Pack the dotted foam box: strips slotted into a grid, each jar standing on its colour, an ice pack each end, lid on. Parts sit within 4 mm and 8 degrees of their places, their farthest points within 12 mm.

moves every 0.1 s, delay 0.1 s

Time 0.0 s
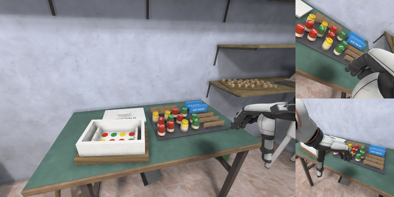C525 R598584339500600500502500600136t521485675i530648677m506649678r482650673l460647646e522541244 E501525

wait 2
Ri501500500m501500500r500485502l500497502
Ri503500500m502500500r501441491l502469509
Rm503500500r502416458l509424494
Ri503501500r503429424l511413455
Rr501467433l506445432
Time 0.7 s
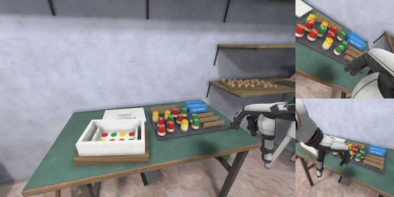C525 R598584339500600500502500600136t521485675i533648677m508649678r484574648l466589650e522541244 E501525

Rr501494464l502484451
Rl501501481
Ri500499500r501500498l501501494
R497501503t500506502i500494501m500494500r501500499l501501495
R492502508t500511502i500489501m500488500l500501496
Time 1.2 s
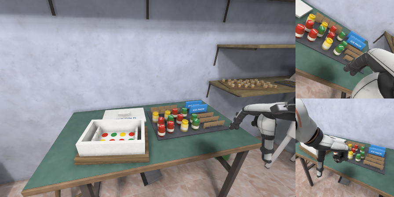C525 R598584339500600500502500600136t521484675i534645678m509649678r486557595l470555587e522541244 E501525

R485503514500499500500t500511501i500493499m500488500
R478504521501498500500t500511500i500496498m500488500
R471506527501498500500t500509499i500494498m500488500
R466507532502498500500t500511500i500489500m500488500
R463508536502497500500t500512500i500488500m500488500
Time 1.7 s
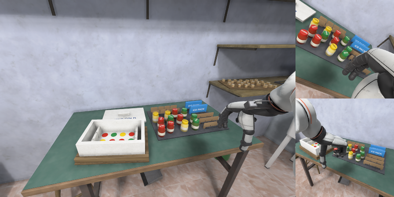C525 R587587349500600500499500600107t522502677i533631678m509629678r486557594l470555585e524542241 E501525

R461509537502497500500t500512500i500487500m500488500
R461509537502497500500t500511500i500488500m500488500
R462509536t500510500i500488500m500488500
R463508536503498501500t500510500i500488500m500488500
R462508536503497501500t500510500i500488500m500488500
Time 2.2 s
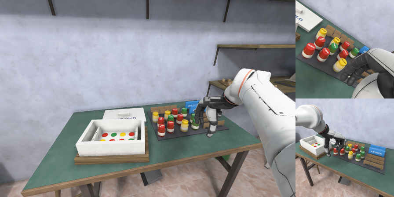C525 R567591369501600501495499600070t522519677i533611678m509610678r486557594l470555585e532541241 E501525

R462508536503497501500t500509500i500488500m500488500
R462509537502497501500t500510500i500488500m500488500
R462508537502498501500t500510500i500488500m500488500
R462509537503498501500t500510500i500488500m500488500
R462509536503497501500t500511500i500495500m500495500
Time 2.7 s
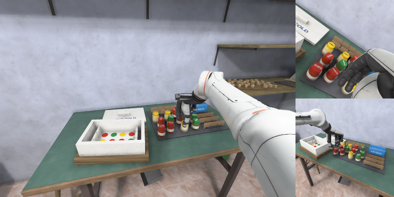C525 R546596389500600503490497599036t522534677i534592678m509591678r486557594l470555585e538539252 E501525

R462509537503497501500t500511500i500495500m500496500
R462508537502498501500t500502499i500497499m500497499r500500499
R462508536502498501500t501509497i499492498m500493497r500501497l501501497
R462509536503497501500t500504500i500499500m501500500r499500500l501500500
R464508536503497501500t500506499i500499500m500499500r500500499l500500499
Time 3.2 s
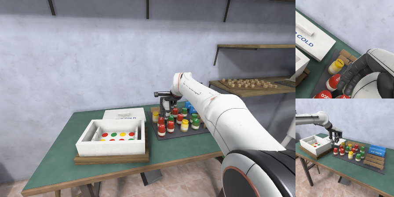C525 R525601409500600505485495599015t522546675i533583677m509582676r486557592l470556583e539540269 E501525

R464508536502498501500t500510498i500497499m500497499r500500497l500500497
R464509536502498501500t499499501i500501501m500501501r500500501l500500501
R467511532503498501500t500501500i500499500m500499500r500500501l501500500
R473515526503498501500t499494502i500504501m500504501r500500503l500500502
R483516517l500500501
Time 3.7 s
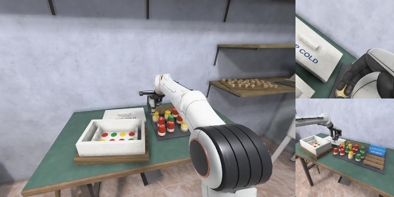C525 R506607428499600507481493598010t522551676i533583678m509583677r486557593l470556584e534545288 E501525

R492516509
R498511503
hold
hold
hold
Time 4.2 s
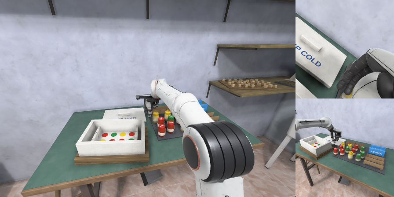C525 R502613432498600508480492598016t521548676i533585678m509585677r486557594l469556585e533548293 E501525

hold
hold
R502498499
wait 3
B501499500
B507496500
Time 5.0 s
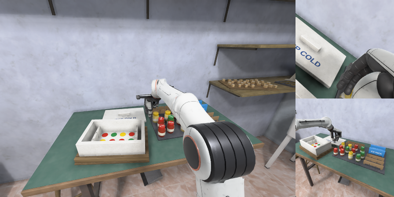C525 R503612432498600509480491598016t521548676i533585678m509585677r486557594l469556585e533547293 E501525

B518490500
B530483500
B540477500
B547474500
B552471500
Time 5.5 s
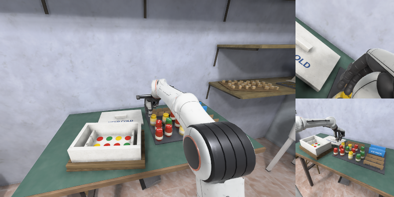C525 R503612432498600509480491598016t521548676i533585678m509585677r486557594l469556585e533547293 E501525

B553470500
B552470500
B548472500
B542476500
B533482499
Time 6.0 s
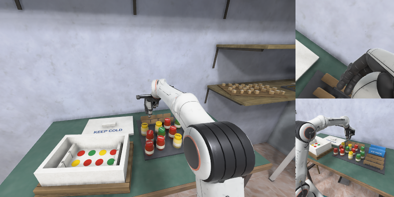C525 R503612432498600508480491598016t521548676i533585678m509585677r486557594l469556585e533547293 E501525

B522488499
B511494500
hold
hold
hold
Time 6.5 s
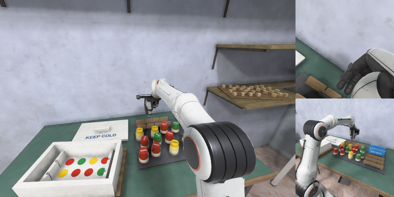C525 R503612432498600508480491598016t521548676i533585678m509585677r486557594l469556585e533547292 E501525

hold
hold
R501499499
hold
hold
R501502497
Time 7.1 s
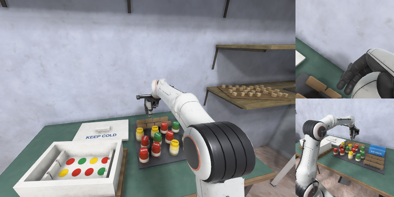C525 R503612432498600509480491598016t521548676i533585678m509585677r486557594l469556585e533547293 E501525

R500505496
R500510496
R501514497
R501514498
R501510499
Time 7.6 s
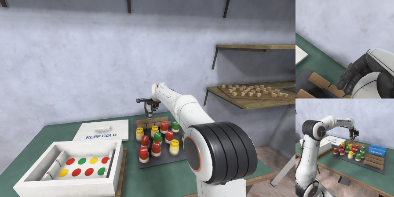C525 R503618431498600508480491598016t521548676i533585678m509585677r486557594l469556585e533547292 E501525

R500504499
hold
hold
R501499499
R501500499
R500505495
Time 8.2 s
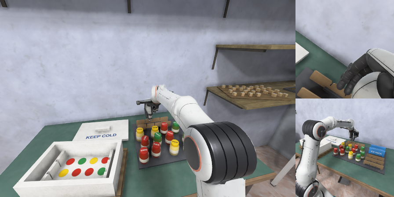C525 R503620431498600508480491598016t521548676i533585678m509585677r486557594l469556585e533547292 E501525

R500510491500499500500
R500517490
R500521492t500503500i500498500m500498500
R500522495t500505500i500496500m500496500
R500516498i500495500
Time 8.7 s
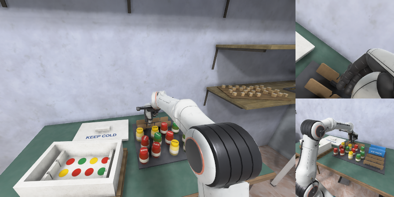C525 R502628427498600508479491597014t521549677i533585678m509584677r486557594l469556585e533546290 E501525

R500509499t500505500i500495500m500496500
Rt500504500i500495500m500496500
Rt500504500i500495500m500496500
Rt500504500i500495500m500496500
R501499499t500499500i500499500m500496500
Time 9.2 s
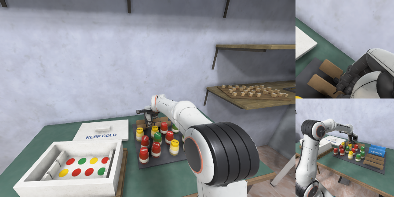C525 R502632427498600508479491597001t521555677i533577678m509578678r486557594l469556585e533547291 E501525

Rt500501499i500498499m500501500
Rt501508497i499496498m500498498r500500499l501500499
Rt501516495i499493498m500496498r500500496l501501496
Rt502520493i498491497m499492496
Rr500500496l501501496
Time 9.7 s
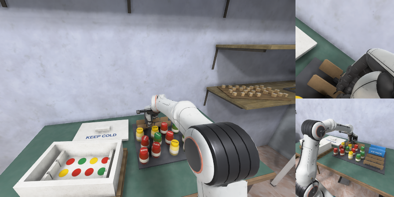C525 R502632427498600508479491597000t521557676i534576678m509577677r486557591l470556582e533547291 E501525

R501497499i498490496r500500496l501501496
R501491499r500500496
R500484499r500501496l500501497
R500476499r500501496l500501497
R499469498
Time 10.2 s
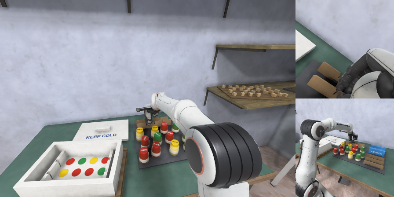C525 R502628427498600508479491597000t521557676i534575678m508577677r486558585l470558577e533546290 E501525

R494460494r499501496l500501497
R487455488500501500500
R479458480
R471465474500502500500r500502498l500501498
R464475468
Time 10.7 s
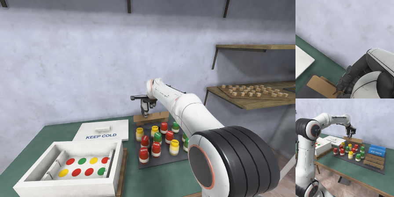C525 R495607421498600509481491598000t521557676i534575678m508577677r486558581l469559574e532544284 E501525

R460483465499502499500
R459491464499502499500
R458496463500502500500
R457500462500502500500
R458499463499502500500
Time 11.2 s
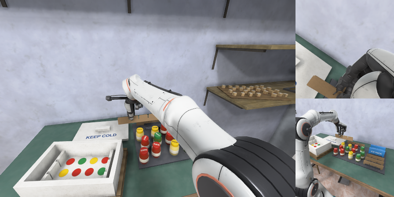C525 R473601402499600510485490598000t521557676i534575678m508577677r486560580l469560572e531541273 E501525

R458499463499502500500
R458500463499502501500
R458500463499502501500
R459499464499502500500
R458499464499502500500
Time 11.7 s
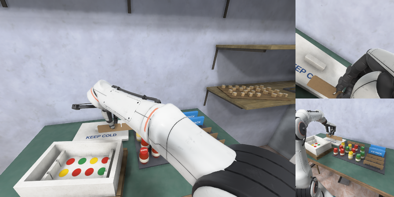C525 R449601383499600510490490599000t521557676i534575678m508577677r486560580l469560572e529540268 E501525

R458499463499502500500
R458500463499502500500
R459500464
R459502464499502500500
R459506464499502501500
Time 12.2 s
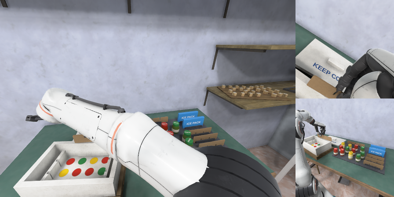C525 R426601363500600509494491599000t521557676i534575678m508577677r486560580l469560572e522542268 E501525

R465512470
R474517477499501500500
R484518486
R493517493
R499510498
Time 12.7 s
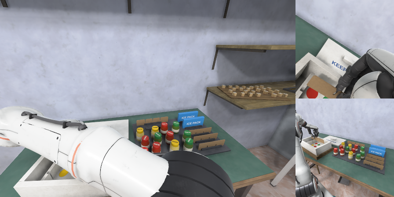C525 R412609351501600509497491600000t521557676i534575678m508577677r486560580l469560572e512544269 E501525

hold
hold
hold
R501500499501502501500
R500502498501503501500
R500505498
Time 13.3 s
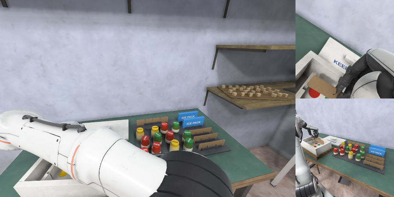C525 R411611350500600509498491600000t521557676i534575678m508577677r486560580l469560572e512544269 E501525

R501508500500501500500
R501510500
R501510500
R501510500
R501509500
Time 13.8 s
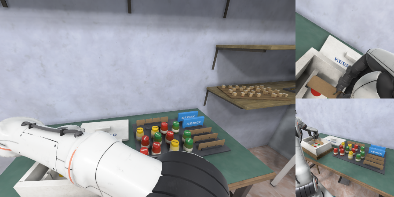C525 R411615350500600509500491600000t521557676i534575678m508577677r486560580l469560572e511545269 E501525

R501505499t502517494i497490496r499501499
hold
hold
R501499500
R501500500501500500500
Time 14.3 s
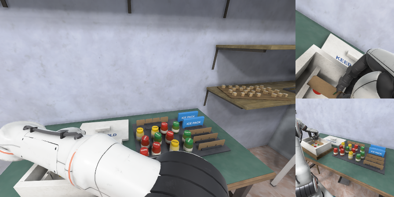C525 R411618350500600509500491600000t521557676i534575678m508576677r485561579l469560572e511545269 E501525

R501505500502500500500
R501511498503500500500
R501515498505500500500
R501516499506500500500
R501515499505500501500
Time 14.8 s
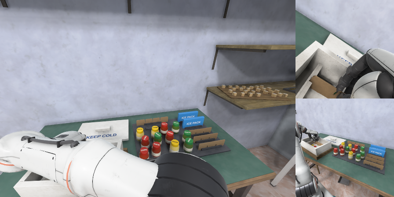C525 R411623350500599515500485599000t521557676i534575678m508577677r485561579l469560572e510545268 E501525

R501513499504500501500
R501507499503500500500
hold
hold
hold
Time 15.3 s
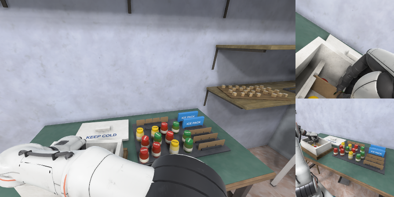C525 R411627350499598520500480598000t521557676i534575678m508577677r485561579l469560572e510545268 E501525

R501499500
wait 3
Rt501510497i498494498m500495498
Rt500502500i500499500m500499500
Rt500499500i500501500m500501500
Rt500499500i500501500m500502500
Rt500498499i500502499m500502499
Rt500498500i500502500m500502500r501500500l499500500
Rt500494500i500508500m500505500r501498503l500498503
Rt500495500i500506500m500504500r501498505l500499505
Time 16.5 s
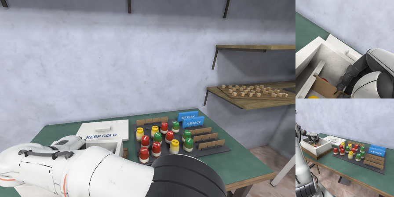C525 R411627350500598520500480598003t521554676i534578678m508579677r486561579l468560572e510545268 E501525

Ri500504500m500503500r500498510l501498506
Rr499499508l502498508
R501497500r499499504
R501492500t501500501r500500503l500500502
R502483501r500500503l500500502
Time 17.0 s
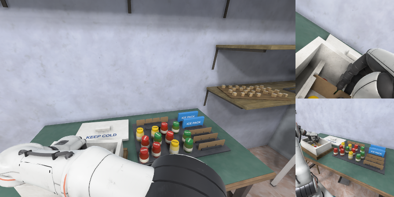C525 R411627350500598520500480598013t521549676i534584678m508583677r486558589l470556581e510545268 E501525

R504474503r500500503
R509467509t500499500i500501500m500502501r500500503l501499503
R519465518499499500500
R527469528498498500500
R534479536498498500500t500499500
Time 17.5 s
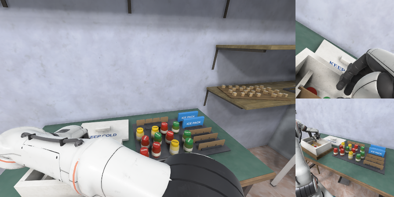C525 R415614354499598520499480598015t521549677i534585678m508585678r486557593l470556584e515543267 E501525

R538490539499498500500
R540496540499497500500
R540498541499497500500
R540499540500498500500
R540500540500498500500
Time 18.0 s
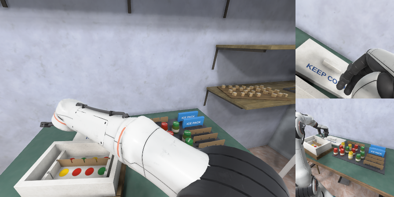C525 R435608375499599516494484598016t521548677i534585678m508585678r486558594l470556585e524541268 E501525

R540499541500498500500
R540499541499498500500
R540499541499498500500
R540500541500498500500
R540499541500498500500
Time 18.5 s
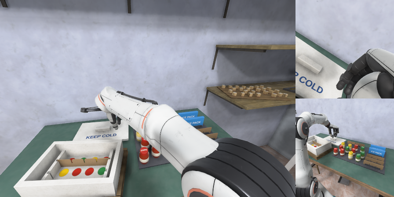C525 R456608397498599513489487599016t521548677i534585678m508585678r486558594l470556585e527541273 E501525

R540499540500498500500
R540499541500498500500
R539499540499498500500
R539500540499498500500
R540503540500498500500
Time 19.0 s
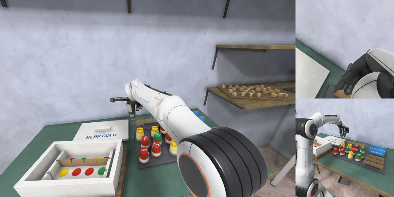C525 R477608419498599511484489598016t521548677i534585678m508585678r486558594l470556585e527544284 E501525

R539508540500498500500
R535513536500498500500
R530519530
R522522520501499500500
R512521511
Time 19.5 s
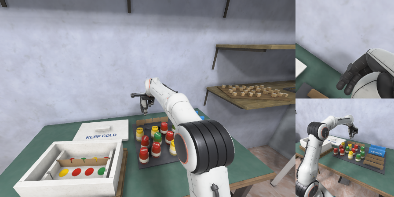C525 R496614439498600508481492598016t521548677i534585678m508585678r486558594l470556585e530552300 E501525

R504515503
R500507500
hold
hold
hold
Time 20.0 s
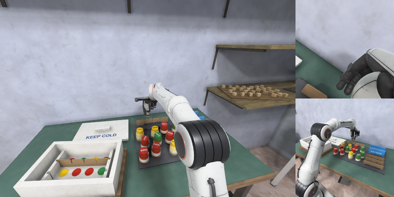C525 R499621442498600509480491598016t521548677i534585678m508585678r486558594l470556585e530553303 E501525

hold
hold
hold
R500499498
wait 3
R502505499499500500500
R502512499
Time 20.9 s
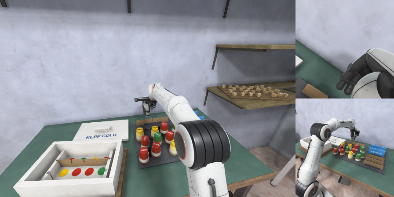C525 R499621442498600509480491598016t521548677i534585678m508585678r486558594l470556585e530553303 E501525

R502518499
R501520498t500504500i500497500m500497500
R501518498t500506500i500495500m500495500
R500514499i500495500m500494500
R501507499t500505500i500494500m500494500
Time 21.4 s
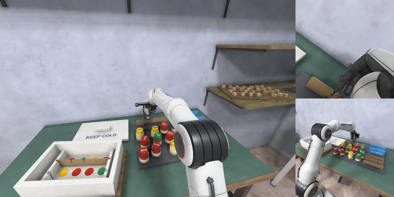C525 R499630441498600508480492598011t521551677i534582678m508583678r486558594l470556585e530554304 E501525

Rt500505500i500495500m500494500
Rt500505500i500494500m500494500
Rt500501499i500499499m500499499
Rt501508497i499496498m500497497r500500498l500500498
Rt501516494i498494497m500494496r500500496l501500496
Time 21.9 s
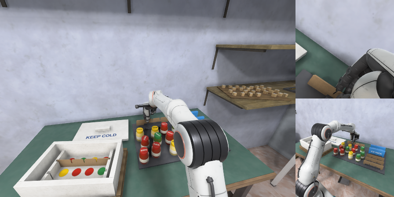C525 R499632441498600508480492598000t521555678i534576679m509576679r486558594l470556585e530554304 E501525

Rt502519493i498492497m500492496r500500496
R500499499r500500496l501501496
Ri498491497m499492496r500500496l501501496
Rr500500496
R501498499r500501496l500501497
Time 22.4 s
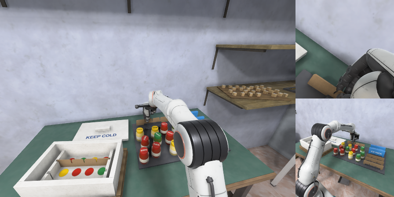C525 R499632441498600508480492598000t522557676i534576678m509576678r486557588l470557579e530554304 E501525

R501492500r500501496l500501497
R501483500
R500475499r499501496l500501497
R499470497
R495462493
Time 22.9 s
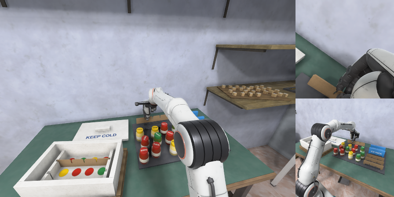C525 R499626442498600508480491598000t521557676i534576678m509576677r486558582l470558575e530553303 E501525

R491456487r500502498l500501499
R484458478500501500500
R477464469
R470474463500501499500
R468483459500502499500
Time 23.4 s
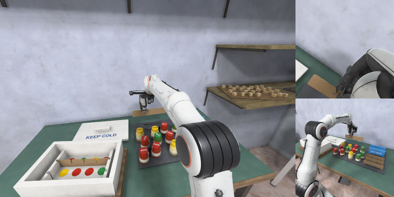C525 R492606433498600509481491598000t521557676i534576678m509576677r486560580l469560573e529549295 E501525

R466491456499502500500
R466496457499502500500
R466499457
R466500456499501500500
R466500455499502500500
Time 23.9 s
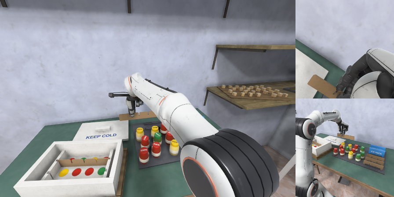C525 R474601411499600510485490598000t521557676i534576678m509576677r486560580l469560572e528543279 E501525

R466500456
R465500457499501500500
R466500457499502500500
R466500456499502500500
R466499457499501500500
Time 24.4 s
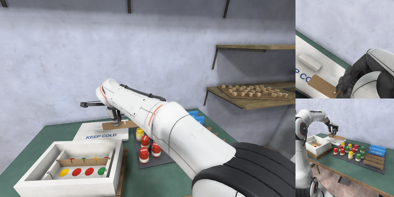C525 R454601387499600510488490599000t521557676i534576678m509576677r486560580l469560572e529540268 E501525

R466500457499501500500
R465500456499502500500
R466500456
R466500457498501500500
R466500458498502500500
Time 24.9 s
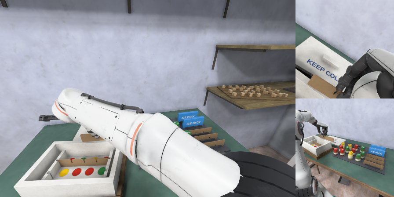C525 R436601364499599510492490599000t521557676i534576678m509576677r486560580l469560572e528540264 E501525

R465501457
R466503458499501500500
R467507459499501500500
R473517466499501500500
R482524477
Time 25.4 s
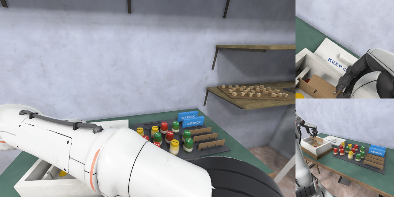C525 R417602342500599510495490599000t521557676i534576678m509576677r486560580l469560572e520541264 E501525

R491524488
R497518495499500501500
R501509499
R501503500
hold
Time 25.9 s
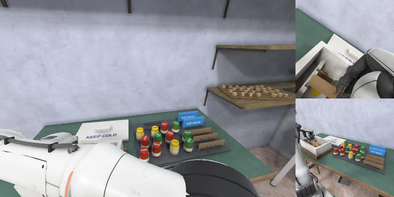C525 R412613335500600509496491599000t521557676i534576678m509576677r486560580l469560572e517542264 E501525

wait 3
R501499501
hold
hold
R502499500
hold
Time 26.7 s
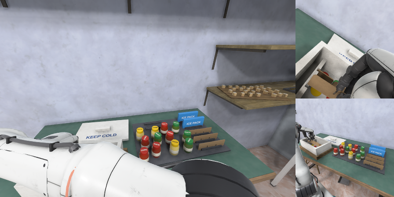C525 R412613335500600509496491599000t521557676i534576678m509576677r486560580l469560572e516542264 E501525

hold
R501501500499501501500
R501504501
R501507501499501501500
R501509500
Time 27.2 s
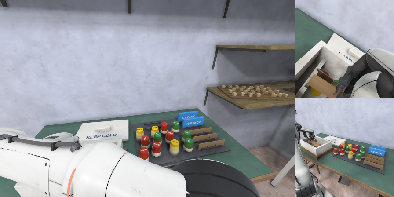C525 R412613335499600508497492600000t521557676i534576678m509576677r486560580l469560572e517542264 E501525

R501510499
R501509499
R501505500
hold
hold
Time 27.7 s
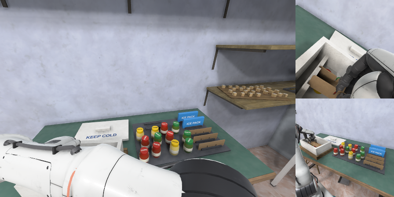C525 R412618335498600508497492600000t522557676i534576678m509576677r486560580l469560572e516542264 E501525

hold
hold
R500493499
R500486499
R501482500
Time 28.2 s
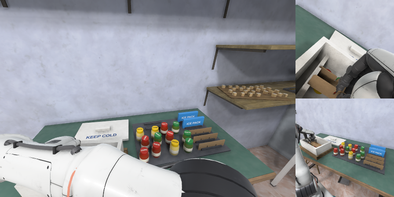C525 R412617335498600508497492600000t521557676i534576678m509576677r486560580l469560572e516542264 E501525

R501484500
R501491500
hold
R501499500
hold
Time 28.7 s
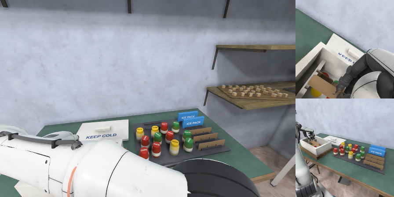C525 R412612335498600508497492600000t521557676i534576678m509576677r486560580l469560572e517542264 E501525

R501500500
R501504500500499501500
R502507500i498491496m499493497r499501500
R502509500
R502510500
R501510500
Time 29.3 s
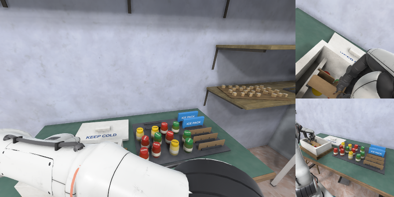C525 R412615335498600508496492600000t521557676i534576678m508576678r485561580l469560573e517542264 E501525

R501508500
R501505500
hold
hold
hold
R501505500499500501500
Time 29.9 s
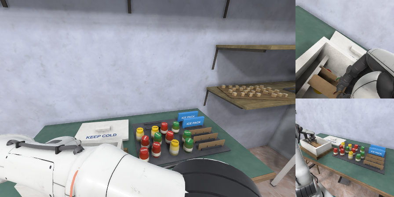C525 R412618335498600508497492600000t521557676i534576678m508576678r485561580l469560573e517542264 E501525

R501511500497500500500
R501515501496500500500
R500516501496500500500
R501515501497500500500
R501513500497499500500
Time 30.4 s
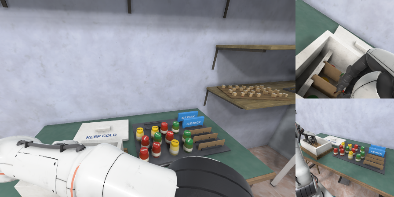C525 R412625335498600502497498600000t521557676i534576678m508576678r485561580l469560573e515543265 E501525

R501507500
hold
hold
R501499500
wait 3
Rt502514495i498492497m500494498
Rt501506498i499497499m500498499
Rt500499500i500501500m500501500
Rt500499500
Rt500499500i500502500m500502500
Rt500498500i500502500m500502500
Rt500496500i500505500m500505500r501500501l500500501
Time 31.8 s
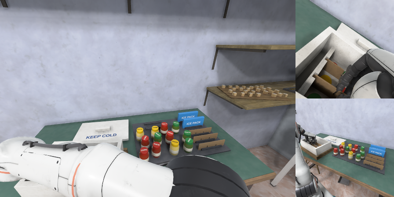C525 R412628336498600500496500600001t521555676i534578678m508578678r485561580l469560573e515543266 E501525

Rt500495500i500505500m500505500r501498506l499500504
Rr501498505l500497507
Rr500498509l502495506
Rm501501500l502497505
R501495500r499499507l502498504
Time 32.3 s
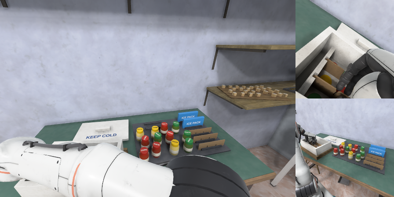C525 R412628336497600500496500600012t521550676i534583678m508583678r487558586l469557579e515543266 E501525

R501489499r499500503
R503479500r500500503l500500503
R506472501r500499502
R516466506
R527466510t500498500i500502500m500501500
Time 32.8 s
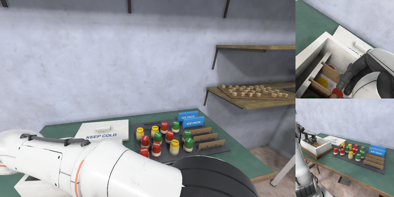C525 R413620336497600500496500600012t521550676i534583678m509584678r486558593l470555584e517542265 E501525

R539472515500499500500
R547482517501498500500
R551491518
R550497518501499499500
R551500519501499499500
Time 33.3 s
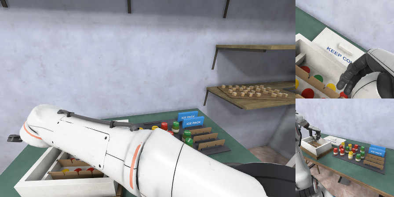C525 R433608344497600501494499600016t521548676i534585678m509585678r486557594l469555584e533539260 E501525

R551500518
R552499517501499499500
R553499517501499499500
R552499516501499499500
R552500516501499499500
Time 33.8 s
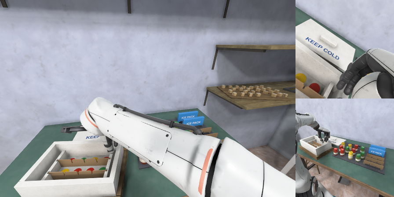C525 R461608353497600502491498600016t521548676i534585678m509585678r486557594l469555584e547540249 E501525

R553500516502499499500
R553499515
R553499515501499499500
R553500515501499499500
R553500514501499499500
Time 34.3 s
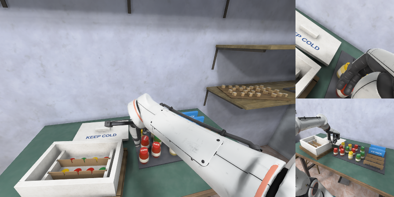C525 R489608362497600503489496599016t521548676i534585678m509585678r486557594l469555584e549542237 E501525

R553499513501499499500
R553500513501499499500
R554500513501499499500
R553500513501499499500
R553500512502499499500
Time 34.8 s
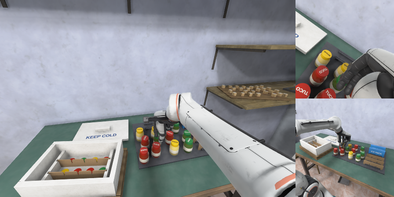C525 R518608369497600504486495599016t521548676i534585678m509585678r486557594l469555584e541543232 E501525

R554500511501499499500
R554499511501499499500
R554500511501499499500
R554501510501499499500
R553500510501499499500
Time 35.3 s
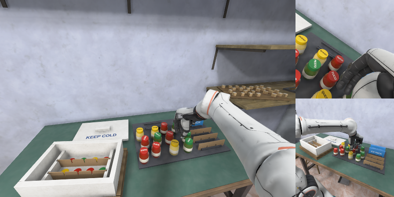C525 R547608376497600506484493598016t521548676i534585678m509585678r486557594l469555584e535541240 E501525

R554500510501499499500
R553500509501498499500
R554502508
R552506507501499499500
R551511507
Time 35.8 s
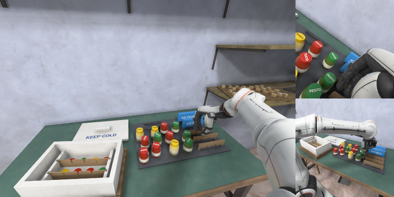C525 R576608381497600508481492598016t521548676i534585678m509585678r486557594l469555584e538539255 E501525

R542518506
R531525505500499499500
R517525503
R507519501
R501510499
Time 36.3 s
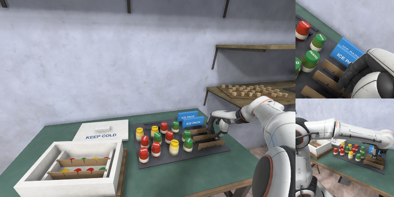C525 R596619384497600508479492597016t521548676i534585678m509585678r486557594l469555584e547540267 E501525

hold
hold
hold
hold
hold
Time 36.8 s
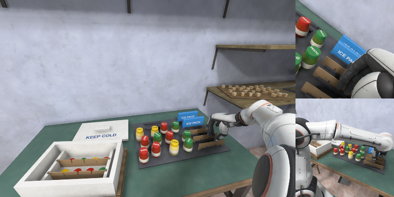C525 R597621384498600508479492597016t521548676i534585678m509585678r486557594l469555584e548540268 E501525

hold
R498500499
hold
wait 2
R501506500
R501513501
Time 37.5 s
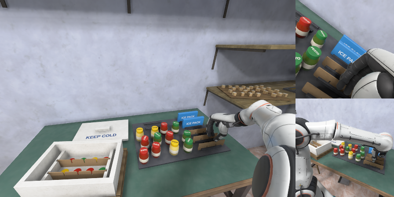C525 R596621384498600508479492597016t521548676i534585678m509585678r486557594l469555584e547540267 E501525

R501519501501501500500
R500520500t500502500i500498500m500498500
R500519499t500504500i500496500m500495500
R500515499t500504500i500496500
R500508499t500504500i500496500m500495500
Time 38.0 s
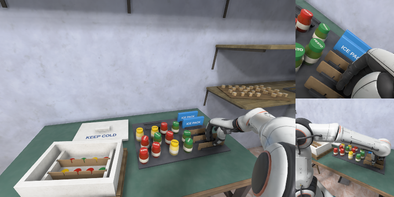C525 R596631384498600509480491597012t521549676i534583678m509583678r486557594l469555584e549541269 E501525

Rt500504500i500496500m500495500
Ri500496500m500495500
Rt500504500i500495500m500495500
Rt500499500i500495500m500499500
Rt500503499i499499500m499498499
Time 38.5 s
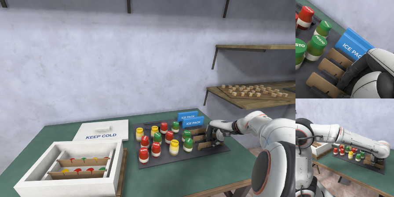C525 R597633384498600509480491597001t521554677i534577678m509576678r486557594l469555584e549541270 E501525

Rt501510496i499498498m499495497r500501497l501501497
Rt502518494i498495497m499493496r500500496l501501496
Rt502518494i499494497m499492496r500500496
Rr500500496l501501496
R500498500i499493498r500500496
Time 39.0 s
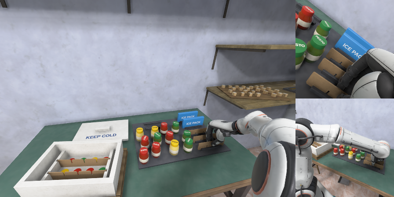C525 R597633384498600509480491597000t521556676i533576677m509575678r486557590l470556581e549541270 E501525

R500492500r500501496l501501497
R499484500m500491496r500501496l500501497
R499476499
R498470499500499500500i498494497r500501496l500501497
R492461498500498500500
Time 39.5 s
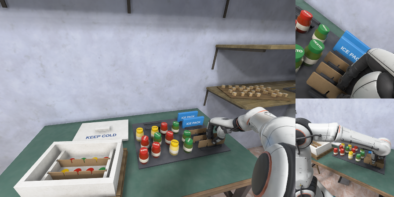C525 R596627384498600509480491597000t521556676i534575678m509575678r486558585l470558576e548540268 E501525

R485456496500497500500m499492496r499501497l500501497
R473457493499494500500
R463463491499492500500r499502498
R454473490500490500500
R449482488500489501500
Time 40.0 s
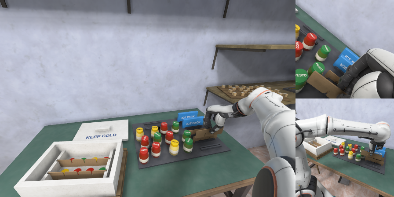C525 R585606382498600509472491595000t521556676i533576677m509575678r486559581l469559573e542539261 E501525

R446491488499489501500
R445496488499488501500
R445499487500488501500
R447500487500488501500
R446500487500488501500
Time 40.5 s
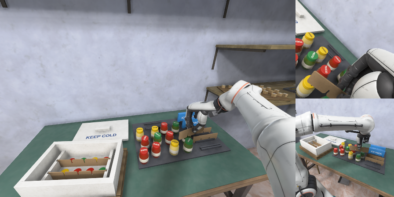C525 R557601375497600508452491587000t521556676i533576677m509575678r485560580l469559572e536539250 E501525

R446500488499488501500
R446500488499488502500
R446500488500488502500
R446500487500488501500
R445500487500488501500t500516495r500501499
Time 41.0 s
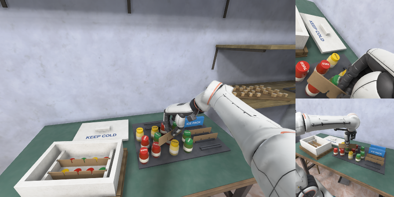C525 R528601369495600507434492575000t521556676i533576677m509575678r485560580l469559572e536540242 E501525

R445500488500488502500
R446500488500488502500
R446500487500489502500
R446500488500489502500
R446500488500488502500
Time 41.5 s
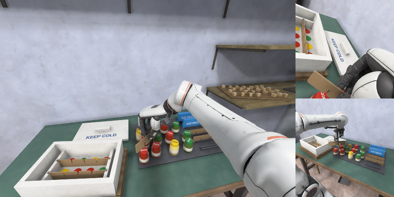C525 R498601362494600505420492559000t521556676i533576677m509575678r486561580l469559572e540540241 E501525

R445500488500488501500
R446500488500488501500
R446500488500488502500
R445500487500488502500
R445500487500488502500
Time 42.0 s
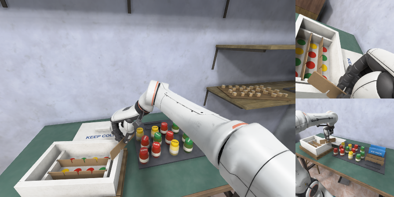C525 R469601356494600504409493540000t521556676i533576677m509575678r486561580l469559572e542539248 E501525

R445500488500488502500
R446500489500489502500
R445500488500489502500
R445500488500488502500
R446500488500488502500
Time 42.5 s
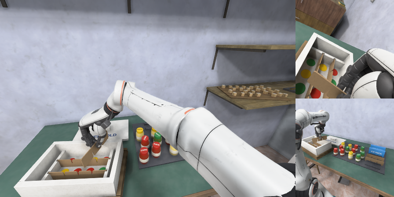C525 R439601349493600502402493520000t521556676i533576677m509575678r486561580l469559572e535539261 E501525

R448501488499489502500
R452501489499490502500
R459502491500491502500
R469503493500493502500
R480503495500496502500
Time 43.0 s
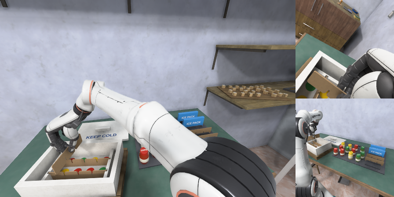C525 R413601343493600500400493500000t521556676i533576677m509575678r486561580l469559572e522543274 E501525

R491502498
hold
hold
hold
hold
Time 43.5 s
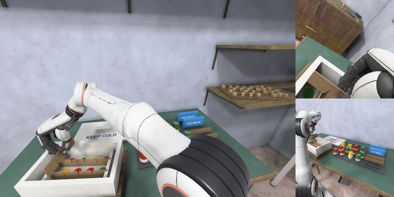C525 R407603342491600500400491496000t521556676i533576677m509575678r486561580l469559572e519544276 E501525

hold
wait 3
R503500500501498501500
R503502500502497502500
R503507500502498502500
R502512499501499501500
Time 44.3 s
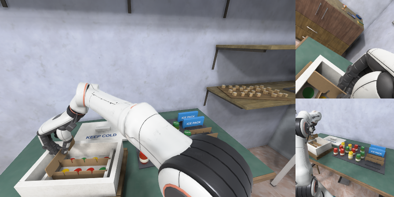C525 R407603343490599501401490494000t521556676i533576677m509575678r486561580l469559572e520543276 E501525

R501515499
R501518500
R501521500
R501524499
R501520499
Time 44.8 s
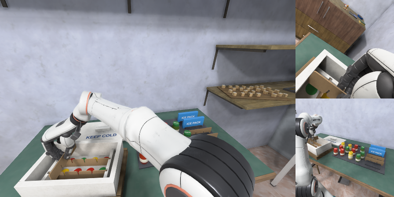C525 R408612343489599502401489493000t521556676i533576677m509575678r486561580l469559572e520543276 E501525

R501516499
R501512500
R501511499
R501511500
R501511500
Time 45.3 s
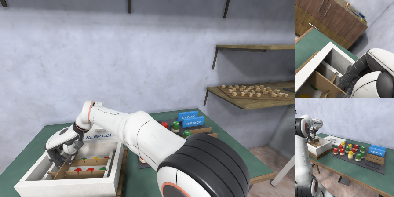C525 R408621343489599502401489493000t521556676i533576677m509575678r486561580l469559572e519544277 E501525

R501511500t499515494i499494498m499491495
R501512499
R501512499
R501510499
R501506500
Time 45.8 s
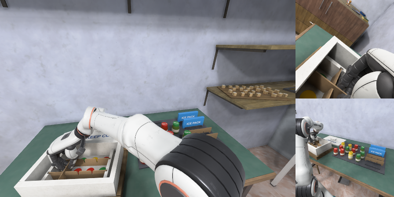C525 R408628343489599502401489493000t521556676i533576677m508575677r486561580l469559572e518544278 E501525

hold
hold
R501499500
hold
hold
hold
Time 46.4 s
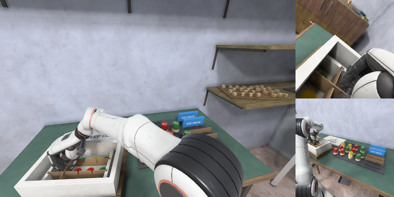C525 R408628343489599502401489493000t521556676i533576677m508575677r486561580l469559572e518544278 E501525

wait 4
Rt500511496i499496498m500494497
Rt500503499i500499499m500498499
Rt500499500i500501500m500501500r501500500l499500500
Rt500499500i500501500m500501500
Rt500498500i500502500m500502500
Rt500498500i500503500m500502500
Rt500496500i500504500m500504500r499500500l501500500
Rt500497500m500505500r499499502l501500502
Ri500503500m500505500r499498506l502498505
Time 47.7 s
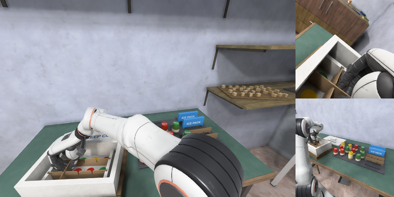C525 R408628343489599502401489493005t521552676i534580677m508578677r487561580l468559572e518544278 E501525

Ri500502501r500498505l502496506
R501497499t501499501i500502501r500498509l501499505
R501494499l500500505
R501489500r500499507l500500504
R504479501m501501500r500500503
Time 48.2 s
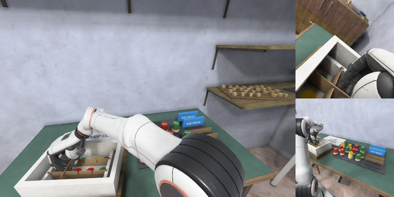C525 R408628343489599502401489493012t521550677i534583678m508583677r486557590l469557580e518544277 E501525

R509470503500502501500r500500502l501500502
R521464507500505501500r500500501l501500502
R532465511500507500500t500498500i500502500m500502501
R542472515500509499500m500501500
R548482517499511499500l500499501
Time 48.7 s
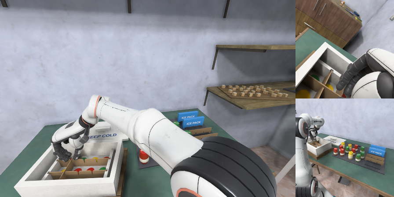C525 R416613346488599503401488499013t521549677i534584678m509584678r486557594l470556584e525542273 E501525

R552490519499512499500
R553494520500511499500
R551498519500511499500
R552500520499512499500
R552500520499512499500
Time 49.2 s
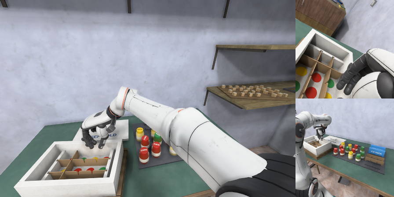C525 R442607356488599504403488520016t521547677i534585678m509585678r486557594l469555585e535539263 E501525

R553500520500511499500
R553500519500511498500
R552501519500512498500
R553500520500512498500
R552500520500511499500
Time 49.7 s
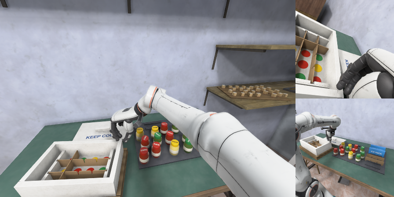C525 R470607367489599506410488541016t521547677i534585678m509585678r486557594l469555585e539539256 E501525

R552500520500512499500
R553501520499512498500
R553501520499512498500
R553500521500512498500
R552499520500512499500
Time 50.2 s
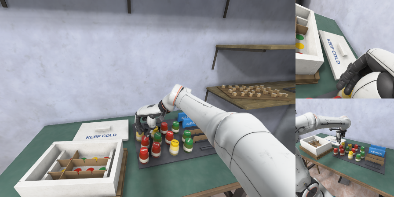C525 R498607378491599507421489560016t521547677i534585678m509585678r486557594l469555585e539539255 E501525

R551500520500511499500
R552501520500511499500
R553501520500512498500
R553500520500512498500
R552500521500512499500
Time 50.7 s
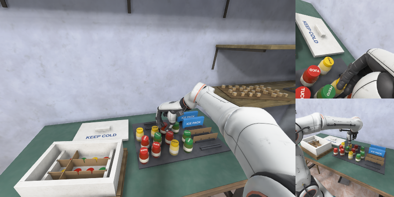C525 R526607388493599508435489575016t521547677i534585678m509585678r486557594l469555585e539539260 E501525

R553500521500512499500
R552501520500512499500
R551500519500512499500
R551501520500512499500
R551502520500512498500
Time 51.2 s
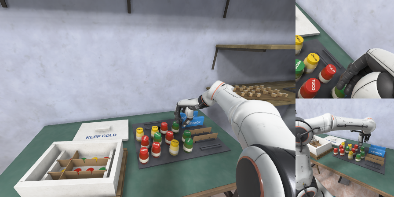C525 R555607399494600508453490588016t521547677i534585678m509585678r486557594l469555585e544540270 E501525

R552504520500512498500
R551508520501512499500
R548514519501511499500
R539521515500509499500
R527524510500506499500
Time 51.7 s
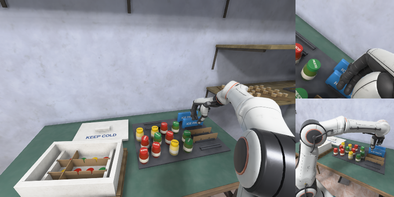C525 R582611410497600508473491596016t521547677i534585678m509585678r486557594l469555585e552544282 E501525

R516522506501504499500
R506517502
R501509500
hold
hold
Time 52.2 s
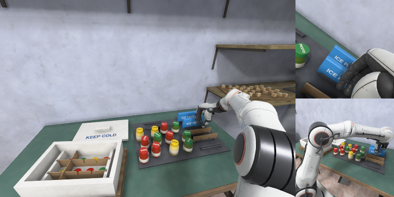C525 R590621413497600508479491597016t521547677i534585678m509585678r486557594l469555585e555546286 E501525

hold
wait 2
R499499499
hold
R499499499
hold
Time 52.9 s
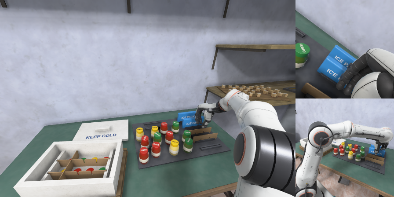C525 R590621413498600509479491597016t521547677i534585678m509585678r486557594l469555585e555546286 E501525

hold
R500505499
R501512498500501499500
R501518498
R500520499t500504500i500497500m500498500
R500519499t500506500i500495500m500496500
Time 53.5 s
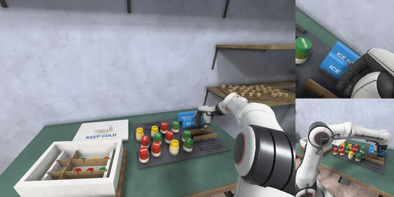C525 R590627413499600508480492598016t521547677i534585678m509585678r486557594l469555585e555546286 E501525

R500515499t500506500i500495500m500496500
R500507499t500505500i500495500m500495500
R500502499t500505500i500495500m500495500
Rt500505500i500494500m500495500
R499499499t500505500i500495500m500495500
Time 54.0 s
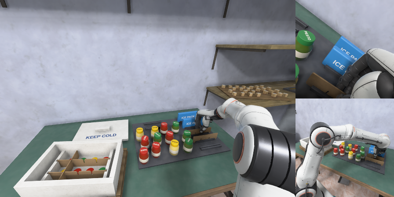C525 R590632413499600508480492598001t521555677i534578678m509578678r486557594l469555585e555547287 E501525

Rt500505498i499498499m499499499
Rt501512495i498496497m499496497r500500497l501501497
Rt502519492i498493496m499494496r500500496l501501496
Rt502519493i498491496m500492496r500500496
Rr500500496l501501496
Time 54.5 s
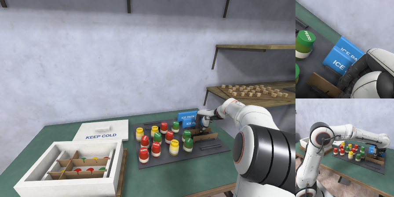C525 R590632413499600508480492598000t521558676i533577678m509577677r486557590l470556581e555547287 E501525

Rt502517494r500500496
R500497499r500500496l501501497
R500491499r500501496l500501497
R500484499
R499476499r500501496l500501497
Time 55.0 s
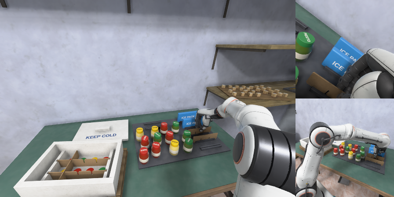C525 R590630413499600508480491598000t521558676i533577678m510577677r486558585l470558576e555546287 E501525

R498470498
R493461496500498500500r499501497l500501497
R486456493500496500500
R475458489500494500500r499502498
R465463485500492501500
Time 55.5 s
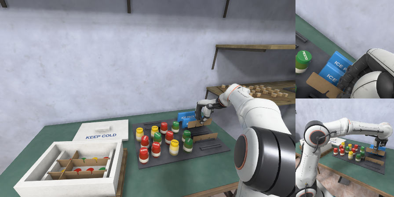C525 R586611411499600509476491597000t521558676i533576678m510577677r486559581l469559573e553545283 E501525

R457472481500489500500
R452482479499488500500r500502499
R450491478499488501500
R449496478499487501500
R448499478499487501500
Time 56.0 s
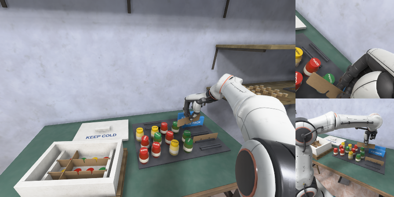C525 R561601401497600509457491590000t521558676i533576678m510577677r486561579l469559572e545541272 E501525

R448499478500487501500
R449500478500487501500
R448500478499487501500
R449500478499488501500
R448500477499487501500
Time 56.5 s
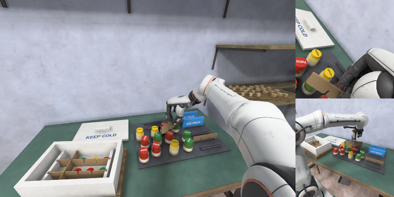C525 R533600389496600507437492577000t521558676i533576678m510577677r486561579l469559572e540539262 E501525

R450500478499487501500
R449500478499487502500
R448500478499488502500
R449500479500488501500
R450500479500487501500
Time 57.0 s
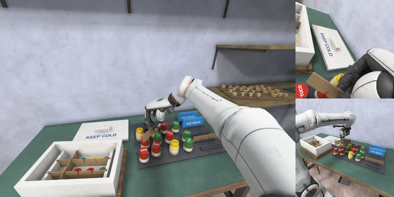C525 R505600378494600506421492561000t521558676i533576678m510577677r486561579l469559572e539539255 E501525

R449500478499487502500
R448501478499487502500
R449500478500488501500
R449500478500488501500
R449500479500487502500
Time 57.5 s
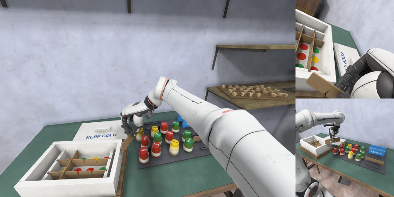C525 R478600366494600504409493541000t521558676i533576678m510577677r486561579l469559572e539539254 E501525

R449501479499487502500
R448500478499488502500
R448500478500488501500
R448500479500487501500
R449500479499487502500
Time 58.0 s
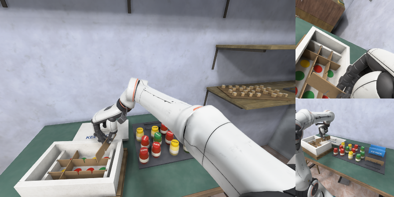C525 R450601355493600502402493519000t521558676i533576678m510577677r486561579l469559572e537539260 E501525

R450501479499488502500
R456501481500489502500
R463502484500491502500
R472503489500493502500
R481503493500496502500
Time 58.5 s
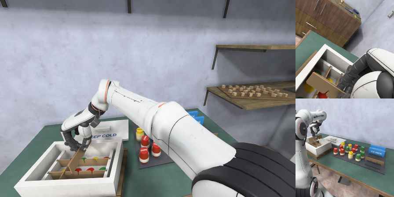C525 R426601345493600500400493499000t521558676i533576678m510577677r486561579l469559572e529540269 E501525

R491502496500498501500
hold
hold
hold
R501499500499500501500m499491496
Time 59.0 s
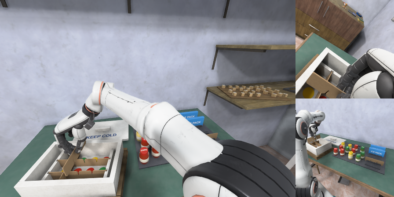C525 R422602343492600500400492496000t521558676i533576678m510577677r486561579l469559572e527541271 E501525

R501500500500500501500
R502503500501501501500
R503507500501502502500
R503512500
R502515500
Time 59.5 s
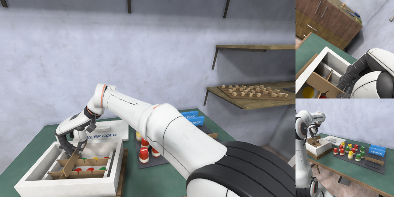C525 R423605344490599501401490497000t521558676i533576678m510577677r486561579l469559572e528541270 E501525

R501521499
R501525499
R501524499
R501519500
R501515499
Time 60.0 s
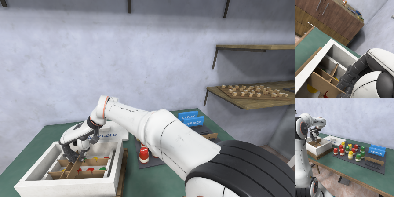C525 R423616343490599500401490497000t521558676i533576678m510577677r486561579l469559572e527541270 E501525

R501513500
R501512499
R501513500
R501513499
R501513499
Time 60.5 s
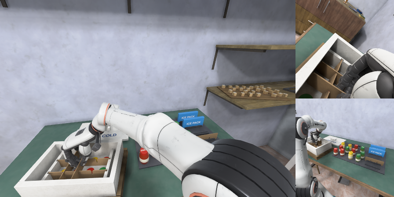C525 R423624344490599501401490497000t521558676i533576678m510576677r486561579l469559572e527541271 E501525

R501512499
R501511500
R501506500i499492498
hold
hold
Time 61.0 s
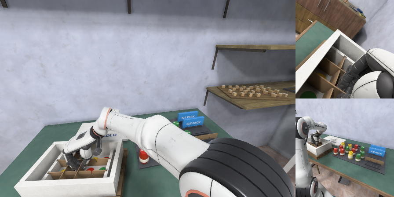C525 R422628344489599501401489498000t521558676i534576678m510576677r486561579l469559572e526541272 E501525

hold
R501499500500500500500
hold
hold
hold
R501499500
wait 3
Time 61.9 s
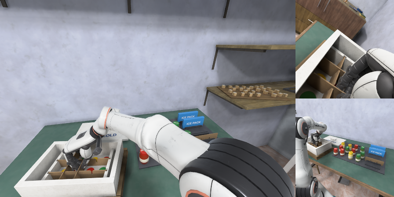C525 R423628344489599501401489498000t522557676i534576678m510577677r486561579l469559572e526541272 E501525

Rt501512496i498494498m499494497
Rt500503499i500498499m500498499
Rt500499500i500501500m500501500
Rt500499500i500502500m500502500
Rt500499500i500502500m500502500r501500500l499500500
Rt500498500i500503500m500502500
Rt500494500i500506500m500505500r500499502l500499502
Rr499498506l501498505
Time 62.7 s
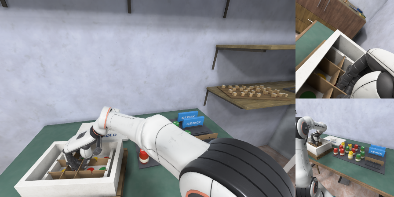C525 R423628344489599501401489498003t521555677i534579678m510579677r487561579l468559572e526541272 E501525

R501499499r499498505l502496506
Rr500498509l501498507
Rl501500505
R501496500r500499507l501500505
R502490500r500500503
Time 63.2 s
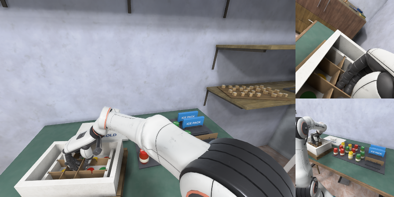C525 R423628344489599501401489498013t521549677i534584678m510584677r486558589l469556581e526541272 E501525

R504480500r500500503l500500502
R509472502500502500500r500499501l500500501
R520466506500505499500
R532466509500507499500t500498500i500501500m499502501
R542473512500509500500
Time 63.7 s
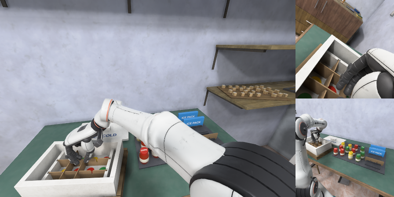C525 R427617345490599501401490501013t521549677i534584678m510584677r486557594l470555584e530540268 E501525

R547482514500511500500m500501500
R550490516500512499500
R551495516499512499500
R553498517499512499500
R554500516500512499500
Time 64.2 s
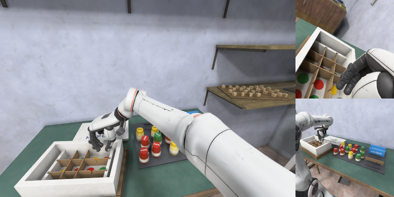C525 R451607353489599503403489521016t521547677i534585678m509585678r486557593l470555584e538539257 E501525

R553501516500512498500
R552500516500512498500
R552500517500512498500
R552501516499512499500
R552500516499512499500
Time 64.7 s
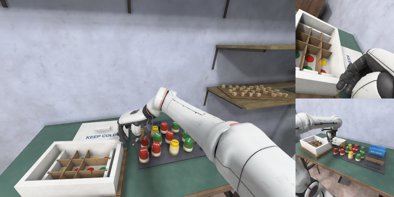C525 R480607362490599505410489543016t521547677i534585678m509585678r486557593l470555584e540539249 E501525

R552500516500512498500
R552501517500512498500
R552501517500512498500
R552501517500512498500
R552501516500512499500
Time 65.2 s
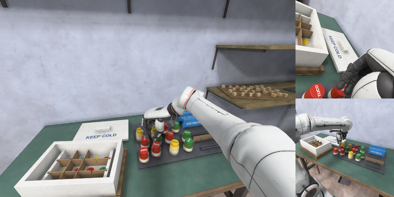C525 R507607371491599506422489562016t521547677i534585678m509585678r486557593l470555584e538540247 E501525

R552501516500512499500
R552500517500512498500
R553500517500512498500
R551501517499512499500
R552500517500513499500
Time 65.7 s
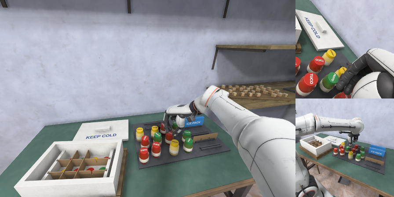C525 R536607379493599508437490577016t521547677i534585678m509585678r486557593l470555584e538539253 E501525

R552501517500513498500
R552501516500512498500
R553501517500512499500
R551502517500512499500
R551505517500512499500
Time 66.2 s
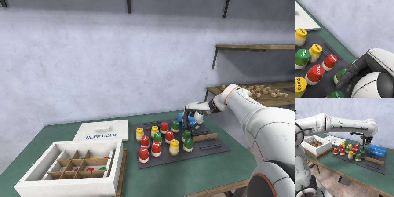C525 R564608388495600508457491590016t521547677i534585678m509585678r486557593l470555584e542539263 E501525

R550509516500512499500
R547514515501512498500
R538520512501509498500
R527524509501507499500
R516523505
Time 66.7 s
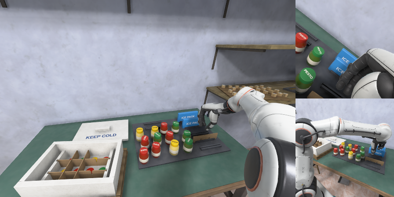C525 R588613396497600508476492597016t521547677i534585678m509585678r486557593l470555584e549541273 E501525

R507518502500502499500
R502509500
hold
R499499499501500499500
hold
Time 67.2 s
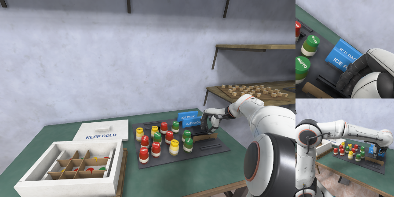C525 R593621398498600508480492598016t521547677i534585678m509585678r486557593l470555584e551542276 E501525

hold
R500506501
R501513501
R501518501
R501520500t500503500i499496500m500498500
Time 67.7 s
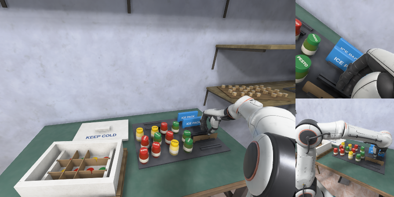C525 R593624398498600508480491598016t521547677i534585678m509585678r486557593l470555584e552542276 E501525

R500519500t500505500i499494500m500495500
R500515499t500505500i500494499
R499508499t500505500i500494499m500495500
Rt500504500i500494500m500495500
Rt500504500m500495500
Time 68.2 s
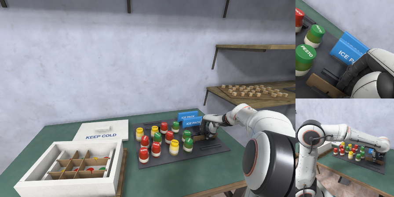C525 R593633398498600508480491598005t522553677i534578678m509580678r486557593l470555584e553543278 E501525

Rt500502500i500498500m500495500
Rt500507498i499498499m499498499
Rt501514495i499495497m499496497r500500496l501501497
Rt502520493i498492497m499494496l501501496
Rt502518493i498491496r500500496
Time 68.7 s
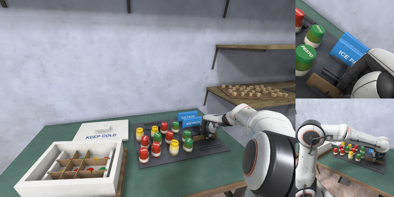C525 R593633398498600508480491598000t521555677i534576678m509576678r486557593l470556584e553543278 E501525

Ri498490497m499492497r500500496l501501496
Rt502517494m499492496r500500496
R500498499r500501496l501501497
R500492499r499501496l500501497
R500485499
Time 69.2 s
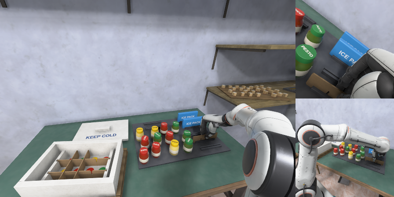C525 R593633398498600508480491598000t521556676i534575678m508575677r486557586l470557578e553543278 E501525

R500477499t502518494m500493497r499501496l500501497
R498471499500499500500
R493463497500498500500l500501497
R487457495500496500500r500502498
R476457491500494500500
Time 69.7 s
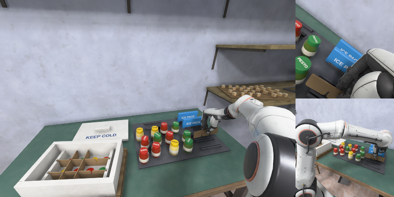C525 R592620398498600509478491597000t521556676i534574678m509575678r486558581l469559574e551542275 E501525

R466462488499491500500
R458471485499489500500r499502499
R453480483500488501500
R449490481500487501500
R449495481499486501500
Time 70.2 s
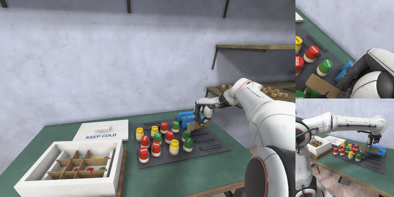C525 R573602392497600509463491592000t521556676i534574678m509575678r485561579l469559572e544540266 E501525

R448498481499486501500
R449500481499486501500
R448500481499486501500
R449500481499487501500
R450500482500487501500
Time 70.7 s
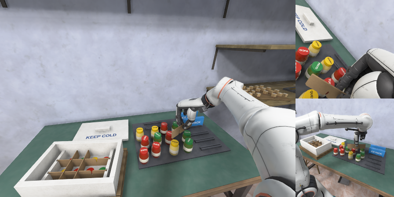C525 R545601382496600507441492580000t521556676i534574678m509575678r485561579l469559572e539539256 E501525

R448501481500486502500
R447500481499486502500
R449500481499486501500
R448500482500486501500
R448500482500486502500
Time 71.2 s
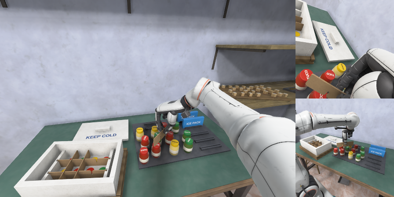C525 R518601372495600506423492563000t521556676i534574678m509575678r485561579l469559572e538539249 E501525

R449500481499487502500
R449500481499487501500
R448500481500486501500
R448500482500486502500
R449500482499487502500
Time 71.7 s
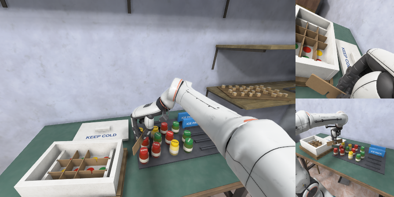C525 R490601362494600504409493541000t521556676i534574678m509575678r485561579l469559572e540539248 E501525

R449500482499487502500
R450500482500487502500i497491496
R448500482500486502500
R449500482500487502500
R449501482499487502500
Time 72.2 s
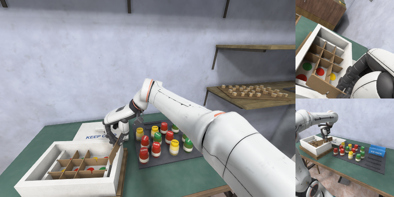C525 R462601353493600502402493518000t521556676i533574678m509575678r485561579l469559572e539539255 E501525

R455502484500488502500
R463502487500490502500
R472502490500493502500
R482503493499496501500
R491503497499498501500
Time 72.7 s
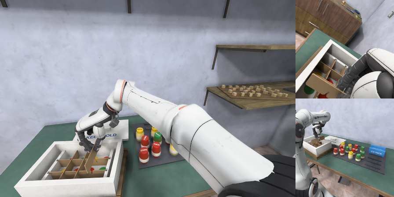C525 R440601345492600500400492498000t521556676i533574678m509575678r485561579l469559572e534539264 E501525

R498501499
hold
R501499500500500501500
R501500500
R501502500501502502500
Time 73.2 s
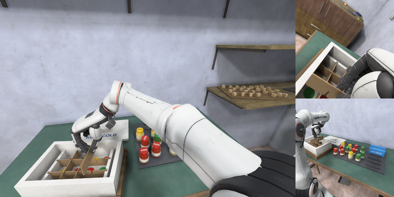C525 R437602344492600499400492496000t521556676i533574678m509575678r485561579l469559572e533540265 E501525

R501504500501503503500
R501508500
R501515500500501501500
R501521499
R501525499
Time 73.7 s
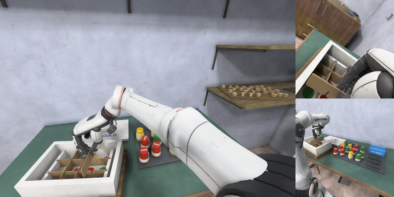C525 R437606344489599500401489499000t521556676i533574678m509575678r485561579l469559572e534540263 E501525

R501524499
R501521499
R501517500
R501514500
R501512500
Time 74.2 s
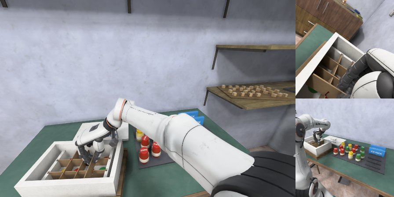C525 R437619344489599500401489499000t521556676i533574678m509575678r485561579l469559572e533540265 E501525

R501513499
R501513499
R501513499
R501513499
R501512500
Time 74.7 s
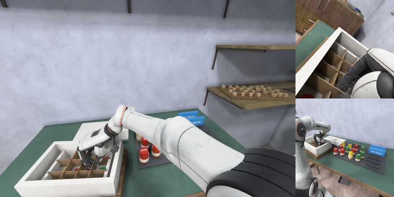C525 R437626344489599500401489499000t521556676i533574678m509576678r485561579l469559572e532540266 E501525

R501506500
hold
hold
R501499500
hold
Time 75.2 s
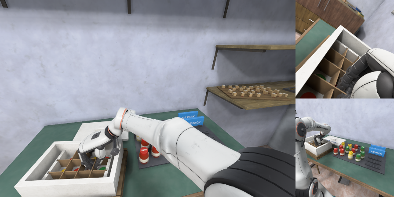C525 R437628344488599500401488499000t521556676i533574678m509575677r485561579l469559572e532540267 E501525

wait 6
Rt502512496i499493498m500495498
Rt501504499i500498499m500498499r501500500l499500500
Rt500499500i500501500m500501500
Rt500499500i499502500
Rt500498500i499502500m500502500
Rt500498500i500502500m500503500
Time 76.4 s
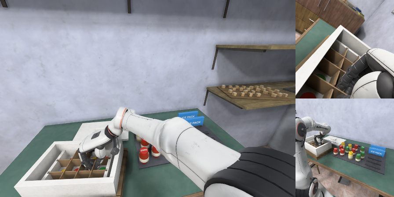C525 R437628344489599500401489499001t521554677i533576678m509577678r486561579l468559572e532540266 E501525

Rt500495500i500506500m500507500r499499502l501500502
Ri501506500r499499505l502497507
Rt500497500r499498505l501498505
Rm500501500r500498509l501498507
Ri500501500r500500505l500500504
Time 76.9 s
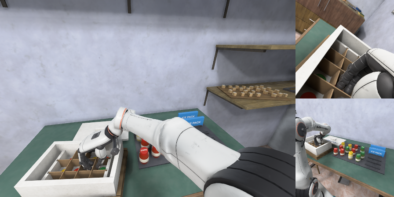C525 R437628344489599500401489499013t521549677i534583678m509584678r485559585l469557577e532540266 E501525

Rr500501505l501501504
Rr500500503l501500502
Rl501500502
Rr500499502
Rr500499502l501499501
Rl501499501
R502499500
Rl500499501
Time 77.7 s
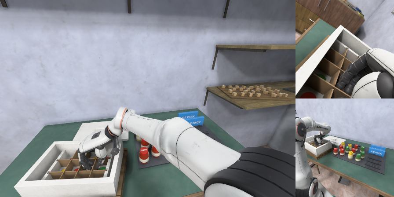C525 R437628344489599500401489499013t521549677i534583678m509584678r486558593l470556584e532540266 E501525

Rl500500501
hold
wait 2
R501495499e500496500
R501488499e500489500
R501480500e500482500
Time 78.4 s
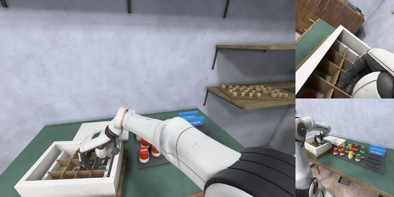C525 R437628344489599500401489499013t521549677i534583678m509584678r486557594l469556585e532540266 E501525

R501475500e500479500
R501472500e501478499
R501476500e500479500
R501479500e500479500
R501479499e500479500
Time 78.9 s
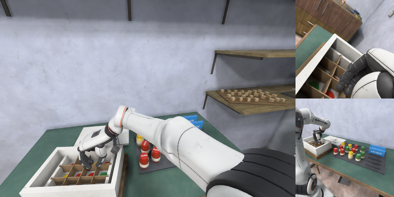C525 R437626344489599500401489499013t521549677i534583678m509584678r486557594l469556585e533540266 E501525

R501479499e500479500
R501477499e500479500
R501479500e500480500
R501480500e500480500
R501482500e499480501
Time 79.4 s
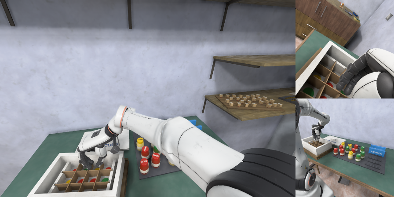C525 R437626344489599500401489499013t521549677i534583678m509584678r486557594l469556585e533540266 E501525

R501486499e499480502
hold
hold
hold
R501497500
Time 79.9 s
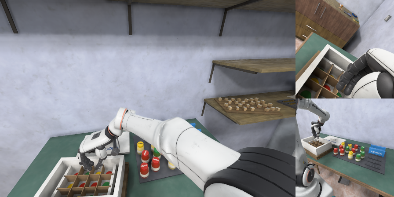C525 R437629344489599500401489499013t521549677i534583678m509584678r486557594l469556585e532540266 E501525

hold
R502499500t500498500i500503500m500502500
R506500503t500492500i500508500m500508500
R512500507t500487500i500513500m500513500
R520500512500500499500t500484500i500516500m500516500
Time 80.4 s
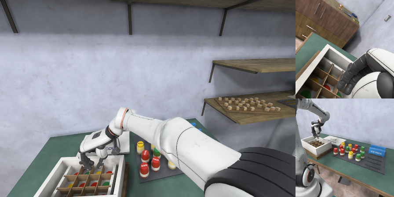C525 R438628345489599500401489499018t521547677i534586678m509587678r486557594l469556585e532540267 E501525

R526501517500500498500i500511500m500511500
R533502523500500498500
R538503526500500498500
R542503529500500497500
R542504528500501497500
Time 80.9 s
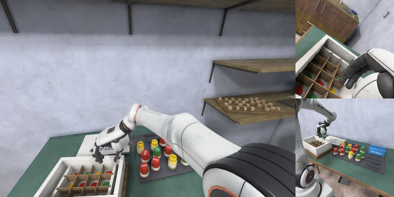C525 R453629355491600501400491499049t521531677i534602678m509602678r486557594l469556585e533540269 E501525

R542504528500501497500
R543504529500500496500
R542503529500500496500
R542503529
R542505529500501497500
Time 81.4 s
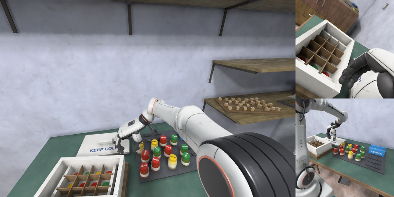C525 R476632371495600500400495500050t521531677i534602678m509602678r486557594l469556585e534542278 E501525

R540509527500501496500
R531516520
R522522514500500498500
R512522508
R505517503
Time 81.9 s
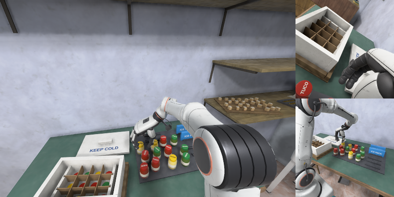C525 R495639383499600500400499501050t521531677i534602678m509602678r486557594l469556585e536546289 E501525

R501508499501500499500
hold
hold
R500499499
hold
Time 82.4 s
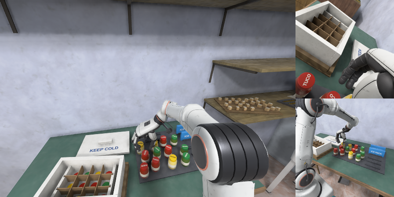C525 R496644384500600500400500501050t521531677i534602678m509602678r486557594l469556585e536546291 E501525

hold
hold
R500499498
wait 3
R501505499
R502511499t500504500i500498500m500498500
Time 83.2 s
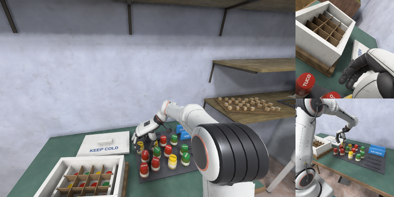C525 R495644384500600500400500501050t521531677i534602678m509602678r486557594l469556585e536546291 E501525

R502517499t500507500i500496500m500495500
R501518499i500496500
R501517499t500505500i500496500m500495500
R501513499t500504500i500496500m500495500
R500508499t500499500i500496500m500495500
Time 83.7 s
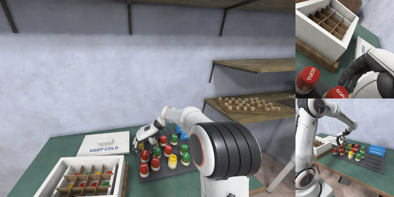C525 R496653384500600500400500501038t521538677i534597678m509596678r486557594l469556585e536548294 E501525

Ri500495500m499500500
Rt501508498i500499499m500499499r500500499l501500499
Rt502518496i499497499m500496498r500500496l501500496
Ri499497499m500494498
Rt501511498m500495499r500500496l501501496
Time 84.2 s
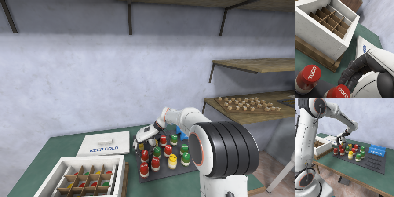C525 R496654384500600500400500501034t521539676i534596678m509595677r486557591l470556582e536548295 E501525

Rt501512497i499493498m500494498r500500496l501501496
Rr500501496
R501499499t501514497m500493498r500501496l500501497
R501493499t501515497r500501496l500501497
R500485499i499493499r500501496l500501497
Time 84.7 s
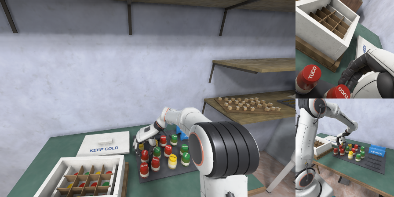C525 R496654384500600500400500501034t521539676i534595678m509594678r486558585l470557577e536548295 E501525

R499474499t501516496i499492498m499492497r500501496l500501497
R497466497t501516496l500501497
R491458495t501517496i499491498m499491497r499502498
R485454492t501518495m500491497r499502498
R476459487499499500500l500501499
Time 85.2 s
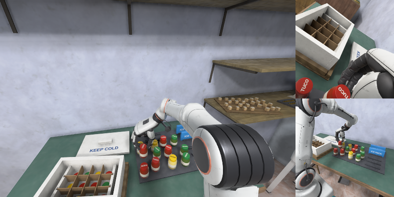C525 R493637383500600501400500501034t521540676i534595678m508594677r486560580l469559573e536546289 E501525

R469465484r500501499
R461474480500498500500
R458483479
R456491477500499500500
R455496477
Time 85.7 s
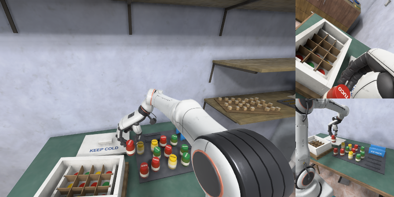C525 R473623374501600501400501499033t521540676i534595678m509594678r486561579l469560572e533543281 E501525

R454499477500499501500
R457499478500498501500
R462499481
R468499484500499502500
R477500488
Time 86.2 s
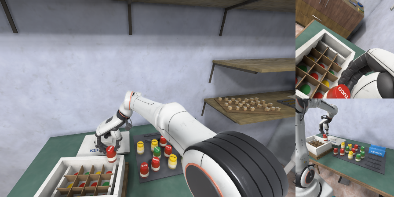C525 R450623363501600500400501497033t521540676i534595678m509594678r486561579l469560572e529542278 E501525

R486500492
R493499496
hold
R501499499
hold
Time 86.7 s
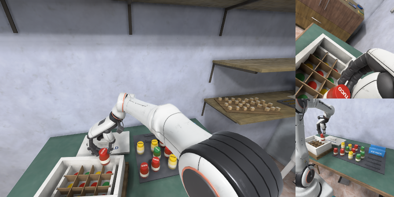C525 R444623360500600500400500496033t521540676i534595678m509594678r486561579l469560572e527542277 E501525

hold
hold
R502499500
hold
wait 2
R502505498
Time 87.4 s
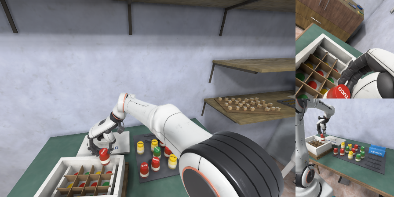C525 R444623360500600500400500496033t521540676i534595678m509594678r486561579l469560572e527542277 E501525

R503513498
R503522498
R501527499
R501528499
R501526499
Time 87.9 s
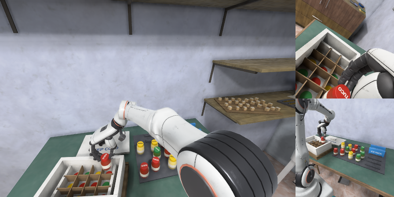C525 R445634359500600500400500496033t521540676i534595678m509594678r486561579l469560572e527543278 E501525

R501525500
R501526499
R501523499
R501516499t500513497i499493499m500493498
R501508500t500504499i500498499m500498499
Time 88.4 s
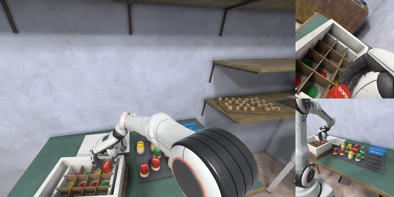C525 R445648359500600500400500496033t521540676i534595678m509594678r486561579l469560572e525544282 E501525

R501504499t500499500i500501500m500501500
Rt500499500i500502500
Rt500499500i500502500m500502500
Rt500499500i500503500m500503500
Ri500502500
Rt501499500i499500500m500501500 E500502
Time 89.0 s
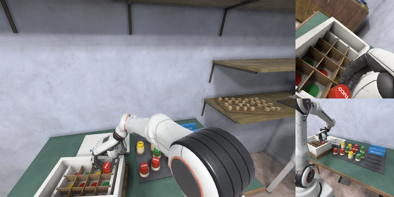C525 R445650360500600500400500496039t521537676i534598678m509597678r486561579l469560572e524545283 E501525

Ri500499500 E500518
E500542
Rt500499500r500499502l500499502 E500563
Rr500496505l501496504 E500565
Rr500497508l501497508 E500546
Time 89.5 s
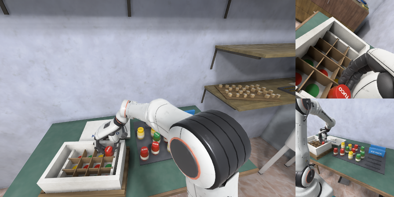C533 R445646360500600500400500496040t522536676i534598678m509598678r486560580l468560572e524541284 E501533

Rt500499500m500501500r500499505l501499505
Rr500500503l501500503
Rr500500503l501500502
Rl500500502
Rr500500503l500500502
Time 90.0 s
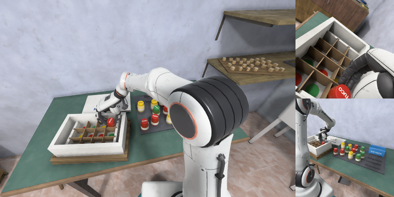C542 R445643362500600500400500496042t522535676i534598678m509599678r486557588l469556580e524538285 E501542

Rr500500503l500500502
R501498499r500500503l501500502
R501492499r500500503l501500502
R502485500t500496500i500503500m500503500
R507477501i500504500l500499501
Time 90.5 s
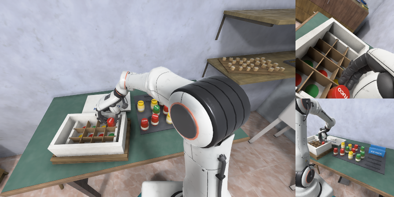C542 R445641362500600500400500496042t522535676i534598678m509599678r486557593l470556583e524538285 E501542

R514473503l500499501
R529477509
R543486513
R552494516
R555498516499501499500
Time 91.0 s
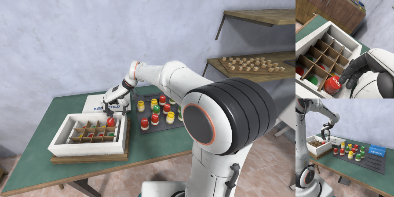C542 R459631366499600501400499496049t521531676i534602678m509602678r486557594l470555584e529536281 E501542

R555500517
R554500517
R554501516500501499500
R555501516
R556500517
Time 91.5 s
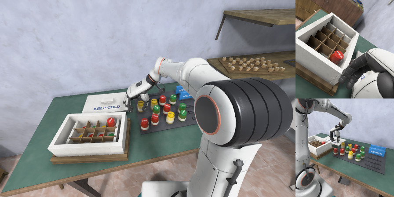C542 R488631375499600501400499498049t521531676i534602678m509602678r486557594l470555584e535536282 E501542

R555500517
R555500517499501499500
R555501516
R555500516
R555500517500501498500
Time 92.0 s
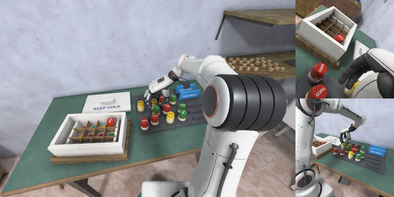C542 R517631384498600500400498499049t521531676i534602678m509602678r486557594l470555584e541538290 E501542

R555501517
R554502517
R555503517
R553504516500501499500
R547507514
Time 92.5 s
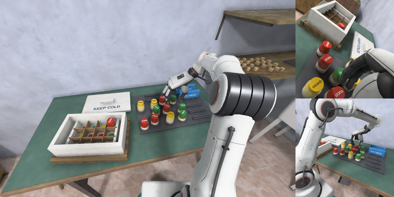C542 R546631393499600500400499500049t521531676i534602678m509602678r486557594l470555584e550544300 E501542

R539510511
R526513507
R515512504
R506508501
hold
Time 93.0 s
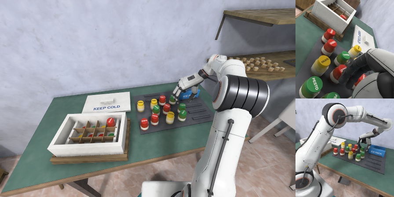C542 R562637398499600500400499501049t521531676i534602678m509602678r486557594l470555584e558551308 E501542

hold
hold
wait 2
R499499499
hold
hold
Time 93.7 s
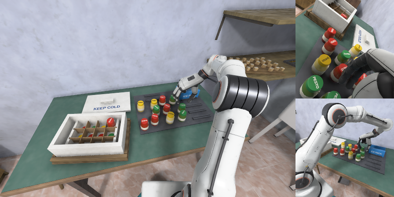C542 R562637398500600500400500501049t521531676i534602678m509602678r486557594l470555584e558551308 E501542

hold
R500505499
R501511499t500503500i500498500m500498500
R501516499t500505500i500495500m500496500
R501518498t500505500m500496500
R500517498t500504500i500495500m500496500
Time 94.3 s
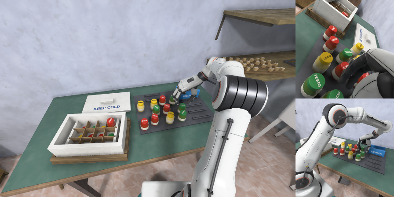C542 R562641398500600500400500501045t522533676i534600678m509600678r486557594l470555584e559552309 E501542

R500512499t500504500i500495500m500496500
R500506499t500499500i500495500m500496500
Ri500495500m500496500
Rt500503500i499499500m500499500
Rt501513498i499497499m500498499r500500497l501500498
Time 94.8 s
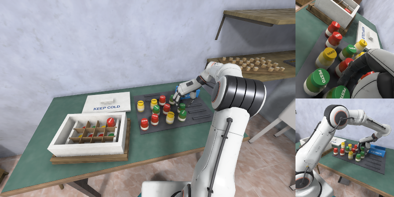C542 R562647398500600500400500501037t521535677i534593678m509594678r486557594l470555584e559553310 E501542

Rt502520496i499494498m500495498r500500496l501501496
Rt502520495i499491497m500492497r500500496
Rt501520495i498489497m500490497r500500496l501501496
Rr500500496l501501497
R499498499r500500496l501501497
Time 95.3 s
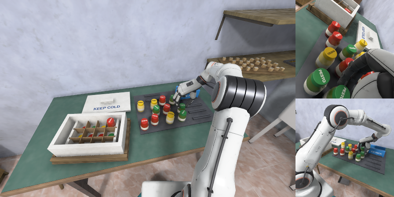C542 R562647398500600500400500501033t522539676i534594678m509594677r486557589l470556580e559553310 E501542

R500492499r500501496l500501497
R499483499
R498471498r499501496l500501497
R494461497
R486455494t502520495r499501497l500501497
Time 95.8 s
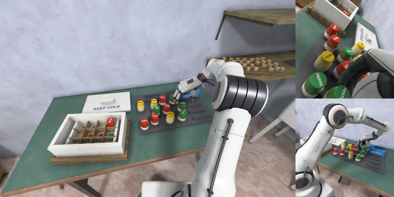C542 R561641397500600500400500501033t521539677i534594678m509594678r486558584l470558575e558551308 E501542

R476455489
R466461484499501500500r500502498l500501498
R458469481
R453480479
R451489478r500502499
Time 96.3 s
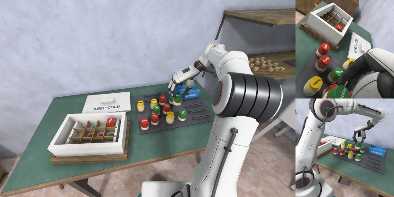C542 R547620391500600500400500502033t521539677i534594678m509594678r486560580l469560572e550542297 E501542

R450495477
R449497476
R448499476
R448499476
R450499476
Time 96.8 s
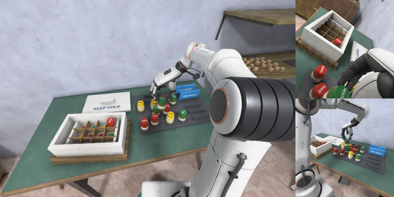C542 R519617380501600500400501502033t521539677i534594678m509594678r486561579l469560572e541536283 E501542

R450499477
R449499477
R449499477
R449499476
R450499477
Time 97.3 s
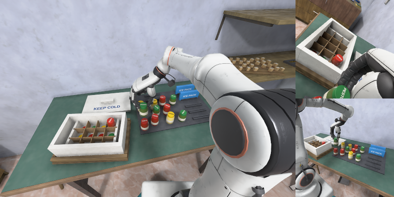C542 R492617368501600500400501502033t521539677i534594678m509594678r486561579l469560572e537533272 E501542

R451499477
R449499477
R450499478
R450499478
R455499479
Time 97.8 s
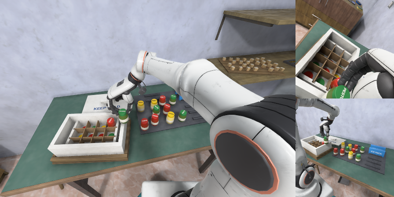C542 R464617356501600500400501502033t521539677i534594678m509594678r486561579l469560572e535533267 E501542

R462499483
R472499488
R481500492
R492499496
R498499499
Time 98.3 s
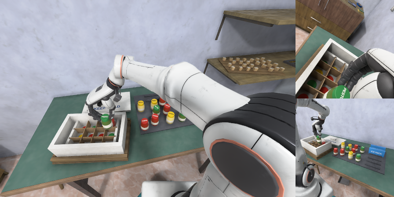C542 R445617347501600500400501502033t521539677i534594678m509594678r486561579l469560572e533533267 E501542

hold
hold
hold
hold
R502499500
R503499500
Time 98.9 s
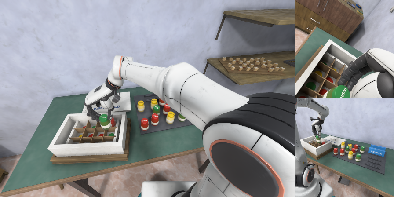C542 R444617347500600500400500502033t521539677i534594678m509594678r486561579l469560572e533533267 E501542

hold
hold
hold
R502505499
R503512498
R503520499
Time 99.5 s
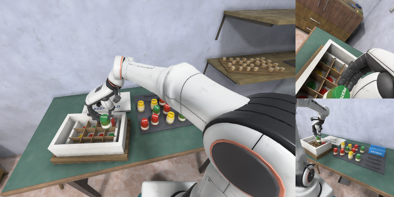C542 R445618347500600500400500502033t521539677i534594678m509594678r486561579l469560572e533533267 E501542

R502525500
R502527499
R501524499
R501525499
R501526499
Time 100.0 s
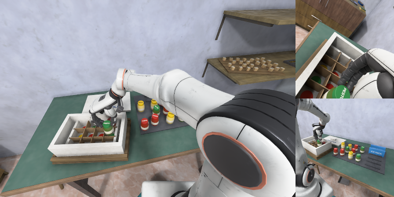C542 R445631347500600500400500502033t521539677i534594678m509594678r486561579l469560572e532533270 E501542

R501522500
R501515500t501515496i499492498m499493497
R502508499t500505499i500497499m500498499
R501503499t500499500i500501500m500501500
Rt500499500i500502500
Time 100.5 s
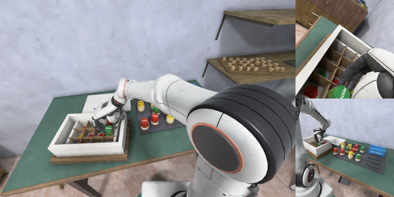C542 R445642347500600499400500502034t521538677i534594678m508594677r486561579l469560572e530534273 E501542

Rt500498500i500502500m500502500
Rt500498500i500502500m500502500
Rt500498500i500502500m500503500
Rt500498500r500500501l500500501
R501498499t500499500r500499502l500499502
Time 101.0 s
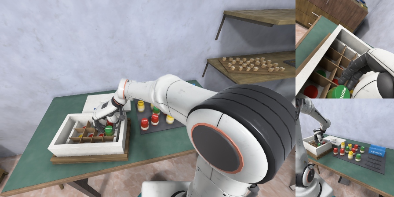C542 R445642347500600500400500502041t521535677i534597678m509597678r486561579l469560572e530534273 E501542

R501493499r500497509l501497507
R502487500r500498506l502495507
R506481502r500498509l501498507
R512477504t500498500i500503500m500503500r500499507l500500504
R524479508t500496500i500504500m500504500r500498505l500501504
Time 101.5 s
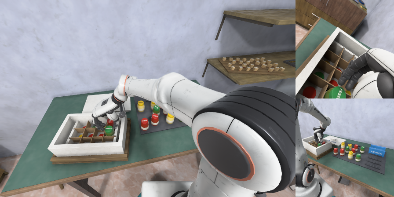C542 R447636348500600500400500502042t521534677i534598678m509598678r486558589l470556580e531534271 E501542

R535484512r500500503
R543492515
R548496516l501499501
R549500517
R550501517
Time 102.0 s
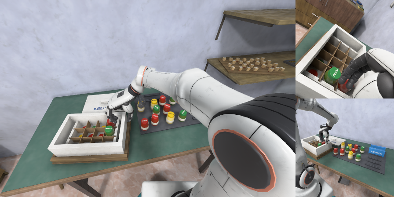C542 R467630355499600500400499502050t521531677i534602678m509602678r486557594l470556584e535533267 E501542

R548504517
R546506516
R541508514
R533510511
R522512507500499498500
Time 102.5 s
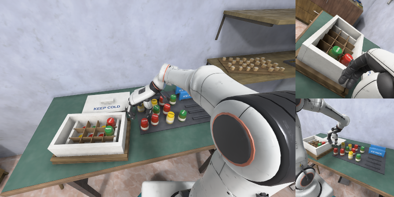C542 R491633363499600500400499502050t521531677i534602678m509602678r486557594l470555584e537533271 E501542

R512513503
R505508501
R502502500
hold
hold
hold
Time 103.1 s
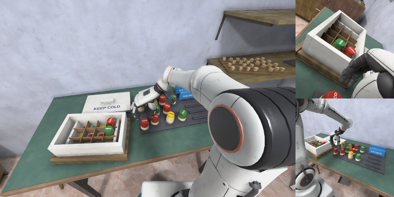C542 R495637364500600500400500501050t521531677i534602678m509602678r486557594l470555584e537534274 E501542

hold
hold
R500499499
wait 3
R501505499
R501511499t500503500i500497500m500497500
R501517499t500505500i500495500m500495500
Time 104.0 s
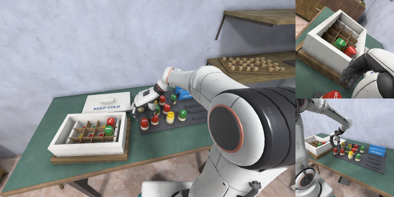C542 R495639364500600500400500501050t521531677i534602678m509602678r486557594l470555584e537534274 E501542

R501519499t500505500
R501517499t500505500i500495500m500495500
R500512499t500504500i500495500m500495500
R500507500t500499500i500495500m500495500
Ri500495500m500499500
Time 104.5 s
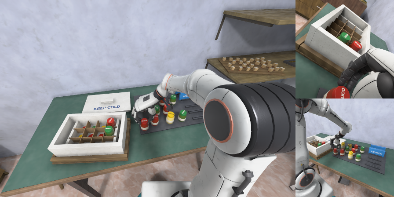C542 R495647364500600500400500501036t521536677i534594678m509594678r486557594l470555584e537535278 E501542

R501500499t501506499i499499500m500499500
Rt501515497i499497499m500496498r499500496l500501497
Rt502522495i498494498m500492497l501500496
Rt501518496r500500496l501501496
Ri499491498m500491497r500500496l501501496
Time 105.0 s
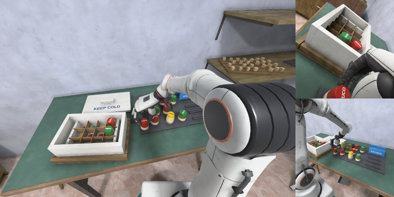C542 R495647364500600500400500501034t521538676i534593678m509594678r486557590l470556581e537535278 E501542

Rt501517496r500501496
R500498500t502518496r500501496l500501497
R500493500t502519495i499491497r500501496l500501497
R500485499r500501496l500501497
R499474498i498490497m499490497r500501496l500501497
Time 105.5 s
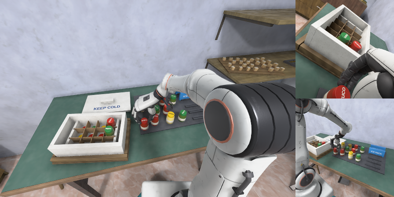C542 R495646364500600500400500501033t521538676i534593678m509593678r486558584l470558576e537535278 E501542

R497465497t502520495r499501497l500501497
R491458493
R485456489r499502498l500501499
R476460483
R469466479
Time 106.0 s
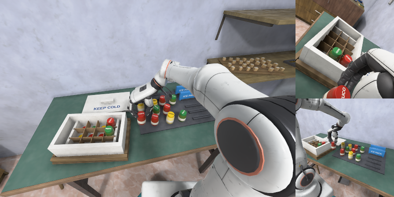C542 R490625361500600501400500501033t521538676i534593678m508593678r485560580l469559573e537533268 E501542

R463477475
R459484472
R458492472
R458497471
R458500471
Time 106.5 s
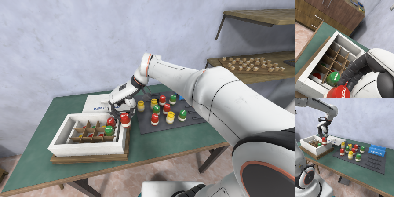C542 R468616347501600500400501501033t521538676i534593678m508593678r485560580l469560572e539532258 E501542

R458500471
R463500475
R469500479
R477500484
R485501489
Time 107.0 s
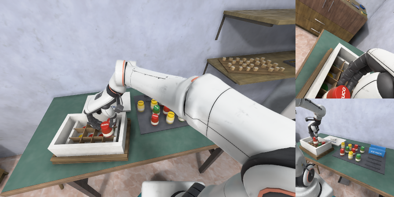C542 R448616334501600500400501501033t521538676i534593678m508593678r485560580l469560572e540532257 E501542

R493501495
Rt501519495r500501499
hold
hold
hold
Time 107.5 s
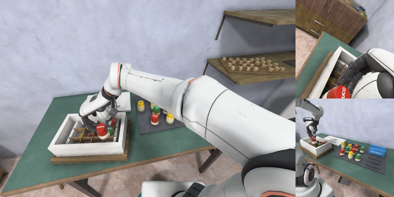C542 R445617332500600500400500501033t521538676i534593678m508593678r486561580l469560572e540532257 E501542

hold
R502499500
hold
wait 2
R502505500
R503513500
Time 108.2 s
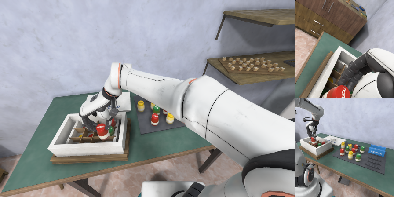C542 R445617332500600500400500501033t521538676i534593678m508593678r486561580l469560572e540532257 E501542

R503522500
R502527500
R501526500
R501526499
R501525499
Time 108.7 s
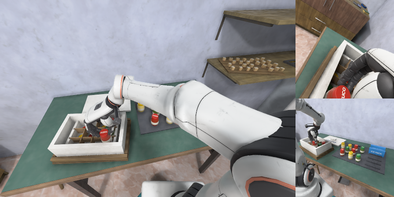C542 R446630332500600500400500501033t521538676i534593678m508593678r486561580l469560572e538532259 E501542

R501527500
R502522500
R502516499t500515496i499493498m500493497
R501509499t500505499i500497499m500497499
Rt500499500i500501500m500501500
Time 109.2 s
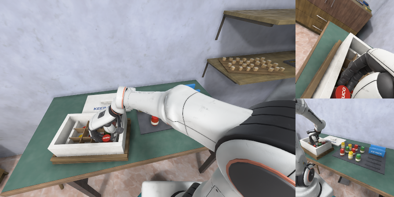C542 R446642332500600500400500501034t521538676i534593678m508593678r486561580l469560572e536533263 E501542

R501499500t500499500m500501500
Rt500499500i500502500m500502500
Rt500498500i500503500m500502500
Ri500503500m500503500
hold
R501493499m500502500r500497504l501497503
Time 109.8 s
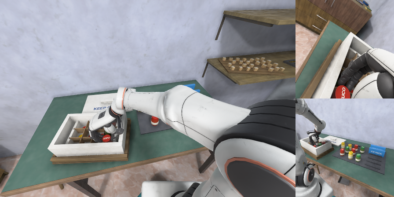C542 R446642332500600500400500501040t521535677i534597678m508596678r486561580l469560572e535533263 E501542

R502487500t501500500r501496505l500498504
R505479503500501500500r500499507l501497508
R511476507500503500500t501498500i500503500m501502500r500499505l500500505
R523478513500505500500t500496500i500504500m501504500l501499503
R534484520500508500500r500500503l501500502
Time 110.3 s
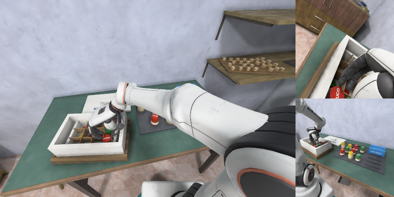C542 R448634334500600500400500503043t521534677i534598678m508599678r486558587l469556579e538532260 E501542

R541491526500509500500i500502500r500500503l501500502
R544497528500510499500r500500503l500500502
R545501528500510499500r500500503l500500503
R545501528500510499500r500500503
R545500527500510499500
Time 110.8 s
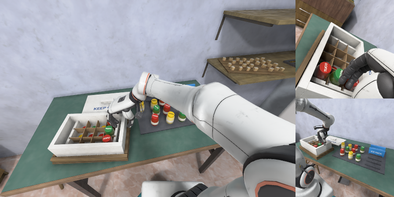C542 R469630347499600500402499520050t521531677i534602678m509602678r486558591l469556583e540533255 E501542

R545500528500510498500l501499501
R545501528500510498500
R545502528500510498500
R544503528500510499500
R543505527501510499500
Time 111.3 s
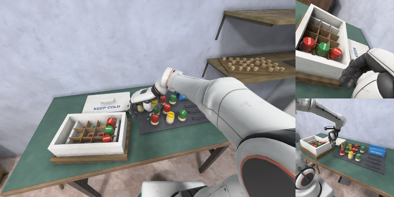C542 R493630362499600500408499538050t521531677i534602678m509602678r486557593l470555585e539532257 E501542

R539509524501509499500
R531511519501507498500
R520512513500504498500
R511512507500502499500
R505508502
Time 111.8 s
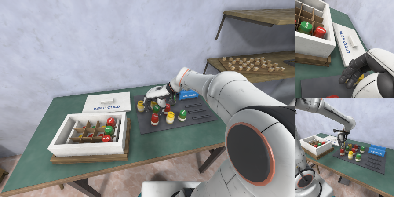C542 R511635373499600500414500551050t521531677i534602678m509602678r486557593l470555585e539533265 E501542

R502503500
hold
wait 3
R500499499
hold
hold
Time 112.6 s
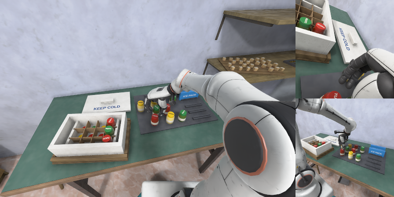C542 R512637374500600500414500551050t521531677i534602678m509602678r486557593l470555585e539533266 E501542

hold
R500505499
R501511499t500503500i500497500m500497500
R501517500t500505500i500495500m500495500
R501519500m500495500
R500518499t500504500i500495500m500494500
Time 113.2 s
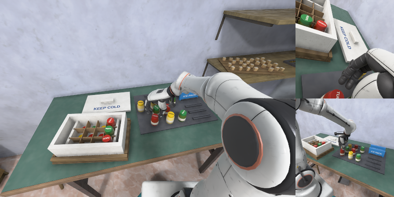C542 R512641374500600500414500551045t521533677i534599678m509600678r486557593l470555585e539533268 E501542

R500513499t500504500i500495500m500494500
R501506500t500499500i500495500m500494500
R501502499i500495500m500499500
Rt500504499i500499500m500498499
Rt501514498i499497499m500495498r500500497l500501497
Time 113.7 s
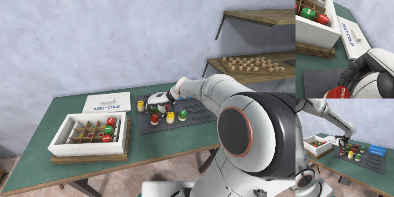C542 R512647374500600500414500551037t521535677i534593678m509593678r486557593l470555585e539533271 E501542

Rt502521496i499494498m499492497r500500496l501500496
Rt502521495i498491497m499490496r500500496l501501496
Rt502520495i498489497m499489496r500500496l501501496
Rr500500496l501501496
R500498500r500501496
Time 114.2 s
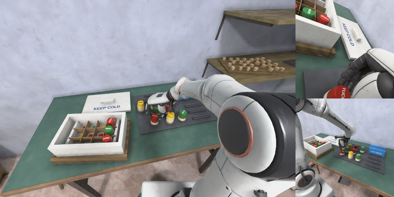C542 R512647374500600500414500551033t521538676i533593678m508593678r486557589l470556580e539533271 E501542

R500492500t501517496i499491498m500491497r500501496l500501497
R500484499r499501496l500501497
R498473498t501518496m500490497r499501496l500501497
R495464498r499501497l500501497
R488456496t501519495i499490497
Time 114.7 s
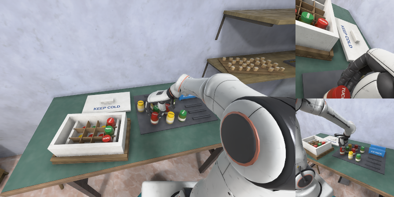C542 R512641373500600500414500551033t521538677i534593678m509593678r486558582l470558575e539533268 E501542

R480455493500501500500t501520494r500502498l500501498
R470459489
R461466486r500502499
R456478484500501500500
R452485483
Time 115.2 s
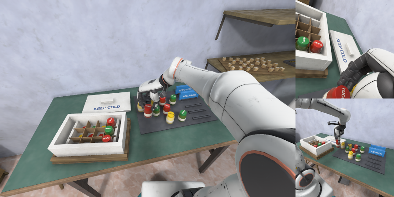C542 R498620369500600500415500552033t521538676i534592678m509593678r486560580l469559572e539532256 E501542

R451493483
R449497483500501501500
R449499483
R450499482500501501500
R450500482
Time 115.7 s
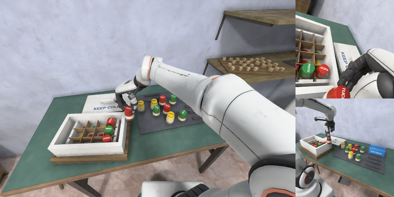C542 R471616360501600500416501554033t521538676i534592678m509593678r486561580l469559572e541533253 E501542

R450500483
R450500483500501502500
R451500483
R456500484501501501500
R463500487
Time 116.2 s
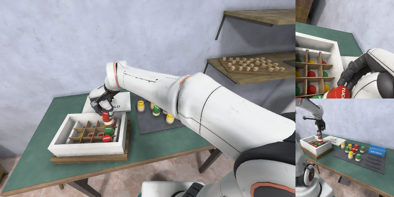C542 R443616351501600500417501555033t521538676i534592678m509593678r486561580l469559572e538532259 E501542

R473500491
R483501494
R492500497
hold
hold
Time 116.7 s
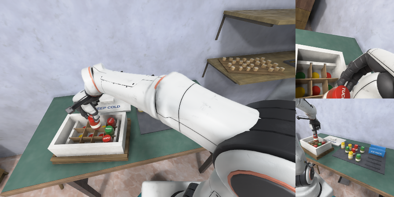C542 R430616347501600501417501556033t521538676i534592678m509593678r486561580l469559572e534533263 E501542

hold
hold
hold
R502499500
hold
hold
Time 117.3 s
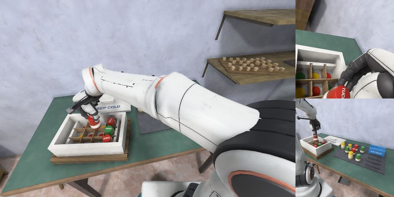C542 R430616347500600501417500556033t521538676i534592678m509593678r486561580l469559572e534533263 E501542

hold
R501505499
R501513498
R501522498
R501526499
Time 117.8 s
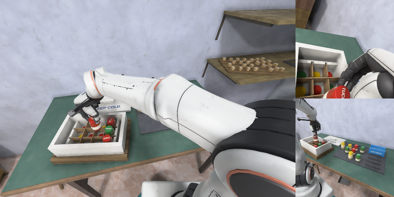C542 R430620347500600501417500556033t521538676i534592678m509593678r486561580l469559572e534533263 E501542

R501527499
R502526499
R501526500
R501526500
R501522499
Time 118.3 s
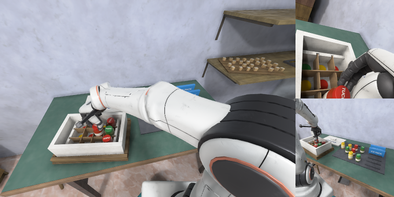C542 R430636346501600500417500556033t521538676i534592678m509593678r486561580l469559572e531533266 E501542

R501516499t502515497i498492498m500492497
R501508500t500505499i499497499m500497499
R501504500t500499500i500501500m500501500
Rt500499500m500502500
Rt500499500i500502500m500502500
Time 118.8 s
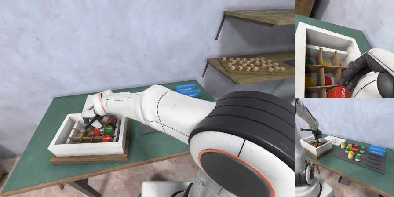C542 R430642346500600501417500556037t521536677i534594678m509594678r486561580l469559572e529534268 E501542

Rt500498500i500503500m500503500
Ri500503500m500503500
R501498499m500502500
R502493499i500502500m500502500r500499502l501498503
R503487500t500501500r500499505l500498505
R508481504r500498505l501497508
R517478508t500498500i500503500m500503500r500498509l501498507
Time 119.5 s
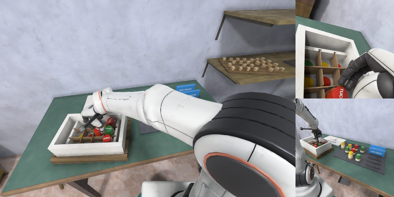C542 R431639346500600501417500556042t521534676i534598678m509598678r486560583l469557576e530533267 E501542

R529480514t500496500i500504500m500504499l500500504
R539486518499501500500r500499507l500500502
R545491521r500500503l500500503
R548494523r500500503l501499503
R549497523l501500502
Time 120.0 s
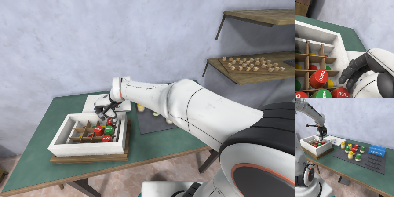C542 R449631355499600500418500557050t521531676i534602678m509602677r486557593l469556583e536533262 E501542

R549499523l501500501
R549500523500501499500
R548500523
R548500523
R549501523
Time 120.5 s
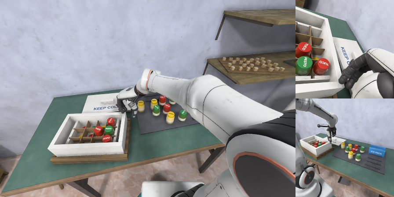C542 R475630368499600500418499557050t521531676i534602678m509602677r486557594l470556584e538532260 E501542

R549501523
R550500523500501499500
R548500523
R548501523
R548500523
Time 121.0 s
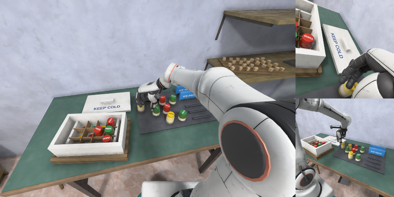C542 R501630380499600500418499558050t521531676i534602678m509602677r486557594l470556584e538533266 E501542

R549501523500501499500
R548503523
R546505522
R540507519
R533510515500501499500
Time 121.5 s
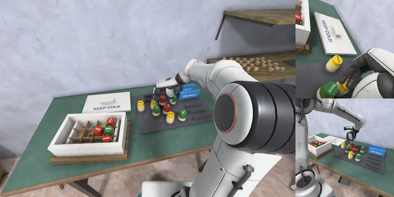C542 R527632392499600500419499558050t521531676i534602678m509602677r486557594l470556584e542535279 E501542

R522512510
R512511505
R504506502
R501502500
hold
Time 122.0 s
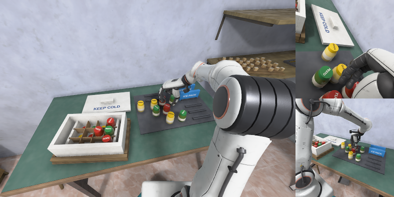C542 R535637396500600500419500559050t521531676i534602678m509602677r486557594l470556584e545537286 E501542

hold
hold
hold
R499499498
hold
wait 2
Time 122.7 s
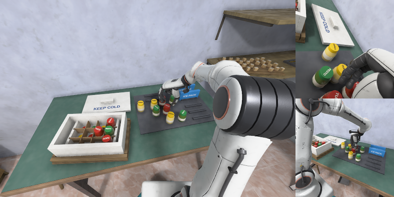C542 R535637396500600500419500559050t521531676i534602678m509602677r486557594l470556584e545537286 E501542

R500504499
R500510500t500503500i500497500m500498500
R500515500t500505500i500495500m500496500
R500517500
R500516499t500504500i500495500m500496500
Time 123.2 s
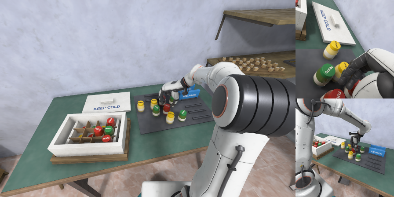C542 R535642396500600500419500559043t521534676i534599678m509600677r486557594l470556584e545538288 E501542

R500513499t500504500i500495500m500496500
R500506499t500499500i500495500m500496500
Ri500495500m500496500
Ri499500500m500496501
Rm500496501
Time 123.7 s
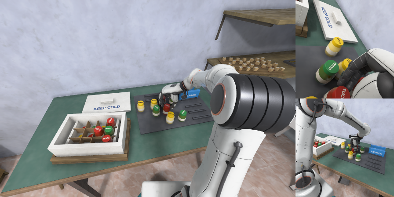C542 R535647396500600500419500559037t521535677i534592678m509594677r486557594l470556584e545539290 E501542

Rt501502500i500498500m500501500
Rt501509498i500494499m500498498r500500498l500500499
Rt501517497i499491498m500494497r500500496l500500496
Rt501517496i499491497m500492497l501500496
R500498499t501513497i499492498m500494498r500500496l501501496
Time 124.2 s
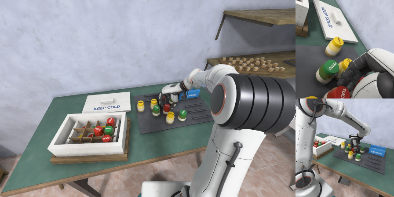C542 R535647396500600500419500559034t521537676i534592678m509593677r486557591l470556582e545538290 E501542

R500492499r500500496l501501496
R500484499r500500496
R499473499r499501496l500501497
R496464498r499501496l500501497
R488458494t502514497i498492498m500494498r499501496l500501497
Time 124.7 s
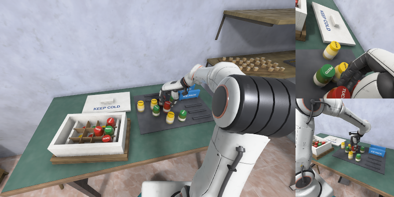C542 R534639396500600500419500559034t521537676i534592678m509593677r486558585l470557577e545538287 E501542

R481456491t502516496i498491497m500493497r500501496l500501497
R472460487t502518496i498490497m499492497r500501497
R464468483r500502498l500501498
R457477480r500502498
R455485479
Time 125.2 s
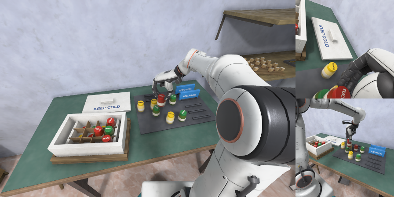C542 R520619390500600500419500559033t521537676i534591678m508592677r486559581l469559573e541534275 E501542

R454492479
R452496478
R452498478
R452499478
R453499478
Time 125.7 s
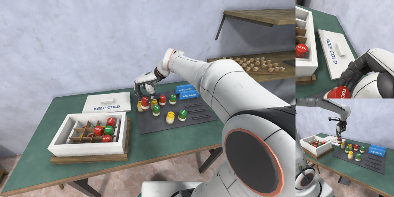C542 R494616379501600500419501559033t521537676i534591678m508592677r486560580l469559572e538533264 E501542

R452499478500500501500
R452499478
R452499479
R453499479
R453499479
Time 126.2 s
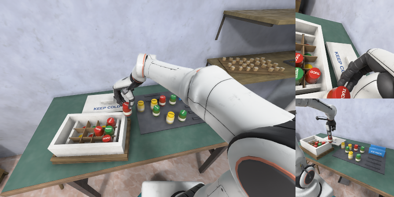C542 R467616368501600500419501559033t521537676i534591678m508592677r486560580l469559572e538532260 E501542

R453499479500501501500
R453499479
R452499479
R453499479
R453499479
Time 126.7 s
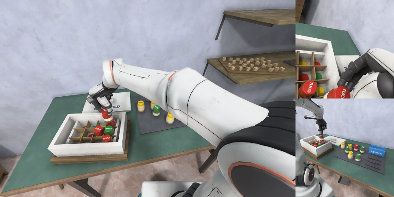C542 R441616356501600500420501560033t521537676i534591678m508592677r486560580l469559572e536533262 E501542

R455499479
R459499482
R466499485
R475500489i499489497m500493498r499501499
R484499492
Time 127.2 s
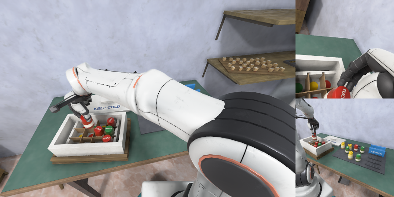C542 R418616347501600500420501560033t521537676i534591678m508592677r486560580l469559572e528534267 E501542

R493499496
hold
hold
R501499500
hold
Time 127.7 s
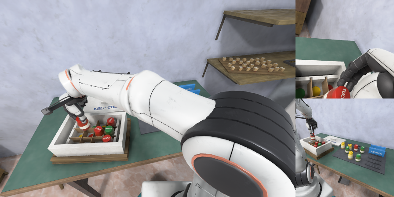C542 R415616346500600500420500560033t521537676i534591678m509592677r485561579l469559572e526534268 E501542

hold
R502499500
R502499501
hold
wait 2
R500505498
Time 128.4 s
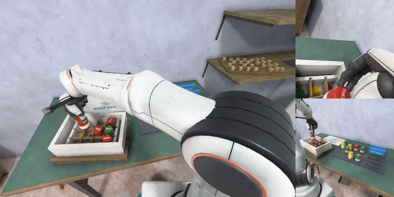C542 R415616346500600500420500560033t521537676i534591678m509592677r485561579l469559572e526534268 E501542

R500513498
R500522498
R501526499
R501527499
R501525500
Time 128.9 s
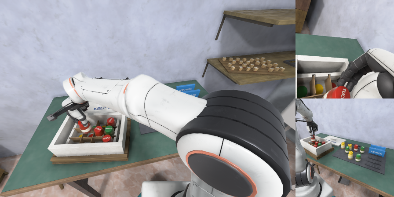C542 R415625345500600499420501560033t521537676i534591678m509592677r485561579l469559572e524534270 E501542

R501526500
R501526499
R501521499
R501517499t501514497i498492498m500495499
R501509500t500505499i499497499m500498499
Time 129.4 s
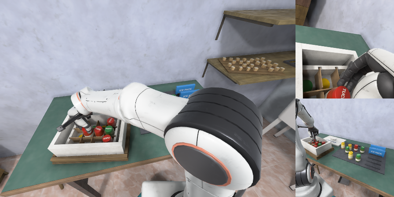C542 R415639345500600499420501560033t521537676i534591678m509592677r485561579l469559572e521535272 E501542

Rt500499500i500501500m500501500
Rt500499500m500501500
Rt500498500i500502500m500502500
Rt500498500i500502500m500502500
Rt500498500i500502500m500503500
Ri500502500r500500501l500500501
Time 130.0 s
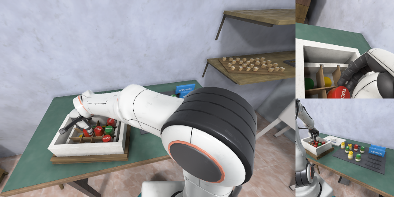C542 R415642345500600500420500560039t521534676i534594678m509595678r485561579l469559572e520536273 E501542

R501493500t500501500i500503500m500502500r500499502l500499502
R502487500i500503500r500497509l501497508
R509481504t501501500m500501500r500498506l501498505
R517480510t501498500i500503500m500503500r501496506l501498508
R528481518t500496500i500504500m500504500r500498505l501499506
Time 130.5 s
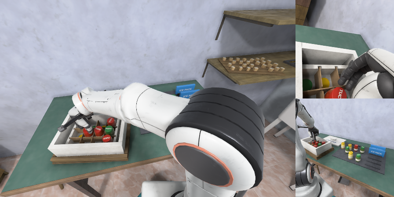C542 R416637346500600500420500560042t521534676i534598678m509598678r486558586l469557578e522535272 E501542

R536486523
R542491527t500498500r500500503
R544495529r500501502
R545497529r500501502
R545498529r500501502
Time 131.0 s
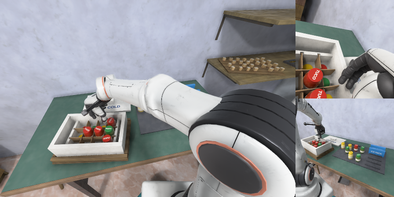C542 R435631359499600500420500560049t521531676i534602678m509602678r486556592l470555584e530534269 E501542

R545500528
R545500529
R544500529
R545499529500499499500
R545499528
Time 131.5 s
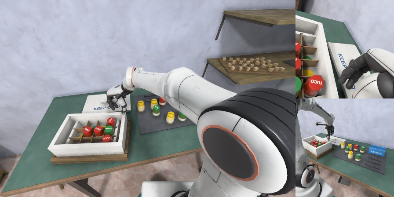C542 R459631375499600500420500560050t521531676i534602678m509602678r486557594l470556584e533534271 E501542

R545499529
R544500528
R544500529
R546500529
R545501528
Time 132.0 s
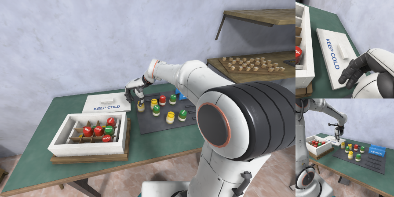C542 R484631390500600499419500559050t521531676i534602678m509602678r486557594l470556584e534535279 E501542

R544502528
R542504527501500500500
R538507524
R531510519
R520511513
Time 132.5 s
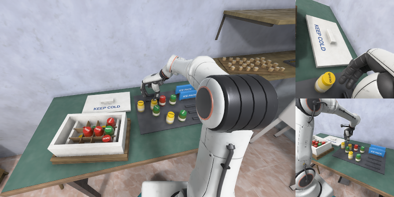C542 R506633405499600500419499559050t521531676i534602678m509602678r486557594l470556584e538539291 E501542

R511511507
R504506501
hold
R501499499
hold
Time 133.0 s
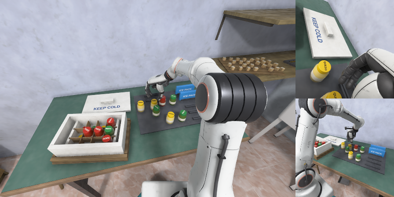C542 R512637409499600500419500559050t521531676i534602678m509602678r486557594l470556584e540541295 E501542

hold
R500499499
hold
R499499498
hold
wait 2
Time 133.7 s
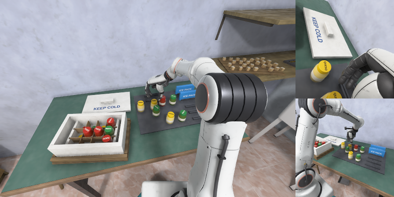C542 R512637409500600500419500559050t521531676i534602678m509602678r486557594l470556584e540541295 E501542

R501504499
R502509499t500502500i499497500m500497500
R502515499t500504500i499494500m500495500
R501517499500500500500t500504500
R501516499t500504500i500494500m500495500
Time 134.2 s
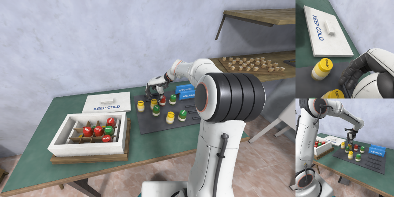C542 R513641409500600500419500559045t521532676i533599678m509599678r486557594l470556584e540541297 E501542

R500511499t500503500i500495500m500495500
R500506499t500503500i500495500m500495500
Rt500499500i500499500m500495500
Rt500503499i500498499m500499499
Rt501512497i499495498m500496498r500500497l501500497
Rt502520496i499491498m500494497r500500496l501501496
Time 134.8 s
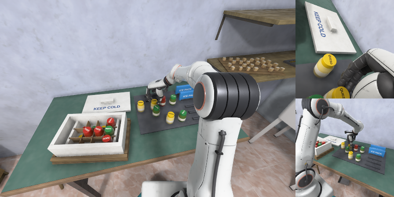C542 R512647409500600500419500559036t521535676i533593678m509592678r486557594l470556584e540542298 E501542

R501500499t501517497i499492498r500500496
Rm500493498r500500496l501501496
Rt501518495i499490497m500492497r500500496
R500499499r500501496l500501497
R500493499r500501496l500501497
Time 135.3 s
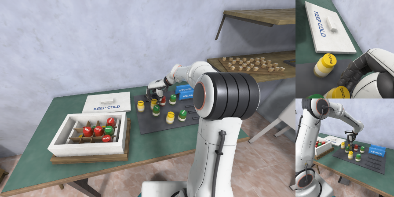C542 R513647409500600500419500559033t521537676i534592678m509593677r486557587l470557578e540542298 E501542

R500485499r499501496l500501497
R499473498
R496464496t502518496r499501497l500501497
R489457493
R482455489
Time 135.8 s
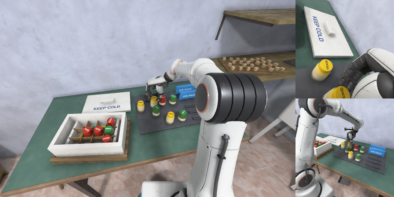C542 R512637408500600500419500559033t521538676i534592678m509593677r486558582l469558574e540540294 E501542

R473461484r500502498l500501499
R466468480
R460477476
R457484474
R456492473
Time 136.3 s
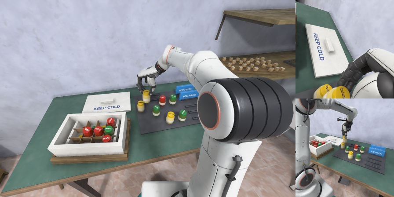C542 R496618400500600500419500559033t521537676i534591678m509593677r486560580l469560572e536536283 E501542

R455496472500500500500
R456498472
R455498473
R455499473
R455500473
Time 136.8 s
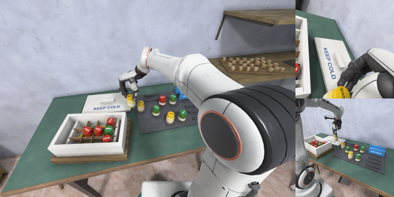C542 R471616386501600500419501559033t521537676i534591678m509593677r486560580l469560572e534534274 E501542

R456499473
R456498473
R456498472
R455499473500501501500
R456499473t503519495r500501499
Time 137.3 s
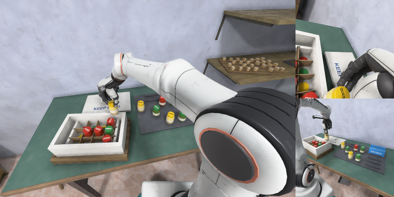C542 R446616371501600500419501559033t521537676i534591678m509593677r486560580l469560572e531534270 E501542

R456499473
R456498473
R456499474
R457499474
R457498474
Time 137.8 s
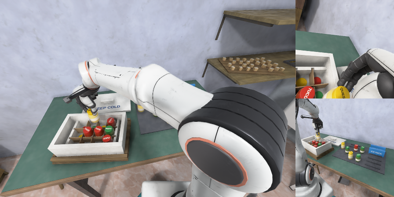C542 R422617357501600500420501560033t522538676i534592678m509593677r486561579l469560572e525535272 E501542

R462499477
R468499480
R477499485500500501500
R485499490
R493499495
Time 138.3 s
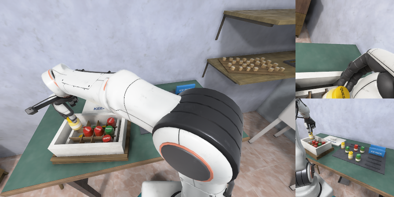C542 R402617346501600500420501560033t522538676i534592678m509593677r486561579l469560572e517537273 E501542

hold
R501499500
hold
hold
hold
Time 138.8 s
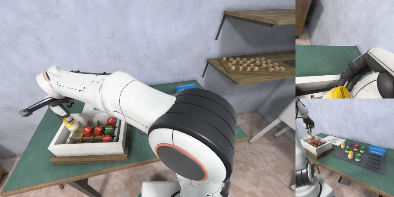C542 R400617345500600500420500560033t522538676i534592678m509593677r486561579l469560572e516537274 E501542

R502499500
R502499501
hold
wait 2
R501505499
R501512498
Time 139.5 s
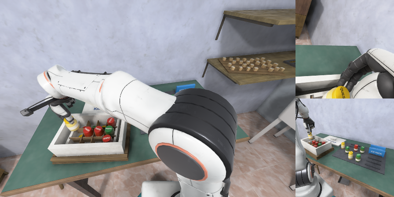C542 R400617345500600500420500560033t522538676i534592678m509593677r486561579l469560572e516537274 E501542

R501521498
R501525499
R501526500
R501524500
R501525500
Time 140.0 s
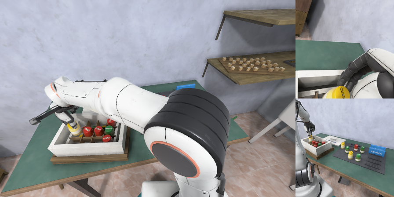C542 R400628345500600500420500560033t522538676i534592678m509593677r486561579l469560572e514538275 E501542

R502526499
R501522499
R501517499t502514497i498493498m500494498
R501508500t501505499i499498499m500498499
R501502500t500499500i500501500m500501500
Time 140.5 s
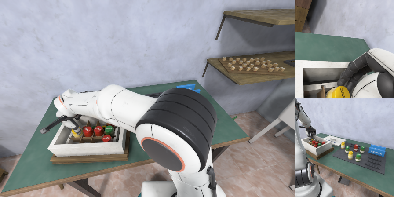C542 R400641345500600500420500560033t522537676i534592678m509593677r486561579l469560572e511539277 E501542

Rt500499500
R501500499t500498500i500501500m500502500
Rt500498500i500502500m500502500
Ri500502500m500502500
R501498500
R501493500t500501500i500503500m500502500r500499502l500499502
R503486501r500498506l501497504
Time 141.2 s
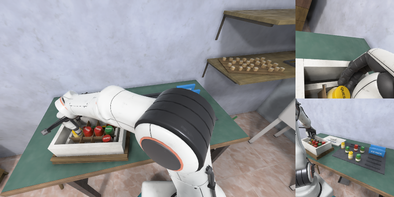C542 R400642345500600500420500560040t522534676i534595678m509596677r486561579l469560572e511539277 E501542

R509481505500499500500t499501500m500502500r500498505l501497508
R516479510500498500500t499497500i500504500m500504500r500498509l501499504
R527482518500497500500t499496500i500504500m500504500l500500502
R537485525500496500500r500500505l500500502
R543492528499495500500r500500503
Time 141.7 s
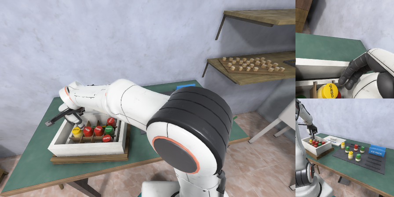C542 R407633350500600500418500558046t521533676i534600678m509600677r486557589l469557579e516537276 E501542

R544495529499495500500r500500503l500500502
R544497530500495500500l501500502
R545498530500495499500r500500502l501500502
R545499530500494499500l501500502
R544499530500494499500l500499502
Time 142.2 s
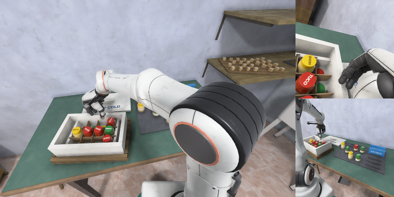C542 R430631365500600500413500550049t521531676i534602678m509602678r486557593l469557582e524536277 E501542

R545499530500495499500
R545499530500495500500
R545500530500495500500l501500501
R545500530500495499500l501500501
R545500529500495499500
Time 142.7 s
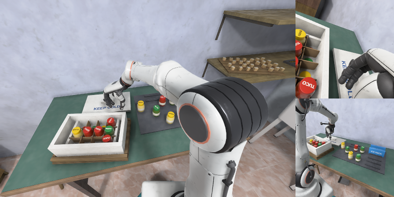C542 R454630382499600500409499541049t521531676i534602678m509602678r486557594l469556584e528537283 E501542

R545501529500495499500
R545502530500495499500
R544503529500495499500
R538506525500496499500
R531509521500496499500
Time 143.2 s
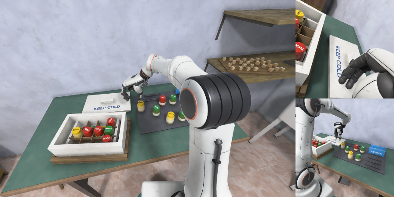C542 R478632398499600500405500531049t521531676i534602678m509602678r486557594l470556585e532541295 E501542

R521511513
R512510506501499500500
R505506502
hold
hold
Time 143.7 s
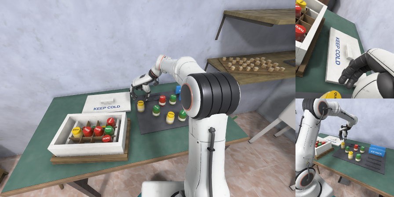C542 R488637405499600500404499527049t521531676i534602678m509602678r486557594l470556585e534544302 E501542

hold
hold
hold
R500499498
hold
hold
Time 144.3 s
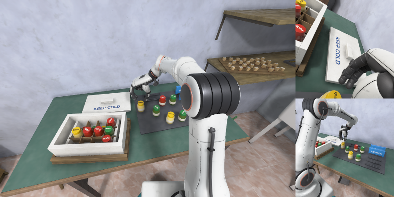C542 R488637405500600500404500528049t521531676i534602678m509602678r486557594l470556585e534544302 E501542

hold
R500504499
R500510499t500502500i500498500m500498500
R500516499t500504500i500495500m500496500
R500518499500500500500m500496500
R501517499t500503500i500495500m500496500
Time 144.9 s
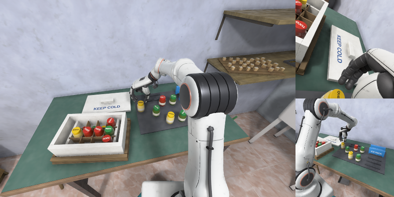C542 R488642404500600500404500528043t521534676i534598678m509599678r486557594l470556585e533545303 E501542

R501514499t500503500i500495500m500496500
R501507499i500495500m500496500
Rt500503500i500495500m500496500
Rt500502500i499499500m500499500
Rt501510498i499497499m500497499r500500497l500500497
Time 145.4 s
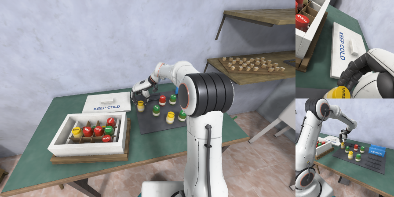C542 R488647404500600500404500528036t521536676i534592678m509594678r486557594l470556585e533546305 E501542

Rt501517496i498493498m499494497r500500496
Rt502519495i499491497m499492497r500500496l501500496
Rt501519495i499490497m500490497r500500496l501501496
Rr500500496
R500497499m500491497r499500496l501501497
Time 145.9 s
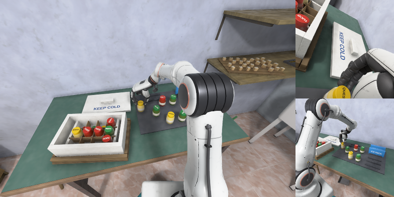C542 R488647404500600500404500528033t521538676i534592678m509594677r486557589l470556579e533546305 E501542

R500492499r499501496l500501497
R500484499
R499473498500499500500r500501496l500501497
R497464496500498500500
R491458491500496500500r500501496l500501497
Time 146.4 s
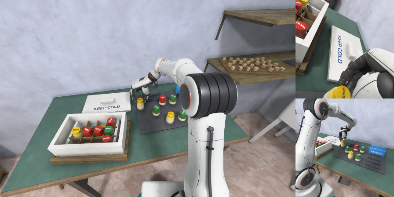C542 R487639404500600500404500527033t521538676i534592678m509594678r486558583l469558575e533545303 E501542

R483456486500494500500
R475460480499490500500
R468467475499487500500r499502499l500501499
R463477471499485500500
R460485468499484500500
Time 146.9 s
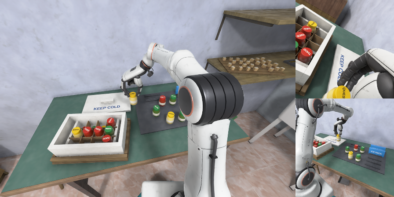C542 R475619395500600501400500510033t521538676i534592678m509594678r486560580l469559572e531542297 E501542

R459492467499484500500
R458496466499484500500
R458499467499484501500
R458500467499483501500
R459499467499483501500
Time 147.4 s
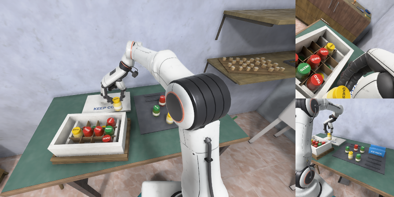C542 R452616378501600500402501480033t521538676i534592678m509594678r485560580l469560572e524542295 E501542

R459499467499484501500
R464500471500486501500
R470499475500488501500
R478499481499491501500
R485499488499495501500
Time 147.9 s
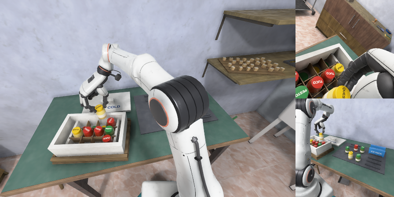C542 R432616363501600501411501454033t521538676i534592678m509594678r485560580l469560572e516544295 E501542

R494500494499498501500
R499499498
hold
hold
hold
hold
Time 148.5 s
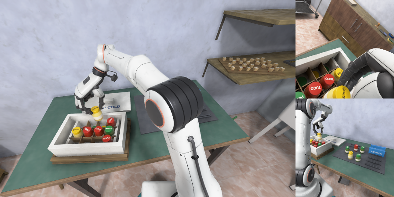C542 R429617361500600500413500452033t521538676i534592678m509594678r485560580l469560572e514545296 E501542

R503505499
R504513499
R503521499
R502527499
R501528499
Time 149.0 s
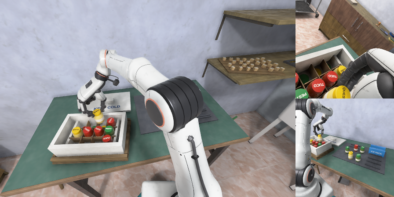C542 R430624361500600500412500452033t521538676i534592678m509594678r485560580l469560572e514545296 E501542

R501525499
R501525499
R501526499
R501523499
R501516499t501514497i499493498m500493497
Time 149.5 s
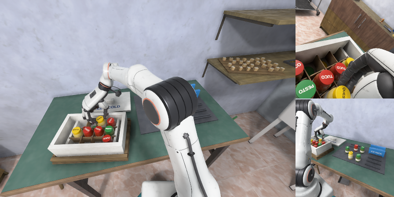C542 R430639361500600499412500452033t521538676i534592678m509594678r485560580l469560572e512547299 E501542

R502508499t500505499i500498499m500498499
R502503499t500499500i500501500m500501500
R501500499t500499500i500501500m500501500
Rt500499500i500501500m500501500
hold
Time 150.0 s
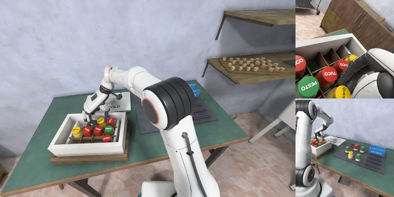C542 R430642361500600500412500452037t521536676i534594678m509595677r485560580l469560572e512548300 E501542

hold
R501493499
R502486500
R508480502
R517479505t500497500i500503500m500503500r501500501l500500501
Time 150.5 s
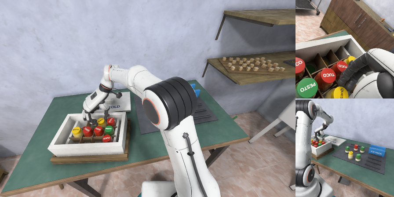C542 R431639361500600500412500452038t521536676i534594678m509596677r485560580l469560572e512547299 E501542

R529480510500501500500t500495500i499507500m500506500r501497504l499500504
R540484514500503500500r501498509l500497507
R546490517500503500500r500499506l501496508
R548494517500503499500r499499504l502497506
R549497518499503499500i500501500r499500503l501500502
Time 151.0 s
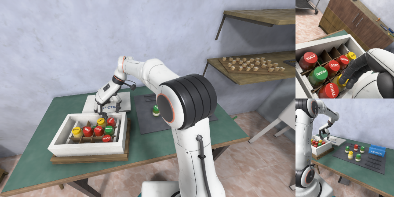C542 R449631368499600500411499455049t521531676i533601678m509602678r486558587l469556580e520544297 E501542

R550498518499503499500l501500502
R550499518500502499500r500500503l501500502
R550499518500502499500r500500503
R550500518500503499500r500500503l501500502
R550500519500503499500r500500503l500499501
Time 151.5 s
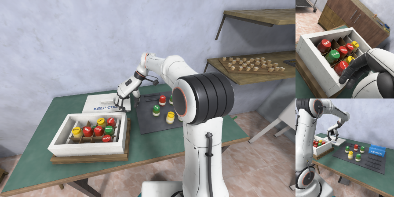C542 R475631378499600500409499459049t521531676i534602678m509602678r486557592l470556583e528543298 E501542

R551500519500503499500
R549500518500503499500
R548502517500503498500l501500500
R547504517500502498500
R541507515500502499500
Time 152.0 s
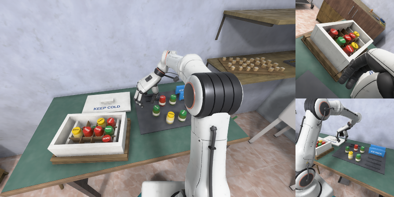C542 R502631388499600500406499465050t521531676i534602678m509602678r486557594l470555584e536545303 E501542

R535509512500502499500
R524510508
R513510504
R505506501
hold
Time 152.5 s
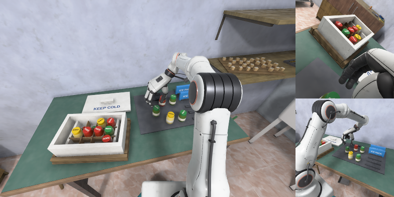C542 R516636393500600500406500467050t521531676i534602678m509602678r486557594l470555584e541548308 E501542

R500499499
hold
R500501499
R500506499
R500512499500501500500t501502500i500498500m500498500
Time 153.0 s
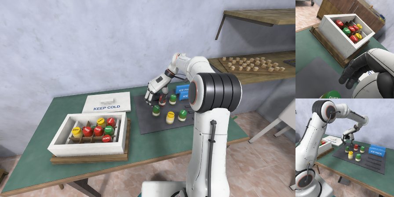C542 R516637393500600500406500467050t521531676i534602678m509602678r486557594l470555584e541548308 E501542

R499517499t501504500i500496500m500496500
R499519499
R500518500t500503500i500496500m500496500
R501515499t500503500i500496500m500496500
R501508499t500498500i500496500m500496500
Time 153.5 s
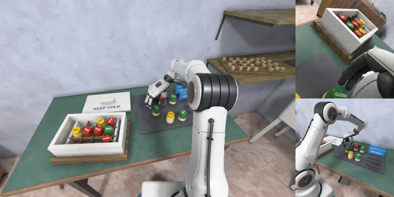C542 R515647393500600500405500467041t522535676i534597678m509597678r486557594l470555584e541550311 E501542

Ri500496500m500496500
Ri500501500m500496500
Rm500496500
Rm500496500
Rt500504500i500498500m500499500r500500499
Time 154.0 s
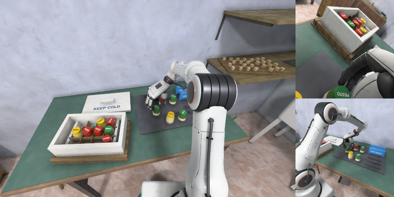C542 R515648393500600500405500467040t521532676i534596678m509591678r486557594l470555584e541550311 E501542

Rt501512498i499494499m500497498r500500496l500501497
Rt501519496i499490498m500494497l501500496
R500498499t501515497m499492497r500500496l501501496
R500492499t500515497i499492498m499490497r500500496l501501496
R500484499t500511498i499494499m500492498r500500496
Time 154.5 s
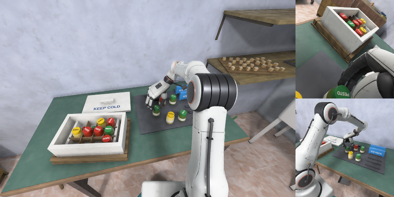C542 R515648393500600500405500467034t522536676i533593677m509591677r486557590l470556580e541550311 E501542

R498474498r500501496l500501497
R496466497t500513497m500493497r500501496l500501497
R489458496500499500500t501516497i499494499m499492497r500501496l500501497
R482455494t501518496i499493498m499491496r500501496l500501497
R472459490499498500500i499492498r500501496l500501497
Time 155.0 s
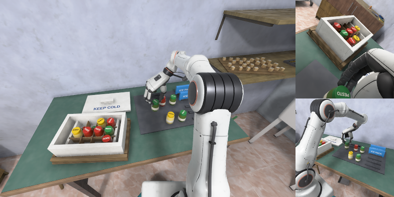C542 R512631392500600501406500467034t522536676i533592678m509591678r486558583l469558575e540547307 E501542

R463466487499498500500t501518496m500490496
R456476484500498500500r499502498
R454484483500498500500
R452491483500497500500
R451496483500497501500
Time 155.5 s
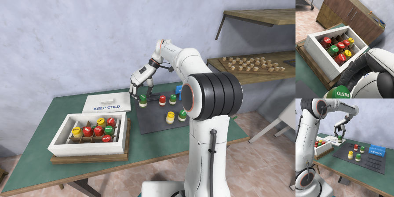C542 R490617385501600500407501463034t522536676i533592678m509590678r486560580l469559573e534543300 E501542

R451498483500498501500
R451499482500498501500
R451499482500497501500
R451499482500497502500
R451499482500498502500
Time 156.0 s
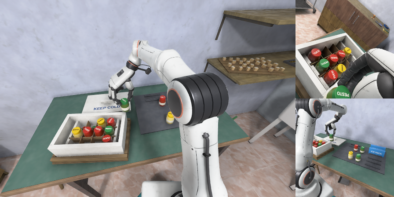C542 R462617376502600500409501458034t522536676i533592678m509590678r486560580l469559573e526543298 E501542

R453499483501498501500
R451499483501498501500
R451499483500497502500
R452499483500497502500
R453499484
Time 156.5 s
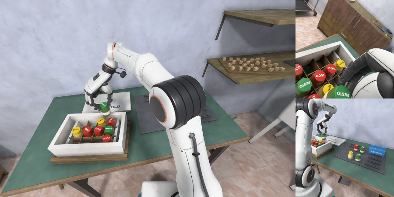C542 R435617367501600499411501454034t522536676i533592678m509590678r486560580l469559573e516546299 E501542

R459499485501498501500
R464499487
R474500491500499502500
R483499494500499502500
R493499497
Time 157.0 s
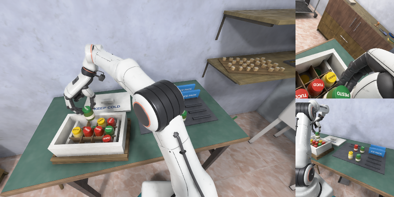C542 R416617361501600500413501451034t522536676i533592678m509590678r486560580l469559573e506550300 E501542

hold
hold
hold
hold
R501505499
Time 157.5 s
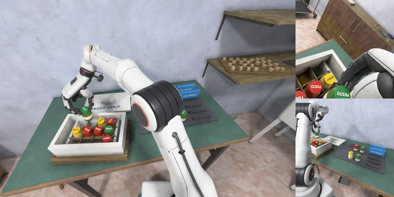C542 R415617360500600500413500451034t522536676i533592678m509590678r486560580l469559573e505551300 E501542

R501513498
R501522498t500518496m500491497r500501499
R501527499
R501527499
R501525499
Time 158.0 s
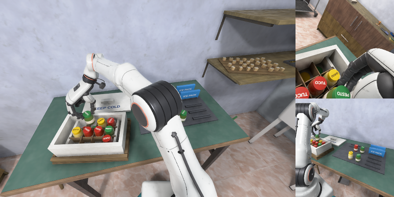C542 R415628360500600500413500451034t521536676i533592678m509591678r486561579l469559572e505551301 E501542

R501525499
R501526499
R501522499
R501517499t500513497i499494498m500493497
R501509499t500505499i500498499m500497499
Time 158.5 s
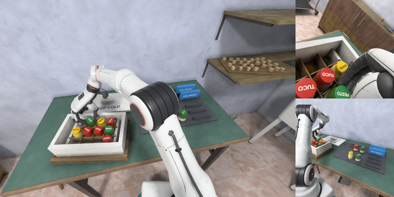C542 R415641360500600500413500451034t521536676i533592678m509591678r486561579l469559572e504553302 E501542

R501503499t500499500i500501500m500501500
Rt500499500i500502500
Rt500498500i500502500m500502500
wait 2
R501493499
R502486500
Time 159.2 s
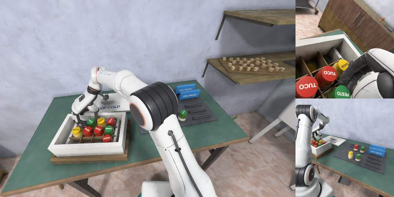C542 R414643360500600500413500451039t522534676i534595678m509593678r486561579l469559572e504553303 E501542

R508478503500501500500t499500500i500502500m500501500r500499501l500499501
R516476507500502500500t500499500i500505500m500507500r500498506l500500504
R527478513500503500500t500497500i500507500m500508500r500498505l501498505
R538484519500504500500t500498500r500498510l502496505
R545491522500505500500l501498506
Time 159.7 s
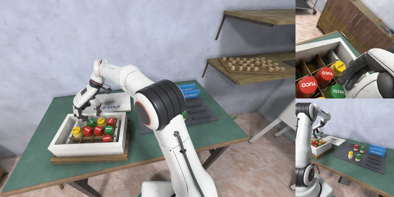C542 R421633364500600500411500453045t521532676i534599678m509599678r486559584l469558576e508550301 E501542

R548495523500505500500r500499506
R548498523499505500500r500500503l500501504
R549499524499505499500r500500503
R548499524500505499500l501500502
R547499524500505499500
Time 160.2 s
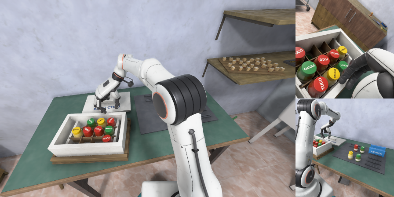C542 R446631376499600500407499462049t521531676i534602678m509602678r486557593l469556583e519547302 E501542

R548500524500505499500l501499501
R549500524500505499500
R549499524500505499500
R548499524500505499500
R547500524500505499500
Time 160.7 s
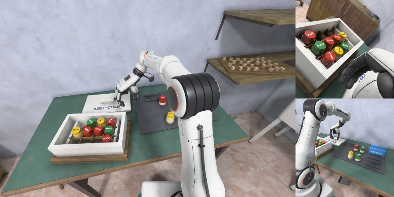C542 R472631390499600500404499471049t521531676i534602678m509602678r486557594l470555584e527547306 E501542

R548499524500506499500
R549499524500506499500
R548499524501505499500
R547500524501505499500
R547501524500505499500
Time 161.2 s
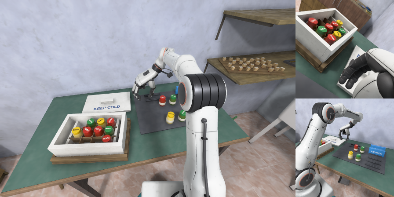C542 R498631403499600500402499481049t521531676i534602678m509602678r486557594l470555584e536551312 E501542

R548503524500505499500
R546504523500505499500
R541506520501504499500
R532509516501504499500
R522512510
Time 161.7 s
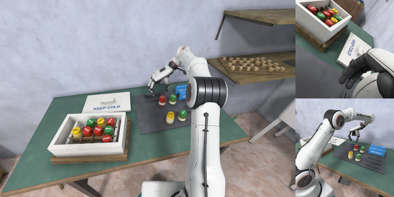C542 R522633415499600500400499490049t521531676i534602678m509602678r486557594l470555584e545560321 E501542

R512512505
R504506502
R501501500
hold
R500499499500501500500
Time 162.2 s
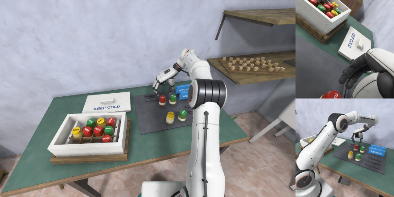C542 R529637419500600500400500492049t521531676i534602678m509602678r486557594l470555584e548563324 E501542

hold
R500499499500500500500
R500500499
R500505499
R500510499t500502501i500499501m500497500
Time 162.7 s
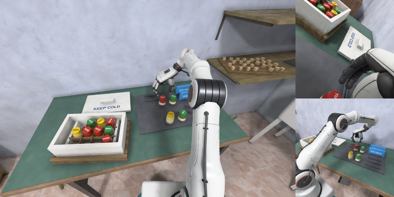C542 R529638419500600500400500493049t521531676i534602678m509602678r486557594l470555584e548563324 E501542

R501516499t500504501i500496501m500494500
R501518499t500505500i500496500
R501517499t500506500i500493500m500494500
R500512499t500506500i500494500m500494500
R500506499t500500499i500494500m500494500
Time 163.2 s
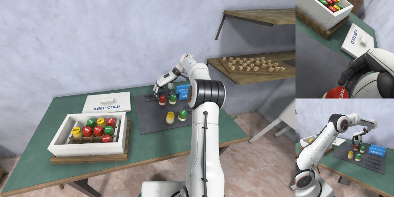C542 R529646419500600500400500493038t521536677i534596678m509595678r486557594l470555584e548564325 E501542

R500502499t500502499i500498499m500499499
Rt501510498i499496499m500497499r500500498l500501499
Rt502519496i499494498m499494497r500500496l500500497
Rt502523495i499491498m499491497r500500496l501500496
Rt502521495r500500496l501501496
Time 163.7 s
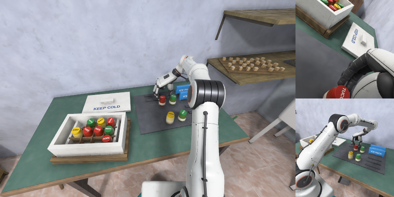C542 R529647419500600500400500493034t521538677i534594678m509593678r486557591l470555582e548565326 E501542

Ri499490498m500490497r500500496l501501496
Rr500500496l501501496
R500499499r500501496
R500493499i498490497r500501496l500501497
R500485499
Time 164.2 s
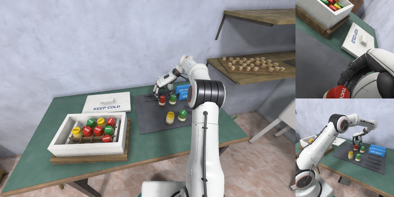C542 R529647419500600500400500493033t521538677i534593678m509593678r486558585l470557577e548565326 E501542

R498473498r499501496l500501497
R495464497500499500500
R488456494
R481455490500498500500r500502498l500501499
R472460486500497500500
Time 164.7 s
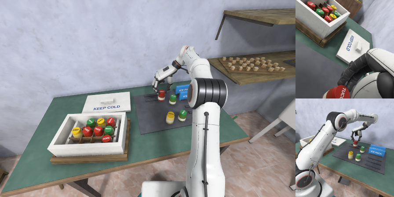C542 R525630417500600500400500492033t521538677i534593678m509592678r486558581l470558573e547561323 E501542

R464468482500496500500
R457477479499496500500t501521494r499502499
R455485478499496500500
R454493477500496500500
R453496477500495501500
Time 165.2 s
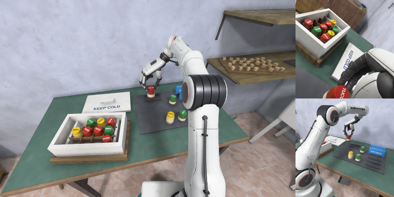C542 R504617407500600500401500484033t521538676i534594678m509593678r485561580l469559573e539553315 E501542

R453498476500495501500
R452499477500496501500
R453498477500496501500
R454498477500495501500
R454499477500495501500
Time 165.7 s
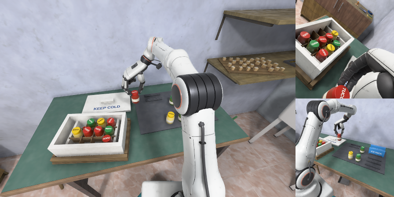C542 R477617395501600500403501476033t521538676i534594678m509593678r485561580l469559573e530548308 E501542

R453499477500495501500
R453499477500495501500
R453498476500496501500
R454498477500496501500
R454498477500495501500
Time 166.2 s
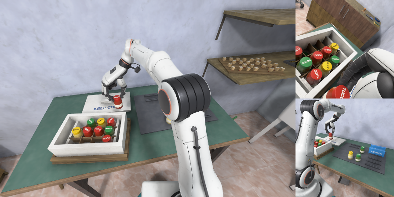C542 R451617383501600500405501468033t521538676i534594678m509593678r485561580l469559573e521547304 E501542

R453499477500495501500
R453499477500496501500
R453498476500496501500
R454498477500496502500
R453499477500495502500
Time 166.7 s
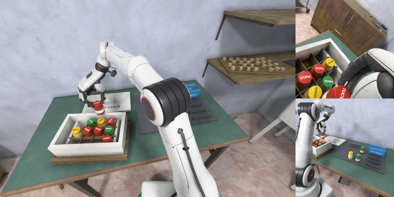C542 R425617371501600500409501459033t521538676i534594678m509593678r485561580l469559573e511550303 E501542

R455499479501495501500
R460499481501496501500
R466498483500497502500
R476499488500498502500
R484499492500499501500
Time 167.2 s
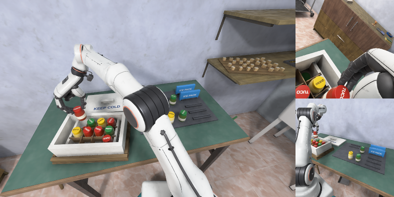C542 R403617361501600500412501452033t521538676i534594678m509593678r485561580l469559573e499557304 E501542

R493499496
hold
R502498500
hold
R501499499
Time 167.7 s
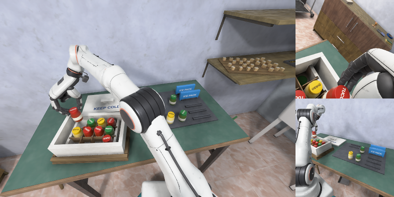C542 R400617360500600500412500452033t521538676i534594678m509593678r485561580l469559573e496559305 E501542

R501505499
R501512499t501520495
R501520499
R502525499
R502526499
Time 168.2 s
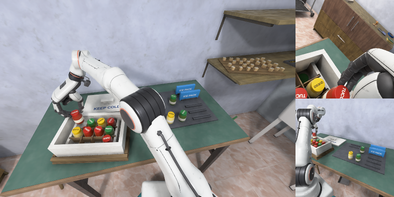C542 R400624360500600500412500452033t521538676i534594678m509593678r485561580l469559573e497559305 E501542

R501525499
R501524499
R501525499
R501522499
R501515499t500515496i499492498m500493497
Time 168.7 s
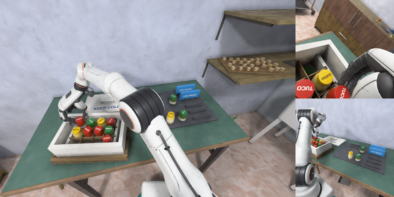C542 R400638360500600500412500452033t521538676i534594678m509593678r485561580l469559573e496560305 E501542

R501508499t500505499i500497499m500497499
Rt500499500i500501500m500501500
R501500499t500499500i500502500m500501500
Rt500499500i500502500m500502500
Rt500498500i500502500m500502500
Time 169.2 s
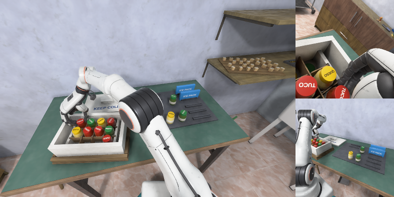C542 R400642360500600500412500452037t521536677i534595678m509594678r485561580l469559573e496560306 E501542

Rm500502500
R501498499
R501492499
R502486500
R508480502500501500500t500501500m500501500r501498503l499499502
R516477506500502500500t500499500i500503500m500503500r501496505l501496504
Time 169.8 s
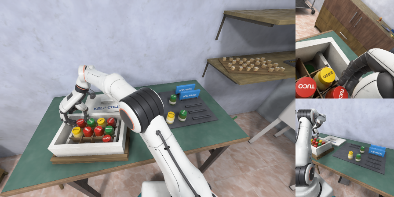C542 R400639360500600500412500452041t521534677i534597678m509596678r485561580l469559573e496560305 E501542

R529479511500504500500t500496500i500505500m500506500r501497510l500497507
R540485515500507500500l500499504
R547491518500508500500r499500506l501500503
R548495519500508500500r499500503l501500502
R549498519500508499500r499500503l501500502
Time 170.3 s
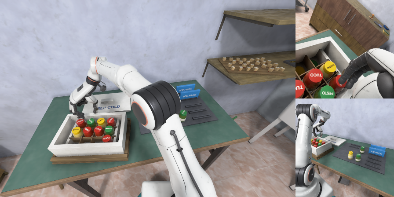C542 R417631367499600500408500461050t521531677i534602678m509602678r486558590l469556579e506552302 E501542

R550499520500508499500r500500503l501500502
R550499520500508499500l501500502
R550499520500508499500l500500503
R549499519500507499500l500500503
R548499519500507499500
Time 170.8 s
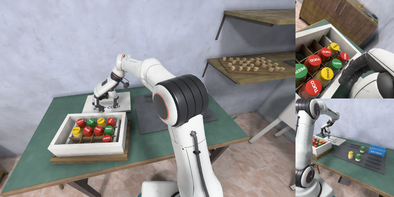C542 R443630378499600500403499475050t521531677i534602678m509602678r486558594l470556583e519545300 E501542

R549499519500508499500
R549499519500508499500
R549499519500508499500
R549499520500508499500
R550499520500508499500
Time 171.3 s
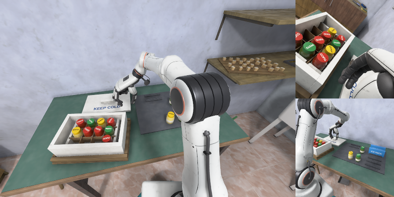C542 R470630389499600500401499490050t521531677i534602678m509602678r486557594l470556585e528543300 E501542

R550500520500508499500
R549500520500508499500
R549499520500508499500
R549499519500508499500
R549499519500508499500
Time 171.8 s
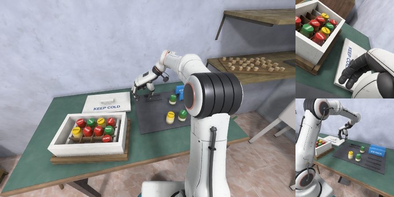C542 R496631400499600500400499505050t521531677i534602678m509602678r486557594l470556585e536544303 E501542

R549500520501508499500
R549500520501508499500
R549500519500508499500
R550500520500508499500
R548502520501508499500
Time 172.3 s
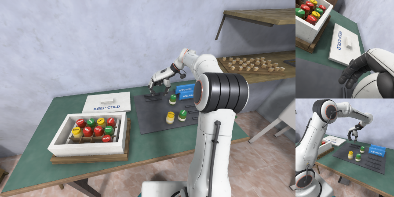C542 R523631411499600500402499521050t521531677i534602678m509602678r486557594l470556585e545548308 E501542

R547504519501508499500
R542508516500507499500
R534510513500506499500
R521512508
R511511504501502499500
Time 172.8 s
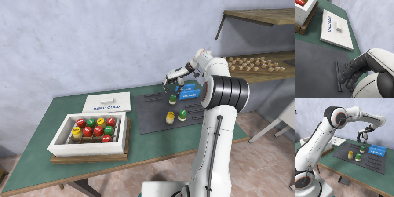C542 R546634420499600499406500534050t521531677i534602678m509602678r486557594l470556585e554555315 E501542

R504507501
hold
hold
hold
hold
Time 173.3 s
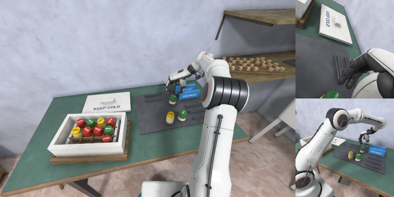C542 R550638421500600500407500536050t521531677i534602678m509602678r486557594l470556585e555556316 E501542

hold
R499499500
hold
R499499499
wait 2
R501505499
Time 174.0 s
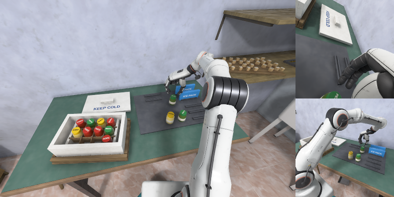C542 R549638421500600500407500536050t521531677i534602678m509602678r486557594l470556585e555556316 E501542

R501510498t500503500i500496500m500496500
R501515498t500505500i500494500m500494500
R501517499t500505500
R501516499t500505500i500494500m500494500
R500512499t500504500i500494500m500494500
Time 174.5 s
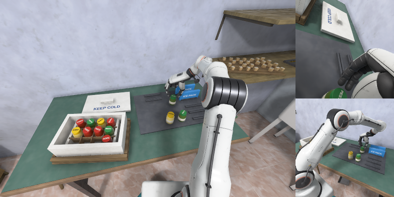C542 R550645421500600500407500536040t521535677i534596678m509597678r486557594l470556585e555557317 E501542

R500506499t500499500i500494500m500494500
Rt500501499i499499499m500499499
Rt501510498i499497499m500497498r500500498l501500498
Rt502519496i499494498m499494497r500500496l501501496
Rt502522495i499491498m499491497r500500496
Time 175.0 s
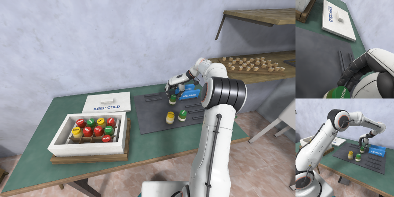C542 R550647421500600500407500536035t521536676i534592678m509593678r486557593l470556584e555558318 E501542

Rr500500496l501501496
Ri498490497r500500496l501501497
Rm500491497r500500496l501501497
R500498499r500501496l500501497
R500492499
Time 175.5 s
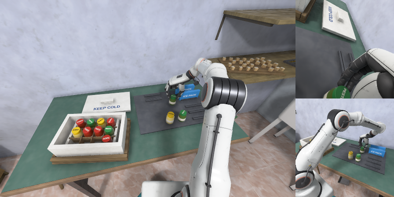C542 R550647421500600500407500535033t521538676i534592678m509593678r486558587l470557578e555558318 E501542

R499483499r500501496l500501497
R498471498
R495462496r499501496l500501497
R488456490
R481455484
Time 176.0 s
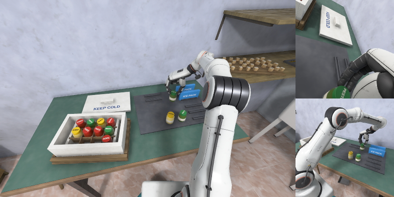C542 R548634420500600500407500536033t521538676i534592678m509593678r486559581l469559574e554555315 E501542

R472460478r500502498l500500499
R466469473
R460479469
R459487467
R457493465
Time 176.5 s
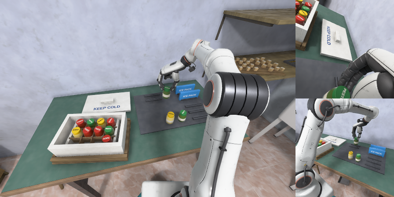C542 R531617407500600501407500536033t521538676i534592678m509593678r486560579l469559572e547543300 E501542

R456497465
R456499465
R457499466500501501500
R458498466
R458498466
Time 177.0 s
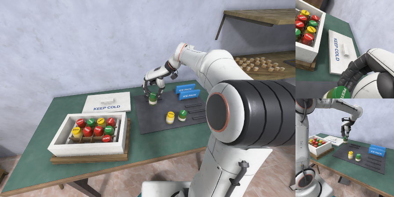C542 R507617389501600501407500537033t521538676i534592678m509593678r486560579l469559572e539535281 E501542

R457499466
R457499466
R457499465
R458498466
R457498465
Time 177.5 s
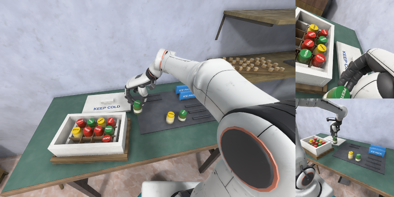C542 R483617371501600501407500537033t521538676i534592678m509593678r486560579l469559572e537533266 E501542

R457498466t500520495
R457499466
R457499466
R457499466
R457498466
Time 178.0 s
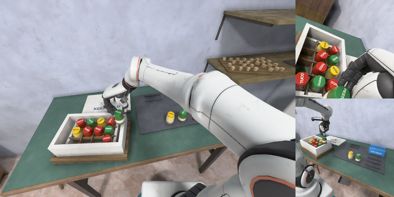C542 R459616353501600500407500537033t520538676i533592678m509593678r486560579l469559572e540532257 E501542

R457498466
R458499467499501501500
R463499471
R469499476500500501500
R476499482
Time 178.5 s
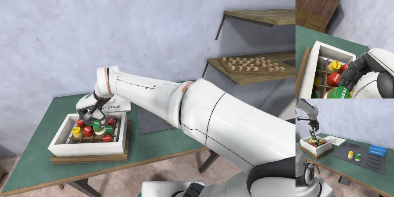C542 R437616336501600500407501538033t520538676i533592678m509593678r486560579l469559572e541532256 E501542

R484499487
R493499494
Rt503520495
hold
R501499500
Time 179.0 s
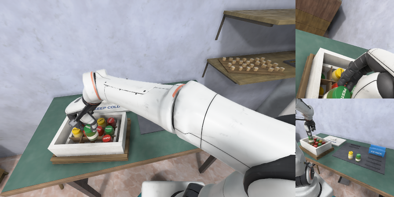C542 R430616331500600500407500537033t520538676i533592678m509593678r486560579l469559572e540532258 E501542

hold
hold
R502499500
R503499501
hold
R501499500
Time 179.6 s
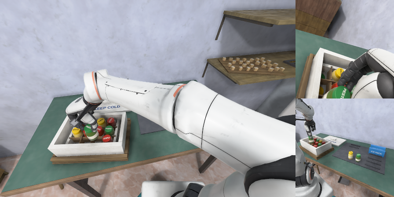C542 R431616332500600500407500537033t520538676i533592678m509593678r486560579l469559572e540532257 E501542

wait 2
R501506499
R500513499
R500521499
R501526499
R501528499
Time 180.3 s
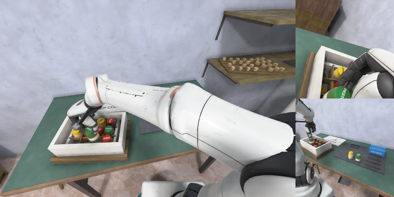C542 R430622332500600500407500537033t520538676i533592678m509593678r486561579l469559572e539532258 E501542

R501526500
R501525500
R501527499
R501523499
R501516500t501515496i499493498m500493498
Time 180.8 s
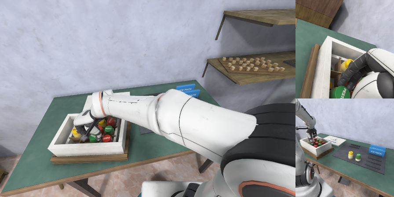C542 R430637331500600500407500537033t520538676i533592678m509593678r486561579l469559572e535533262 E501542

R501508500t500505499i500498499m500498499
R501503500t500499500i500501500m500501500
Rt500499500i500501500m500501500
Rt500498500i500502500m500502500
hold
hold
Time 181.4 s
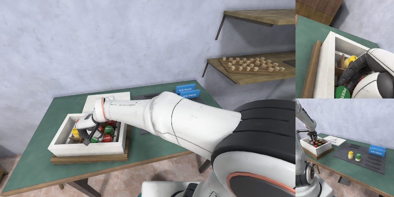C542 R430642332500600500407500537037t520535676i534594678m509595678r486561579l469559572e534533263 E501542

hold
R501493500
R503486500
R509481503t500501500i500501500m500501500r500499502l500499502
R518480507t501498500i500504500m500504500r500496504
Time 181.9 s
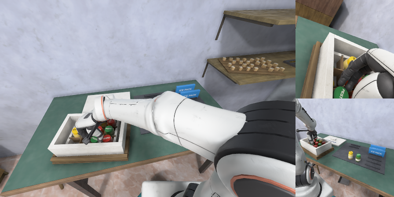C542 R431639332500600500407500537039t520535676i534595678m509596678r486561579l469559572e535533262 E501542

R531482513t501496500i500507500m500506500r500498509l501497507
R541486517r500499506l501499505
R546491520r500500504l502497505
R548495521r500500503l501499506
R549498521
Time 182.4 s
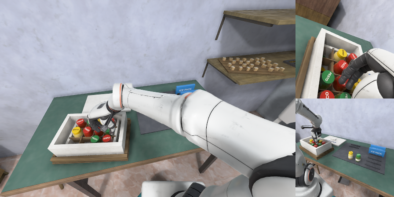C542 R448631339499600500407499537049t521531676i534602678m509602678r486558587l469556579e542533255 E501542

R551499522500499499500r500500503
R551500522r500500503
R550501522r500500503
R549501521r500500503
R550501522
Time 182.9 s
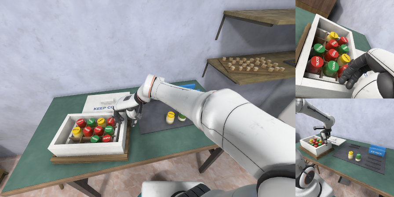C542 R474630350498600501407498536049t521531676i534602678m509602678r486557592l470555584e542533251 E501542

R550500522
R550500522
R551501522
R550501522
R550501522499499499500
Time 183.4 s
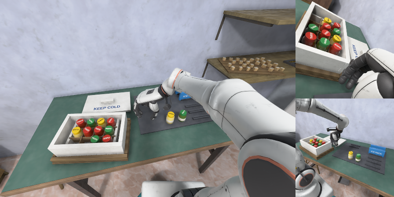C542 R501631362499600501407498536049t521531676i534602678m509602678r486557594l470555584e539532257 E501542

R550501522
R549503521
R548505521
R542507518
R535510515
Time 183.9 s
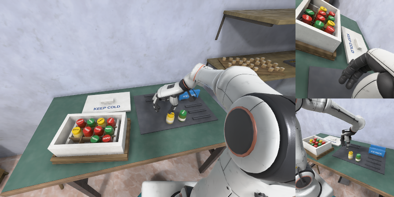C542 R527632373498600500407498536049t521531676i534602678m509602678r486557594l470555584e541533271 E501542

R524511510
R514511506
R505507502
R502502500
hold
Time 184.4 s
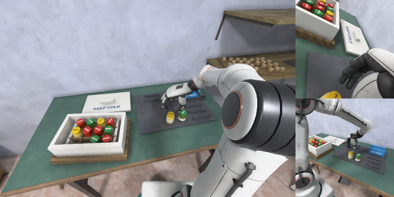C542 R539637378499600500407499536049t521531676i534602678m509602678r486557594l470555584e545535279 E501542

hold
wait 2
R500500499
R499500499
hold
R500499499
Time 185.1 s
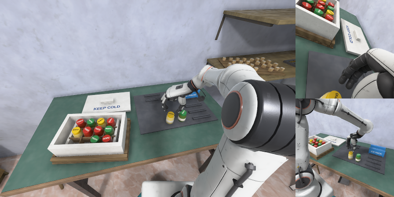C542 R538637378500600500407500536049t521531676i534602678m509602678r486557594l470555584e545535279 E501542

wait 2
R500505499
R500511499t500502500i500498500m500497500
R500516499t500504500i500496500m500495500
R500518499t500504500
R501517500t500504500i500496500m500495500
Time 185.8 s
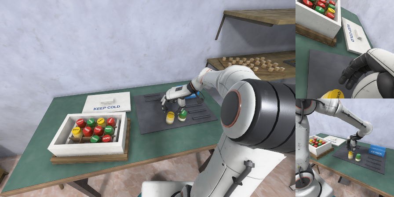C542 R538641378500600500407500536046t521533676i534600678m509599678r486557594l470555584e545535280 E501542

R501513500t500503500i500496500m500495500
R500507499t500503500i500496500m500495500
Rt500499500i500496500m500495500
Ri500496500m500501500
Ri500496500
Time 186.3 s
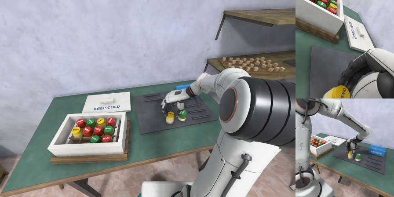C542 R538647378500600500407500536037t521536677i534594678m509593678r486557594l470555584e546536283 E501542

Rt500501500i500501500m500499500
Rt501508499i499498500m500495499r500500498l500500499
Rt501513498i499496499m500492498r500500496l501500496
Rt501510498m500494498r500500496l501501496
R500498499t501512497i499494498m500493497r500500496l501501496
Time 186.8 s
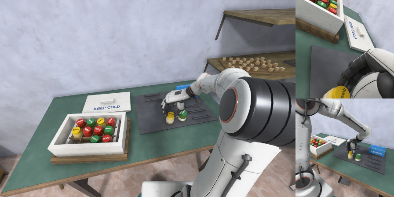C542 R538647378500600500407500536035t522536677i534593678m509592678r486557592l470555583e546536283 E501542

R500493499t501513497r500500496l501501496
R500484499t501514497i499493498m500492497r500500496
R499473499m500492498r500501496l500501497
R495465498t500514497r499501496l500501497
R488458495t500516496i499492498r499501496l500501497
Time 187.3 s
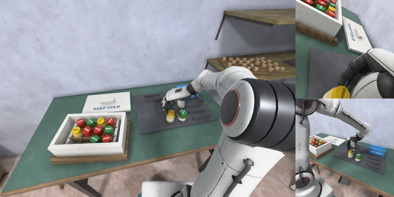C542 R538641377499600500407500536034t522537676i534592678m509591678r486557586l470557577e545535280 E501542

R479455491t501518496m499491497r499501496l500501497
R469460487t501520495i499491498m499490496
R463469484r500502498l500501498
R457479482500500500500r500502498
R453486481
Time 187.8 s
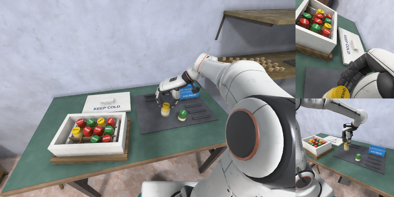C542 R525620372500600500407500536033t521537676i534592678m508591678r486559581l469559573e540533266 E501542

R451493480
R450497480
R450499480
R452499480
R452499480
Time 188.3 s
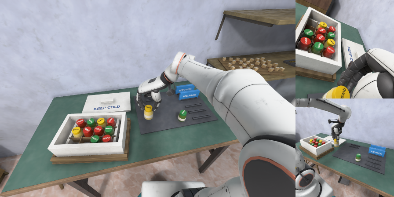C542 R499617362501600500407501536033t521537676i534592678m508591678r486560580l469559572e539533254 E501542

R451500480500501501500
R450500480
R451500480
R451500480
R452500481
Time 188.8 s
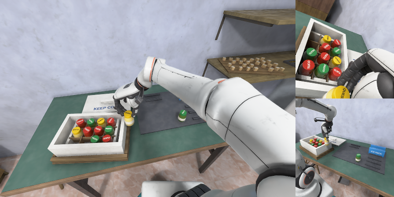C542 R472617352502600500407502537033t521537676i534592678m508591678r486560580l469559572e542533251 E501542

R450499481
R450499480
R450500480
R451500480
R451500481
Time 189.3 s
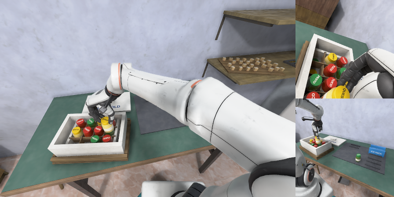C542 R445616342501600500407501537033t521537676i534592678m508591678r486560580l469559572e541532256 E501542

R453500482
R458500483
R464500486
R474500490
R483500493500501501500
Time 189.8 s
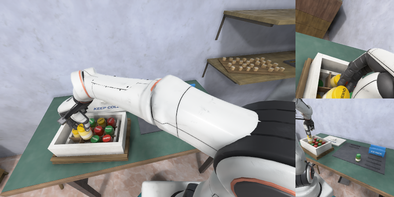C542 R421617332501600500407501537033t521537676i534592678m508591678r486560580l469559572e533533263 E501542

R492500497
hold
hold
R501499500
hold
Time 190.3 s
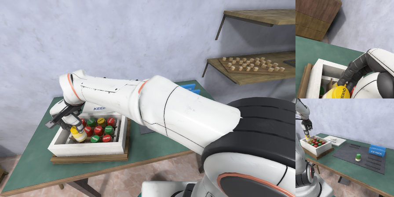C542 R416617331501600500407501537033t521537676i534592678m508591678r486560580l469559572e531533264 E501542

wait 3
R502499500
hold
R501499500
hold
R500502500
R500508501
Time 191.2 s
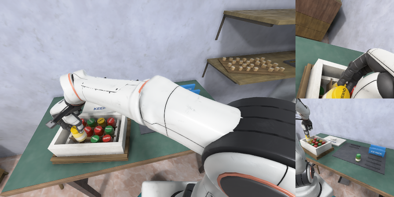C542 R416617331500600500407500537033t521537676i534592678m508591678r486560580l469559572e531533264 E501542

R500517501
R501524501
R501527500
R502526500
R501525500t500519495i498490497m500490496r500501499
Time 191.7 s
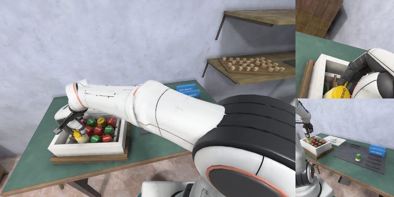C542 R415627331501600500407501537033t521537676i534592678m508591678r486560580l469559572e528533266 E501542

R501526500
R501524499
R502519499
R501512499t500510498i499495499m500495498
R501506500t501500500i501500500m500499500
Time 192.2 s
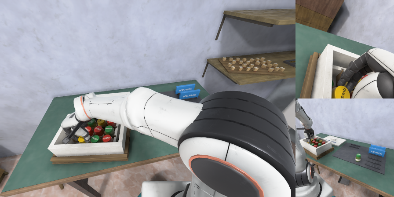C542 R415640331501600500407501537033t521537676i533592678m508591678r486561579l469559572e525534269 E501542

R501501500t500499500i500501500m500501500
Rt500499500i500502500m500502500
Rt500499500i499502500m500503500
Ri500502500m500502500
hold
R501496500
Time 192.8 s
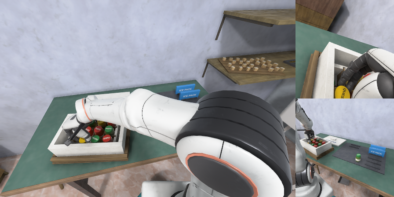C542 R415642331500600500407500537039t521534676i533595678m509594678r486561579l469559572e524534269 E501542

R501490500
R505483501
R513479504t500501500i500501500m500503500r500498503l501498503
R524479508t500496500i500506500m500508500r500498505l500498504
R537483513t500497500i500506500r501496507l500497508
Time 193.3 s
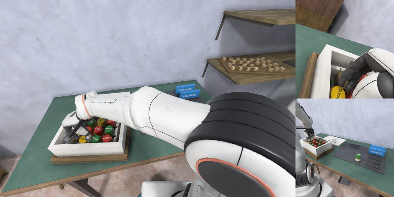C542 R418636332500600500407500537040t521534676i534595678m509595678r486560580l469559572e528534267 E501542

R546488516500499500500i500505500r500498508l500498507
R549493517l501499504
R551496518r499501505l501500502
R552499518r500500503l501500502
R552500518r500500503
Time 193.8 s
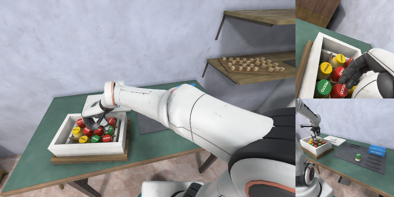C542 R441630340499600500407499537049t521531676i534602678m509602678r486557590l469556581e539532259 E501542

R552500518r500500503l500500503
R552500518
R553500518
R553500518
R552500518l501500500
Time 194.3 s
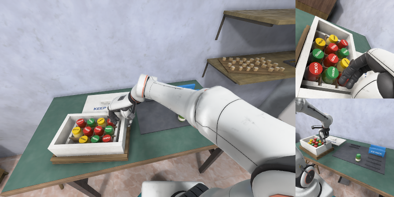C542 R468630350499600501407499537050t521531676i534602678m509602678r486557594l469555584e541533253 E501542

R552501519
R552501519
R551501518499499499500
R552500518
R552500519
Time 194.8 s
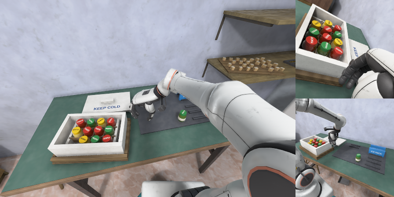C542 R496630359498600500407498536050t521531676i534602678m509602678r486557594l470556584e539533255 E501542

R552501518500500498500
R552501518
R552500519
R551501518
R552502518
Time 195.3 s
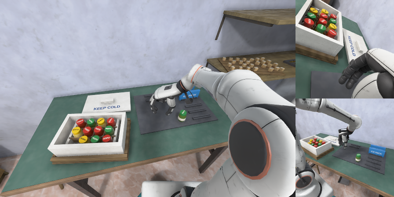C542 R523630369499600501407498536050t521531676i534602678m509602678r486557594l470556584e540533265 E501542

R551503518
R551504518
R547506517
R540509514
R530512510
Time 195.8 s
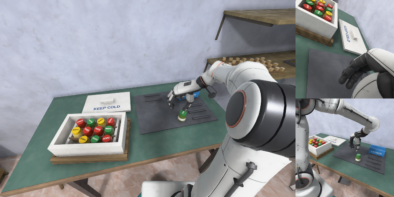C542 R550632378499600501407499536050t521531676i534602678m509602678r486557594l470556584e547536280 E501542

R518513506
R509510503
hold
R500500499
hold
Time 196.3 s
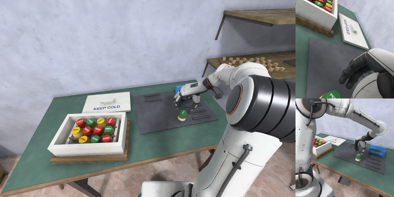C542 R560637382500600500407500536050t521531676i534602678m509602678r486557594l470556584e552538286 E501542

hold
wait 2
R499500499
hold
R499499499
hold
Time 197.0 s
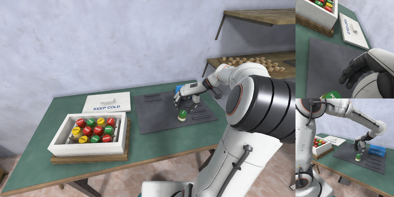C542 R559637381500600500407500536050t521531676i534602678m509602678r486557594l470556584e551538286 E501542

hold
R501505499
R501511498t500503500i500497500m500497500
R501516498t500505500i500495500m500495500
R500518499500499500500m500495500
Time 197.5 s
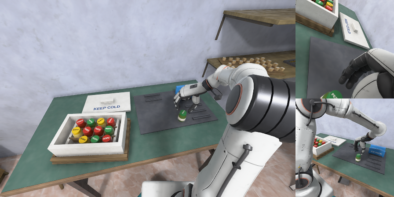C542 R559640381500600500407500536049t521531676i534601678m509602678r486557594l470556584e552538287 E501542

R500517499t500504500i500495500m500495500
R500514499t500504500i500495500m500495500
R500507499t500499500i500495500m500495500
Ri500495500m500499500
Rt501507499i499498500m500497499r500500498l500500499
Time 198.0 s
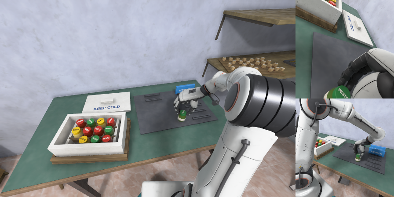C542 R559647381500600500406500535036t521536677i534594678m508594678r486557594l470556584e553539290 E501542

Rt501516497i499496499m500495498r500500496l500500496
Rt502523495i499493498m500492497r500500496l501501496
Rt502520495i499492497m500491497r500500496l501501496
Rt502520495i499490497m500489496r500500496l501501496
Rr500500496
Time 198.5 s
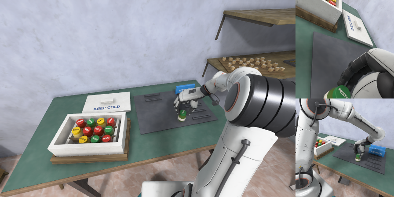C542 R559647381500600500406500535033t521538676i534593678m509594678r486557590l470556580e553539289 E501542

R500499499r500501496l500501497
R500493499r500501496l500501497
R499484499
R498472499r499501496l500501497
R495464498
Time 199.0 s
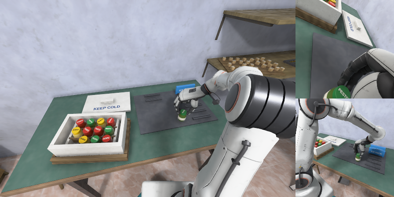C542 R559645381500600500406500535033t521538676i534593678m509593678r486558584l470558575e553539288 E501542

R488458495
R479455493r500502498l500501499
R469459489
R462467486
R456477484
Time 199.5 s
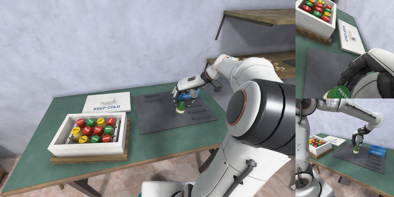C542 R551623378500600501406500535033t521538676i534593678m509593678r486560580l469559573e546535278 E501542

R452485484
R450493483
R449497482500501501500
R449499482
R450499482
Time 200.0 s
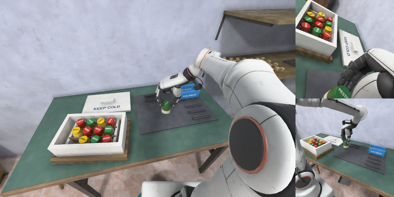C542 R525616370501600500407501536033t521538676i534593678m509593678r486560580l469559572e540533263 E501542

R449499483
R449499483
R449500483
R450500483
R449500482
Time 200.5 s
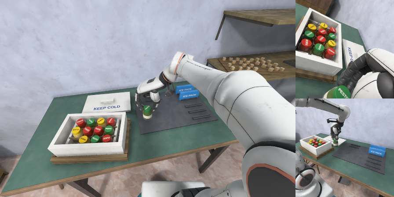C542 R497616361501600500407501536033t521538676i534593678m509593678r486560580l469559572e539533253 E501542

R450499483
R450499483
R449499483
R449499483
R450499483
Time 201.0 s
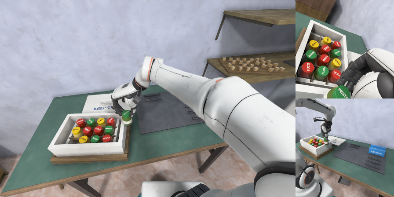C542 R469616352501600500407501536033t522538676i534593678m509593678r486560580l469559572e542533252 E501542

R449500483
R450500484
R449499483500501501500
R450499484
R449499483
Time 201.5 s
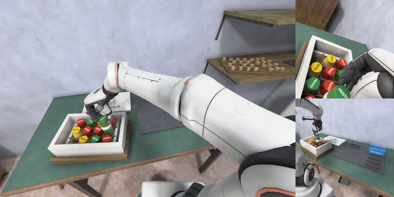C542 R442616343501600500407501537033t521538676i534593678m509593678r486560580l469559572e539532258 E501542

R450500483
R450499484
R451500484
R457500486501500502500
R464500488
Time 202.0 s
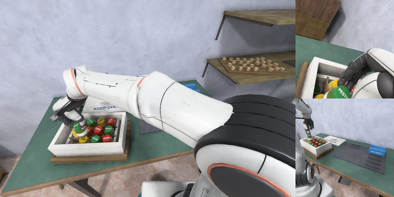C542 R414616334501600500407502537033t521538676i534593678m509593678r486560580l469559572e528533266 E501542

R473499491
R481500495
R491500498
hold
R501499500
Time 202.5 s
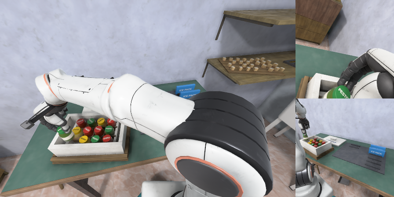C542 R401616330501600500407500537033t522538676i534593678m509593678r486560580l469559572e521535270 E501542

hold
hold
hold
R502499500
R503499501
hold
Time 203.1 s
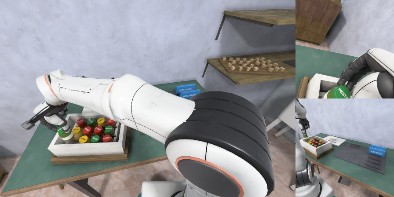C542 R401616330500600500407500537033t522538676i534593678m509593678r486560580l469559572e521535269 E501542

hold
hold
R501505498
R501513498
R501522498
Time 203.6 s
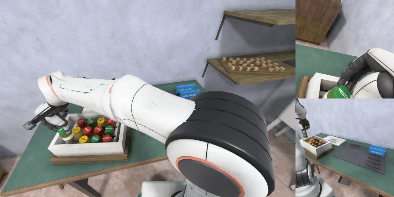C542 R401618330500600500407500537033t522538676i534593678m509593678r486560580l469559572e521535269 E501542

R500526499
R501527500
R501526500
R501525500
R501527500
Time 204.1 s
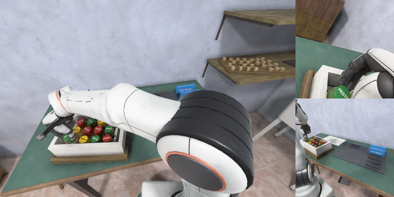C542 R401632330500600500407500537033t521538676i534593678m509593678r486560580l469559572e518536271 E501542

R501522500
R502516500t501516496i499493498m500493497r500501499
R501508500t500505499i499497499m500497499
R501503499t500499500i500501500m500501500r500499500
R501500499t500499500i500501500m500501500r500499500
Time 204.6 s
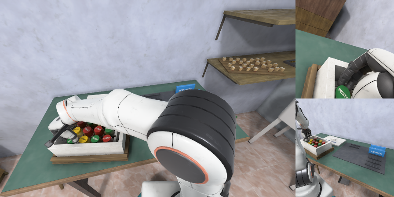C542 R401642330500600500407500537034t521538677i534593678m509594678r486561579l469559572e515537273 E501542

Rt500499500i500502500m500502500
Rt500499500i500502500
Rt500499500m500501500
R501498500
R501493500
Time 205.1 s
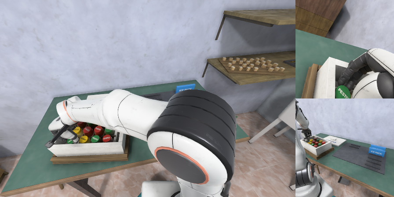C542 R401642330500600500407500537039t521536677i534596678m509596678r486560580l469559572e515537273 E501542

R502487501i500501500m500501500r500499502l500499502
R509481504500501500500r500496505l500500504
R518479509500503500500t500503500i499497500m500497500r500498514l501496512
R529480516500505500500i499498500m500498500r499499511
R539486522500506500500t501509498i499496499m500496498r499501505l501498505
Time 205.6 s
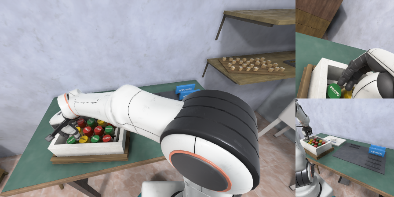C542 R406634333499600501408499540037t521537677i534595678m509595678r486556589l469556581e520536271 E501542

R545491526500507500500t500501500i500499500m500499500r500500502l501500502
R547495526500507500500t500505499i500497500m500497499r500500499l501500499
R547498527500507499500t499498501i500501501m500500501r500500502l500500501
R547499527500507499500l500500501
R548500527500507499500t500497501i500501500
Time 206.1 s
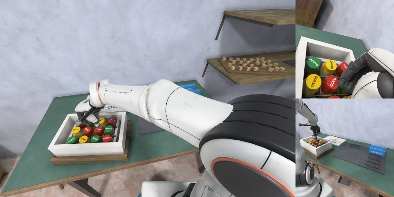C542 R430630347498600501414498551030t521541676i533593678m509593677r486557593l470556584e531533266 E501542

R547499527501507499500m500501500
R547500527501507499500
R548500527501507499500
R549500528501507499500
R548500527500507499500
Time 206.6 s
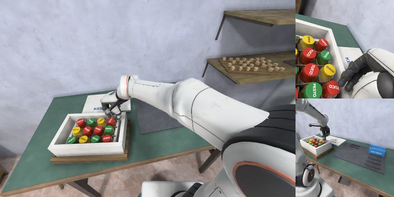C542 R455630361498600501422497562033t521539677i533593678m509594678r486557594l470556585e537533261 E501542

R548500527500507499500
R548500528501507499500
R548500527501507499500
R547500527500508499500
R547500528501508499500
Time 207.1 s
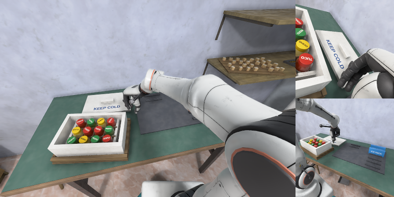C542 R481631376498600502430497572033t521539677i533593678m509594678r486557594l470556585e538532261 E501542

R548500528501507499500
R548500527501507499500
R548500527501507499500
R547500527500507499500
R547499527500507499500
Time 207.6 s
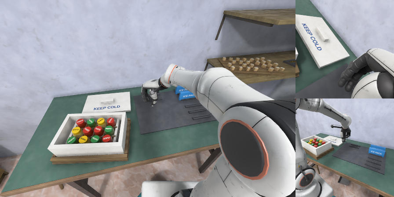C542 R506631390498600503441496581033t521539677i533593678m509594678r486557594l470556585e538533267 E501542

R547500527501508499500
R547500527501508499500
R547500527501507499500
R547499527501507499500
R547499527501507499500
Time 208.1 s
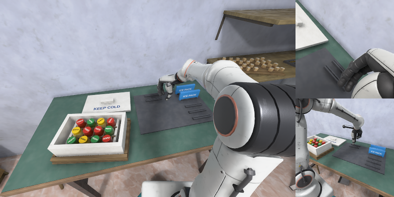C542 R532631405498600503452497588033t521539677i533593678m509594678r486557594l470556585e541535278 E501542

R547499527501507500500
R547500526501508500500
R546500526501508499500
R547499527501507499500
R546500526501507499500
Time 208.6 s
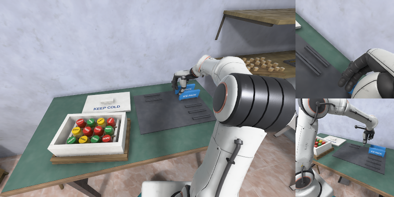C542 R557631420498600503465496594033t521539677i533593678m509594678r486557594l470556585e547539291 E501542

R546501526502507499500
R544502525502507499500
R540503523501507500500
R533505519501506500500
R523507513502504499500
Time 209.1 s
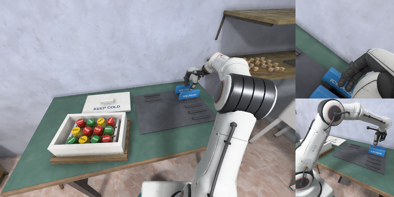C542 R581632433498600504477496597033t521539677i533593678m509594678r486557594l470556585e557548304 E501542

R514508508
R505505503501501499500
hold
hold
hold
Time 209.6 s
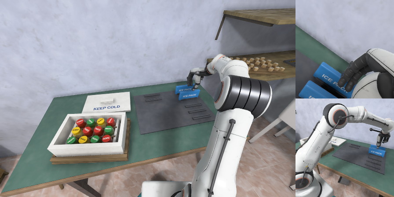C542 R586635436499600505480495598033t521539677i533593678m509594678r486557594l470556585e560551308 E501542

hold
hold
R499498499
R498498499
hold
hold
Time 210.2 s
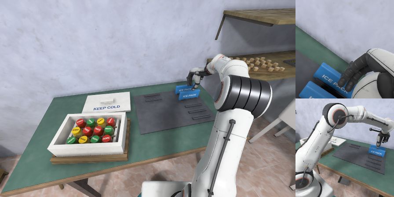C542 R586635436499600505480495598033t521539677i533593678m509594678r486557594l470556585e559551308 E501542

hold
R500505499
R500512500
R500519500
R500520500t500504500i500498500m500497500
R500518499t500506500i500495500m500495500
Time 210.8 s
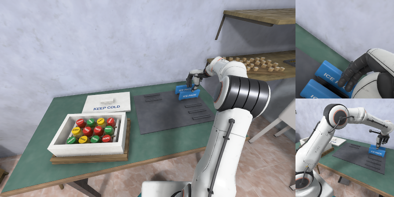C542 R586640436499600505480495598033t521539677i533593678m509594678r486557594l470556585e560552309 E501542

R500514499
R500508499t500505500i500495500m500495500
R500502499t500505500i500495500m500495500
Rt500505500i500495500m500495500
Rt500499500i500495500m500495500
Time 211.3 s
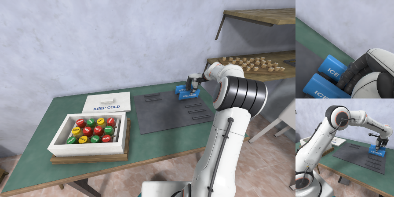C542 R586647436499600505480495598019t522546677i533587678m509587678r486557594l470556585e560553311 E501542

Rt500506498i500498499m500498499l500500499
Rt501516495i499494498m500494497r500501496l500500497
Rt502527491i498491496m499491495r500500496l501500496
Rt502527491i498488496m499489495r500500496l501501496
Ri498487496m499488495r500500496l501501496
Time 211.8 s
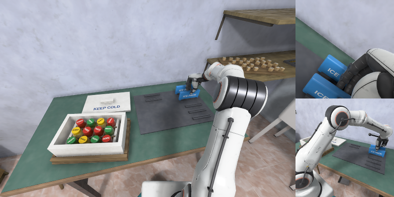C542 R586647436499600505480495598015t522549676i534585678m509585678r486557591l470556582e560553311 E501542

Rt503526491r500500496l501501496
Rr500501496
Rr500501496l500501497
R500495499
R500488499r500501496l500501497
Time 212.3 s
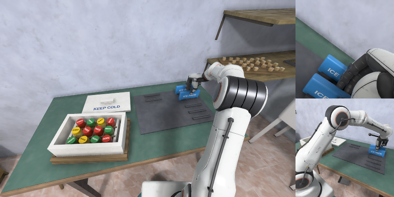C542 R586647436499600505480495598014t521549676i534584678m509585678r486558585l470557577e560553310 E501542

R500478499
R499471499r500501497l500501497
R496463496500502500500
R490456493500504500500r499502498l500501499
R482454487500507500500
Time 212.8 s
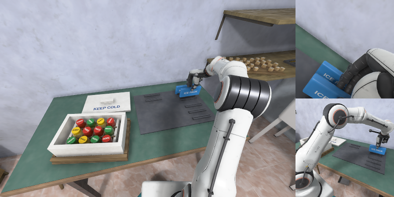C542 R585636436499600505481495598014t522549677i534584678m509585678r486559581l469559573e559550307 E501542

R473459480500510499500
R465467474500513499500
R459476470499516500500
R457486469499517500500
R458493470499516499500
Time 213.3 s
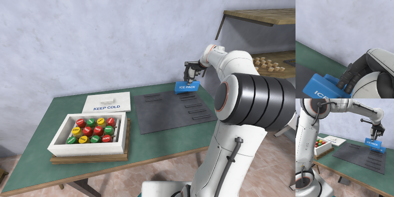C542 R570617425500600506502494600014t522549677i534584678m509585678r486560580l469559572e547539289 E501542

R458496470499515499500
R458498470499515500500
R458499469499516500500
R458499469499517499500
R456498468499517499500
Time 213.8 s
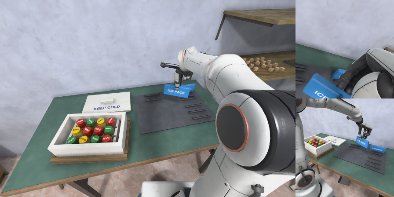C542 R547616409501600506532494595014t521549677i534584678m509585678r486560580l469559572e539533271 E501542

R455498468499517500500
R455499468498517500500
R455499467498517500500
R455499468498517500500
R455499468498517500500
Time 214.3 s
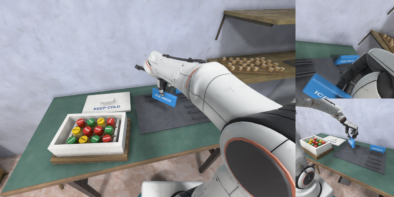C542 R523615392503600506561493579014t522549677i534584678m509585678r486560580l469559572e537533263 E501542

R454500467498518500500
R454500467498518500500
R455499468498517501500
R454500467497517501500
R456500468497517501500
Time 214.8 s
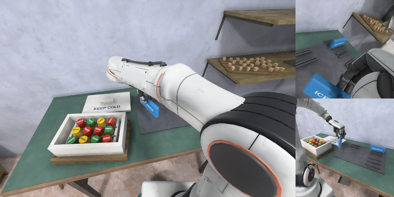C542 R499615375505600505583493555014t522549677i534584678m509585678r486560580l469559572e532533268 E501542

R455500468498517501500
R455500468498517501500
R454500467498518500500
R457500469498517500500
R461500472498515501500
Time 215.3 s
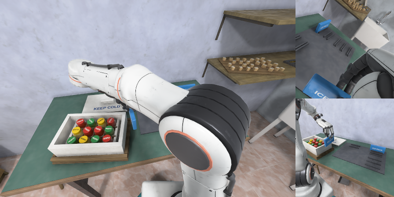C542 R475615359506600503597494525014t522549677i534584678m509585678r486560580l469559572e518537276 E501542

R467500476498513501500
R476500482498509501500
R484500487498506501500
R493500493
hold
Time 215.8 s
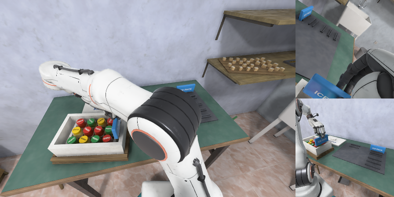C542 R459615347506600501600494504014t521549677i534584678m509585678r486560580l469559572e507542281 E501542

R501499500499500501500
hold
R501500500
R502505501
R502511502500500501500
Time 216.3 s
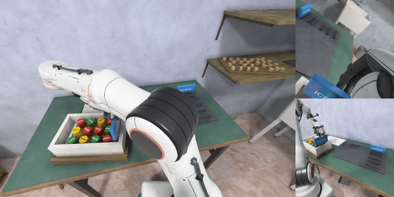C542 R458616347505600500600495503014t522549677i534584678m509585678r486560580l469559572e506542281 E501542

R502518501
R502522500
R502521499
R502518499t504525491i497487495m499488494r500501499
R502514499
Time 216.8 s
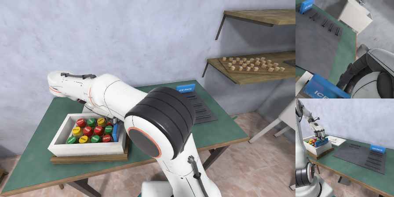C542 R459626348505600500600495503014t521549677i534584678m509585678r486560580l469559572e505543282 E501542

R501512499
R501510499
R501510499t503518495i499491497m500492497
R501506499t501505499i500497499m500498499
Rt500499500i500501500m500501500
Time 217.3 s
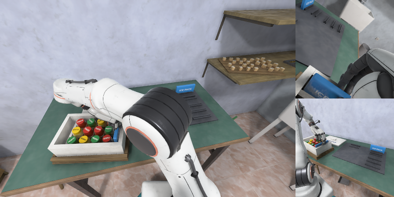C542 R459634348504600500600496503014t522549677i533584678m509584677r486561579l469559572e504543283 E501542

Rt500499500i500502500m500501500
Rt500499500i500502500m500502500
Rt500496500i500504500m500504500r500499502l500499502
Rt500494500i500505500m500506500r500498506l501497504
Rr500498505l502496506
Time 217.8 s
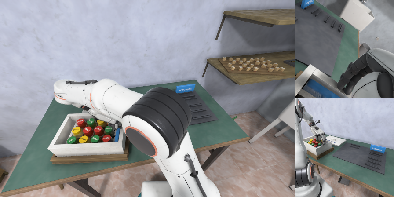C542 R459635348504600500600496503019t522546677i533587678m509587678r486561580l469559573e504543283 E501542

Rr500498509l501498507
hold
R501499500r500499506l501499504
R501497500l501500502
R501496500r500500503l501500503
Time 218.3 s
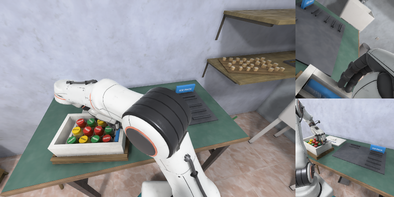C542 R459635348504600500600496503028t522541677i533591678m509591678r486557591l469556581e504544283 E501542

hold
R501499499
hold
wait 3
R502500500
hold
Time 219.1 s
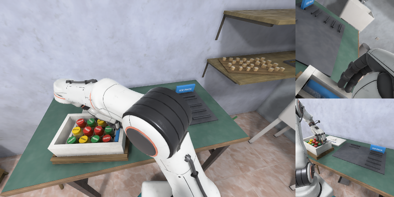C542 R459634348504600500600496503028t522541677i533591678m509591678r486557594l470555584e504543283 E501542

R502499500
hold
hold
R502499500i501501500
R506496503500498500500t500498500i501503500m500502500
R511493508500496500500
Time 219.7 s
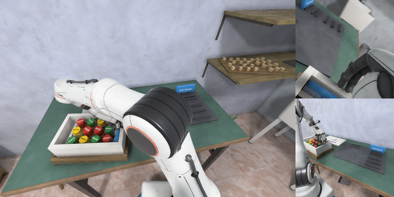C542 R460634348504600500600496504029t522541677i534591678m509592678r486557594l470555584e505543283 E501542

R519492515500493500500
R527494523500490500500
R535496529500486500500
R539496533500484500500
R541497535501484500500
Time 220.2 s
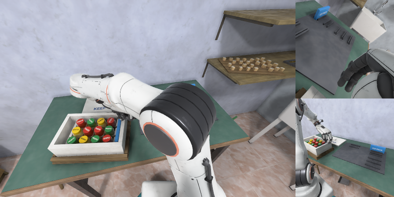C542 R473631360504600500597496523033t521539677i534594678m509593678r486557594l470555584e512540281 E501542

R541498535501484500500
R542499535501483499500
R542499535502483499500
R541499535502484500500
R541499535502484500500
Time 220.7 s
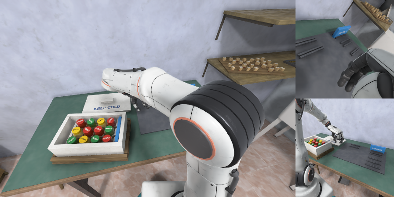C542 R495631379504600501586496552033t521539677i534594678m509593678r486557594l470555584e524536278 E501542

R541499535502484500500
R542499535502484500500
R542498535502484500500
R542498536502483500500
R542498536502483499500
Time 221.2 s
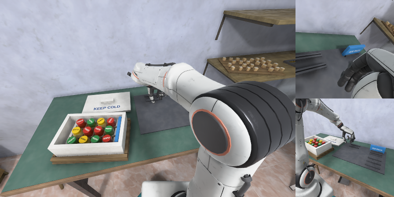C542 R517631398502600502566497575033t521539677i534594678m509593678r486557594l470555584e531535277 E501542

R542499535502484500500
R542499535502484500500
R541499536502484500500
R541499536502484500500
R542498536502484500500
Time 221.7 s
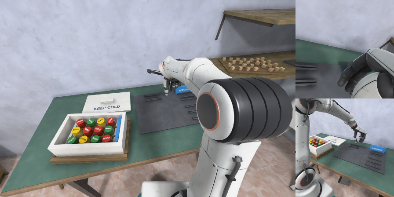C542 R539631418502600502539497592033t521539677i534594678m509593678r486557594l470555584e536536284 E501542

R541498535502484500500
R539498533503485501500
R539499533503485501500
R538499533502485500500
R539500534502485500500
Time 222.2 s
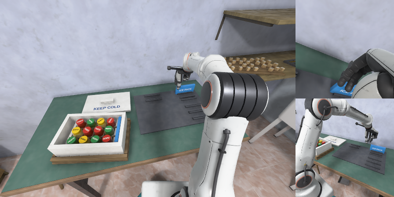C542 R560631436501600504511496599033t521539677i534594678m509593678r486557594l470555584e544543299 E501542

R540502535502484501500
R538503533502485501500
R533505529501487501500
R524506522501490501500
R516509514502494500500
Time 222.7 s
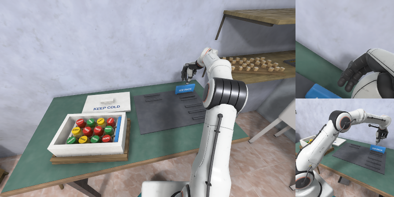C542 R579633453500600504484496599033t521539677i534594678m509593678r486557594l470555584e557559318 E501542

R507507507502497500500
R503502502
hold
hold
hold
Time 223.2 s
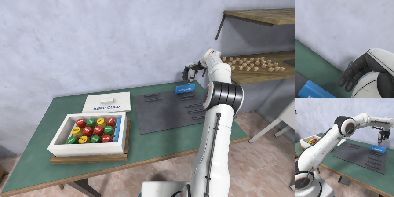C542 R583635456499600505480495598033t521539677i534594678m509593678r486557594l470555584e561566323 E501542

hold
R499499499
R498499499
hold
hold
hold
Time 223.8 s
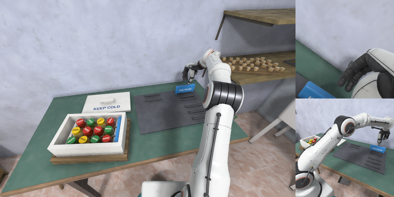C542 R582635456499600505480495598033t521539677i534594678m509593678r486557594l470555584e561565323 E501542

R499505499
R499512499
R499518499
R499519499t500504500i500497500m500498500
R499518499t500506500i500495500m500495500
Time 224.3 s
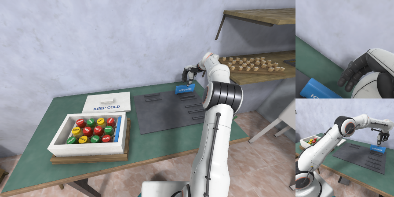C542 R582641456499600505480495598033t521539677i534594678m509593678r486557594l470555584e561566324 E501542

R500515499t500506500
R500508499t500505500i500495500m500495500
R500502499t500505500i500495500m500495500
Rt499500500i500495500m500495500
Rt500499500i499495500m500495500
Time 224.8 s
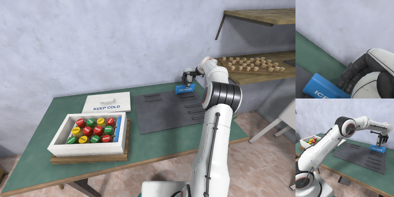C542 R582647456499600505480495598018t522547677i534586678m509586678r486557594l470555584e561567324 E501542

Rt500506498i499498499m500499499
Rt501518495i499495498m500496498r500500497l500500497
Rt502527491i498491496m499492495r500500496l501500496
Rt503527491i498488496m499489495r500500496
Rm499488495r500500496l501501496
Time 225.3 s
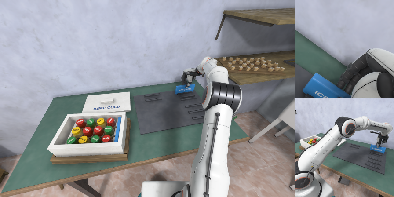C542 R582647456499600505480495598014t521549676i534585678m509585677r486557590l470556581e561567324 E501542

Rr500500496
R500497499r500500496l501501497
R500491499r500501496l500501497
R500483499
R500474499r499501496l500501497
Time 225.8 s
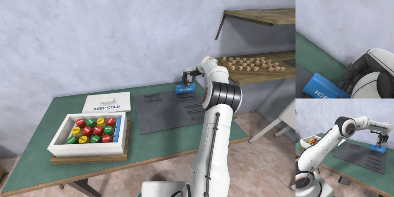C542 R582645456499600505480495598014t521549676i534585678m509585678r486558585l470557576e561567324 E501542

R498467498
R493459495500499500500r499501497l500501497
R486455492500497500500
R476457486500495500500r500502498l500501498
R468463480500493500500
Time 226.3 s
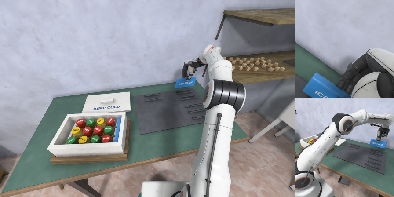C542 R577626453499600506477494597014t521549676i534585678m509585678r486559581l469559573e559562321 E501542

R460472476499492500500
R456480474499491500500t502525491r500502499
R453489472499490501500
R453494471499490501500
R453497471499490500500
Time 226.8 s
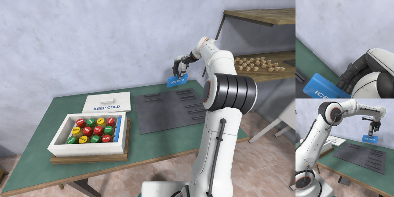C542 R555616441498600505462494592014t521549676i534585678m509585678r486561579l469559572e551550309 E501542

R452498472499490501500
R452499471499490501500
R453499471499490501500
R454498472500490501500
R453499472499490501500
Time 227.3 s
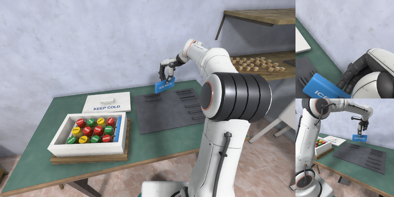C542 R529615426498600505446495584014t521549676i534585678m509585678r486561579l469559572e543541297 E501542

R453499472499490500500
R452499471499490501500
R454497472499490501500
R454498472499490501500
R454498472500490501500
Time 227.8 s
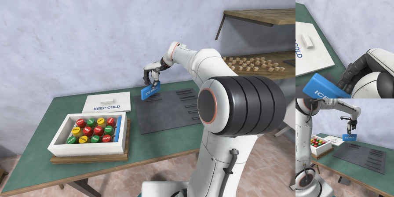C542 R504615411497600504431495572014t521549676i534585678m509585678r486561579l469559572e538537287 E501542

R453498471500490501500
R454498472500490501500
R454498472499490501500
R454498472499490501500
R454497472500490501500
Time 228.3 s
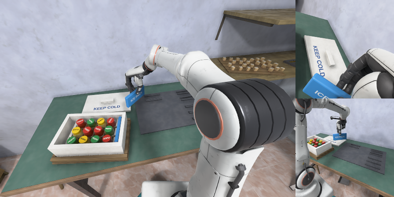C542 R478616397496600503419495558014t521549676i534585678m509585678r486561579l469559572e534535281 E501542

R453498472500490501500
R454498472499490501500
R454498472499490501500
R455498472500491501500
R455498472500491501500
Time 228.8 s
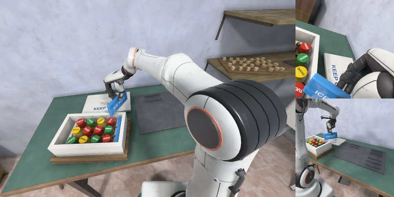C542 R452616382496600502409496542014t521549676i534585678m509585678r486561579l469559572e530535279 E501542

R454497472500490501500
R454497473500490501500
R455498473499491501500
R454498472499490502500
R454498472500490502500
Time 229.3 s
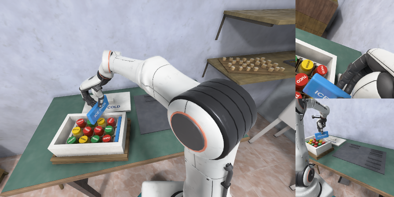C542 R427616367496600501403496525014t521549676i534585678m509585678r486561579l469559572e524537280 E501542

R454497473500490501500
R454497473500491501500
R454498473500491501500
R456498473500491502500
R460498476500491502500
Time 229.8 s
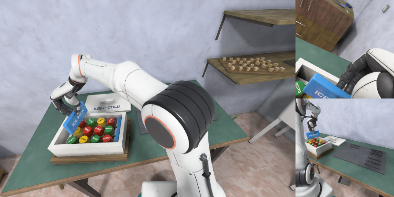C542 R401616353496600501400496507014t521549676i534585678m509585678r486561579l469559572e513540284 E501542

R467497480500493502500
R476497485500495501500
R484497490499497501500
R492498495t502524492m499487494
R498498499500499501500
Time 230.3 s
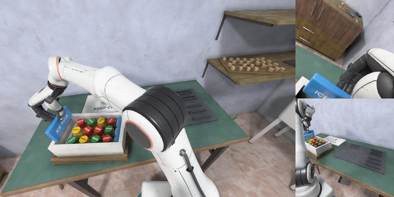C542 R386616344496600500400496497014t521549676i534585678m509585678r486561579l469559572e504545287 E501542

hold
R502497500500500501500
hold
hold
hold
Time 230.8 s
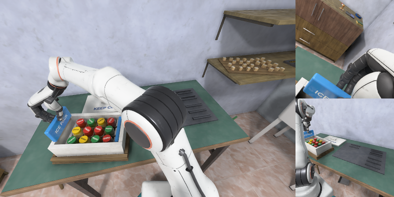C542 R386616344495600500400495496014t521549676i534585678m508585678r486561579l469559572e503545287 E501542

hold
R502497499
R503497500
hold
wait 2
R502504498
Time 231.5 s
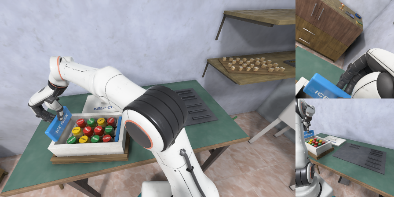C542 R387615345495600500400495496014t521549676i534585678m508585678r486561579l469559572e504545287 E501542

R503511498
R502518498
R501522499
R501522499
R500518499
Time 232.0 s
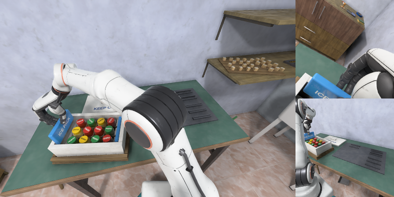C542 R387623344495600500400495496014t521549676i534585678m508585678r486561579l469559572e503545287 E501542

R501514499
R501512499
R501511499
R501510499t502518494i498491497m500491496
R501506499t500506498i499497499m500497499
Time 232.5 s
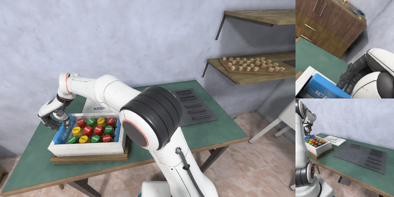C542 R387633344495600499400495496014t521549676i534585678m508585678r486561579l469559572e502546288 E501542

Rt500499500i500501500m500501500
Rt500499500
Rt500499500i500502500m500502500
Rt500498500i500503500m500503500
Rt500494500i500506500m500506500r500499502l500499502
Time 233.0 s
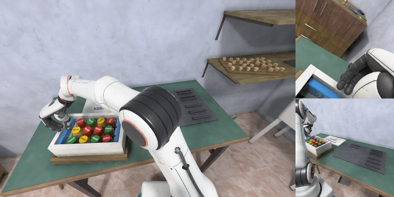C542 R387634344495600500400495496017t521547677i533586678m508586678r486561579l469559572e502547288 E501542

Rr500497509l501497507
Rm501503500r500498506l501498506
Rr500498509l501498508
Rr500499507
R501497500l501499506
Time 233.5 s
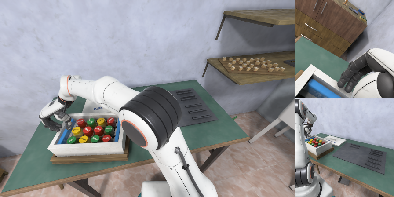C542 R387635344495600500400495496028t521542677i533592678m509591678r486559587l469556579e502547288 E501542

R501496500l500500503
Rr500499502
Rl500500501
hold
hold
R503495503500502500500t500494500i500506500m500506500
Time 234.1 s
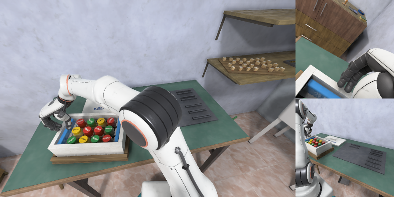C542 R387634344495600500400495496029t521541677i533592678m509591678r486557594l469555585e502547288 E501542

R505492508500505500500t500493500i500507500m500507500
R508491516500509500500
R511494522500512500500
R514496528501515500500
R516497531501517500500
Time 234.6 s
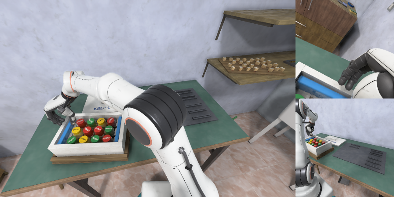C542 R390631352495600500401495511042t521535676i533599678m509598678r486557594l470555585e504546288 E501542

R515497532500518500500
R515498534500519500500
R515499534501518499500
R516499534501518499500
R516499534501519500500
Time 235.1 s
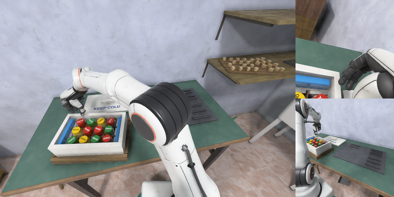C542 R398631370496600501410496544042t521535676i533599678m509598678r486557594l469555585e506545290 E501542

R516498534501519500500
R515498533502518499500
R516499533502519499500
R516499533501519499500
R516499534501519499500
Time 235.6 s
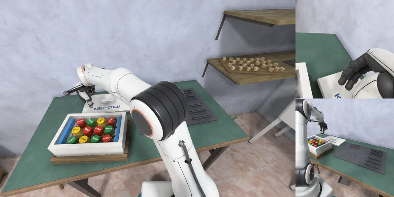C542 R407631389496600502431496572042t521535677i533599678m509598678r486557594l469555585e506547293 E501542

R515498535501519499500
R515499533501518499500
R515501533501518499500
R516503534501519499500
R516508533501518499500
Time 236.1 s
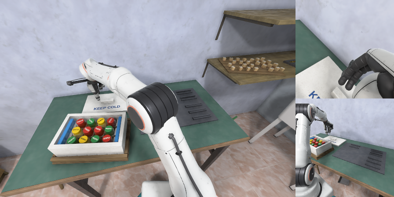C542 R415631407498600502460497591042t521535677i533599678m509598678r486557594l469555585e503552300 E501542

R515514532502518499500
R512523527501515499500
R509528519501511499500
R506526511501506499500
R503518503501503500500
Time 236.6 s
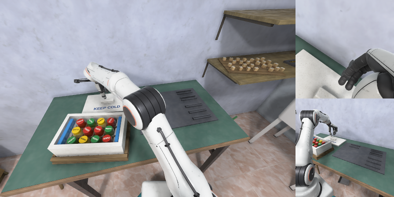C542 R421642422499600502485497599042t521535677i533599678m509598678r486557594l469555585e498561308 E501542

R501509500501501500500
hold
hold
hold
R502504498
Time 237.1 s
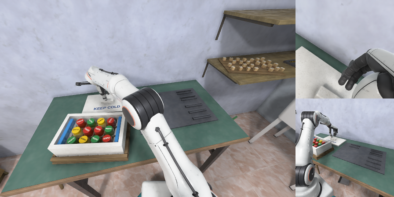C542 R422646422499600503487497599042t521535677i533599678m509598678r486557594l470555585e497563310 E501542

R502510497500499500500
R502516497
R501518498t500503500i500498500m500498500
R501517499t500505500i500496500m500495500
R501513499t500505500i500496500
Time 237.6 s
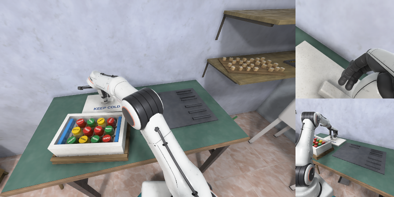C542 R422653422500600503486497599040t521536677i533598678m509597678r486557594l470555585e496563310 E501542

R501507499t500504500i500496500m500495500
Rt500504500i500496500m500495500
Rt500504500i500496500m500495500
Rt500504500i500496500m500495500
Rt500499500i500496500m500501500
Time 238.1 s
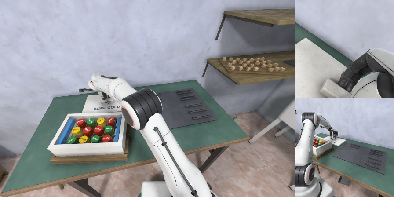C542 R422656422499600503486497599028t521542677i533591678m509590678r486557594l470555585e496564311 E501542

Ri500499500m500501500
Rt501510497i500497499m499495498r500501498l501500498
Rt502522494i499493497m499490496r500500496l501501496
Rt503528491i498489496m499487495r500500496
Rt502526492i498488496r500500496l501501496
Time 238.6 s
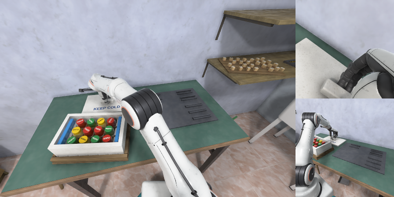C542 R422656422500600503486497599025t521543676i534590678m509589678r486557591l470556582e496564311 E501542

R501497499m500487495r500500496l501501496
R501491499r499500496
R501482499r499501496l500501497
R501471499r500501496l500501497
R501462498
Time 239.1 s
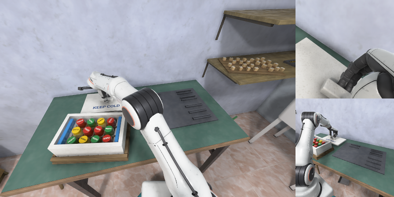C542 R422652422499600503486497599024t521544676i533589677m509589678r486557585l470558577e496563310 E501542

R503454494r500501496l500501497
R505449488
R510453476500501500500
R514462464r499502498l500501498
R517475455500502499500
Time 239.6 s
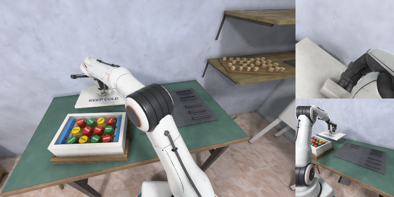C542 R425628414499600504487496599024t521544676i533589677m509589678r486558581l469559573e501555303 E501542

R520486451500502499500
R521495448499502499500r500502499
R521499448499503499500
R521500447499503499500
R522500447499502499500
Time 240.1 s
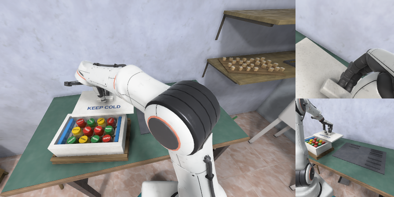C542 R435623388499600505491495599024t521544676i533589677m509589678r486561579l469560572e514540283 E501542

R522500447498502499500
R521501449498502499500
R519501454499502499500
R516500460499502499500
R512500470498502499500
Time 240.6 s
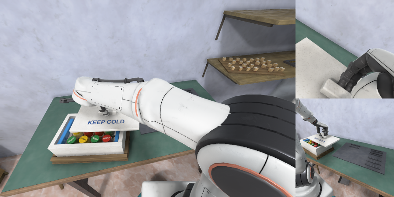C542 R445623362499600506495494600024t521544676i533589677m509589678r486561579l469560572e530533266 E501542

R508500481
R504501490
hold
R501500500
hold
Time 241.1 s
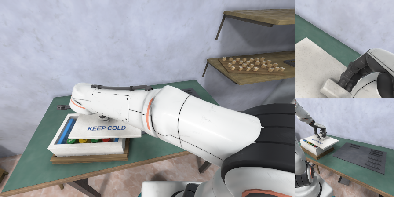C542 R447623355500600504496496600024t521544676i533589677m509589678r486561579l469560572e535533261 E501542

hold
hold
R495499497
R488499494
R479500491
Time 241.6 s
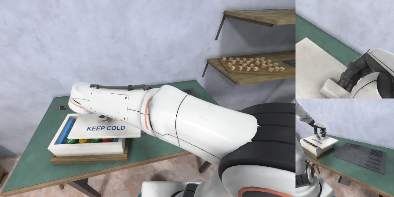C542 R445623354500600504496496600024t521544676i533589677m509589678r486561579l469560572e534533262 E501542

R473500490
R467500488
R464500486
R468500488
R476500491
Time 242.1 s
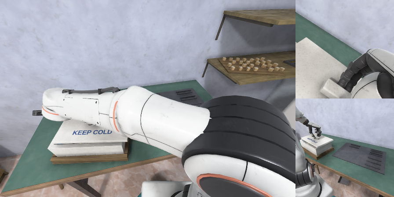C542 R429624348501600504496496600024t521544676i533589677m509589678r486561579l469560572e525534266 E501542

R485502494
R491504496
R498505498
R500505500
R501505500
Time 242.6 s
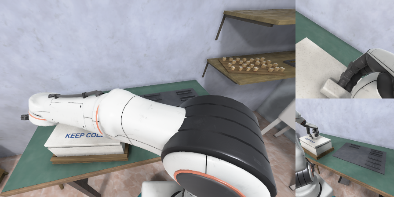C542 R423626346500600504496496600024t521544676i533589677m509589678r486561579l469560572e519535268 E501542

R501506500
R502506500
R501506500
R501509499
R501513499
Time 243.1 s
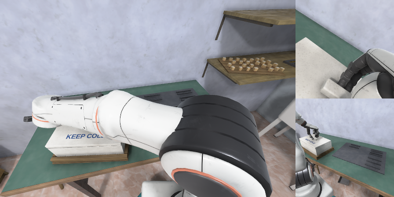C542 R422628346500600504496496600024t521544676i533589677m509589678r486561579l469560572e519535268 E501542

R501516499
R502517499
R502517499499500499500
R503516499
R503511499
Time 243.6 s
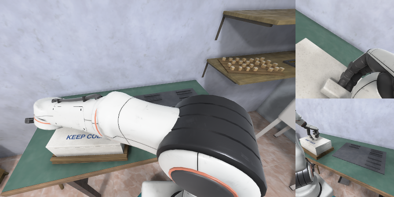C542 R421630346499600504496496600023t521544676i533589677m509589677r486561579l469560572e518536269 E501542

R503505499
R503501499
R503497499
R502496499
hold
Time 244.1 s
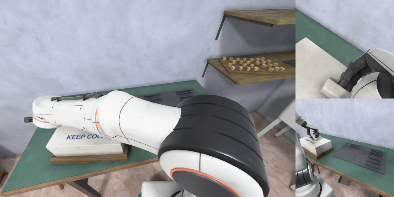C542 R422629346500600503496497600024t521544676i533589677m509589678r486561579l469560572e518535268 E501542

hold
hold
Rt502519495i499491498m499490497
Rt501506498i500497499m500497499
Rt500499500i500501500m500501500
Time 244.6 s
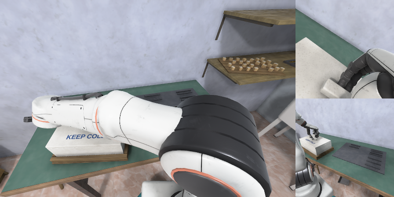C542 R422628346500600504496497600024t521544676i534590678m509590678r486561579l469560572e519535268 E501542

Rt500499500i500501500m500501500
Rt500499500i500502500m500502500
Rt500498500i500502500m500502500
Rt500494500i500506500m500507500r500499502l500499502
Rt500492500i500507500m500507500l501496504
R501499500t500494500i500505500r500497509l500498506
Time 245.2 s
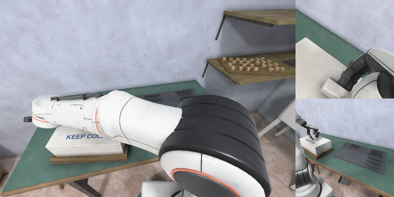C542 R422629346500600503496497600036t521538676i534595678m509596678r486560580l469559573e519535268 E501542

Rr500498506l501497505
Rr500496506l501499507
Rr500498505l501499506
R501498500l501500505
Rr500500503
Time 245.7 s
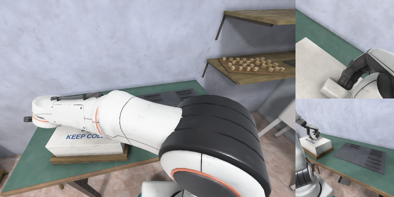C542 R422628346500600503496497600043t521534676i534599678m510599678r486556590l469555583e519535268 E501542

R501497500r500501502
R501492499r500501502l500500501
R501485499
R503475497
R505468493
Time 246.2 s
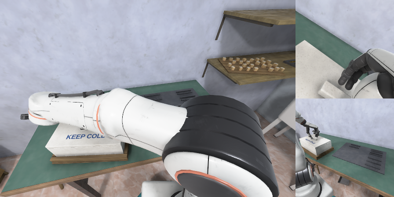C542 R423624345500600503496497600043t521534676i534599678m510599678r486557593l470555585e520535268 E501542

R509465482
R514467472
R516473469
R515478472
R511485479
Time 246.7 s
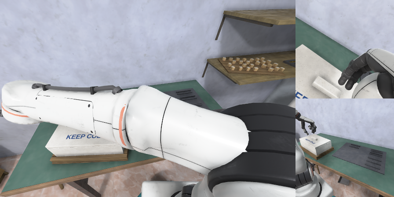C542 R428607334499600504496496600043t521534676i534599678m510599678r486557593l469555585e530533262 E501542

R507491486
R504496493
R502498497
hold
hold
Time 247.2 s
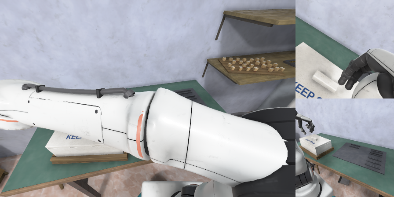C542 R431603328500600504496496600043t521534676i534599678m510599678r486557593l469555585e535533260 E501542

hold
hold
R501500501
hold
hold
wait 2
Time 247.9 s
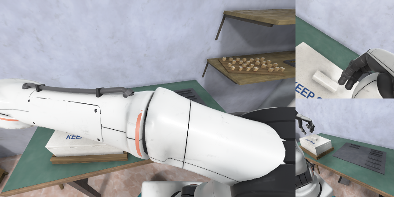C542 R431604329500600503496497600043t521534676i534599678m510599678r486557593l469555585e535533260 E501542

hold
hold
hold
hold
hold
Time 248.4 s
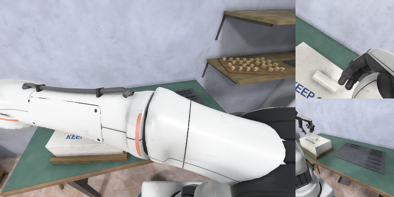C542 R431604329500600503496497600043t521534676i534599678m510599678r486557593l469555585e535533260 E501542

done
